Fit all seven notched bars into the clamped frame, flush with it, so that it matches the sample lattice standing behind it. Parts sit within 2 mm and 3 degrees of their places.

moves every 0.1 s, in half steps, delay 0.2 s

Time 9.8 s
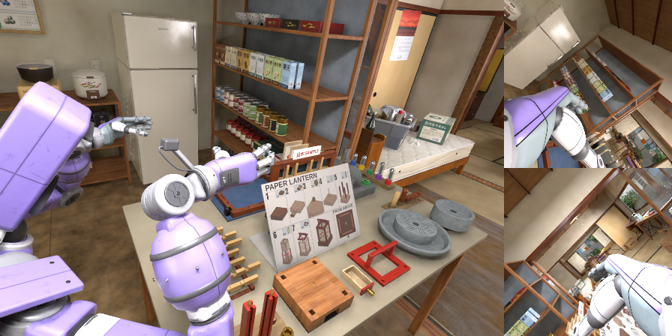C528 R500562391507509599599488494096t515488623i521606624m504606625r487607622e495624309 L421580462598503521521503402096t515512623i521394624m504394625r487393622e347642453

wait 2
Ri501500500r500489501
Ri502500500m501500500r500458494
Ri502500500m502500500r502437467
Rm502500500r503449447
Rr502478457
Rr501496479
Rr500499493
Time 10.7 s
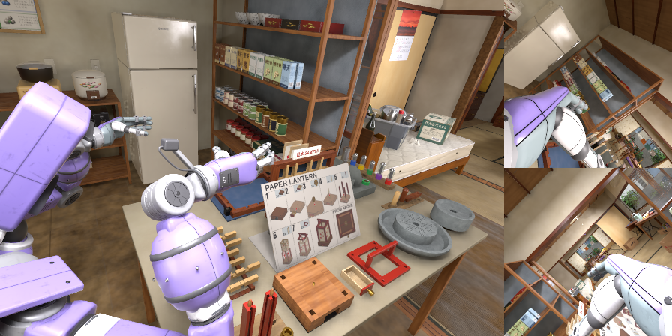C528 R500562391507509599599488494096t515488623i523605624m506606625r489543591e495624309 L421580462598503521521503402096t515512623i521394624m504394625r487393622e347642453

Rr500500495
B498503495
B491509483
B483518467
B476526454
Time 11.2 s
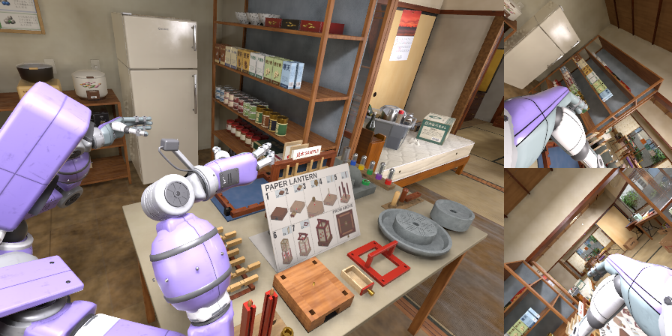C528 R500562390508509599599488493096t515488623i523606624m506606625r490540566e495624309 L422580461598503521521503402096t515512623i521394624m504394625r487393622e347642453

B472531445
B470533441
B473530446
B477525455
B484517469
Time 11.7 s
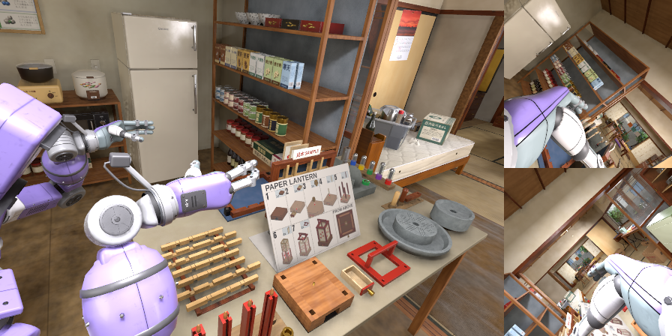C528 R490562367524508597597487477096t515488623i523606624m506606625r490540566e472624287 L424580449600503505505503400096t515512623i521394624m504394625r487393622e350642453

B493508485
hold
B502501501
B501503499
B501506497
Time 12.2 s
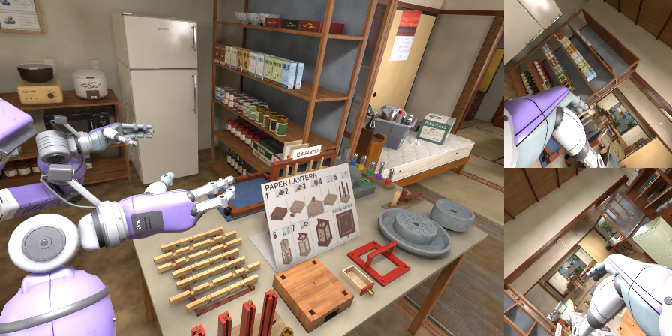C528 R482562354533509594594487468096t515488623i523606624m506606625r490540566e456624276 L425580442600503495495503400096t515512623i521394624m504394625r487393622e351642453

B501508495
B502511494
B503512494
B503514493
B503515492
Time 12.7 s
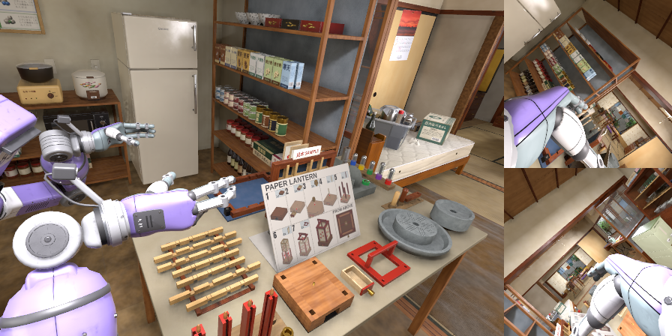C528 R482562355534509594594488467096t515488623i523606624m506606625r490540566e455624277 L425580444600503494494503400096t515512623i521394624m504394625r487393622e351642456

B503517491
B504519490
B505521489
B505522489
B505524488
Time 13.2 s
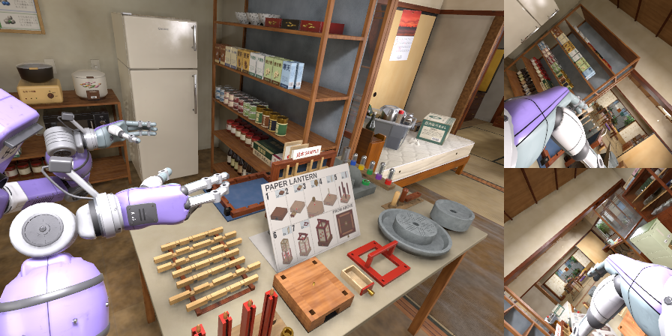C528 R478562358537509593593488464096t515488623i523606624m506606625r490540566e449624282 L425580449600503491491503400096t515512623i521394624m504394625r487393622e351642463

B505525487
B506527486
B506528486
B507529485
B507531484
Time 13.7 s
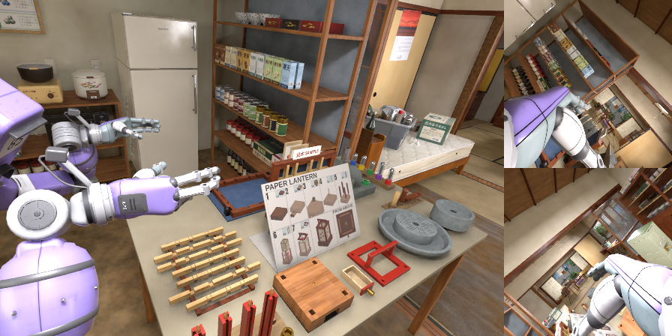C528 R474562363541509591591488460096t515488623i523606624m506606625r490540566e442624288 L425580457599503487487503401096t515512623i521394624m504394625r487393622e352642474

B507533483
B507534483
B508534482
B508535481
B508537481
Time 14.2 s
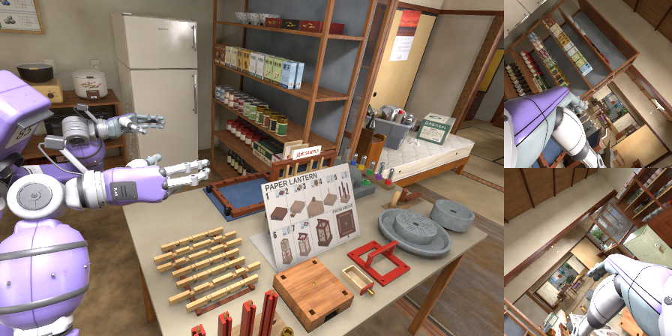C528 R469562371546509588588488455096t515488623i523606624m506606625r490540566e432624297 L425580467598503481481502402096t515512623i521394624m504394625r487393622e353642488

B508537481
B509539480
B509540479
B509541479
B509541479
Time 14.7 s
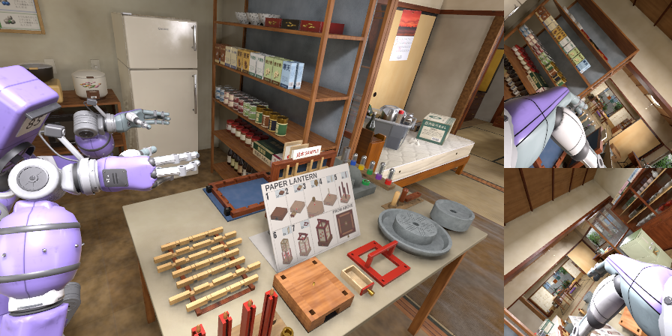C528 R463562379552509585585488449096t515488623i523606624m506606625r490540566e422624309 L426580478597503474474503403096t515512623i521394624m504394625r487393622e356642504

B510542479
B510541479
B510541478
B509542478
B509543478
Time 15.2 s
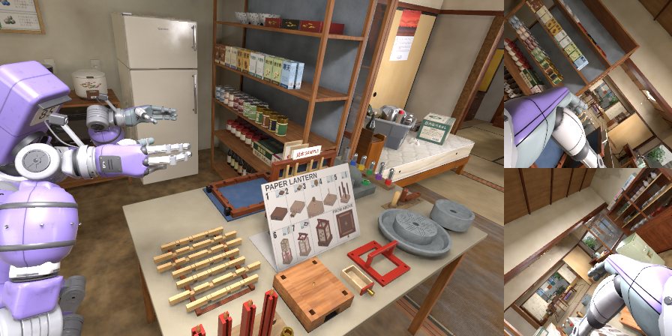C528 R458562390558509581581488443096t515488623i523606624m506606625r490540566e411624322 L429580491594503467467503406096t515512623i521394624m504394625r487393622e361642523

B510544478
B510543477
B510543477
B510543478
B510542479
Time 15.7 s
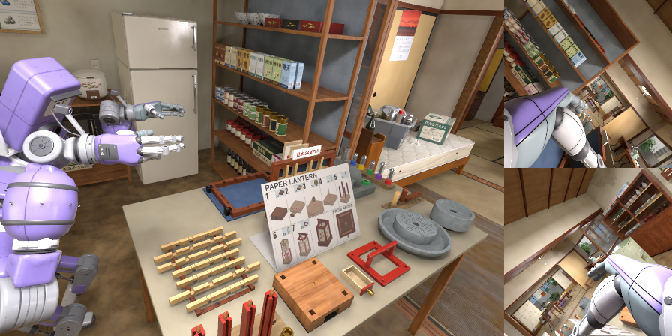C528 R453562400565509576576488436096t515488623i523606624m506606625r490540566e401624337 L432580504591503459459503409096t515512623i521394624m504394625r487393622e367642541

B509542479
B509541478
B509541478
B509541479
B509540480
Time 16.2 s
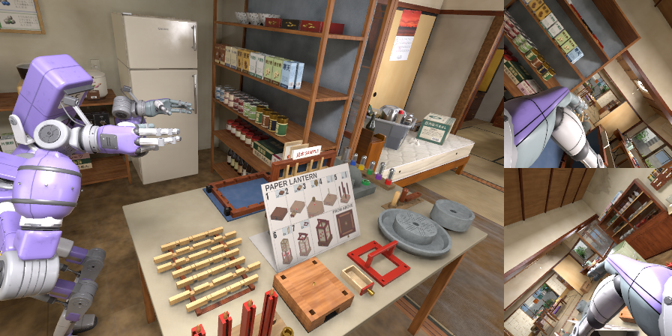C528 R449562412571509570571488430096t515488623i523606624m506606625r490540566e392624353 L436580516588503452452503412096t515512623i521394624m504394625r487393622e374642558

B509539480
B509539480
B509537481
B508537481
B508537480
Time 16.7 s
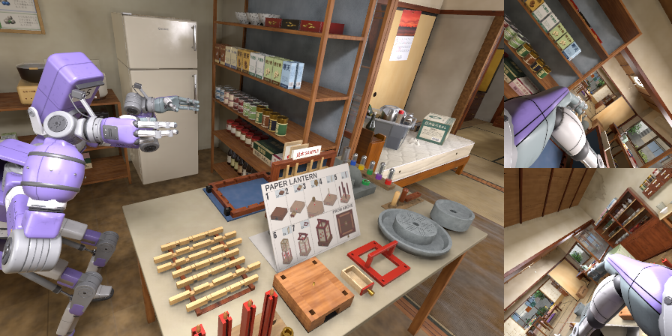C528 R446562423576509565565488425096t515488623i523606624m506606625r490540566e385624368 L441580528584503446446503416096t515512623i521394624m504394625r487393622e382642575

B508535482
B508534482
B507533483
B507531484
B507531484
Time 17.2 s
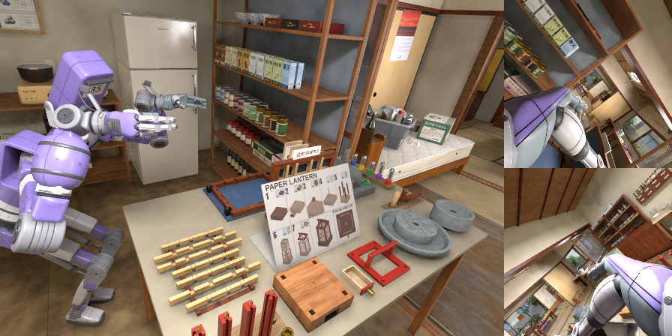C528 R444562432580509560560488421096t515488623i523606624m506606625r490540566e379624382 L446580538580503440440503420096t515512623i521394624m504394625r487393622e391642588

B506529485
B506527486
B506526487
B505524488
B505523488
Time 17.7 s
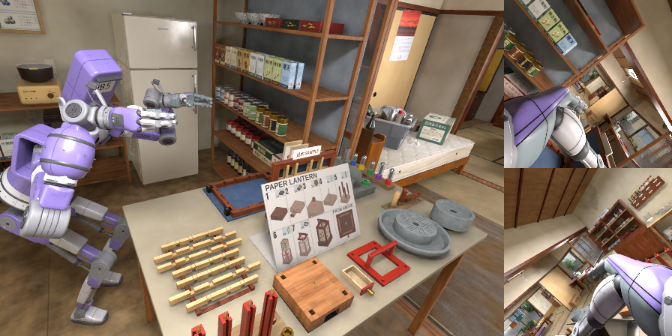C528 R443562441583509555556488418096t515488623i523606624m506606625r490540566e375624394 L451580546577503436436503423096t515512623i521394624m504394625r487393622e399642599

B505521489
B504520489
B504518491
B503516492
B503514493
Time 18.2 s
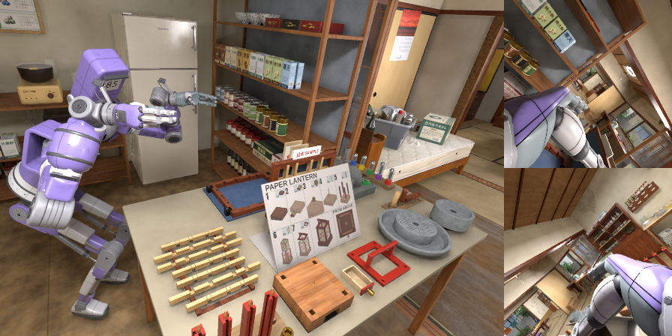C528 R443562447585509551552488416096t515488623i523606624m506606625r490540566e373624403 L455580552574503433433502426096t515512623i521394624m504394625r487393622e405642607

B503513493
B503511494
B502509495
B501507497
B501505498
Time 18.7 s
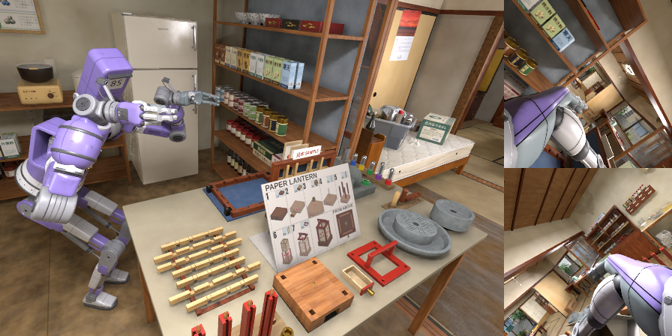C528 R443562451587509549550488414096t515488623i523606624m506606625r490540566e372624409 L458580555572503431431503428096t515512623i521394624m504394625r487393622e409642612

B501503499
hold
B503503498
B508508495
B515514492
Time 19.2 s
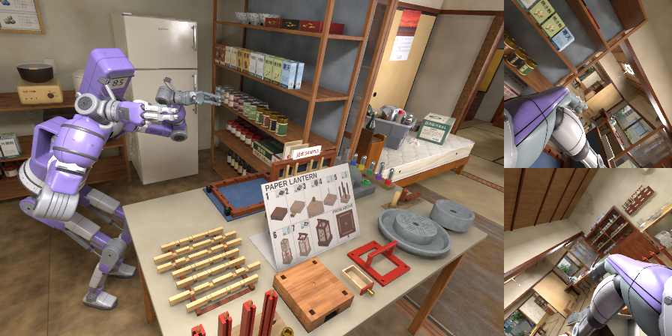C528 R443562452587509549549488414096t515488623i523606624m506606625r490540566e372624411 L459580556572503430430503428096t515512623i521394624m504394625r487393622e410642614

B522520489
B528525487
B533529484
B537532482
B540534481
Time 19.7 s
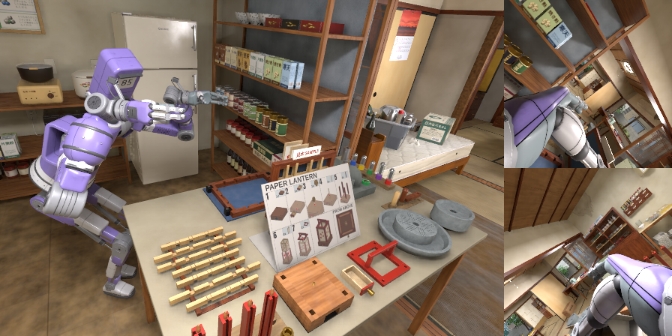C528 R449562455588509546547488412096t515488623i523606624m506606625r490540566e377624416 L468580559570503428428503430096t515512623i521394624m504394625r487393622e422642618

B542537479
B542537479
B541536480
B540535481
B538533482
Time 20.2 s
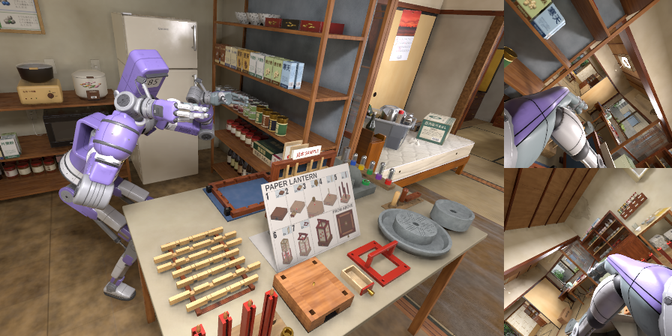C528 R466562463591509540540488409096t515488623i523606624m506606625r490540566e391624429 L492581565564503423423502436096t515512623i521394624m504394625r487393622e450642626

B535530483
B530526485
B524522487
B518516491
B512510494
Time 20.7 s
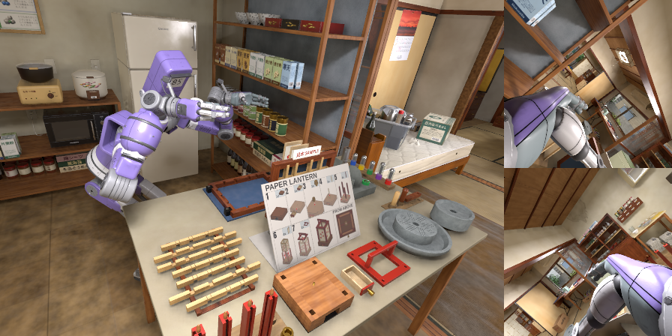C528 R482562468594509534534488407096t515488623i523606624m506606625r490540566e404624439 L514581568559503419419502441096t515512623i521394624m504394625r487393622e476642633

B506505497
hold
hold
hold
hold
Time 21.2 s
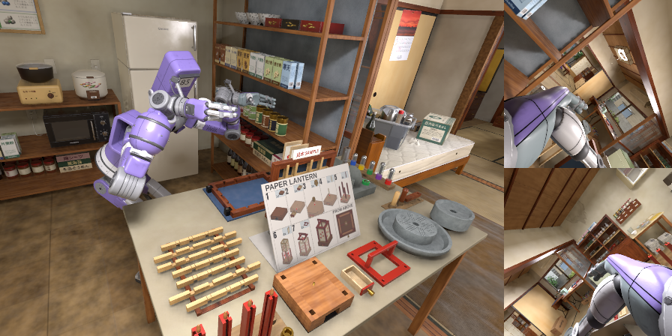C528 R486562469594509532533488406096t515488623i523606624m506606625r490540566e408624442 L521581569558503418418502443096t515512623i521394624m504394625r487393622e484642634

hold
hold
R500504487498500507500t500502500i500495501m500498500
R499510473496502514500t500507501i500490501m500493500
R500526456494504521500t500511501i501486501m500488500
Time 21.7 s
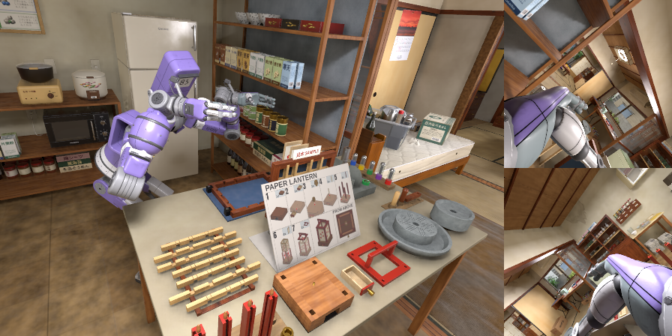C528 R486562469594509532533488406096t515488623i523606624m506606625r490540566e408624442 L521580569558503418418503442096t515512623i521394624m504394625r487393622e483642634

R501544445491504528500t500514501i501488500m500488500
R503558440490502533500t500512500i500489500m500488500
R506564441489498535500t500511500i500489500m500488500
R506568449487496536500t500512500i500488500m500488500
R508568455487496536500t500513500i500489500m500488500
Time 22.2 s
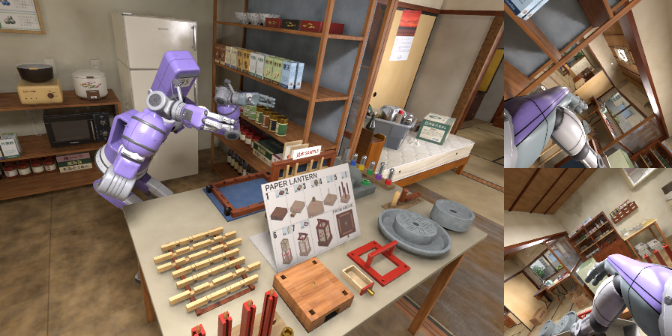C528 R486571458591530528533488406071t515503624i524588625m506592625r490540566e400623440 L521580569558503418418503443096t515512623i521394624m504394625r487393622e484642634

R508570461487496536500t500511500i500488500m500488500
R508574466487494536500t500510500i500488500m500488500
R506574473484492535500t500509500i500494500m500489500
R503574476484490535500t500509500i500496500m500495500
R502578480484492535500t500504500i500498500m500496500
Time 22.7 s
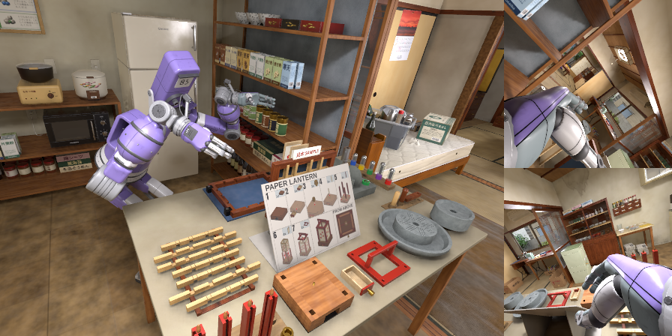C528 R487591447575560527541490409036t515520624i524569626m506572625r490540566e394622440 L521580569558503418418503442096t515512623i521394624m504394625r487393622e484642634

R501576483484492533500t500499500m500499500
R499578484484492533500t500505499i499496499m500495499r500500499
R495580485482494534500t500502500i500500499m500499500r500501500
R489578487482494534500i500501500
R486578490482496534500r500500501
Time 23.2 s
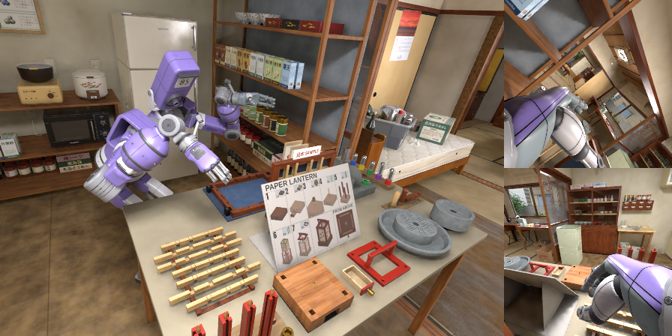C528 R487612441551583522551491414023t515527624i524564625m506565625r490540566e393623440 L521580569558503418418503442096t515512623i521394624m504394625r487393622e484642634

R481578487482498534500
R477576487482498534500
R472576484482500534500e489500499
R469574483482504534500e494500500
R464572480484506533500
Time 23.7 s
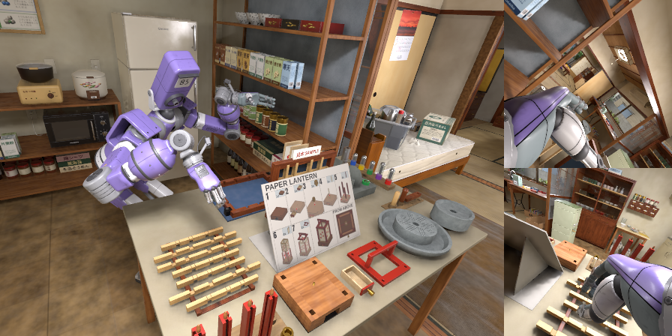C528 R481633437523597508556494417021t515529625i524565625m506564625r490540566e391625440 L521580569558503418418503442096t515512623i521394624m504394625r487393622e484642634

R460570480485508532500
R457566479485508532500
R461558479489508529500
R472546484492508522500
R482536489494506515500
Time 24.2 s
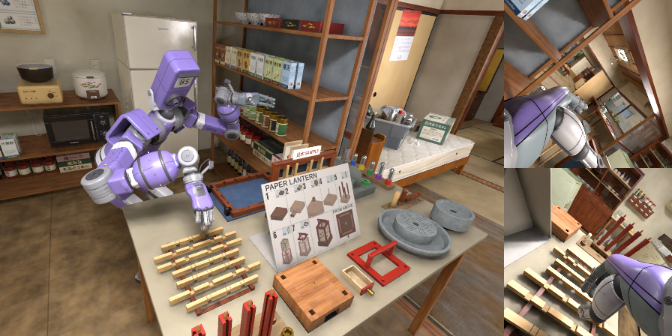C528 R470652432493600494553498415021t515529625i524565625m506565625r490540567e389625440 L521580569558503418418503442096t515512623i521394624m504394625r487393622e483642634

R490520495
hold
R500500500
hold
R503502501498500501500
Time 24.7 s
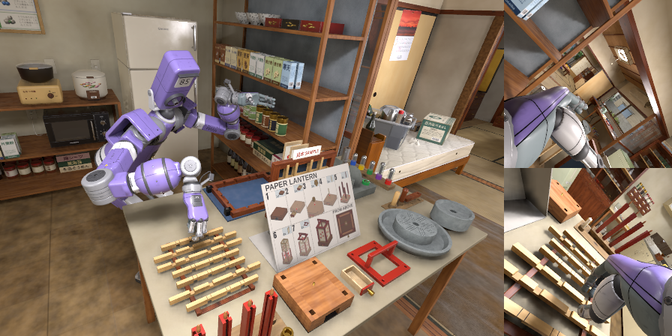C528 R465659429482598490550500413021t515529625i524565625m506565625r490540567e389627440 L521580569558503418418503442096t515512623i521394624m504394625r487393622e483642634

R504516507496498506500
R506532513493498511500
R509542516492498513500
R509544516492498513500
R506542513493498511500
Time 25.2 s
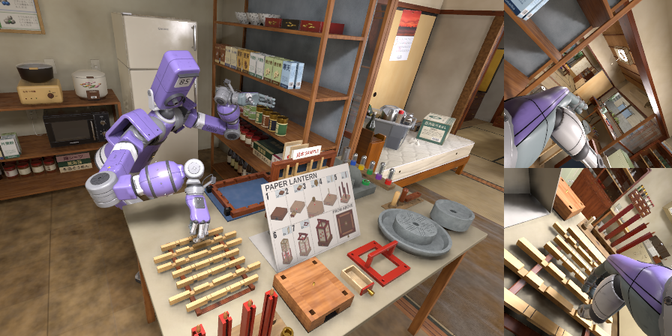C528 R466663430477596486550500414021t515529625i524565625m506565625r490540567e391629440 L521580569558503418418503442096t515512623i521394624m504394625r487393622e483642634

R505538509496498508500
R501532504
R501528502
R500516500
R500506500
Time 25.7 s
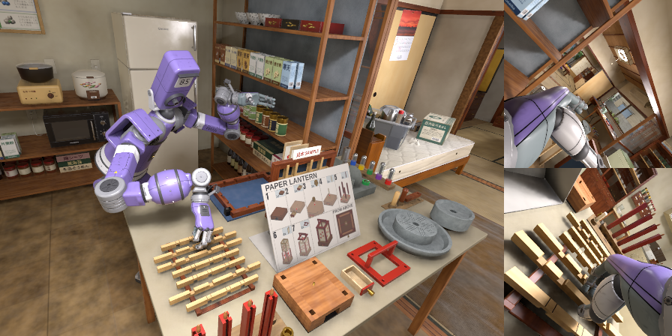C528 R467673433471594482552500414021t515529625i524565625m506565625r490540567e396635442 L521580569558503418418503442096t515512623i521394624m504394625r487393622e483642634

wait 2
Rt500504500i500497500m500497500
Rt500506500i500495500m500495500
Ri500495500m500495500
Rt500505500i500494500m500495500
Rt500505500i500494500m500495500
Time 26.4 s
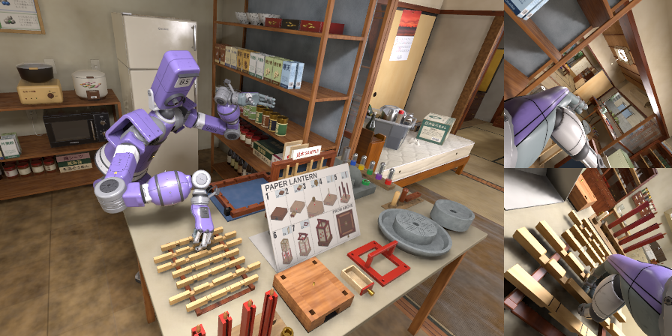C528 R467675433471594482552500414016t515532625i524563626m506562626r490540567e396636442 L521580569558503418418503442096t515512623i521394624m504394625r487393622e483642634

Rt500500499i500494500m500499500
Rt500506498i499498499m500498498r500500499
Rt501512496i499496498m500496497r500500497
R500498500t502517495i498495497m500493497
R500476500i499494497r500500497
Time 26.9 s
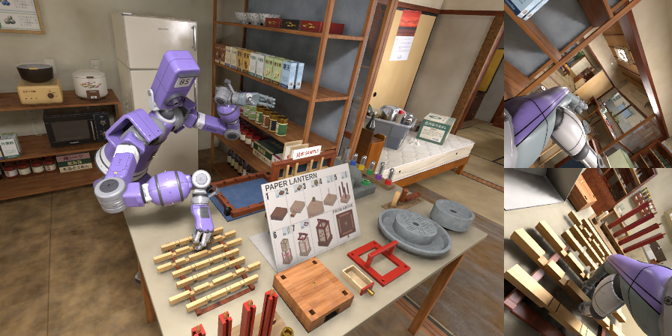C528 R467674433471594482552500414009t515533625i524557626m506558626r490540566e396636442 L521580569558503418418503442096t515512623i521394624m504394625r487393622e483642634

R504454505i499493497r500500497
R520450534504492499500i499492497
R538456563508484499500r500500497e549502507
R553470583508480499500e566510514
R560482592506478498500r500501497e576506519
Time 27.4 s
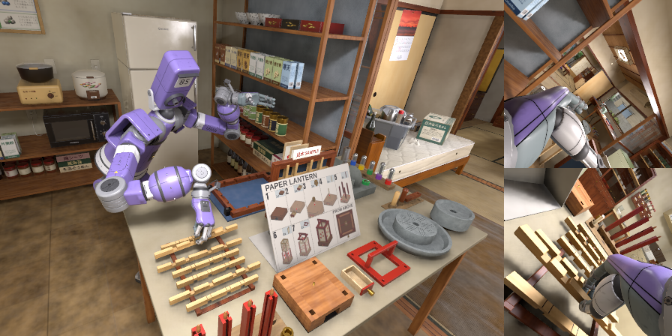C528 R469667435472594483553501415007t515536624i524558625m507558626r490540562e398635442 L520580569558503418418503442096t515512623i521394624m504394625r487393622e483642634

R563490599504480499500e579498522
R563492599502484499500e584480525
R563494599502488499500r500501498e588468530
R558498599500492500500e585462533
R558498603499494498500e588456542
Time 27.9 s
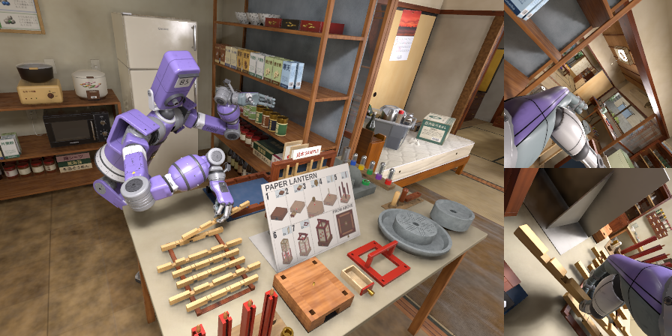C528 R484663459475595482567504426007t515536624i524558625m507558626r490541558e418634447 L521580569558503418418503442096t515512623i521394624m504394625r487393622e484642634

R556500604r500501499e586454549
R553500607497500499500e588456561
R548500606498504501500e588456574
R545500609497508499500e583456584
R543502610497512499500e578456594
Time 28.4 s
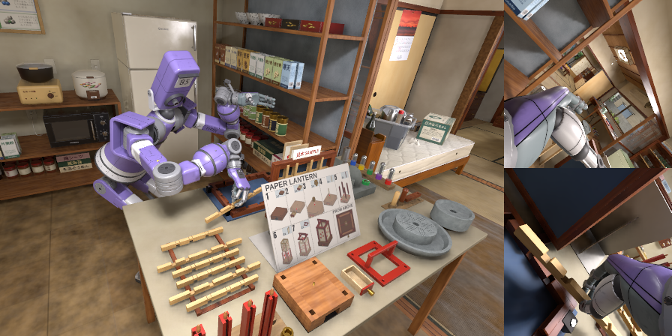C528 R499663485476595480570503429007t515536624i524558625m507558626r490543556e440624459 L521580569558503418418503442096t515512623i521394624m504394625r487393622e484642634

R537502610496514499500e570458603
R533502611496518501500e563464614
R527502605496520501500e551468616
R521506594498520501500e535466606
R515512569500516500500e525474587
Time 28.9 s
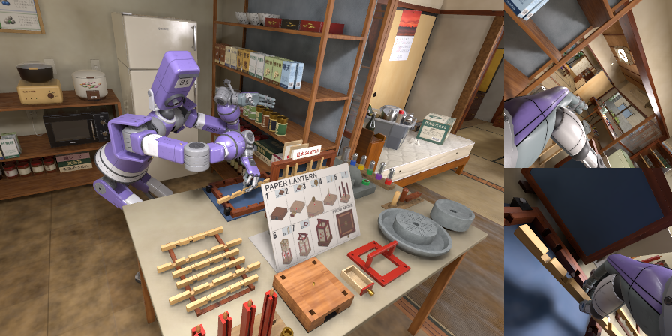C528 R509663513474594480562500421007t515536624i524558625m507558626r490543556e460613484 L521580569558503418418503442096t515512623i521394624m504394625r487393622e484642634

R508518544500510500500e512488555
R504514518500504500500e504496524
hold
R500500500
hold
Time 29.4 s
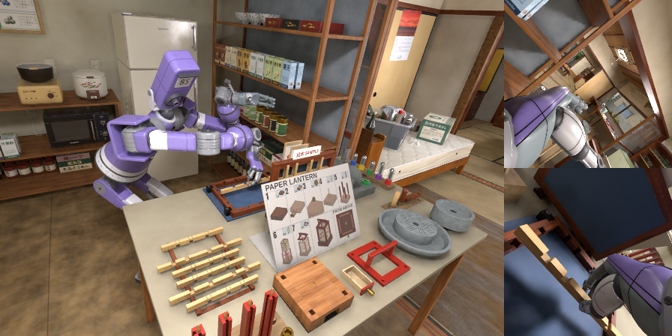C528 R513666529470594482552500414007t515536624i524558625m507558626r490543556e466608503 L521580569558503418418503442096t515512623i521394624m504394625r487393622e483642634

Rt502514495i498493498m499492496r500498501
R500500500
hold
Rr500498501
Ri499492497m500493497
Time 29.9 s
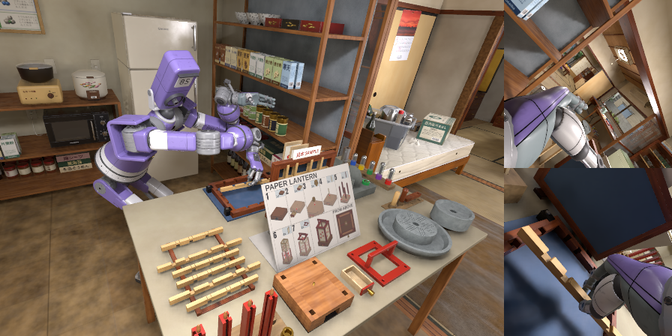C528 R513666529471594482552500414007t516536624i523559626m506558625r490541557e466608503 L521580569558503418418503442096t515512623i521394624m504394625r487393622e483642634

hold
hold
hold
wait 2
R501502502501498496500
R501506502502494493500e497488492
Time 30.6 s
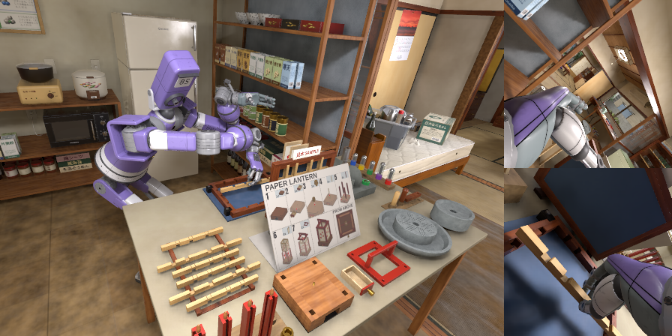C528 R513666529471594482552500414007t516536624i524558625m507558625r490539558e466608503 L521580569558503418418503442096t515512623i521394624m504394625r487393622e483642634

R500508500501494496500
R502508499e498490501
R500512500e501500504
R500512500e501500504
R497510499e499502498
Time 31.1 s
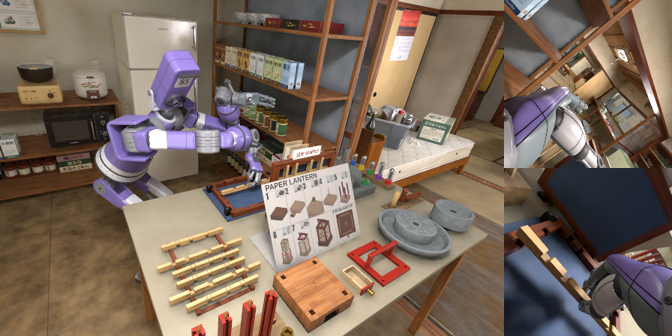C528 R513668530474595482554499416007t516536624i524558625m507558625r490539558e466606502 L521580569558503418418503442096t515512623i521394624m504394625r487393622e483642634

R495506497
R495508497
R499508498
R502508499499500503500
R500508500
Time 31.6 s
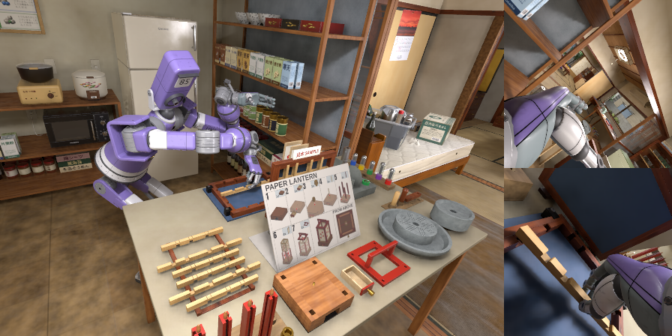C528 R512670529474595482554499416007t516536624i524558625m507558625r490539558e466607502 L521580569558503418418503442096t515512623i521394624m504394625r487393622e483642634

R501512502499500503500
R501514502499500503500
R501514502499500503500
R500512500
hold
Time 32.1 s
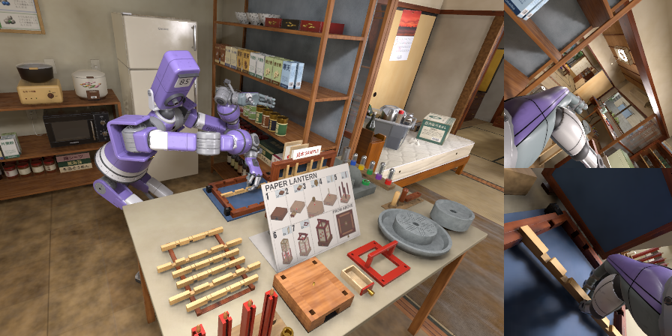C528 R512673529472594481554499416007t516536624i524558625m507558625r490539558e466609503 L521580569558503418418503442096t515512623i521394624m504394625r487393622e483642634

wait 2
Rt501507498i499496499m500496499r500499500
Rt500499500i500499500m500499500r500500499
Ri500501500m500501500r500501500
R500502500t500499500i500502500m500502500r500501500
Rt500498500i500502500m500503500
Rt500498500i500503500m500503500
Rt500495500i500504500m500504500r500500503
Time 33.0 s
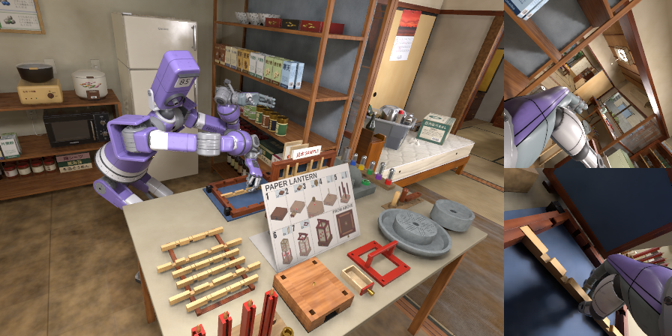C528 R512674529471594480554499416011t516534625i524560626m507560625r490540557e466610504 L521580569558503418418503442096t515512623i521394624m504394625r487393622e483642634

Rt500496500r500500505
Rr500499506
Rm500501500r500500505
R500488500
R500466500r500501502e498474501
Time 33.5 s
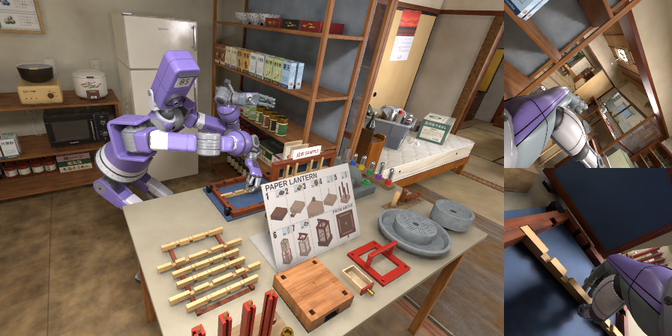C528 R512675529472594480554499416020t515529625i524564626m507564625r490539563e466610504 L521580569558503418418503442096t515512623i521394624m504394625r487393622e483642634

R499452484e492452490
R494452456e484448463
R487464424e479462437
R482482403e469474420
R481496392e465472421
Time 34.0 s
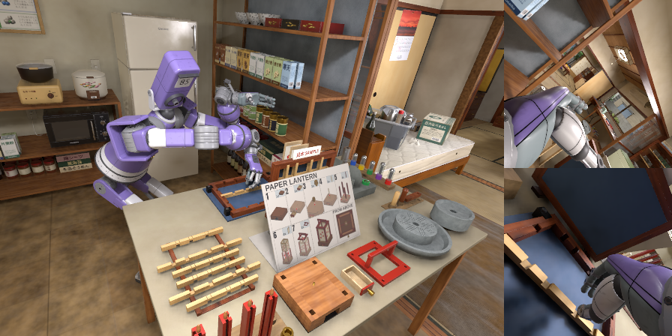C528 R512665524472594480554499416021t515529625i524564626m507564625r490540566e465602500 L521580569558503418418503442096t515512623i521394624m504394625r487393622e484642634

R481498392500502500500e460472425
R480500391e456480424
R481500392e454494425
R482500390e450500426
R481502392e449510429
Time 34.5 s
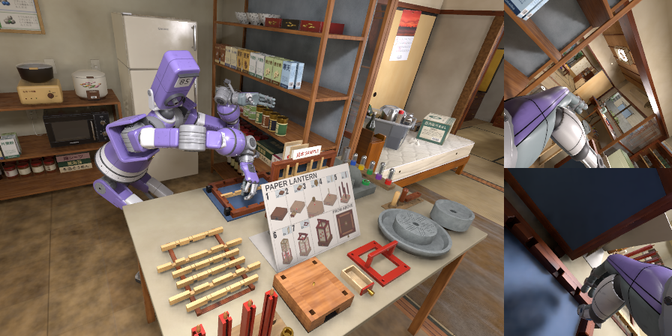C528 R507664496472594481554499416021t515529625i524564626m507564625r490540566e455595480 L521580569558503418418503443096t515512623i521394624m504394625r487393622e483642634

R480498391500502500500e446508434
R481500392e447508442
R482500390e442504446
R481502392
R481500392500500500500e444522451
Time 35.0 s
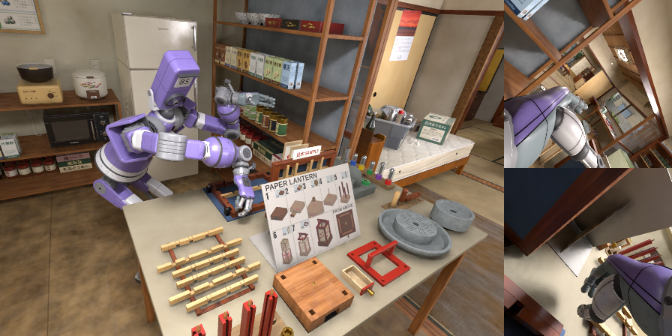C528 R501664468471594481553499415021t515529625i524564626m507564625r490540566e441597462 L521580569558503418418503443096t515512623i521394624m504394625r487393622e483642634

R480500391500502500500
R480500389
R480500391
R480500391
R482500390e464512480
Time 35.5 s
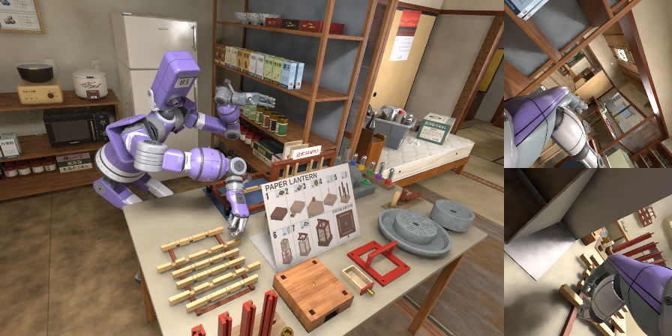C528 R496664440471594482552500415021t515529625i524564626m507564625r490540566e427601451 L521580569558503418418503443096t515512623i521394624m504394625r487393622e484642634

R482500390500502500500e472508486
R481500392e475508489
R480502395e482510491
R484506406499500498500e490508495
R488512426
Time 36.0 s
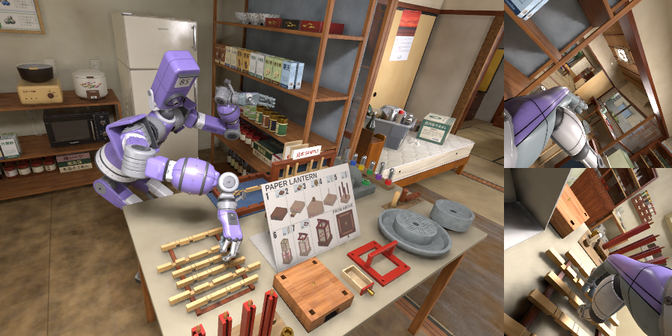C528 R491664411470594483551500414021t515529625i524564626m507564625r490540566e419604446 L521581569558503418418503442096t515512623i521394624m504394625r487393622e483642634

R492518450
R495518472
R499510490
hold
hold
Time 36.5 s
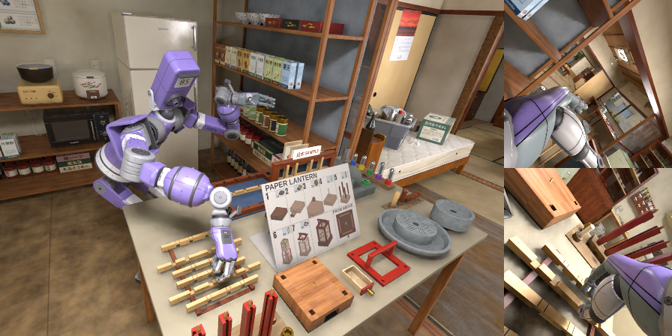C528 R488668397471594482551500414021t515529625i524564626m507564625r490540566e418607445 L521580569558503418418503442096t515512623i521394624m504394625r487393622e484642634

R503514503
R508528504
R505534503501500502500
R503530501
R500518500
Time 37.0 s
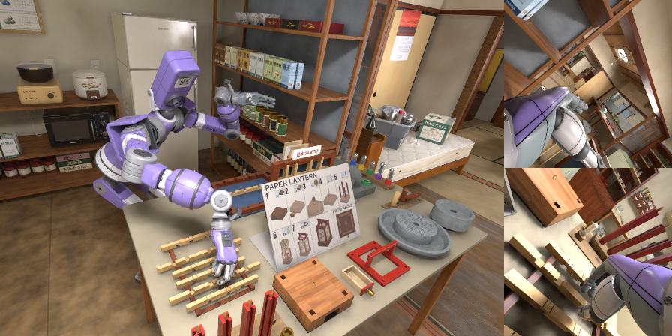C528 R489672397471594482551500414021t515529625i524564626m507564625r490540566e419608445 L521580569558503418418503442096t515512623i521394624m504394625r487393622e484642634

hold
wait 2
Rt500506500i500494500m500494500
hold
Ri500494500m499494500
Rt500505500i500493500m499494500
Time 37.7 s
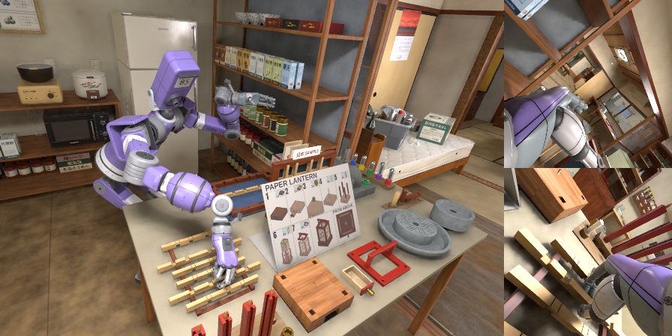C528 R489675397470594483551500414019t515530625i524563626m507563626r490540566e420610446 L521580569558503418418503442096t515512623i521394624m504394625r487393622e484642634

Rt499500500i500493500m500497500
Rt500506498i499497498m500498498
Rt501512496i498496497m500496497r500500498
Rt502518494i498495497m499495497r500500497
R500488500t502516495
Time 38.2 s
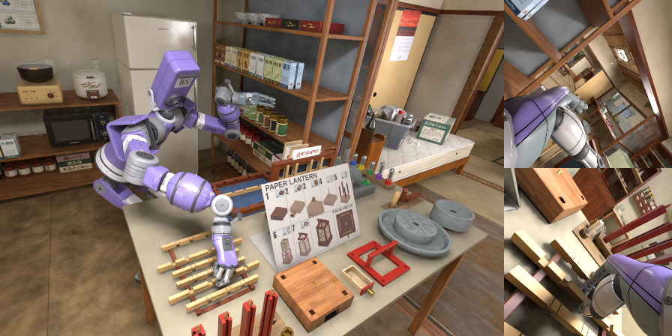C528 R489675397470594483551500414009t515532625i524556626m506557626r490540566e420610446 L521580569558503418418503442096t515512623i521394624m504394625r487393622e484642634

R500466500i499492497m500493497r500500497
R504454520500498500500m500493497r500500497
R509456552502492499500
R511470583503484501500r500501497e480478498
R511482604503480501500e482484496
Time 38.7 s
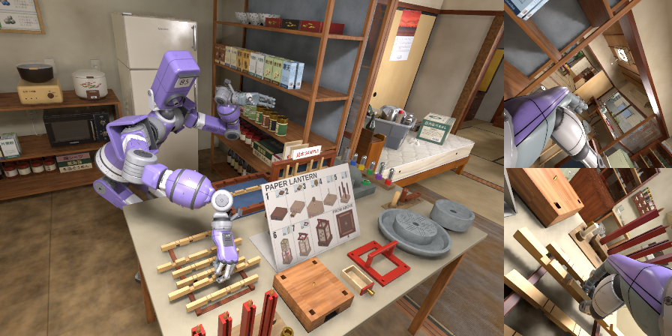C528 R490669398471594482552500415007t515535624i524557625m507558625r490540561e419608446 L521580569558503418418503442096t515512623i521394624m504394625r487393622e484642634

R508492611503478501500e483500493
R504496613503476501500r500501498e485504494
R501496611500478500500e493498498
R500496614499478498500e501492502
R502496613499482498500r500501499e513488506
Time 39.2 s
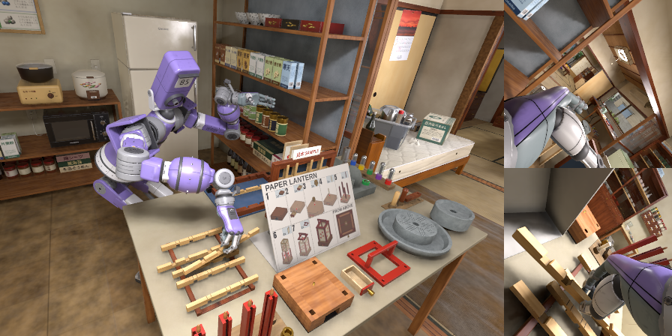C528 R492665423474594479566501425007t515535624i524557625m506558625r490541558e414606444 L521580569558503418418503442096t515512623i521394624m504394625r487393622e484642634

R504496613499486498500
R510496613499492498500
R516500613
R526498609500502500500e577486542
R532498608498508501500e585482552
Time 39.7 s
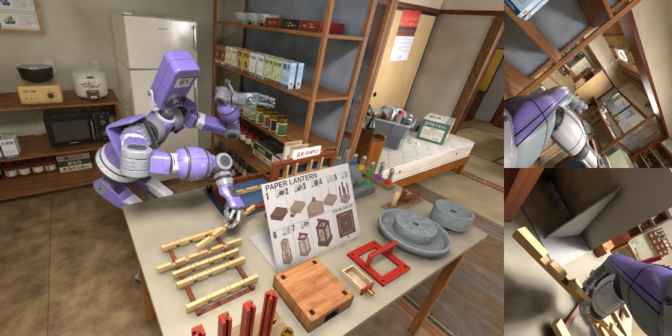C528 R493663453480594474576498435007t515535624i524557625m506558625r490543556e419603446 L521580569558503418418503442096t515512623i521394624m504394625r487393622e484642634

R537498606498512501500e592476568
R540500602500514500500e588484574
R545498603500516500500e583492580
R547500602503518501500e579502585
R550500599503518501500e575506593
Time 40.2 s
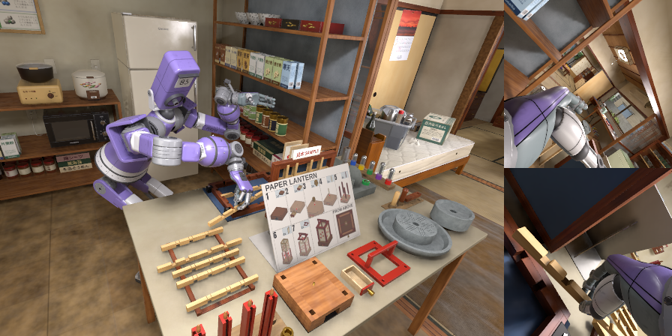C528 R502663480478594474571498430007t515535624i524557625m506558625r490543556e440599461 L521580569558503418418503442096t515512623i521394624m504394625r487393622e484642634

R551500597501518502500e568510602
R551500590500520500500
R548500581502520499500
R540508569502516499500
R525516544500510500500
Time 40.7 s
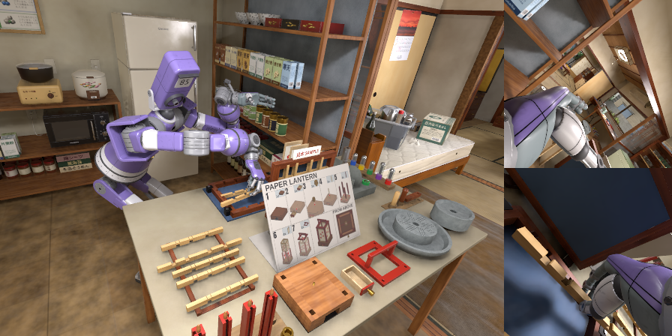C528 R515663506472594479558499419007t515535624i524557625m506558625r490543556e459601486 L521580569558503418418502442096t515512623i521394624m504394625r487393622e484642634

R512518523
hold
R503502501
hold
hold
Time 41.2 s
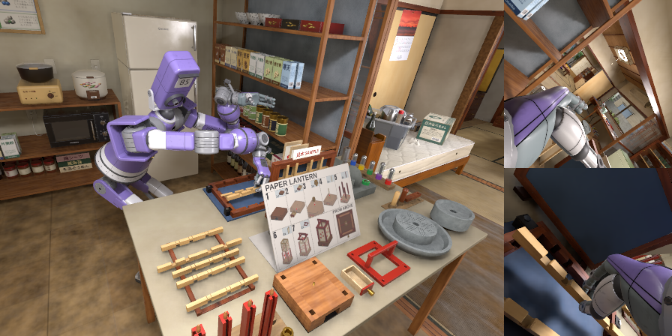C528 R521666517470594482551500414007t515535624i524557625m506558625r490543556e465606499 L521580569558503418418503442096t515512623i521394624m504394625r487393622e484642634

Rt503515495r500498500
hold
hold
Rr500499501
Rr500499501
Rr500499501
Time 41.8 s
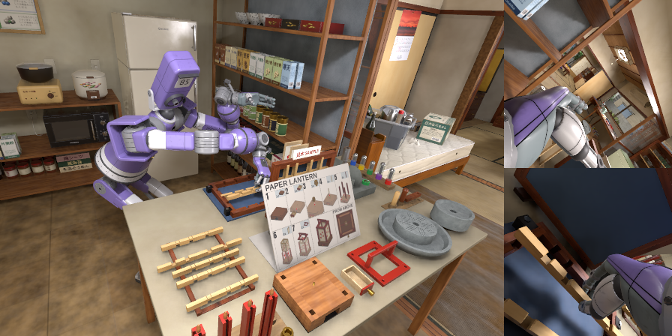C528 R521666517471594482552500414007t516535624i524557625m506557625r490540557e465606499 L521580569558503418418503442096t515512623i521394624m504394625r487393622e484642634

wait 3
R502504499
R504508499
R504512499501500497500
R502512499
R500512500500500500500
R500512500
R497510499
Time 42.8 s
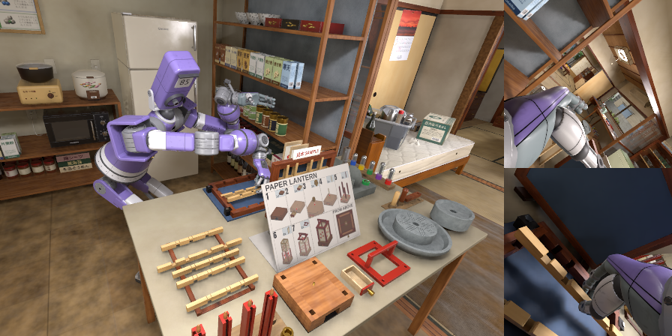C528 R522668516472594483551500414007t516535624i524557625m506557625r490540557e465607499 L521580569558503418418503442096t515512623i521394624m504394625r487393622e484642634

R495508497
R495508497
R498506501
R500508500499500503500
R500510500
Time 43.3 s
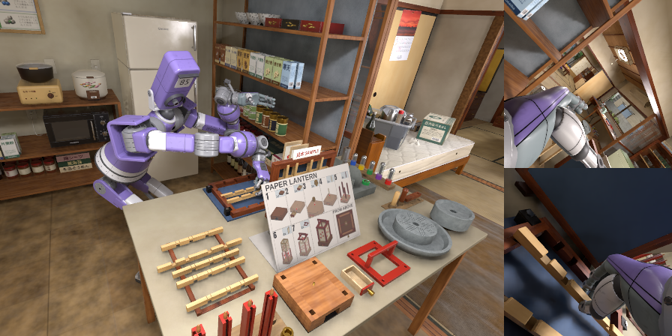C528 R521670516471594482551500414007t516535624i524557625m506557625r490540557e465609499 L521580569558503418418503442096t515512623i521394624m504394625r487393622e484642634

R500512500499500503500
R500514500499500503500
R501514502499500503500
R501512502
R500508500
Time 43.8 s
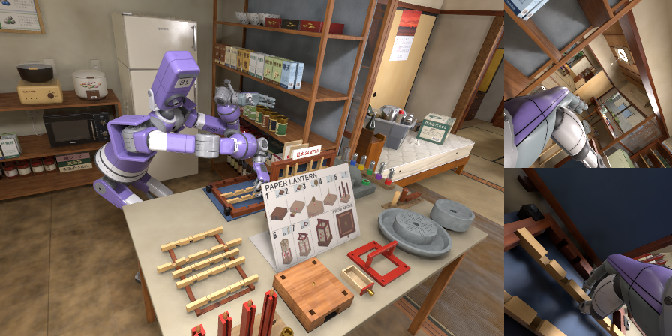C528 R521673516469593482552500414007t516535624i524557625m506557625r490540557e466610500 L521580569558503418418503442096t515512623i521394624m504394625r487393622e484642634

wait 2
Rt501508498i499496499m500497499r500499500
Rt500499500i500499500m500499500r500500499
Ri500501500m500501500r500501500
Rt500498500i500502500m500502500r500501500
Rt500498500i500502500m500502500
Rt500498500i500503500m500503500
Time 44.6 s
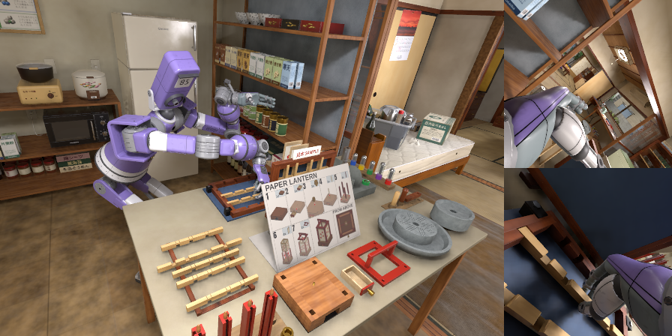C528 R521675516469593481552500414010t515533625i524558626m506559626r490540557e466611500 L521580569558503418418503442096t515512623i521394624m504394625r487393622e484642634

Rt500496500i500505500m500505500r500499504
Rr500499505
Rt500498500r500500507
Ri499501500
R500486500r500501503e501486504
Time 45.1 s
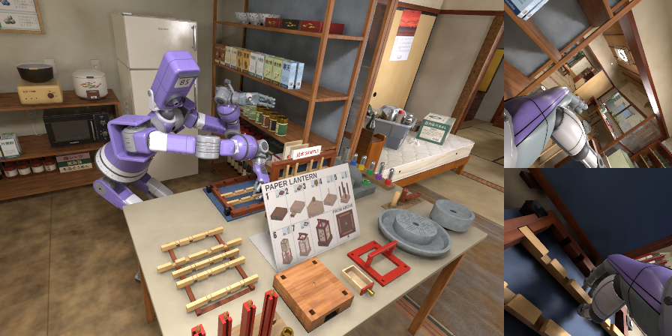C528 R521675516469593481552500414020t515529625i524564626m506564626r490539561e466612500 L521580569558503418418503442096t515512623i521394624m504394625r487393622e484642634

R500464500r500500502e498472501
R494448487500498500500r500500501
R481448462501494502500
R466462435503488501500
R456482413504484501500
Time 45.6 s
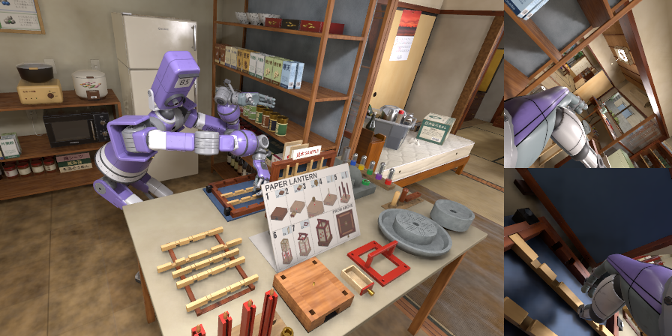C528 R520667514469593481552500415021t515529625i523564626m506565626r490540566e465607499 L521580569558503418418503442096t515512623i521394624m504394625r487393622e484642634

R449498399504484501500e444480388
R449502392503486501500e435484395
R453500396503486501500e430490405
R453498391500488500500e424492411
R456500392500492500500
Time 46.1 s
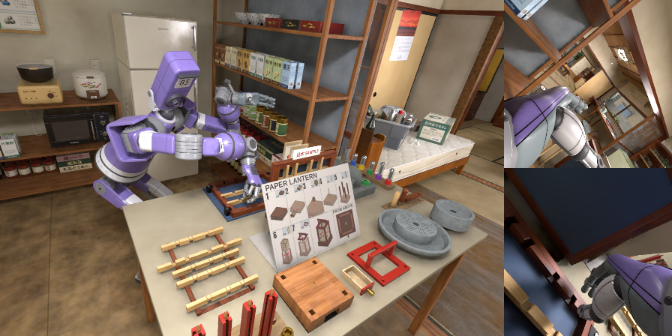C528 R508664491472594479563502423021t515529625i523564626m506565626r490540566e453601474 L521580569558503418418503443096t515512623i521394624m504394625r487393622e484642634

R460498391497494499500
R460496391497498499500
R460496393495502497500e423506448
R458496392495506497500e427502457
R454498395495510497500
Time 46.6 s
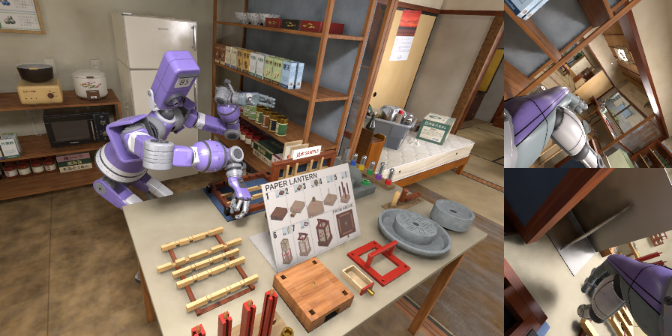C528 R497663463474594477568501426021t515529625i523564626m506565626r490540566e432601454 L521580569557503418418503443096t515512623i521394624m504394625r487393622e483642634

R447504399497514497500
R441508399499516498500
R438510409502516499500
R438512422503516501500
R446516438503514501500
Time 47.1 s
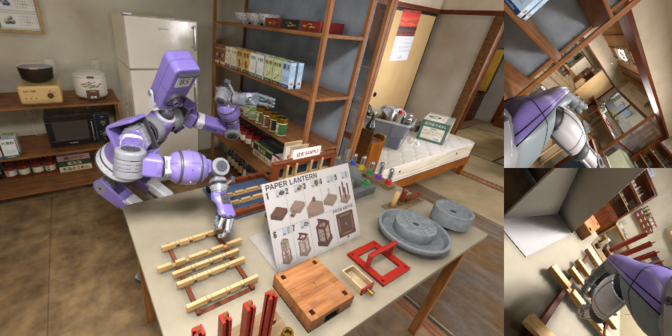C528 R484664436474594478559498420021t515529625i523564626m506565626r490540566e412604444 L521580569558503418418503443096t515512623i521394624m504394625r487393622e483642634

R460520456503510501500
R477516476503506501500
R491508491
R497502499
hold
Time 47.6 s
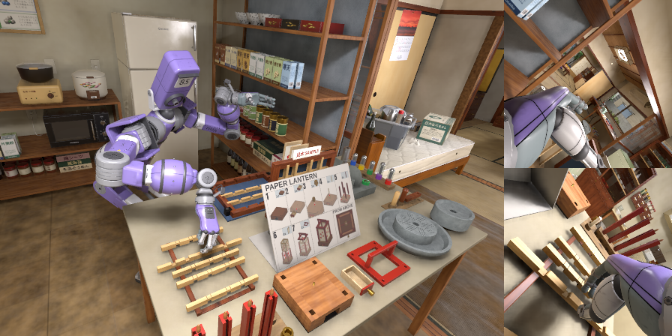C528 R473668424471594483552500414021t515529625i523564626m506565626r490540566e400609440 L521580569558503418418503442096t515512623i521394624m504394625r487393622e483642634

hold
R503514501
R503528503
R503534501
R500530500
R500518500
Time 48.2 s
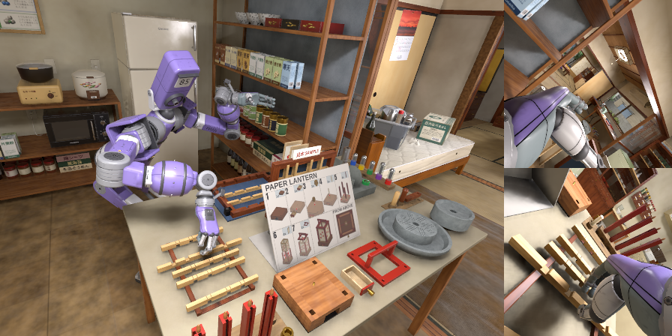C528 R473671424471594483552500414021t515529625i523564626m506565626r490540566e401610440 L521580569558503418418503442096t515512623i521394624m504394625r487393622e483642634

hold
hold
hold
Rt500506500i500494500m500494500
hold
Rt500506500i500493500m500494500
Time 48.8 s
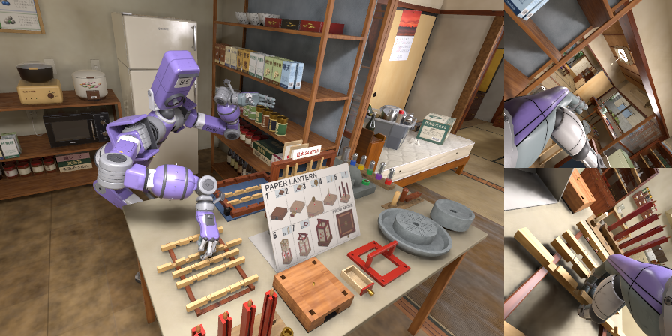C528 R473675424471594483552500414021t515529625i523564626m506564626r490540566e401611440 L521580569558503418418503442096t515512623i521394624m504394625r487393622e483642634

Rt500505500i500493500m500494500
Rt500500499i500497500m500494500
Rt500506498i499497498m500497498
Rt501513496i499495497m499497497r500501498
Rt502518494i499494497m499496496r500500497
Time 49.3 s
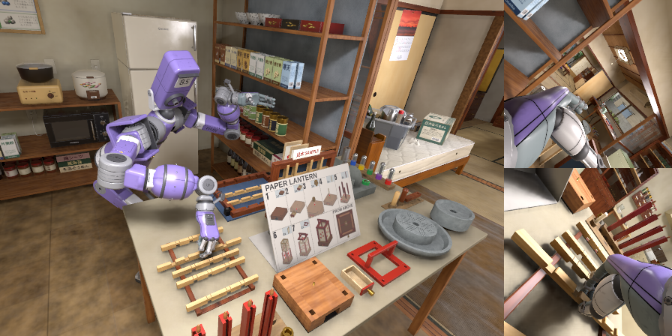C528 R473675424471594483552500414009t515532625i524557626m507556627r490540566e401611440 L521580569558503418418503442096t515512623i521394624m504394625r487393622e483642634

R500488500m499494497r500500497
R500466500i499492497r500500497
R510452511500492500500t501514496r500500497
R525454532500480500500i498491497m500492497
R537464549500470500500r500501497
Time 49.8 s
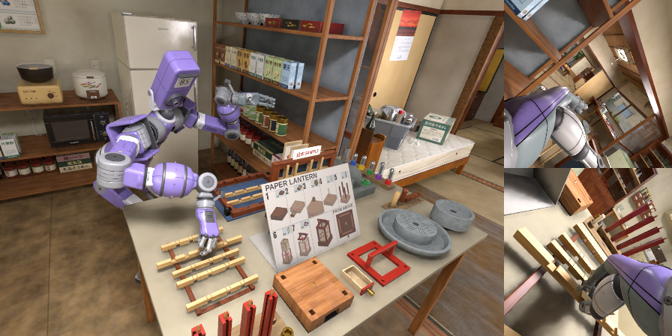C528 R473670424471594483552500415007t515536624i524558626m506558625r490540562e401610440 L521580569558503418418503442096t515512623i521394624m504394625r487393622e483642634

R542474558500462500500
R538482557502460499500
R533486554502460499500t502515495i499493498m499493497r500501498e508490504
R528486554502460499500e503490501
R522486554502460499500e498494501
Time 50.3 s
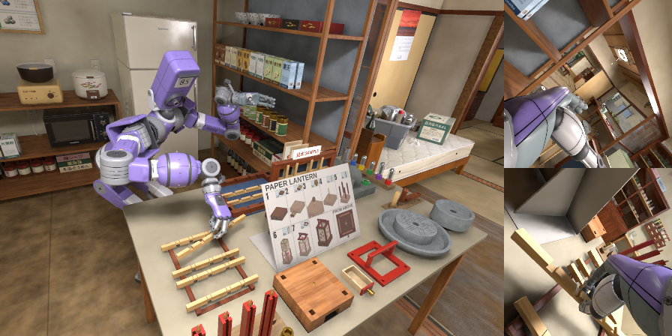C528 R483663437478594475575500433007t515535625i524557625m507557625r490541558e403608441 L521580569558503418418503442096t515512623i521394624m504394625r487393622e483642634

R515488550502462499500i498492497r500501499e491496499
R510488549502462499500
R508488548502460499500
R504490545503460501500
R500490544503460501500
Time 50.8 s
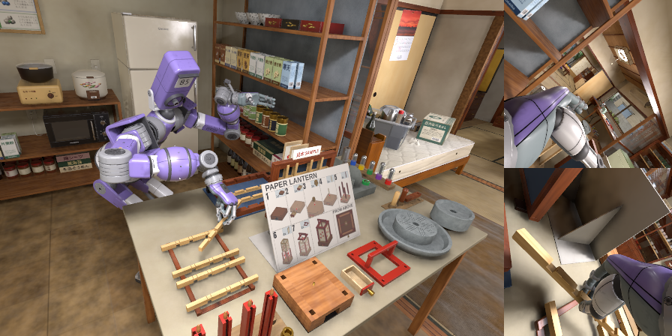C528 R488659450488595470593500464007t515535625i524557626m506557626r490543556e403606441 L521580569558503418418503442096t515512623i521394624m504394625r487393622e484642634

R498490545500460500500
R494492546500462500500
R494492544502460499500
R491494543502460499500
R489494542500462500500
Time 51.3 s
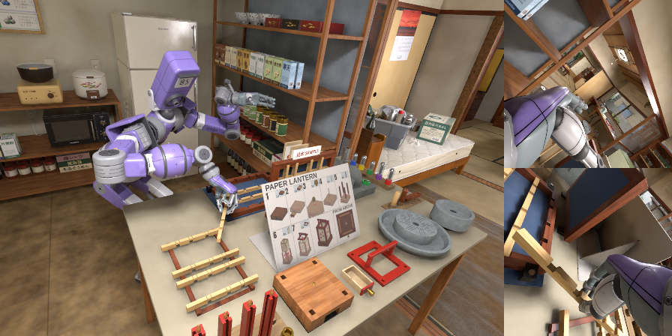C528 R488657462499595467600501499007t515535625i524557626m506557626r490543556e399607440 L521580569558503418418503442096t515512623i521394624m504394625r487393622e484642634

R487494542500462500500
R486496540501462502500
R486498540501460502500
R486498540500460500500
R486496540502460499500
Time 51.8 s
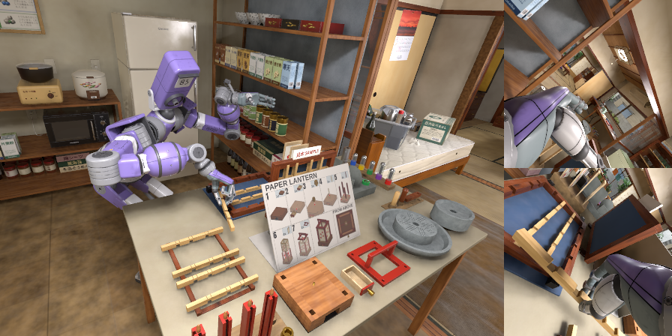C528 R485655473510595469594501534007t515535625i524557626m506557626r490543556e395609440 L521580569558503418418503442096t515512623i521394624m504394625r487393622e484642634

R487496542502462499500
R487498542500460500500
R489500542500460500500
R491500541500462500500
R491502543500462500500
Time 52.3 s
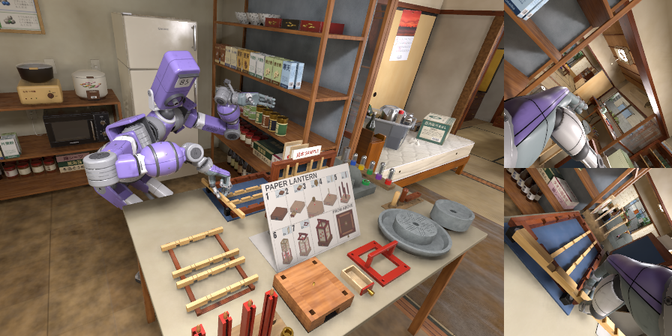C528 R482655484520594474576501565007t515535625i524557626m506557626r490543556e393610440 L521580569558503418418503442096t515512623i521394624m504394625r487393622e484642634

R492502545500460500500
R494502544500460500500
R497502543502460499500
R501504546502460499500e529490505
R503506547500460500500e538488506
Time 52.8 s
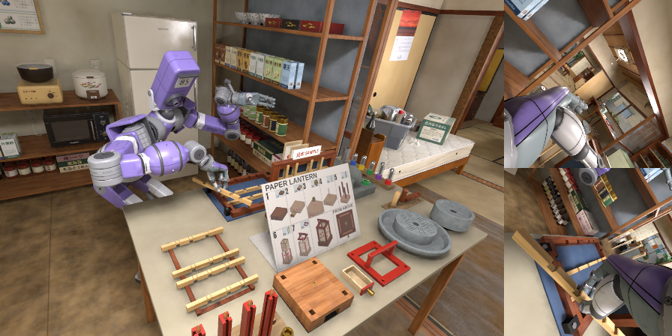C528 R481655495528594483549501587007t515535625i524557626m506557626r490543556e396609440 L521580569558503418418503442096t515512623i521394624m504394625r487393622e484642634

R508506548500460500500e545488508
R512508549500462500500
R515508550500460500500
R520510552502460499500
R527510554502460499500
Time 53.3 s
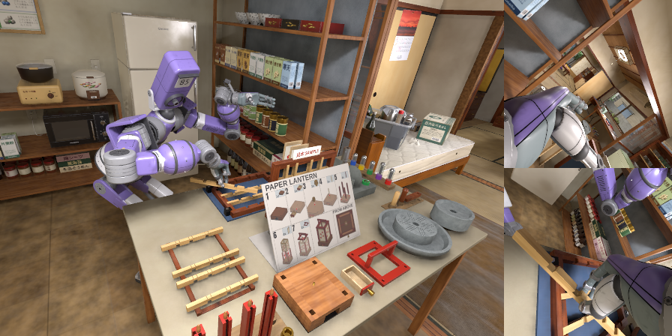C528 R483657508533594494516501599007t515535625i524557626m506557626r490543556e406607442 L521580569558503418418503442096t515512623i521394624m504394625r487393622e484642634

R534510556502462499500
R539512559499460498500
R545514559499462498500e585508546
R552514561500460500500e588508555
R559514563502462499500e589510565
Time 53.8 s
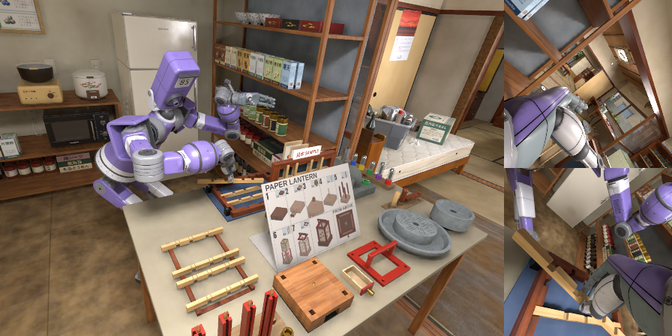C528 R491660523533594506480501598007t515535625i524557626m506557626r490543556e425609448 L521580569558503418418503442096t515512623i521394624m504394625r487393622e484642634

R559516558502466499500
R549520547499472498500
R532524534499480498500
R517522520499490498500
hold
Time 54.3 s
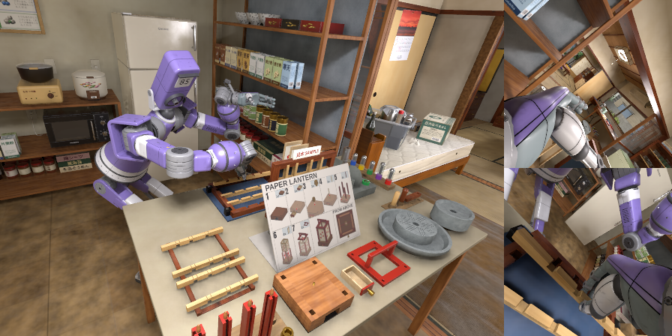C528 R504664538529594517451500587007t515535625i524557626m506557626r490543556e447612464 L521580569558503418418503442096t515512623i521394624m504394625r487393622e483642634

hold
R501500497500500500500
R502500499
hold
hold
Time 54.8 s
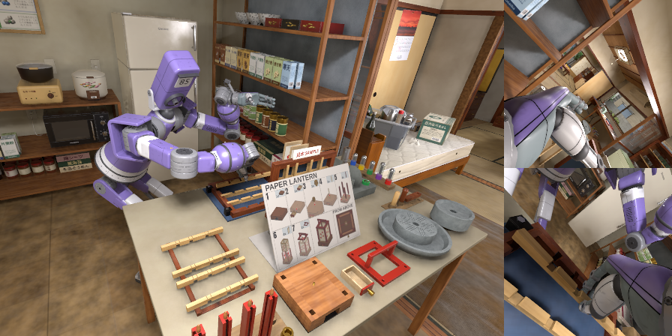C528 R506666539529594517449500586007t515535625i524557626m506557626r490543556e450614468 L521580569558503418418503442096t515512623i521394624m504394625r487393622e483642634

Rt501515495r500498500
hold
hold
Rr500499501
Rr500499501
Rr500499501
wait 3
R500502500501500497500
R500504500503500495500
R502508499
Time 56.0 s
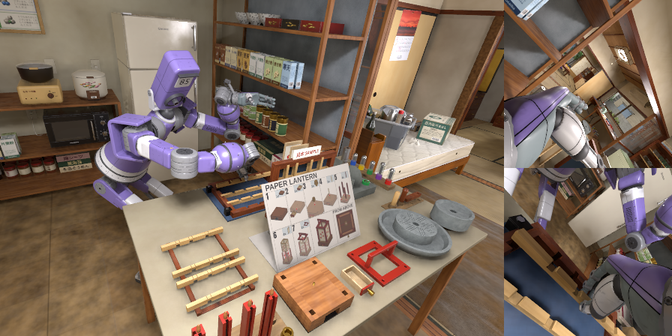C528 R506666539530594517449500586007t515535625i524557626m506557626r490540557e450614468 L521580569558503418418503442096t515512623i521394624m504394625r487393622e483642634

R502510499502500499500
R500510500
R498510501
R497510499
R495510497
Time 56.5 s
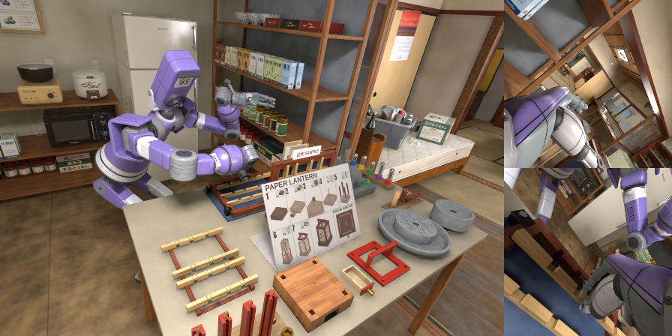C528 R506668539531593519449500586007t515535625i524557626m506557626r490540557e449616467 L521580569558503418418503442096t515512623i521394624m504394625r487393622e483642634

R497508497
R497506499
R500508500499500503500
R500510500
R500512500497500503500
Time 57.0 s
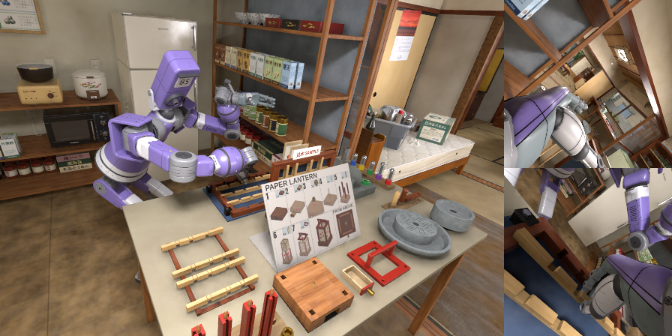C528 R505671539531593519449500586007t515535624i524557626m506557626r490540557e449617466 L521580569558503418418503442096t515512623i521394624m504394625r487393622e483642634

R500514500
R500514500499500503500
R500512500e503500503
R500506500
hold
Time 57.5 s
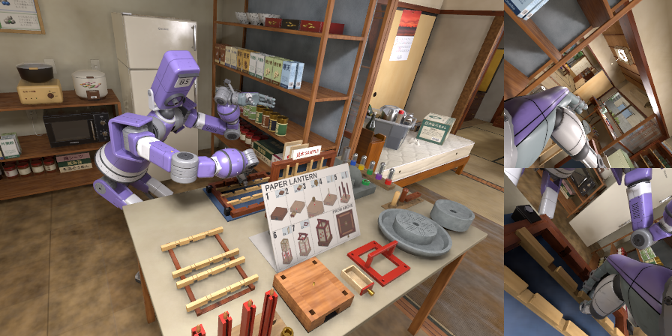C528 R506674539529594517449500586007t515535624i524557626m506558626r490540557e450619468 L521580569558503418418503442096t515512623i521394624m504394625r487393622e483642634

hold
R500502500t501508498i499496499m500496499r500499500
Rt500499500i500499500m500499500r500501500
Ri500501500m500501500r500501500
Rt500499500i500502500m500502500r500501500
Rt500499500i500503500m500503500r500499500
Rt500498500i500503500m500503500
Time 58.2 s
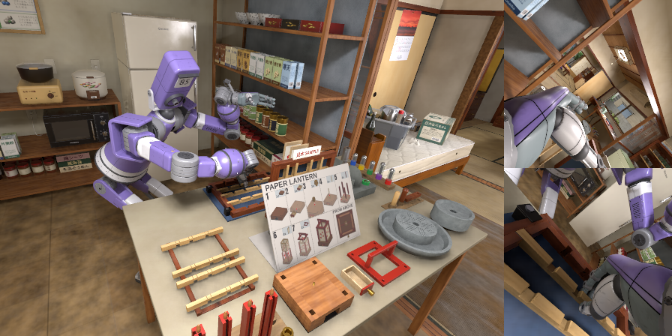C528 R505674539529594517449500586010t515533625i524558626m506558626r490540557e450618468 L520580569558503418418503442096t515512623i521394624m504394625r487393622e484642634

Rt500495500i500506500m500505500r500499503
Rm500504499r500500505
Rt501498499r500501507
Rt501500500i500501500
Rr500500503
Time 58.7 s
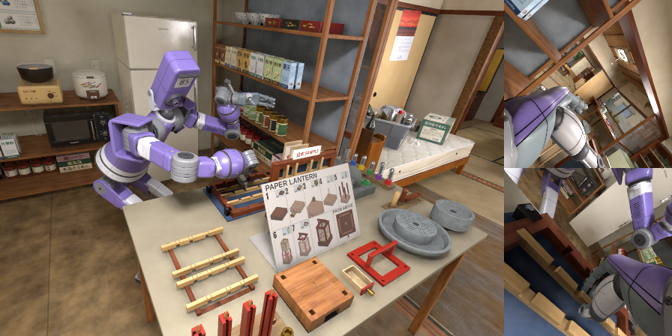C528 R506675539529594517449500586020t514529625i524564626m506564626r490539560e450618468 L521580569558503418418503442096t515512623i521394624m504394625r487393622e484642634

Rr500500502
R500486500
R500464500
R494450483
R481452456e473472469
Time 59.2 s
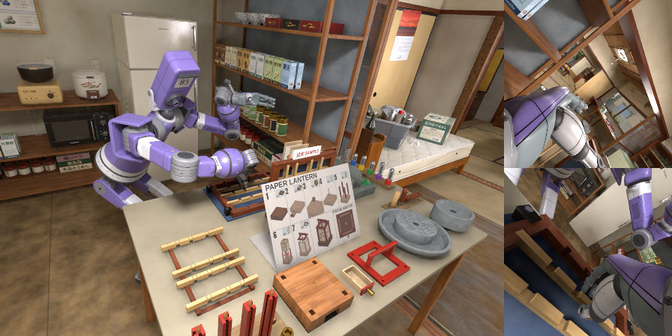C528 R506673539529594517449500586021t515529625i524565626m506565625r490540566e450618468 L521580569558503418418503442096t515512623i521394624m504394625r487393622e484642634

R469466426e454478452
R462482405e438492441
R458498398e429504439
R456502394e429506446
R456500394e429504452
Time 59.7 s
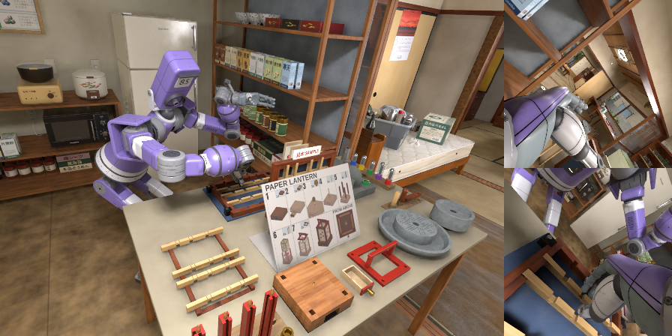C528 R499664523529594517449500586021t515529625i524565626m506565625r490540566e441613459 L521580569558503418418503443096t515512623i521394624m504394625r487393622e483642634

R457500396e429502458
R457500396e431504464
R456500394e433502470
R456502392e437502475
R458500392
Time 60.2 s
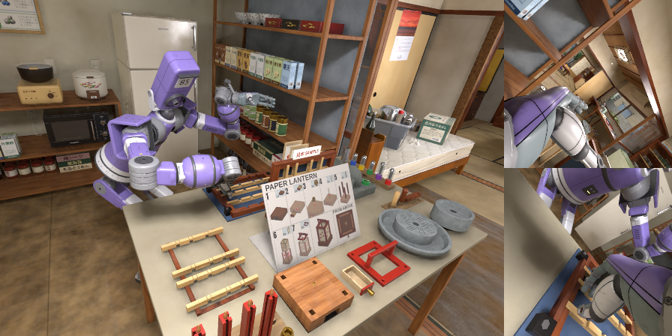C528 R487664496529594518449500586021t515529625i524565626m506565625r490540566e422614447 L521580569558503418418503443096t515512623i521394624m504394625r487393622e484642634

R456500394
R457500396500500500500
R457502396
R458500394e466496492
R460502398
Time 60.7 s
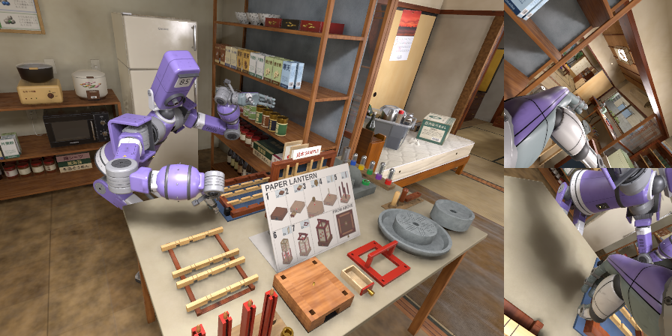C528 R476664469529594518449499586021t515529625i524565626m506565625r490540566e407616441 L521580569558503418418503443096t515512623i521394624m504394625r487393622e483642634

R463504407
R469512426
R482520451
R492520475
R497510491
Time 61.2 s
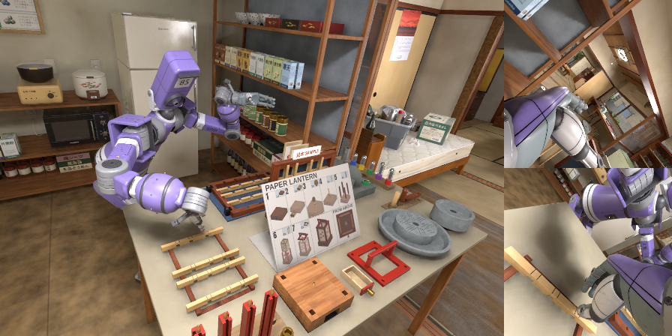C528 R466666446529594518449499586021t515529625i524565626m506565625r490540566e400616440 L520580569558503418418503442096t515512623i521394624m504394625r487393622e484642634

hold
R500500500
hold
R502510499
R504524499499500498500
R503534497
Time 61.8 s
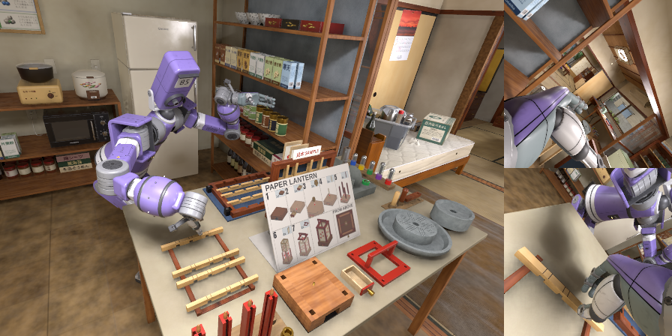C528 R465668444529594518449500586021t515529625i524565626m506565625r490540566e400617440 L521580569558503418418503442096t515512623i521394624m504394625r487393622e484642634

R501532497
R500526500
hold
hold
hold
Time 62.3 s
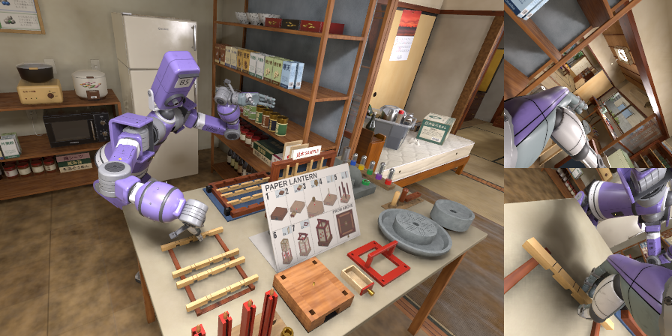C528 R466675443530594518449500586021t515529625i524565626m506565625r490540566e401619440 L521580569558503418418503442096t515512623i521394624m504394625r487393622e484642634

Rt500506499i500493499m500496500
hold
Rt500506500i500494500m500495501
Ri500495500m500495500
Rt500498500i500501500m500495500
hold
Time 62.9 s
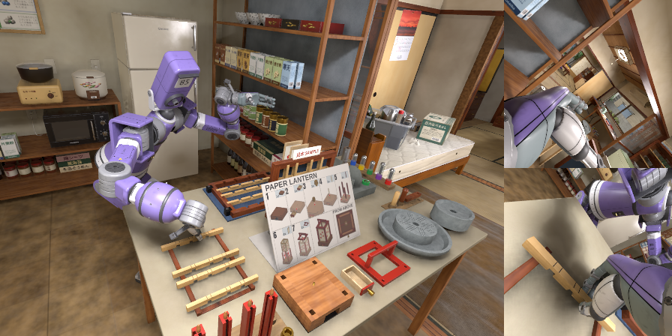C528 R466675443530594517449500586011t515534624i524559625m506561625r490540566e401619440 L521580569558503418418503442096t515512623i521394624m504394625r487393622e484642634

Rt500507498i499496499m500498499
Rt501515496i499492498m500497498r500500497
Rt501518495i499491498m500495497
Rm500494497r500500497
R500488500t501514496i498492497r500500497
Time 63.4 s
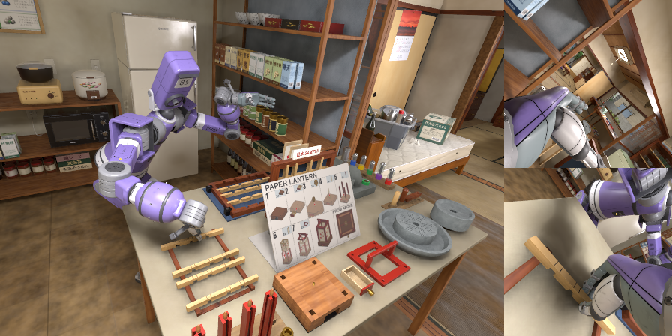C528 R466675443530594517449500586008t515535624i524558626m506558626r490540565e401619440 L521580569558503418418503442096t515512623i521394624m504394625r487393622e484642634

R500466500i498491497
R508448516500506500500t502514495i498492497r500500497
R522444546500518500500e487480498
R533452573500530500500r500501497
R536462589501536497500
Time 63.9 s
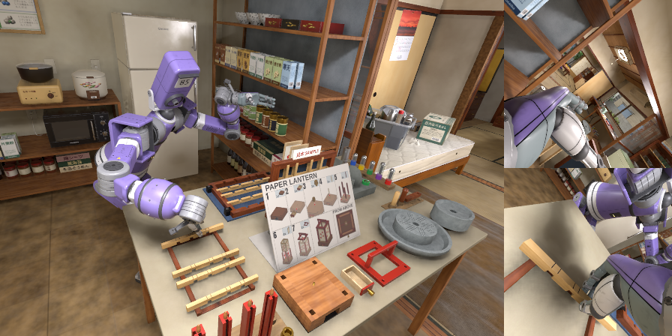C528 R466669444530594517450500587007t515535624i524557626m507558625r490540561e400617440 L521580569558503418418503442096t515512623i521394624m504394625r487393622e484642634

R536474595503540497500
R535478600503542497500r500501498
R533484599502540499500
R532486601502540499500
R531492599502540499500e508490499
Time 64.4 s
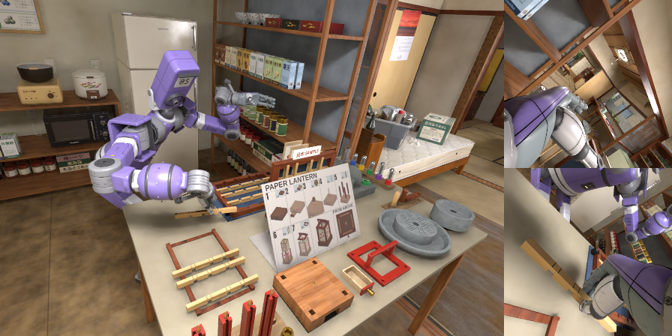C528 R475660466535593507480501598007t515536624i524557626m507558625r490541557e395615440 L521580569558503418418503442096t515512623i521394624m504394625r487393622e483642634

R531496599501540497500e520486502
R532498597501540497500
R534502596502540499500
R539506592502540499500
R544508589502540499500
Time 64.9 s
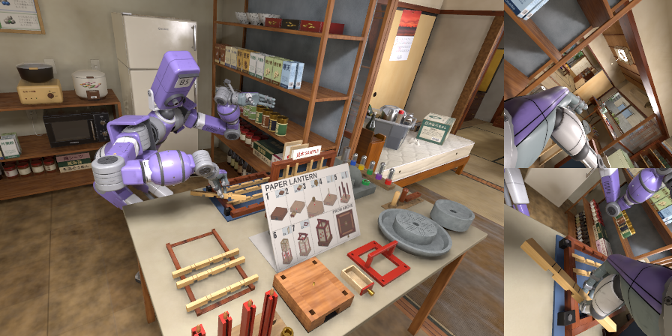C528 R484658491536593494515500599007t515536624i524557626m507558625r490542556e399613440 L521580569558503418418503442096t515512623i521394624m504394625r487393622e484642634

R550510580499540498500e587478528
R555512577500540500500e594476536
R563510570500540500500
R572512564500540500500
R581514559499540498500
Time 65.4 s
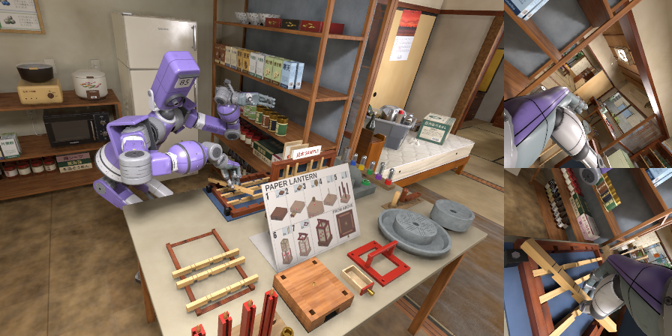C528 R495660512531594483549500587007t515536624i524557626m507558625r490542556e419608446 L521580569558503418418503442096t515512623i521394624m504394625r487393622e484642634

R589512552499542498500
R592510543499540498500
R590510535500536500500e576506576
R578514527500530500500e558502565
R556518517499520498500
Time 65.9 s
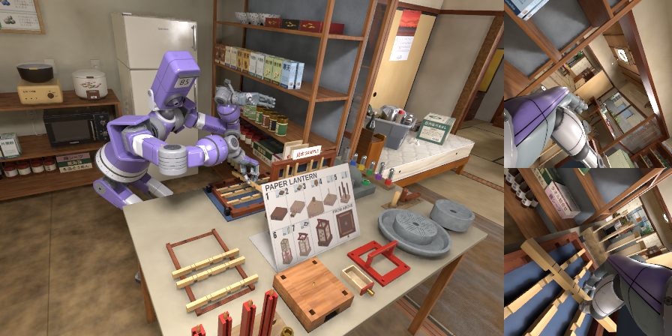C528 R516662526522594473576500565007t515536624i524557626m507558625r490542556e444608462 L521580569558503418418503442096t515512623i521394624m504394625r487393622e484642634

R532518508499510498500
hold
R504504499499502498500
hold
hold
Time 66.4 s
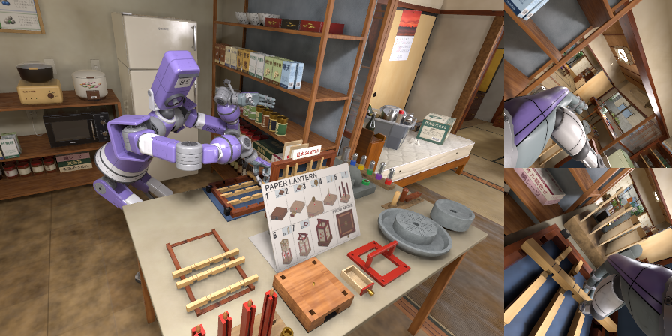C528 R528666530517594470586500552007t515536624i524557626m507558625r490542556e453609473 L521580569558503418418503442096t515512623i521394624m504394625r487393622e483642634

R500500500t503514496i499491497r500501500
Rr500498501
Rr500498501
hold
Rr500498501
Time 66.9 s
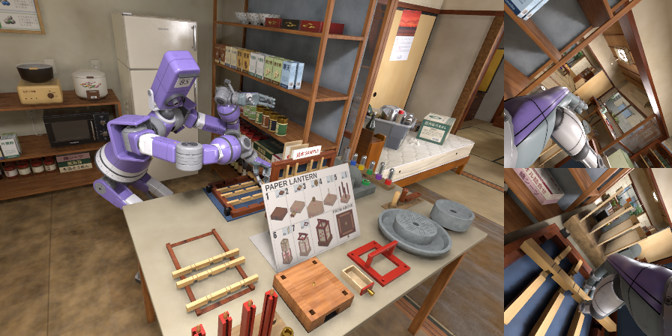C528 R528666530518594470586500551007t516535624i524557626m507558625r490542556e453610473 L521580569558503418418503442096t515512623i521394624m504394625r487393622e484642634

Rt502514495
hold
hold
hold
hold
hold
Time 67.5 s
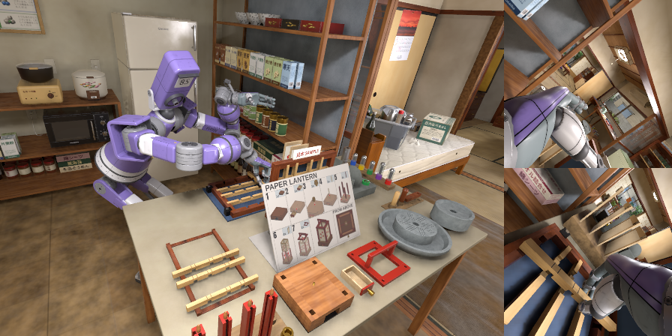C528 R528666530518594470586500551007t516535624i525557626m507558625r490539558e453610473 L521580569558503418418503442096t515512623i521394624m504394625r487393622e484642634

R502502499501500497500
R503504497
R503508497501500497500
R504510499
R500510500
R500510500
R499510503
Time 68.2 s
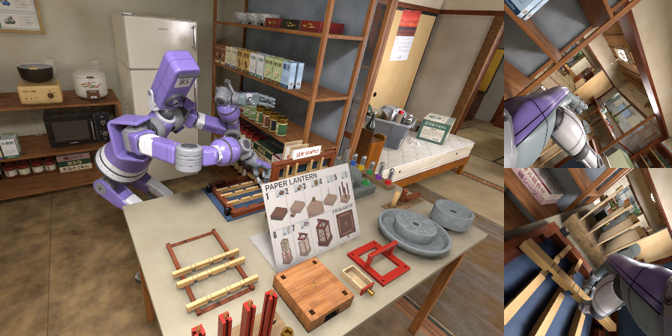C528 R529668529520594471586498551007t516535624i525557626m507558625r490539558e453611472 L521580569558503418418503442096t515512623i521394624m504394625r487393622e484642634

R497510505
R497508505
R498508501503500501500
R500508500
R500510500503500503500
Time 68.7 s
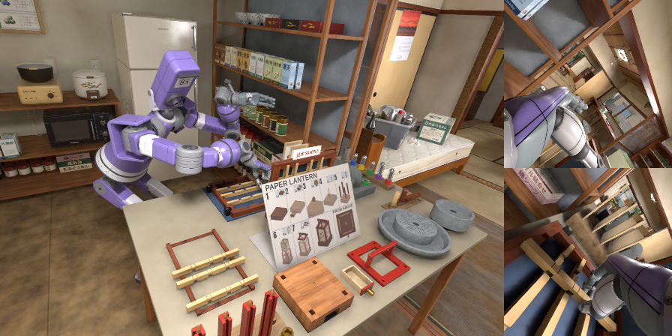C528 R528670530520594471586498551007t516535624i525557626m507558625r490539558e453612472 L521580569558503418418503442096t515512623i521394624m504394625r487393622e484642634

R500512500503500503500
R499514498
R499514498503500501500
R500512500
hold
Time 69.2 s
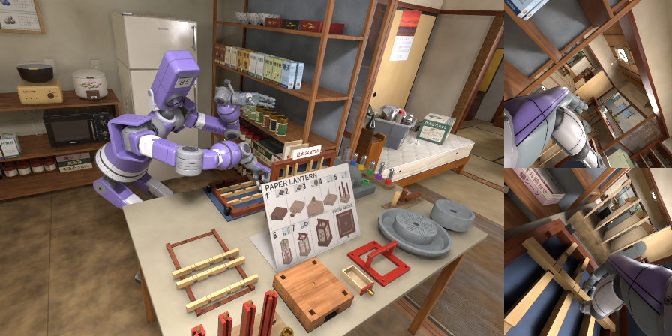C528 R528673530518595473586498551007t516535624i525557626m507558625r490539558e453614472 L521580569558503418418503442096t515512623i521394624m504394625r487393622e484642634

hold
hold
Rt501507498i499496499m500497499
Rt500499500i500499500m500499500
Ri500501500m500501500
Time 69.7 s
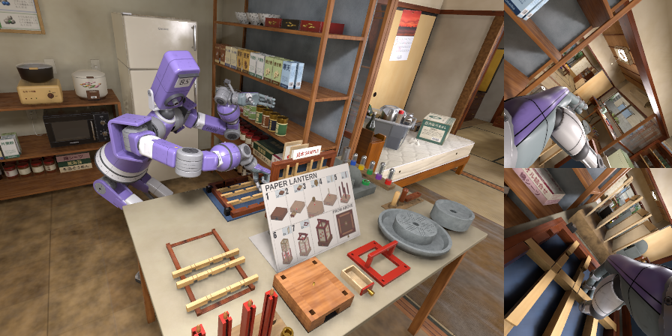C528 R528674530517595474586498551007t516535624i525557626m507558625r490539558e453615472 L521580569558503418418503442096t515512623i521394624m504394625r487393622e483642634

Rt500499500i500502500m500502500
Rt500499500i500502500m500503500
Rt500498500i500503500m500503500
Rt500495500i500506500m500505500r500500503
Rt500496500r500500505
Ri499503500r500500505
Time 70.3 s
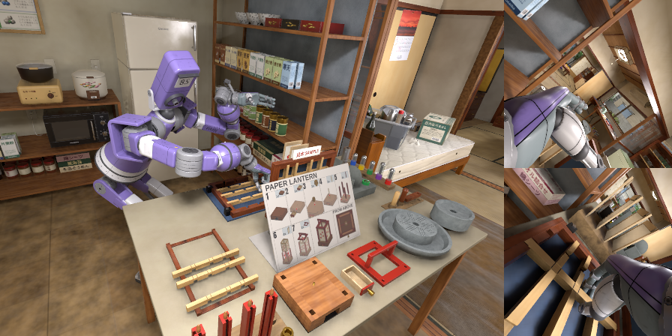C528 R528674530517595474586498551013t515533625i525560626m507561626r490539558e453615472 L521580569558503418418503442096t515512623i521394624m504394625r487393622e483642634

Rr500501505
Rm499500500
Rr500501502
R502488499r500501501
R500466500
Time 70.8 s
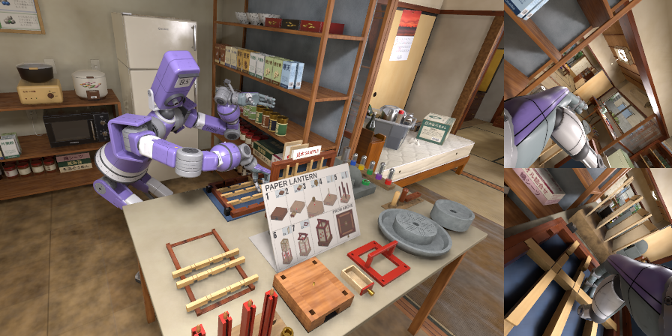C528 R528674530517595474586498551021t515529625i524565626m507565626r490539565e453615472 L521580569558503418418503442096t515512623i521394624m504394625r487393622e484642634

R494450483502508499500
R478452454500518500500e475468470
R466466425500528500500e463470458
R459484408498536501500
R458498398498540501500
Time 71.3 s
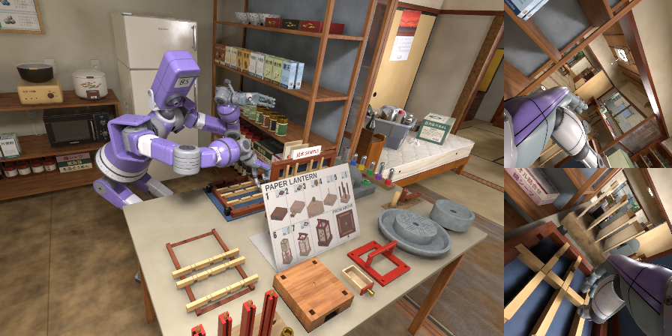C528 R526666526516595473589498546021t515529625i524565626m506565626r490540566e451611469 L521580569558503418418503443096t515512623i521394624m504394625r487393622e484642634

R454502395498540501500
R454500395499540503500e444500451
R455500397499540503500e446496459
R454500395498540501500e442498460
R455500397498540501500e447498467
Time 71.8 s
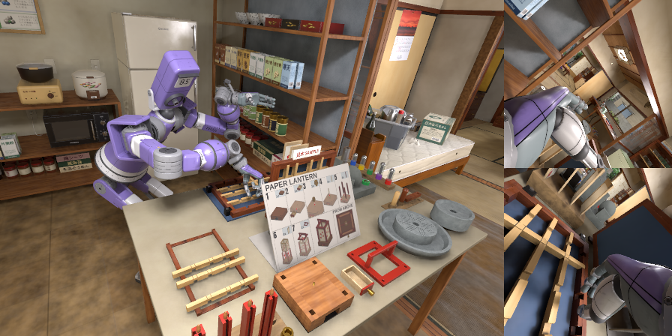C528 R515664500506595469599498514021t515529625i524565626m506565626r490540566e437609456 L521580569558503418418503443096t515512623i521394624m504394625r487393622e483642634

R454500395499540503500
R457500396499540503500
R457500396499540503500
R454500395498542501500
R455500397498540501500e449500481
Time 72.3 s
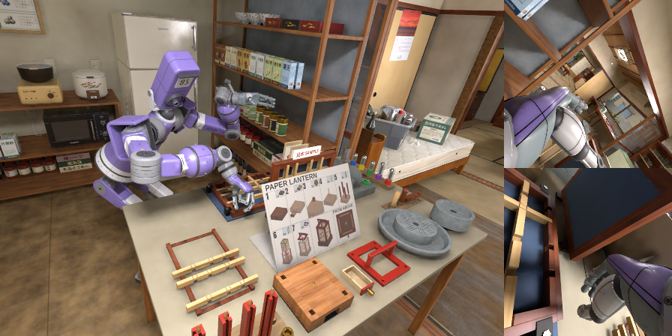C528 R502664473494595468598499478021t515529625i524565626m506565626r490540566e422610447 L521580569558503418418503443096t515512623i521394624m504394625r487393622e484642634

R454500395498540501500
R456500394499540503500
R456502394499540503500
R454500395499540503500
R454500395498540501500
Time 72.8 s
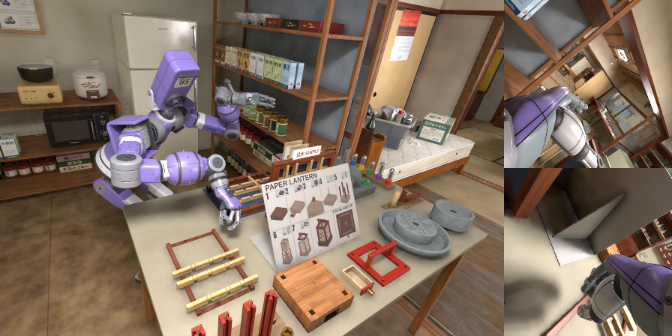C528 R490664446482594472583500444021t515529625i524565626m506565626r490540566e409611442 L521580569558503418418503442096t515512623i521394624m504394625r487393622e483642634

R458500400498538501500e473500494
R461504408498534501500e484496497
R469510426500528500500
R478520448500520500500
R489520474
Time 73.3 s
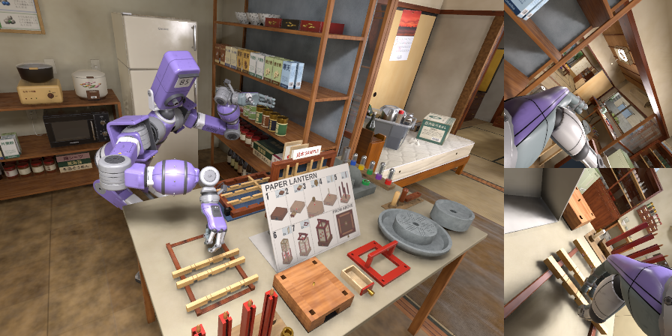C528 R478665420472594480559500419021t515529625i524565626m506565626r490540566e401612440 L521580569558503418418503442096t515512623i521394624m504394625r487393622e484642634

R494512489498504501500
hold
hold
hold
R503514501500498500500
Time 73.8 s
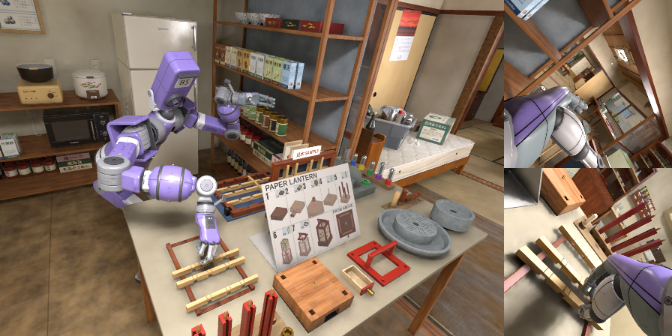C528 R474668413470594483551500414021t515529625i524565626m506565626r490540566e401613440 L521580569558503418418503442096t515512623i521394624m504394625r487393622e484642634

R503528501
R500534500
R500530500
R500518500
hold
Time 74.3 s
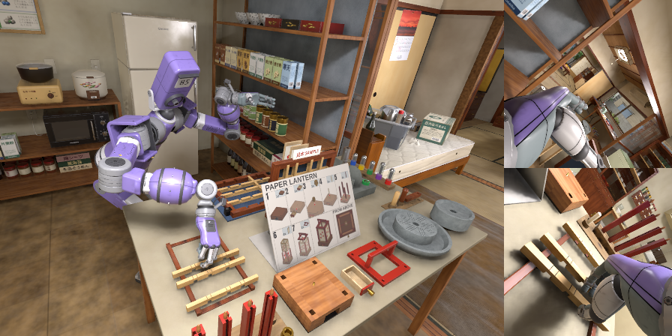C528 R475672413470594482552500414021t515529625i524565626m506565626r490540566e401615440 L521580569558503418418503442096t515512623i521394624m504394625r487393622e484642634

hold
Rt500504500i500495500m500497500
Rt500506500i500493500m500494500
Ri500492500
Rt500505500i500492499m500494500
Ri500495499m500494500
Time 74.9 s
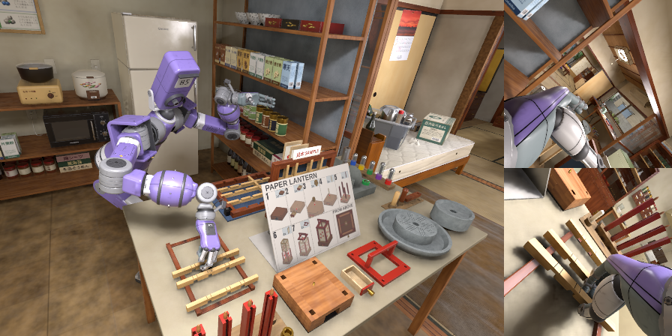C528 R475675413470594482552500414015t515532625i524561626m506562626r490540566e401615440 L521580569558503418418503442096t515512623i521394624m504394625r487393622e484642634

Rt500501500i499498499m500494500
Rt500506499i499496499m500498499
Rt501512496i499494498m500497497r500500498
Rt502518494i499491497m500495496r500500497
Rt502518494i498491497m500493496r500500497
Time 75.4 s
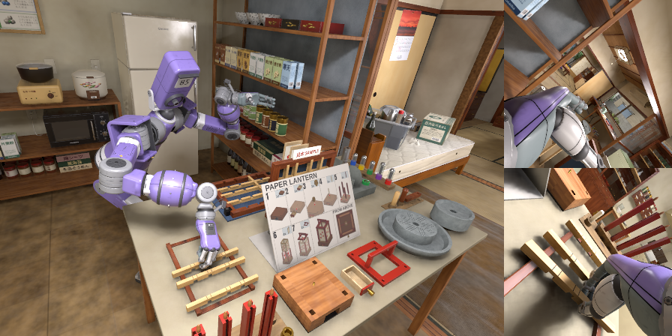C528 R475675413470594482552500414009t515532625i524556626m506556627r490540566e401615440 L521580569558503418418503442096t515512623i521394624m504394625r487393622e484642634

R500498500t502516495r500500497
R500478500r500500497
R501454504500498500500
R506444525500490500500r500501497
R515448552500480500500
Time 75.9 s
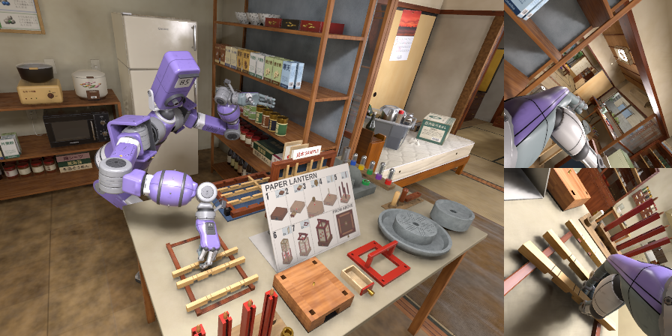C528 R475673413470594482552500414007t515534625i524556626m507557625r490540561e401615440 L521580569558503418418503442096t515512623i521394624m504394625r487393622e484642634

R523468575500470500500
R527486588500462500500r500501498e504490501
R530498595500460500500e509488501
R530500597500460500500
R528502598500460500500r500501498
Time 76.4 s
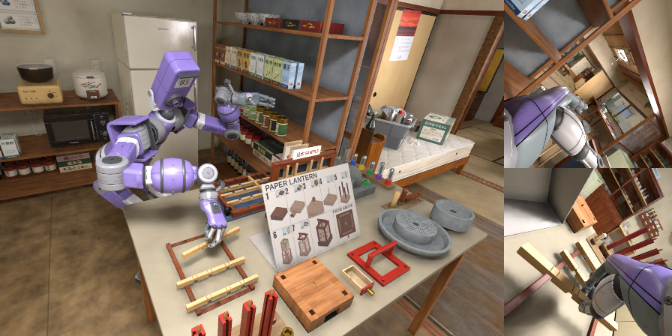C528 R479663427475594476568500427007t515534625i524556626m507557625r490542558e400612440 L521580569558503418418503442096t515512623i521394624m504394625r487393622e484642634

R528500598503460501500
R528500598503460501500
R530500595502460499500
R530500597500458500500e540492512
R530500595500460500500e540488512
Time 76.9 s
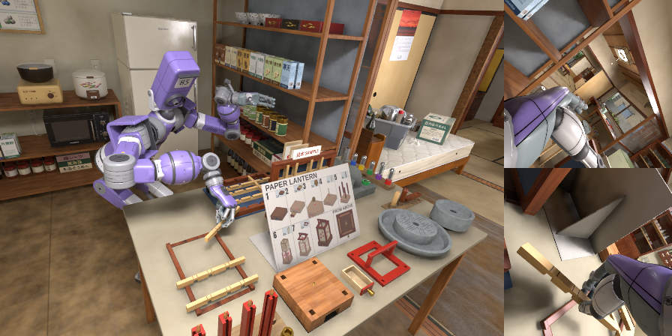C528 R487663451484594469589500455007t515534625i524556626m507557625r490543555e406611441 L521580569558503418418503442096t515512623i521394624m504394625r487393622e484642634

R528500596502460499500e540488514
R528502596502460499500
R530500595500460500500
R529500594500460500500
R528500598502460499500
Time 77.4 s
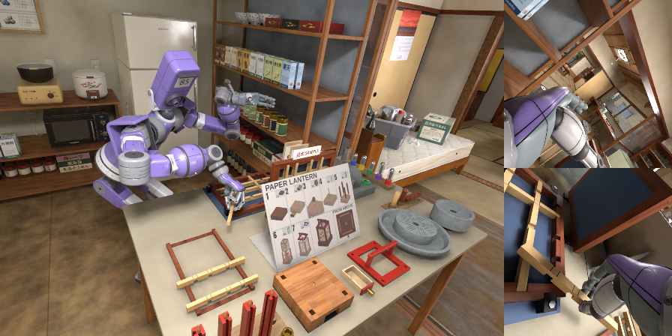C528 R496663477497594466600500491007t515534625i524556626m507557625r490543555e417609445 L521580569558503418418503442096t515512623i521394624m504394625r487393622e484642634

R528500596502460499500e549494526
R530500595500458500500e553490533
R529498594500460500500e551492534
R527502588502464499500e547498533
R525506580503466501500e542502530
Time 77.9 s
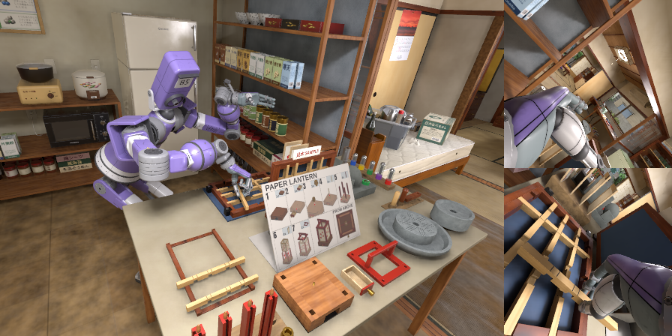C528 R504663502509594466596500527007t515534625i524556626m507557625r490543555e430608451 L521580569558503418418503442096t515512623i521394624m504394625r487393622e484642634

R518510559502474499500e532506525
R511514539500484500500e520506515
R506510517500492500500t503516495m499493497
hold
R500502500
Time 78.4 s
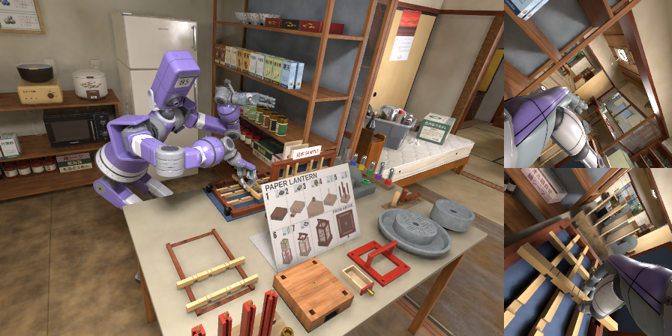C528 R510665520517594470586500551007t515534625i524556626m507557625r490543555e440608459 L521580569558503418418503442096t515512623i521394624m504394625r487393622e484642634

hold
Rt503516494r500498501
Ri498492497
hold
Rt502516495r500499501
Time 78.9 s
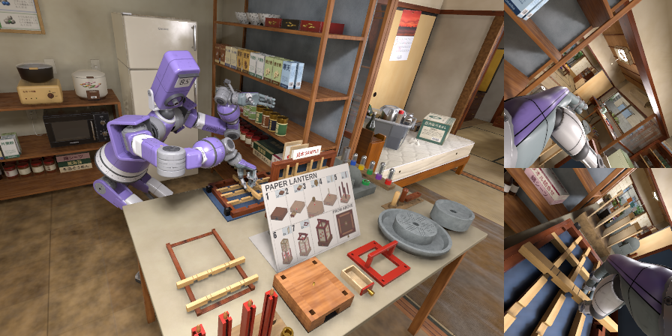C528 R510666520517594470586500552007t516534625i524556626m506557625r490542556e441609459 L521580569558503418418503442096t515512623i521394624m504394625r487393622e483642634

Rr500499501
Rr500499501
hold
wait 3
R505502496504498499500
R509504495505498496500
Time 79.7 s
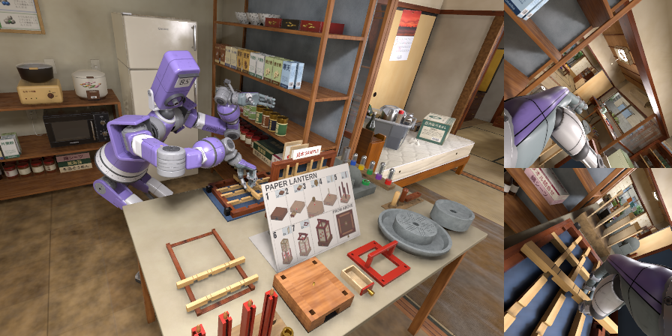C528 R510666520517594470586500552007t516535625i524556626m506557625r490540557e441609459 L521580569558503418418503442096t515512623i521394624m504394625r487393622e483642634

R507508496
R502510499502498499500
R500512500
R500512500
R499510503
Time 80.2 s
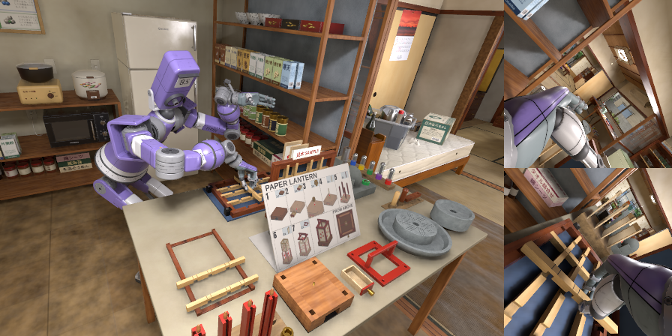C528 R511667520519594473585498553007t516535625i524556626m506557625r490540557e440610458 L521580569558503418418503442096t515512623i521394624m504394625r487393622e483642634

R497508505
R497508503
R498508501503500501500
R500508500
R500510500503500501500
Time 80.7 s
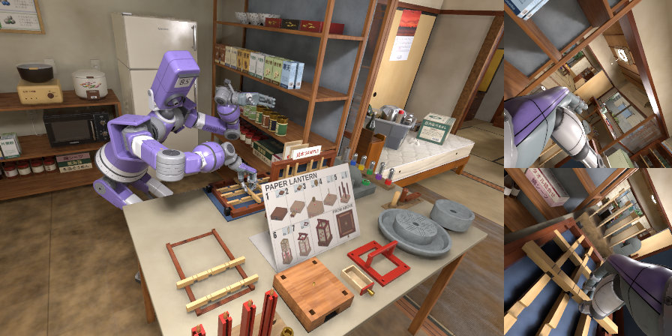C528 R511670520519594473585498553007t516535625i524556626m506557625r490540557e440612458 L521580569558503418418503442096t515512623i521394624m504394625r487393622e483642634

R500512500503500503500
R501514497505500503500
R501514497
R500512500
R500508500
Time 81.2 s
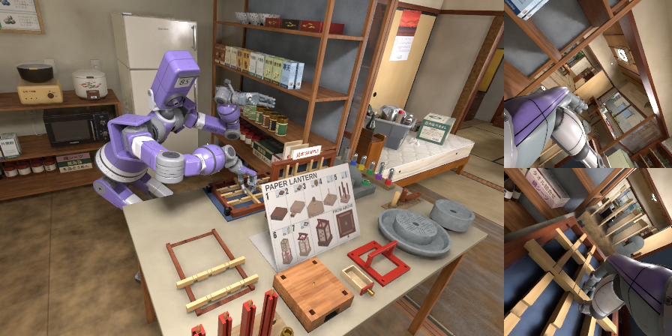C528 R511673520517596477585498553007t516535625i524557626m506557625r490540557e440614458 L521580569558503418418503442096t515512623i521394624m504394625r487393622e483642634

hold
hold
R500500500t501512497i499494498m500495498r500499501
Rt500504499i500498499m500498499r500499500
Rt500499500i500501500m500501500r500501500
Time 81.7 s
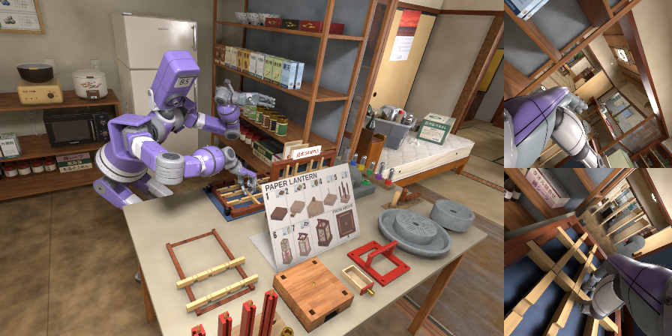C528 R511674520517596477585497553007t516535625i524557626m506557625r490540557e440615457 L521580569558503418418503442096t515512623i521394624m504394625r487393622e483642634

Rt500499500i500501500r500501499
Rt500498500i499502500m500502500
Rt500498500i499502500m500503500
Rt500495500i499507500m500506500r500500502
Rr500500505
Rt500498499i500505499r500499506
Ri500501499r500500505
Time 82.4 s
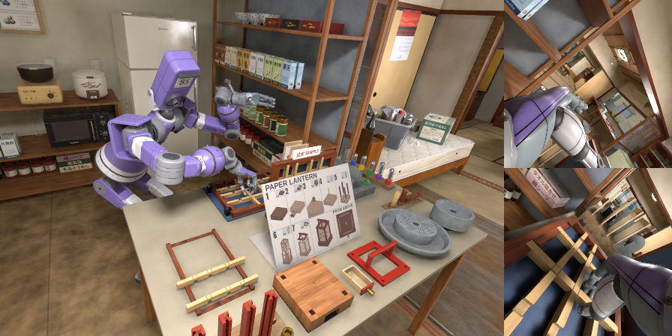C528 R511674520517596477585497553016t515530625i523561626m507561625r490540557e440615457 L521580569558503418418503442096t515512623i521394624m504394625r487393622e483642634

Rr500500504
Rr500501503
R500496500
R500478500
R500458494501502502500e495472497
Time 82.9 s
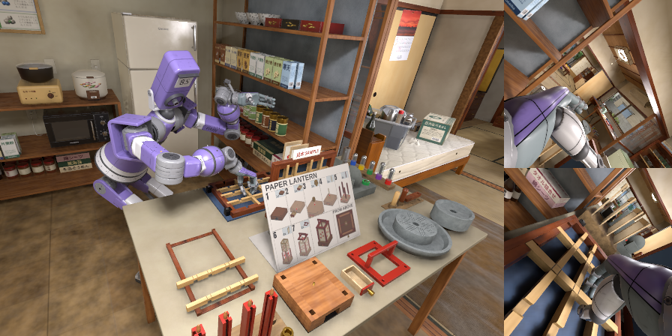C528 R511674520517596477585497553021t515529624i523565625m507564626r490540565e440615458 L521580569558503418418503442096t515512623i521394624m504394625r487393622e483642634

R496452468501512502500e480470485
R492460437501522502500e463480472
R487476411503530501500e450492464
R487490399502534499500e446498465
R487500391501538502500e444502466
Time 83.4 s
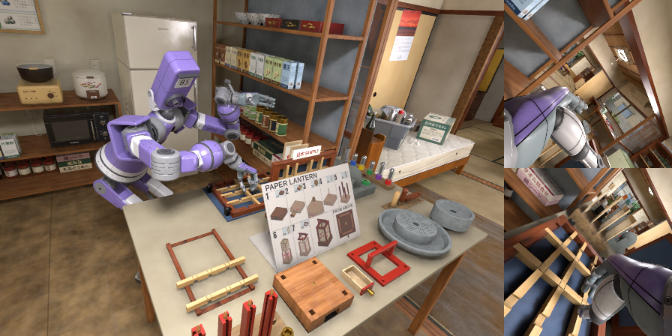C528 R510666514515596476589498546021t515529624i523565625m507564626r490540566e436610455 L521581569558503418418502442096t515512623i521394624m504394625r487393622e484642634

R487500391501538502500e446504470
R485500387503538501500e444504472
R486502389503538501500e448504475
R486500389501538502500e456504481
R487500391500538500500e459504484
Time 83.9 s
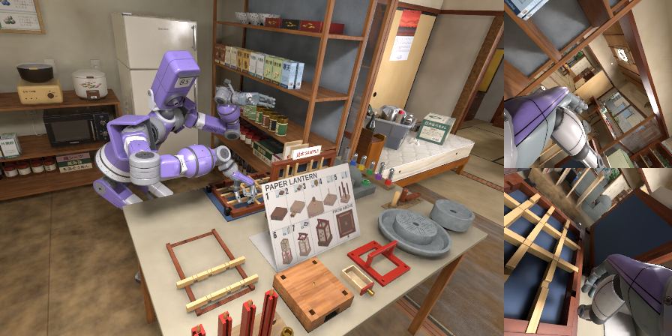C528 R506664486506597475599498516021t515529624i523565625m507564626r490540566e421611446 L521580569558503418418503443096t515512623i521394624m504394625r487393622e483642634

R487500391500536500500e462504487
R486500389502538499500e467504490
R485500391503538501500e472500492
R485502391501538502500
R486500389500538500500
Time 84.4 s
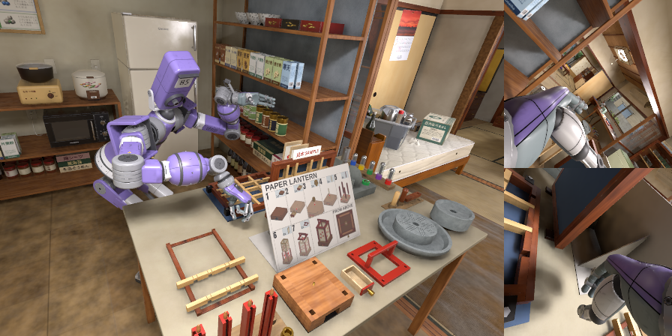C528 R502664457497597476598499482021t515529624i523565625m507564626r490540566e410612442 L520580569558503418418503442096t515512623i521394624m504394625r487393622e484642634

R486500389502536499500
R486500389502536499500
R486502389500538500500
R487500392499538498500e507494502
R485500391499536498500
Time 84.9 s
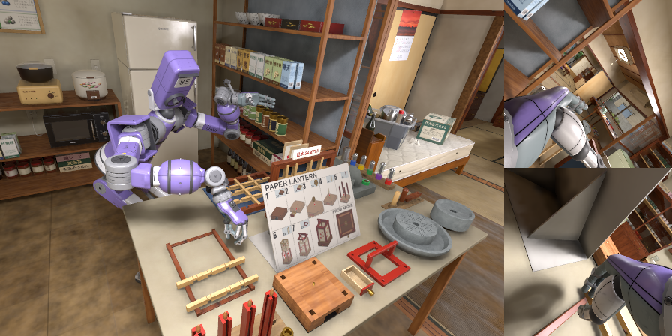C528 R497665429489597481587500450021t515529624i523565625m507564626r490540566e406613441 L521580569558503418418503442096t515512623i521394624m504394625r487393622e483642634

R485498391500536500500
R485500391502536499500
R488502401501534497500
R489508409499530498500
R493516435497522499500
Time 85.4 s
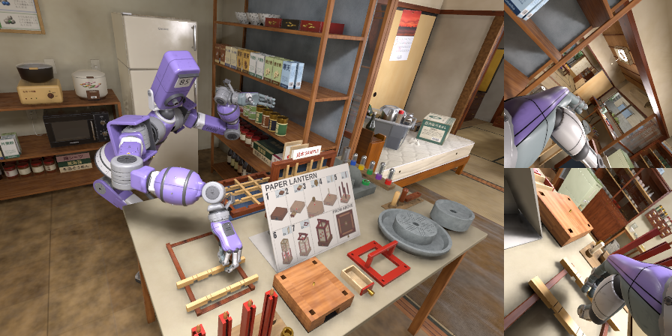C528 R493665401484598487566501425021t515529624i523565625m507564626r490540566e411613442 L521580569558503418418503442096t515512623i521394624m504394625r487393622e484642634

R497520459498514501500
R501514483
hold
hold
hold
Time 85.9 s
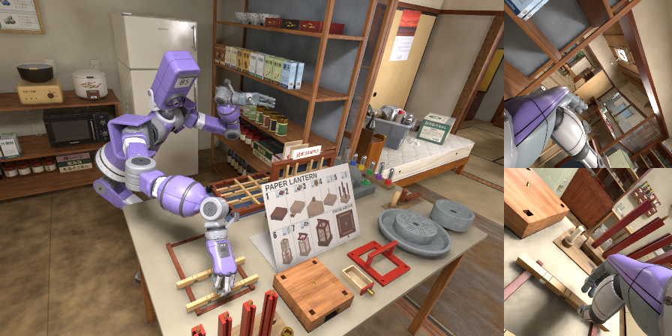C528 R491668386482598490551501414021t515529624i523565625m507564626r490540566e420615445 L521580569558503418418503442096t515512623i521394624m504394625r487393622e484642634

R498514501
R498528501
R498534501
R500528500
R500516500
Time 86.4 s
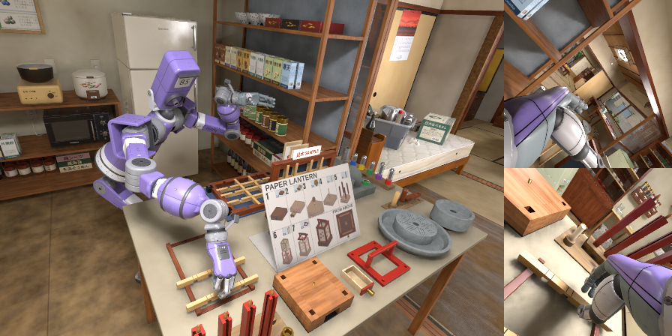C528 R491671386482598490551500414021t515529624i523565625m507564626r490540566e419616445 L521580569558503418418503442096t515512623i521394624m504394625r487393622e484642634

R500506500
hold
hold
Rt500502500i500497500m500497500
Rt500504500i500495500m500494500
hold
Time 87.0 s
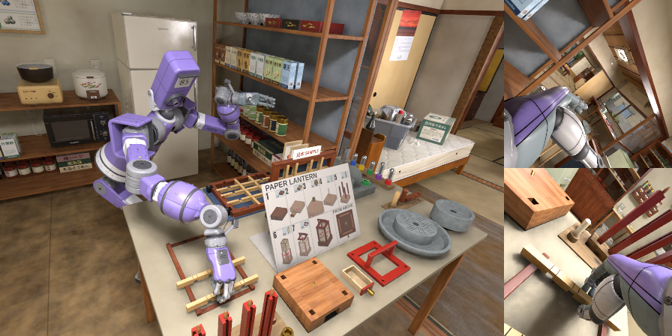C528 R491675386482598490551500414021t515529624i523565625m507564626r490540566e419618445 L521580569558503418418503442096t515512623i521394624m504394625r487393622e484642634

Rt500503501i500495500m500494500
Rt499503500i500495500m500494499
Rt499504500i500495500m500494500
Rt499500500i500494500m500499500
Rt500505498i500498499m499498498
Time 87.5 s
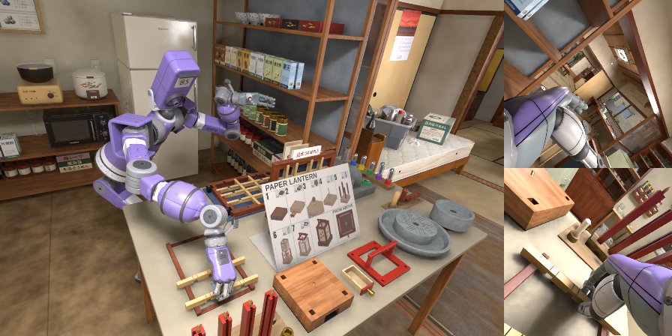C528 R491675386482598490551500414010t515532625i523557626m507556626r490540566e419618445 L521580569558503418418503442096t515512623i521394624m504394625r487393622e484642634

Rt501511497i499497498m499496497r500500498
Rt502517494i499496497m499493496r500500497
R500496500t502516495i499494498
R500478500r500500497e496486499
R502458506t501514496i498492497r500500497e493478498
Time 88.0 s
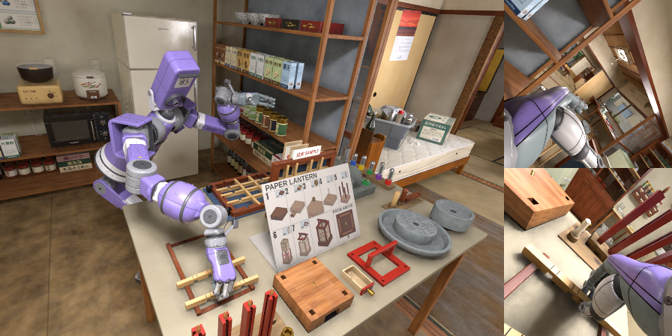C528 R491675386482598490551500414007t515534624i524557625m506556625r490540564e419618445 L521580569558503418418503442096t515512623i521394624m504394625r487393622e484642634

R506454536497492499500e473474490
R513462571496482499500r500501497
R518476597496474499500
R519486608497472499500
R518492612497472499500r500501497
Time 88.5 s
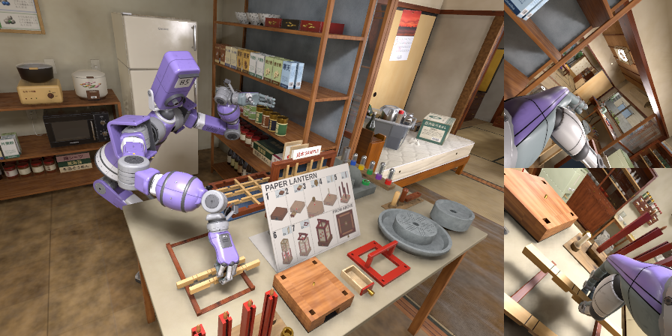C528 R493666395484598486558498419007t515534624i523556625m506556625r490541559e415613444 L520580569558503418418503442096t515512623i521394624m504394625r487393622e484642634

R516494611500472500500
R516496613500470500500e493494498
R516496613500470500500e496490499
R516494613501470502500e505490503
R514496611503470501500
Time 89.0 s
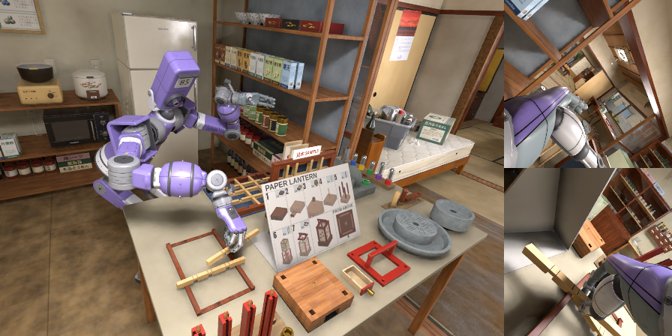C528 R498664424489597480577495437007t515534624i523556625m506556625r490542556e408613442 L521580569558503418418503442096t515512623i521394624m504394625r487393622e484642634

R514496611503470501500
R513498609503470501500
R516496611503470503500e533492510
R516496611503470503500e539486515
R516496611503470503500
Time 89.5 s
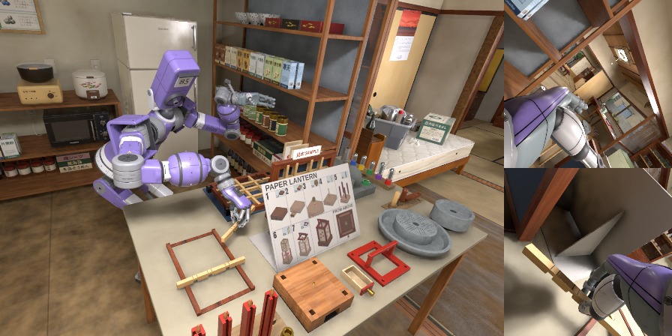C528 R502662453494597478592496460007t515534624i523556625m506556625r490542556e411611443 L521580569558503418418503442096t515512623i521394624m504394625r487393622e483642634

R518494612503470503500
R518502610504470505500
R522498609503468503500e551490525
R523498608501468504500e557490532
R526498609501468504500e561488539
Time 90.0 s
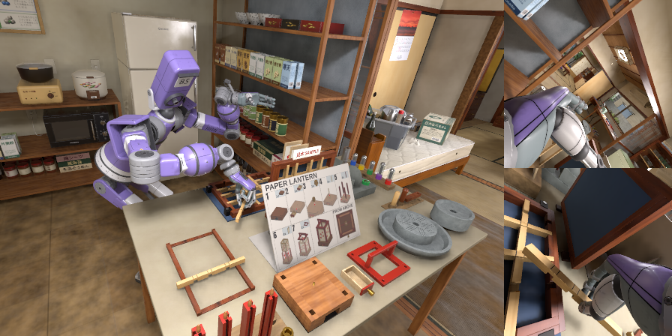C528 R506662482497598479599500486007t515534624i523556625m506556625r490542556e423609447 L521580569558503418418503442096t515512623i521394624m504394625r487393622e483642634

R532500608501466504500e563492544
R535500604501466502500t500514495m500493497r500501500e559496546
R540502602503466501500e562500553
R548504600503466501500e561504558
R559504594502466499500e558506561
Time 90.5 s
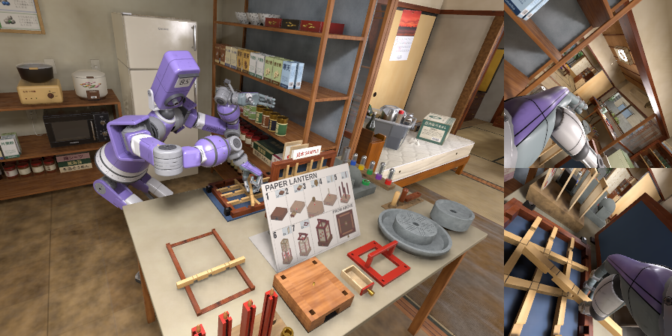C528 R514662509500598479599503516007t515534624i523556625m506556625r490543556e439607457 L521580569558503418418503442096t515512623i521394624m504394625r487393622e484642634

R565504588501466497500e555510564
R571504573501468496500e548512562
R568508558500472494500e540516556
R552514537502480493500
R535518522503488495500
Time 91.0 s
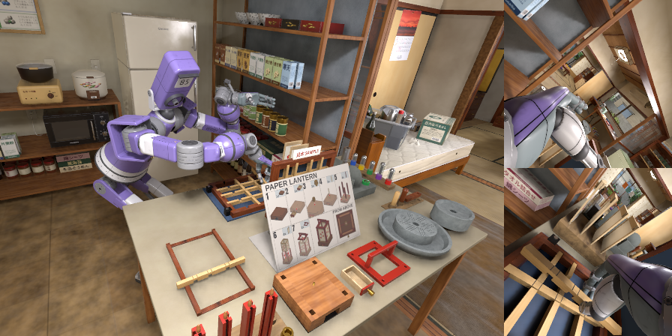C528 R531663532507598481590503544007t515534624i523556625m506556625r490543556e454609474 L521580569558503418418503442096t515512623i521394624m504394625r487393622e484642634

R517512507501494497500
R504504501
R500500500
hold
Rr500498500
hold
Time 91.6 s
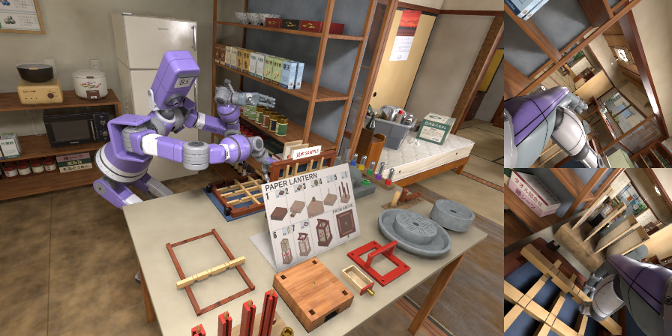C528 R537666536511598482586500551007t515534624i523556625m506556625r490543556e458612480 L521580569558503418418503442096t515512623i521394624m504394625r487393622e483642634

hold
Rr500498501
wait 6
R501504504504498501500
R502508506507494502500
R501512504
R501512502502498499500
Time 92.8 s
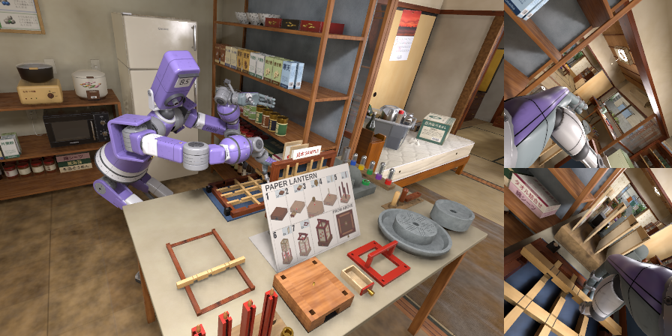C528 R537666536511598484585499552007t515534624i523556625m506556625r490540557e458612480 L521580569558503418418503442096t515512623i521394624m504394625r487393622e484642634

R498512501
R499512498
R501510497
R503510495
R501508497
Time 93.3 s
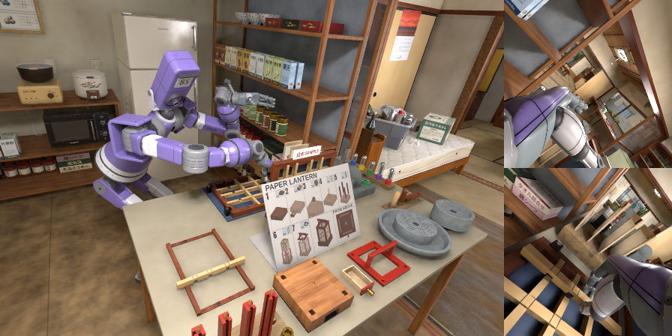C528 R538669537511598486584498553007t515534624i523556625m506556625r490540557e458615479 L521580569558503418418503442096t515512623i521394624m504394625r487393622e484642634

R501506497
R500506500497500499500
R500510500
R501512502495500497500
R499514503
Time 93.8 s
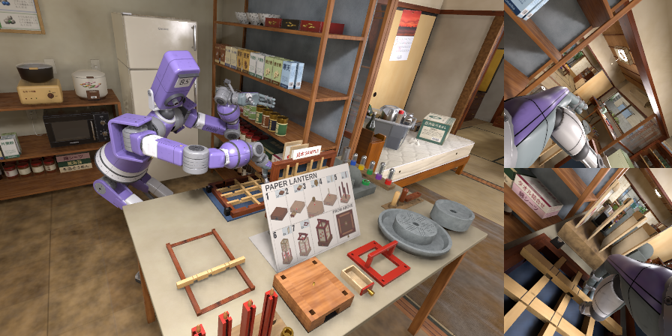C528 R538671536511598485584499554007t515534624i523556625m506556625r490540557e458616479 L521580569558503418418503442096t515512623i521394624m504394625r487393622e483642634

R498514501497500499500
R500512500
R500508500
hold
hold
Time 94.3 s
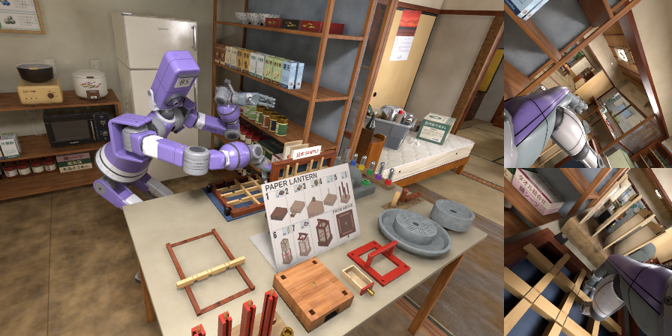C528 R538674536512598483585499553007t515534624i523556625m506556625r490540557e458617480 L521580569558503418418503442096t515512623i521394624m504394625r487393622e484642634

hold
Rt500507498i499496499m500496499r500499501
Rt500501500i500500501m500499500r500500499
Rt500499500i500501500m500501500r500501500
Rt500499500i500502500m500502500r500501500
Rt500498499i500502499m500502499
Rt500497500i500503500m500503500
Rt500495500i500506500m500507500r500499503
Rt501498500m500506500r500499505
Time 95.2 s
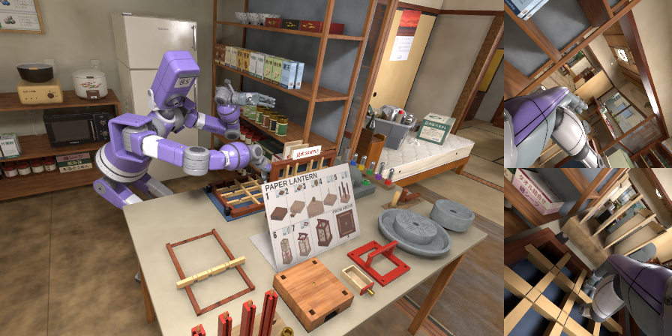C528 R538674536512598483584499554012t514531624i523559625m507558625r490540557e458617480 L521580569558503418418503442096t515512623i521394624m504394625r487393622e483642634

Rr500499506
Ri501501500r500501505
R500486500r500501504
R500464500e500472500
R492448488499506498500e494464489
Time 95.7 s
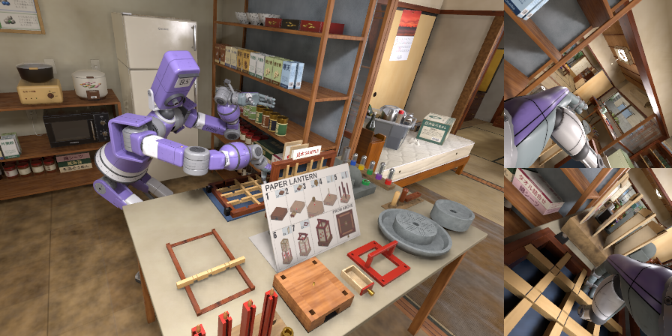C528 R538674536512598483584499554021t515529624i524564625m507565625r490540564e458617480 L521580569558503418418503442096t515512623i521394624m504394625r487393622e483642634

R478446465497514499500
R461460439497524497500
R448478420495532497500
R440494408495538497500e449488435
R439498405496540499500e449490441
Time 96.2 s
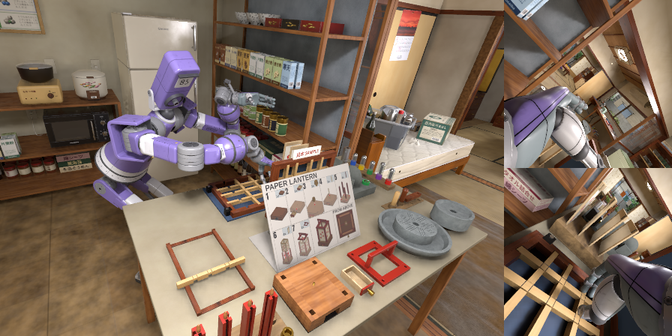C528 R532663528512597479590498543021t515529624i524564625m507565625r490540566e454610474 L521580569558503418418503443096t515512623i521394624m504394625r487393622e484642634

R440500402496540501500e446490444
R442500401496538501500e445494449
R444500401496538501500e444494453
R446500400496538501500
R447498398496538501500
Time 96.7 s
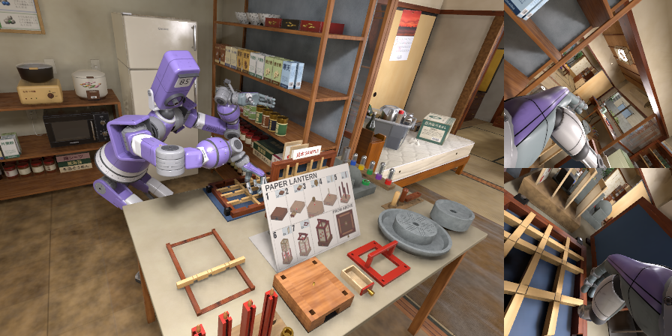C528 R516663503505596473599498510021t515529624i524564625m507565625r490540566e440608459 L521580569557503418418503443096t515512623i521394624m504394625r487393622e483642634

R449502399497536503500
R453502396499536503500e441500467
R456500394499538503500
R458500394501536502500
R463502394501536502500
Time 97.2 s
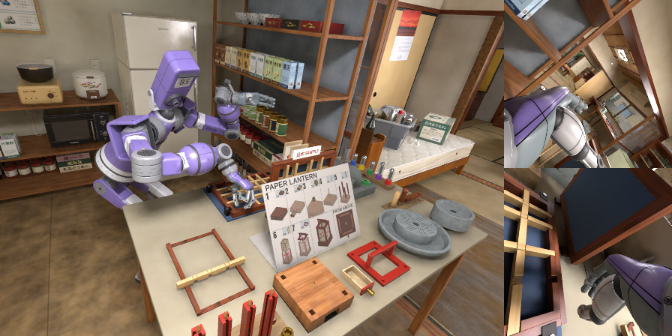C528 R502662476495596472597499476021t515529624i524564625m507565625r490540566e424609448 L521580569558503418418503443096t515512623i521394624m504394625r487393622e483642634

R465504389499536503500
R469504388499538503500e462502487
R473506387499538503500e470500491
R477506386498538501500e479502494
R481508386496538501500
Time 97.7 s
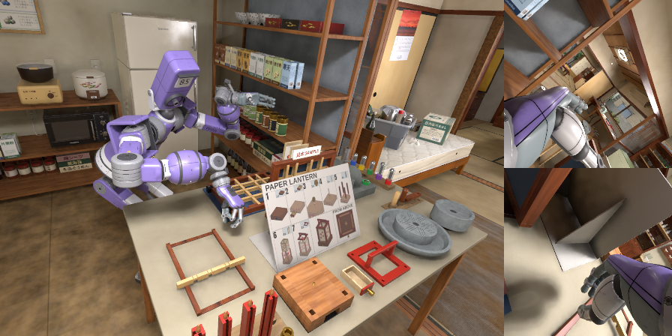C528 R492663448484596476584500446021t515529624i524564625m507565625r490540566e411611443 L521580569558503418418503442096t515512623i521394624m504394625r487393622e483642634

R485508387497538503500
R489508390495536504500
R492508401495532504500
R496512419494526502500
R497516440496520501500e521502506
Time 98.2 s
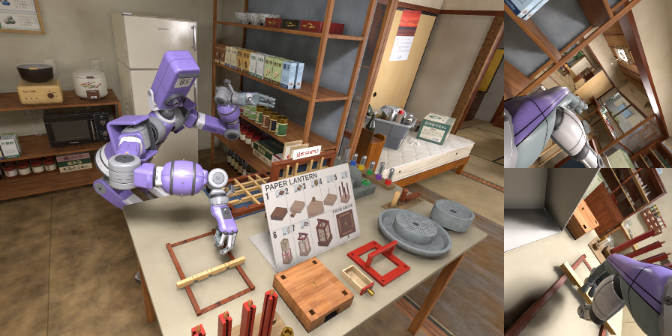C528 R487665419474595481562501421021t515529624i524564625m507565625r490540566e409612442 L521580569558503418418503442096t515512623i521394624m504394625r487393622e484642634

R499514466498512501500e516496505
Re505496503
hold
hold
hold
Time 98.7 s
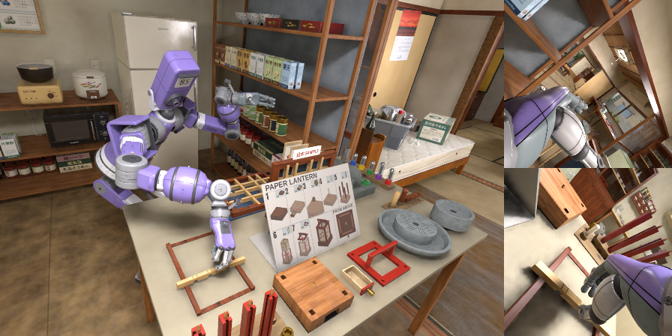C528 R487668408471594483551500414021t515529624i524564625m507565625r490540566e413612443 L521580569558503418418503442096t515512623i521394624m504394625r487393622e484642634

R502516499
R504530499498498501500
R502536499
R502530499
R500518500
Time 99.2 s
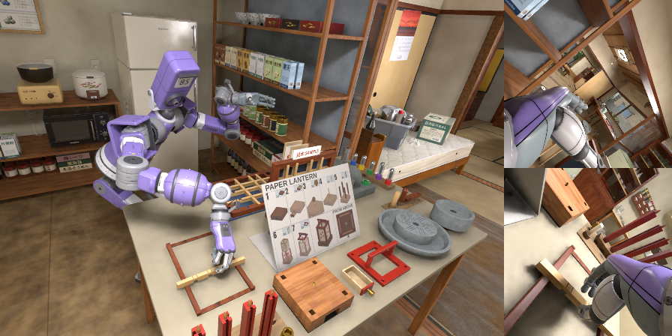C528 R487672408471594482552500414021t515529624i524564625m507565625r490540566e414613443 L521580569558503418418503442096t515512623i521394624m504394625r487393622e484642634

hold
hold
Rt500501501i500497500m500497500
Rt500504501i500495500m500495500
Rt500504500i500495500m500495500
Rt500506500i500494500m500495500
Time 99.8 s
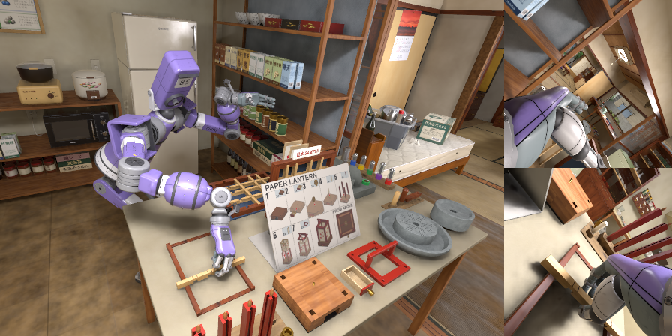C528 R487675408471594482552499414019t515529624i524563625m507563625r490540566e414615443 L521580569558503418418503442096t515512623i521394624m504394625r487393622e484642634

Rt500506500i500494500m500495500
Ri500494500m500495500
Rt500503499i499497499m500498499
Rt501509497i498496498m499497498r500500499
Rt501515495i498494497m499495497r500500497
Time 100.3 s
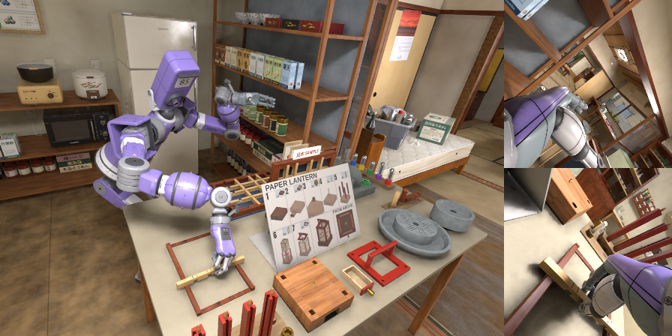C528 R487675408471594482552499414009t515533625i525557626m507557626r490540566e414615443 L521580569558503418418503442096t515512623i521394624m504394625r487393622e484642634

Rt502516494i498493497m499494497
R500496500t502516495i499491497m500492497r500500497
R500476500r500500497
R497454505500502500500
R488444527500510500500r500500497
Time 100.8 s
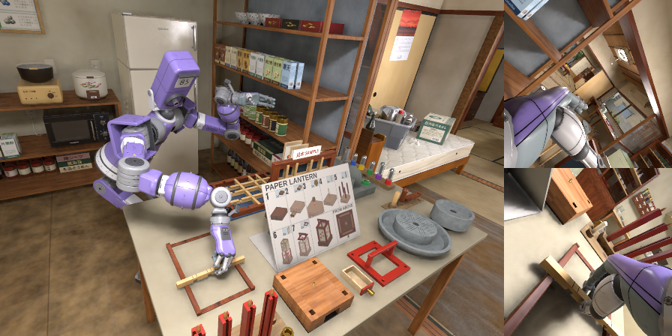C528 R487674408471594482552499414007t515535624i524557626m506557626r490540562e414615443 L521580569558503418418503442096t515512623i521394624m504394625r487393622e484642634

R477450552500520500500
R465468579500530500500r500501497
R454486597501538502500e503488501
R452498602501540502500
R451500605501542502500r500501499
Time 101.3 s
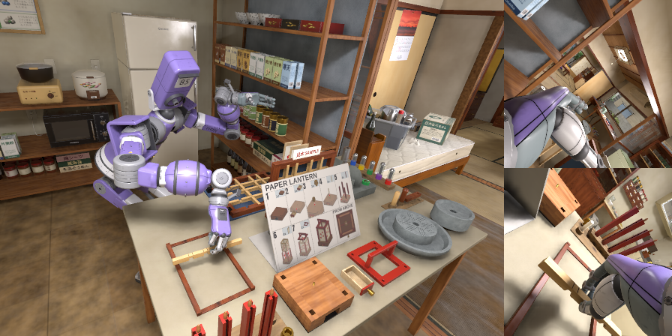C528 R482663420469594487537499407007t515534625i525556626m507557626r490541558e412612443 L521580569558503418418503442096t515512623i521394624m504394625r487393622e484642634

R453502606501542502500e522494508
R458502607501542502500e532472513
R465502604501540502500r500501499e541448522 Le500500500
R469500603501542502500e548440530
R477498602501544502500e554450535
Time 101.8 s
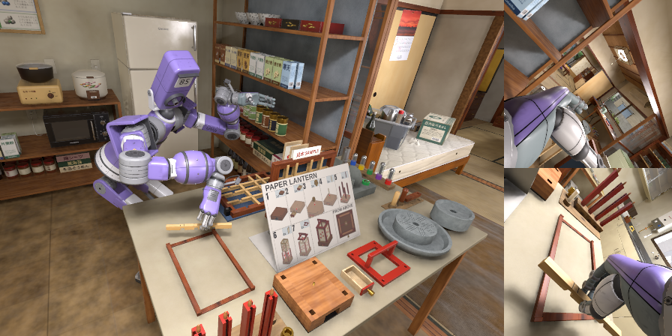C528 R470663448467594498502499400007t515534625i525556626m507557626r490542557e416609444 L521580569558503418418503442096t515512623i521394624m504394625r487393622e483642634

R484500598501544502500e554464537
R496502596501542502500e558474540
R506502593503542501500e559476546
R520500590502542499500e562474553
R530500589500542500500e560484554
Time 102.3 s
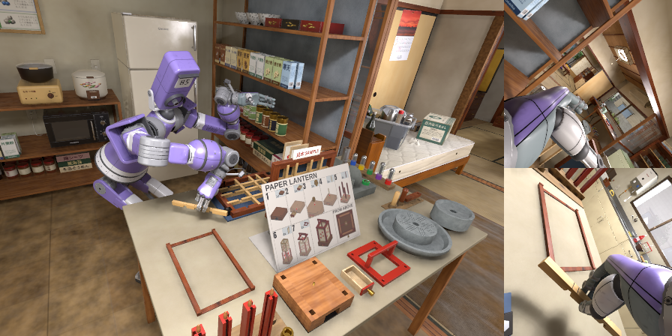C528 R466663474468594511466499406007t515535625i525556626m507557626r490543556e429597453 L521580569558503418418503442096t515512623i521394624m504394625r487393622e484642634

R546500586500542500500e563486563
R559502582502542499500e566490573
R574500577502542499500e566498579
R580502570500540500500e565506586
R583502567500538500500e558518584
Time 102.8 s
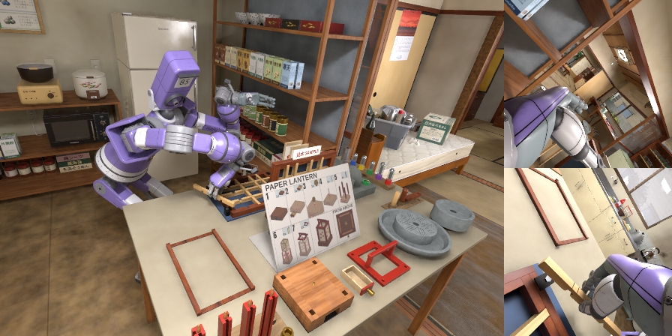C528 R478664496474594522434499425007t515535625i525556626m507557626r490543556e446593469 L521580569558503418418503442096t515512623i521394624m504394625r487393622e484642634

R579504560499534498500e551530578
R559510544501524497500e535532556
R539516529501516497500
R517512513t503516495m499492496
R506504504
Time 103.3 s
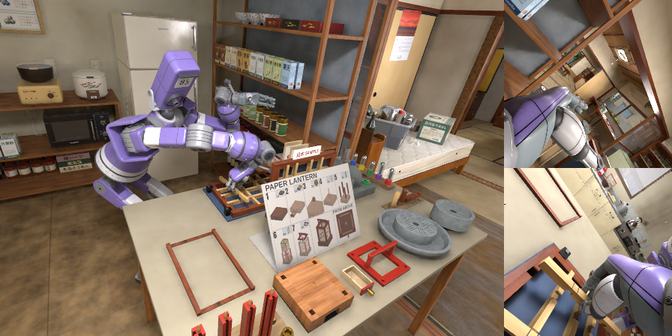C528 R496665511481594528415499447007t515535625i525556626m507557626r490543556e460598488 L521580569558503418418502442096t515512623i521394624m504394625r487393622e484642634

hold
hold
hold
R500500500500502500500
Ri497492497r500498501
hold
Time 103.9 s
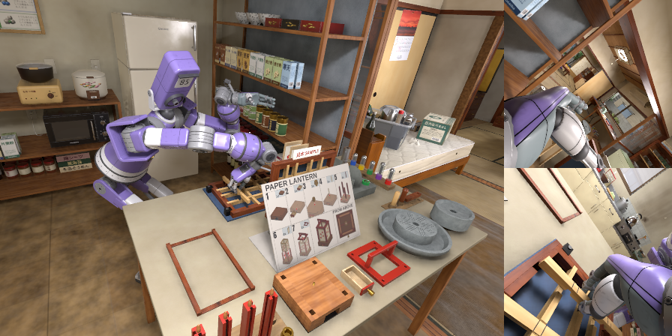C528 R498666512483594529414500448007t515534625i525556626m507557625r490543556e461600491 L521580569558503418418503442096t515512623i521394624m504394625r487393622e484642634

hold
Rr500498501
Ri499493498
hold
hold
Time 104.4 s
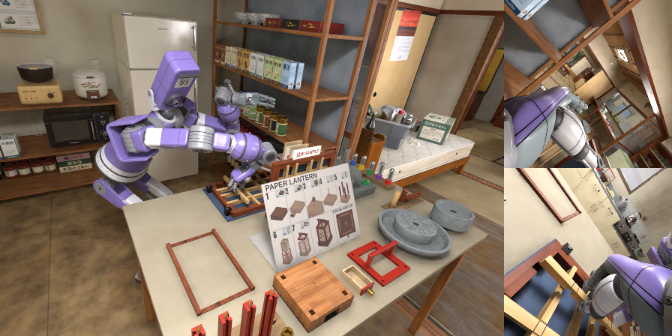C528 R498666512483594529414500449007t515534625i523556626m506557625r490540557e461600491 L521580569558503418418503442096t515512623i521394624m504394625r487393622e484642634

hold
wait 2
R499502498501496502500
R499504498501494504500
R502506499501492504500
R502504499501492504500
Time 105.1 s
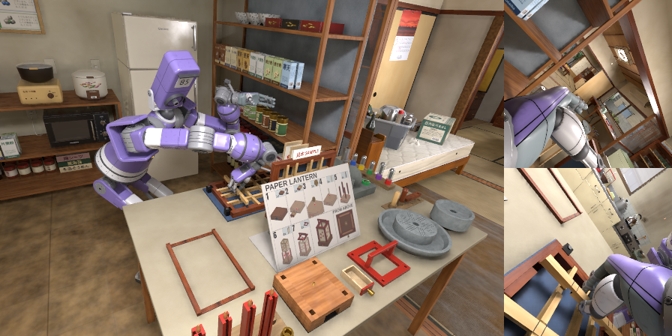C528 R497666512481594529415499448007t516535625i524557626m506557625r490539558e461600491 L521580569558503418418503442096t515512623i521394624m504394625r487393622e484642634

R500506500
R500510500
R500512500
R500512500
R501510497
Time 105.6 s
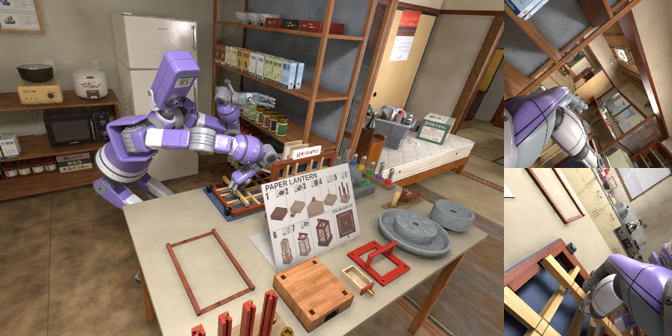C528 R498668512478593529417498444007t516535625i524557626m506557625r490539558e462602492 L521580569558503418418503442096t515512623i521394624m504394625r487393622e484642634

R503508495
R503506497499500498500
R502506499
R500506500497500499500
R500508500497500497500
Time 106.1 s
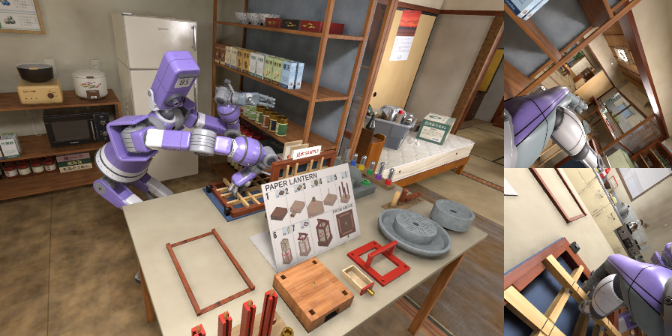C528 R498671512479593529417498444007t516535625i524557626m506557625r490539558e463604492 L521580569558503418418503442096t515512623i521394624m504394625r487393622e484642634

R500512500495500497500
R500514500
R500514500497500499500
R500512500
hold
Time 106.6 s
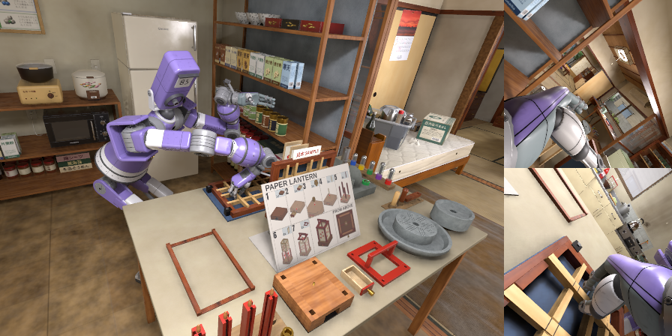C528 R498673512480594526417498444007t516535625i524557626m506557625r490539558e463605493 L521580569558503418418503442096t515512623i521394624m504394625r487393622e484642634

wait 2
R500502500t501508498i499496499m500496498r500499500
Rt499500500i500499500m500499500r500500499
Rt500499500i500501500m500501500r500501500
Rt500499500i500502500m500502500r500501500
Rt500498500i500502500m500503500
Rt500498500i500503500m500503500
Rt500494499i500507499m500506500r500500503
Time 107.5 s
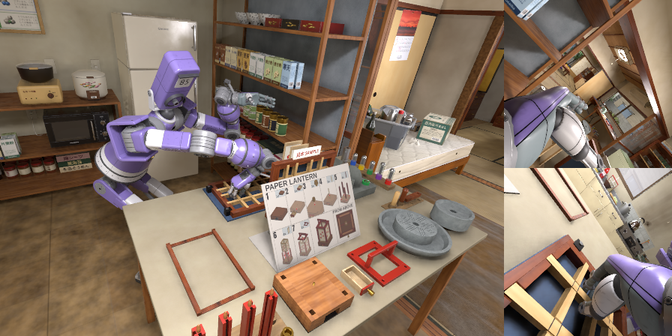C528 R498675512480595526417498444011t516533625i524559627m507559626r490540558e463605492 L521580569558503418418503442096t515512623i521394624m504394625r487393622e484642634

Rt500497500i500506499r500500505
Rt500498500i500503500r500500505
Ri500501500r500501505
R500486500i500499500
R500464500r500500503
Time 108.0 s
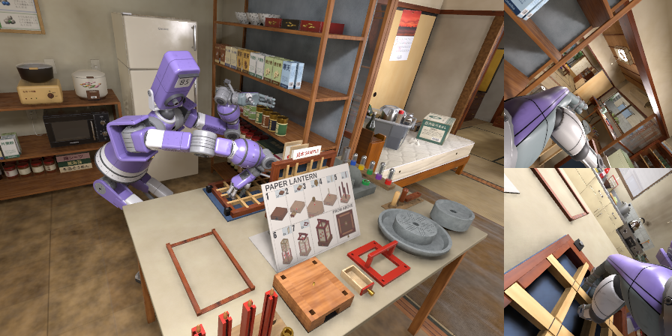C528 R498675512480595526417498444022t515528625i524565626m507565626r490540563e463605492 L521580569558503418418503442096t515512623i521394624m504394625r487393622e484642634

R496440501e492462496
R487424506r500500501e485448492
R469416515e475436483
R448416526e468424481
R434426530e459404497
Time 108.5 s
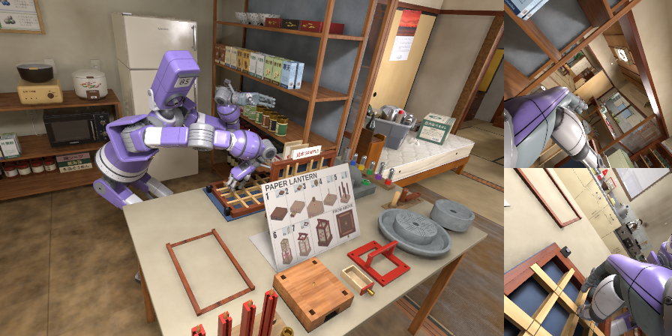C528 R496662513481595526417498444022t515528625i524565626m507565626r490540566e461598491 L521580569558503418418503442096t515512623i521394624m504394625r487393622e483642634

R430434532e454396515
R438446529e457410523
R451458525e466436518
R471474514e478464511
R487490506
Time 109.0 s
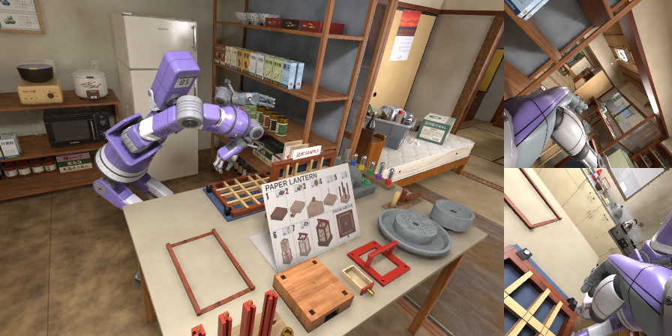C528 R480644520481595525417498444022t515528625i524564626m507565626r490540566e451575492 L521580569558503418418503443096t515512623i521394624m504394625r487393622e484642634

hold
hold
hold
hold
hold
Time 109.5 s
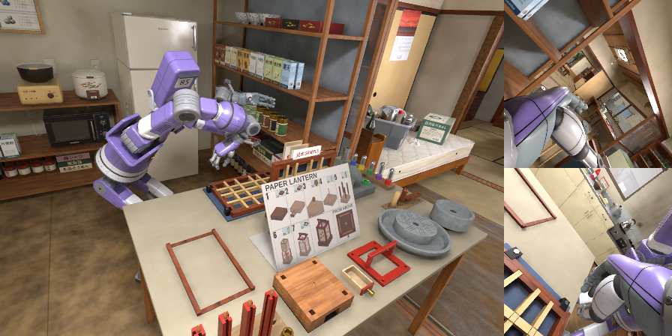C528 R478642522481595526417498444022t515528625i524564626m507565626r490540566e448570493 L521580569558503418418503442096t515512623i521394624m504394625r487393622e484642634

hold
hold
hold
hold
hold
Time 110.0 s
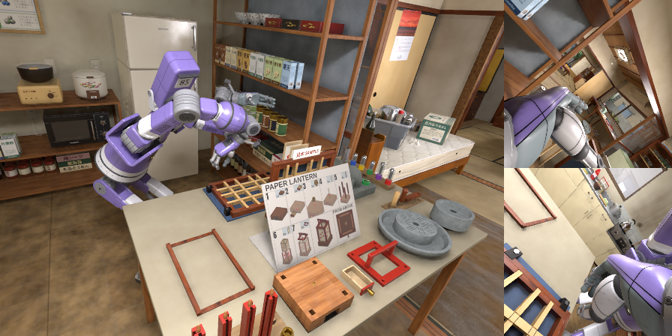C528 R478642522480595526417498444022t515528625i524564626m507565626r490540566e448570493 L521580569558503418418503442096t515512623i521394624m504394625r487393622e484642634

done
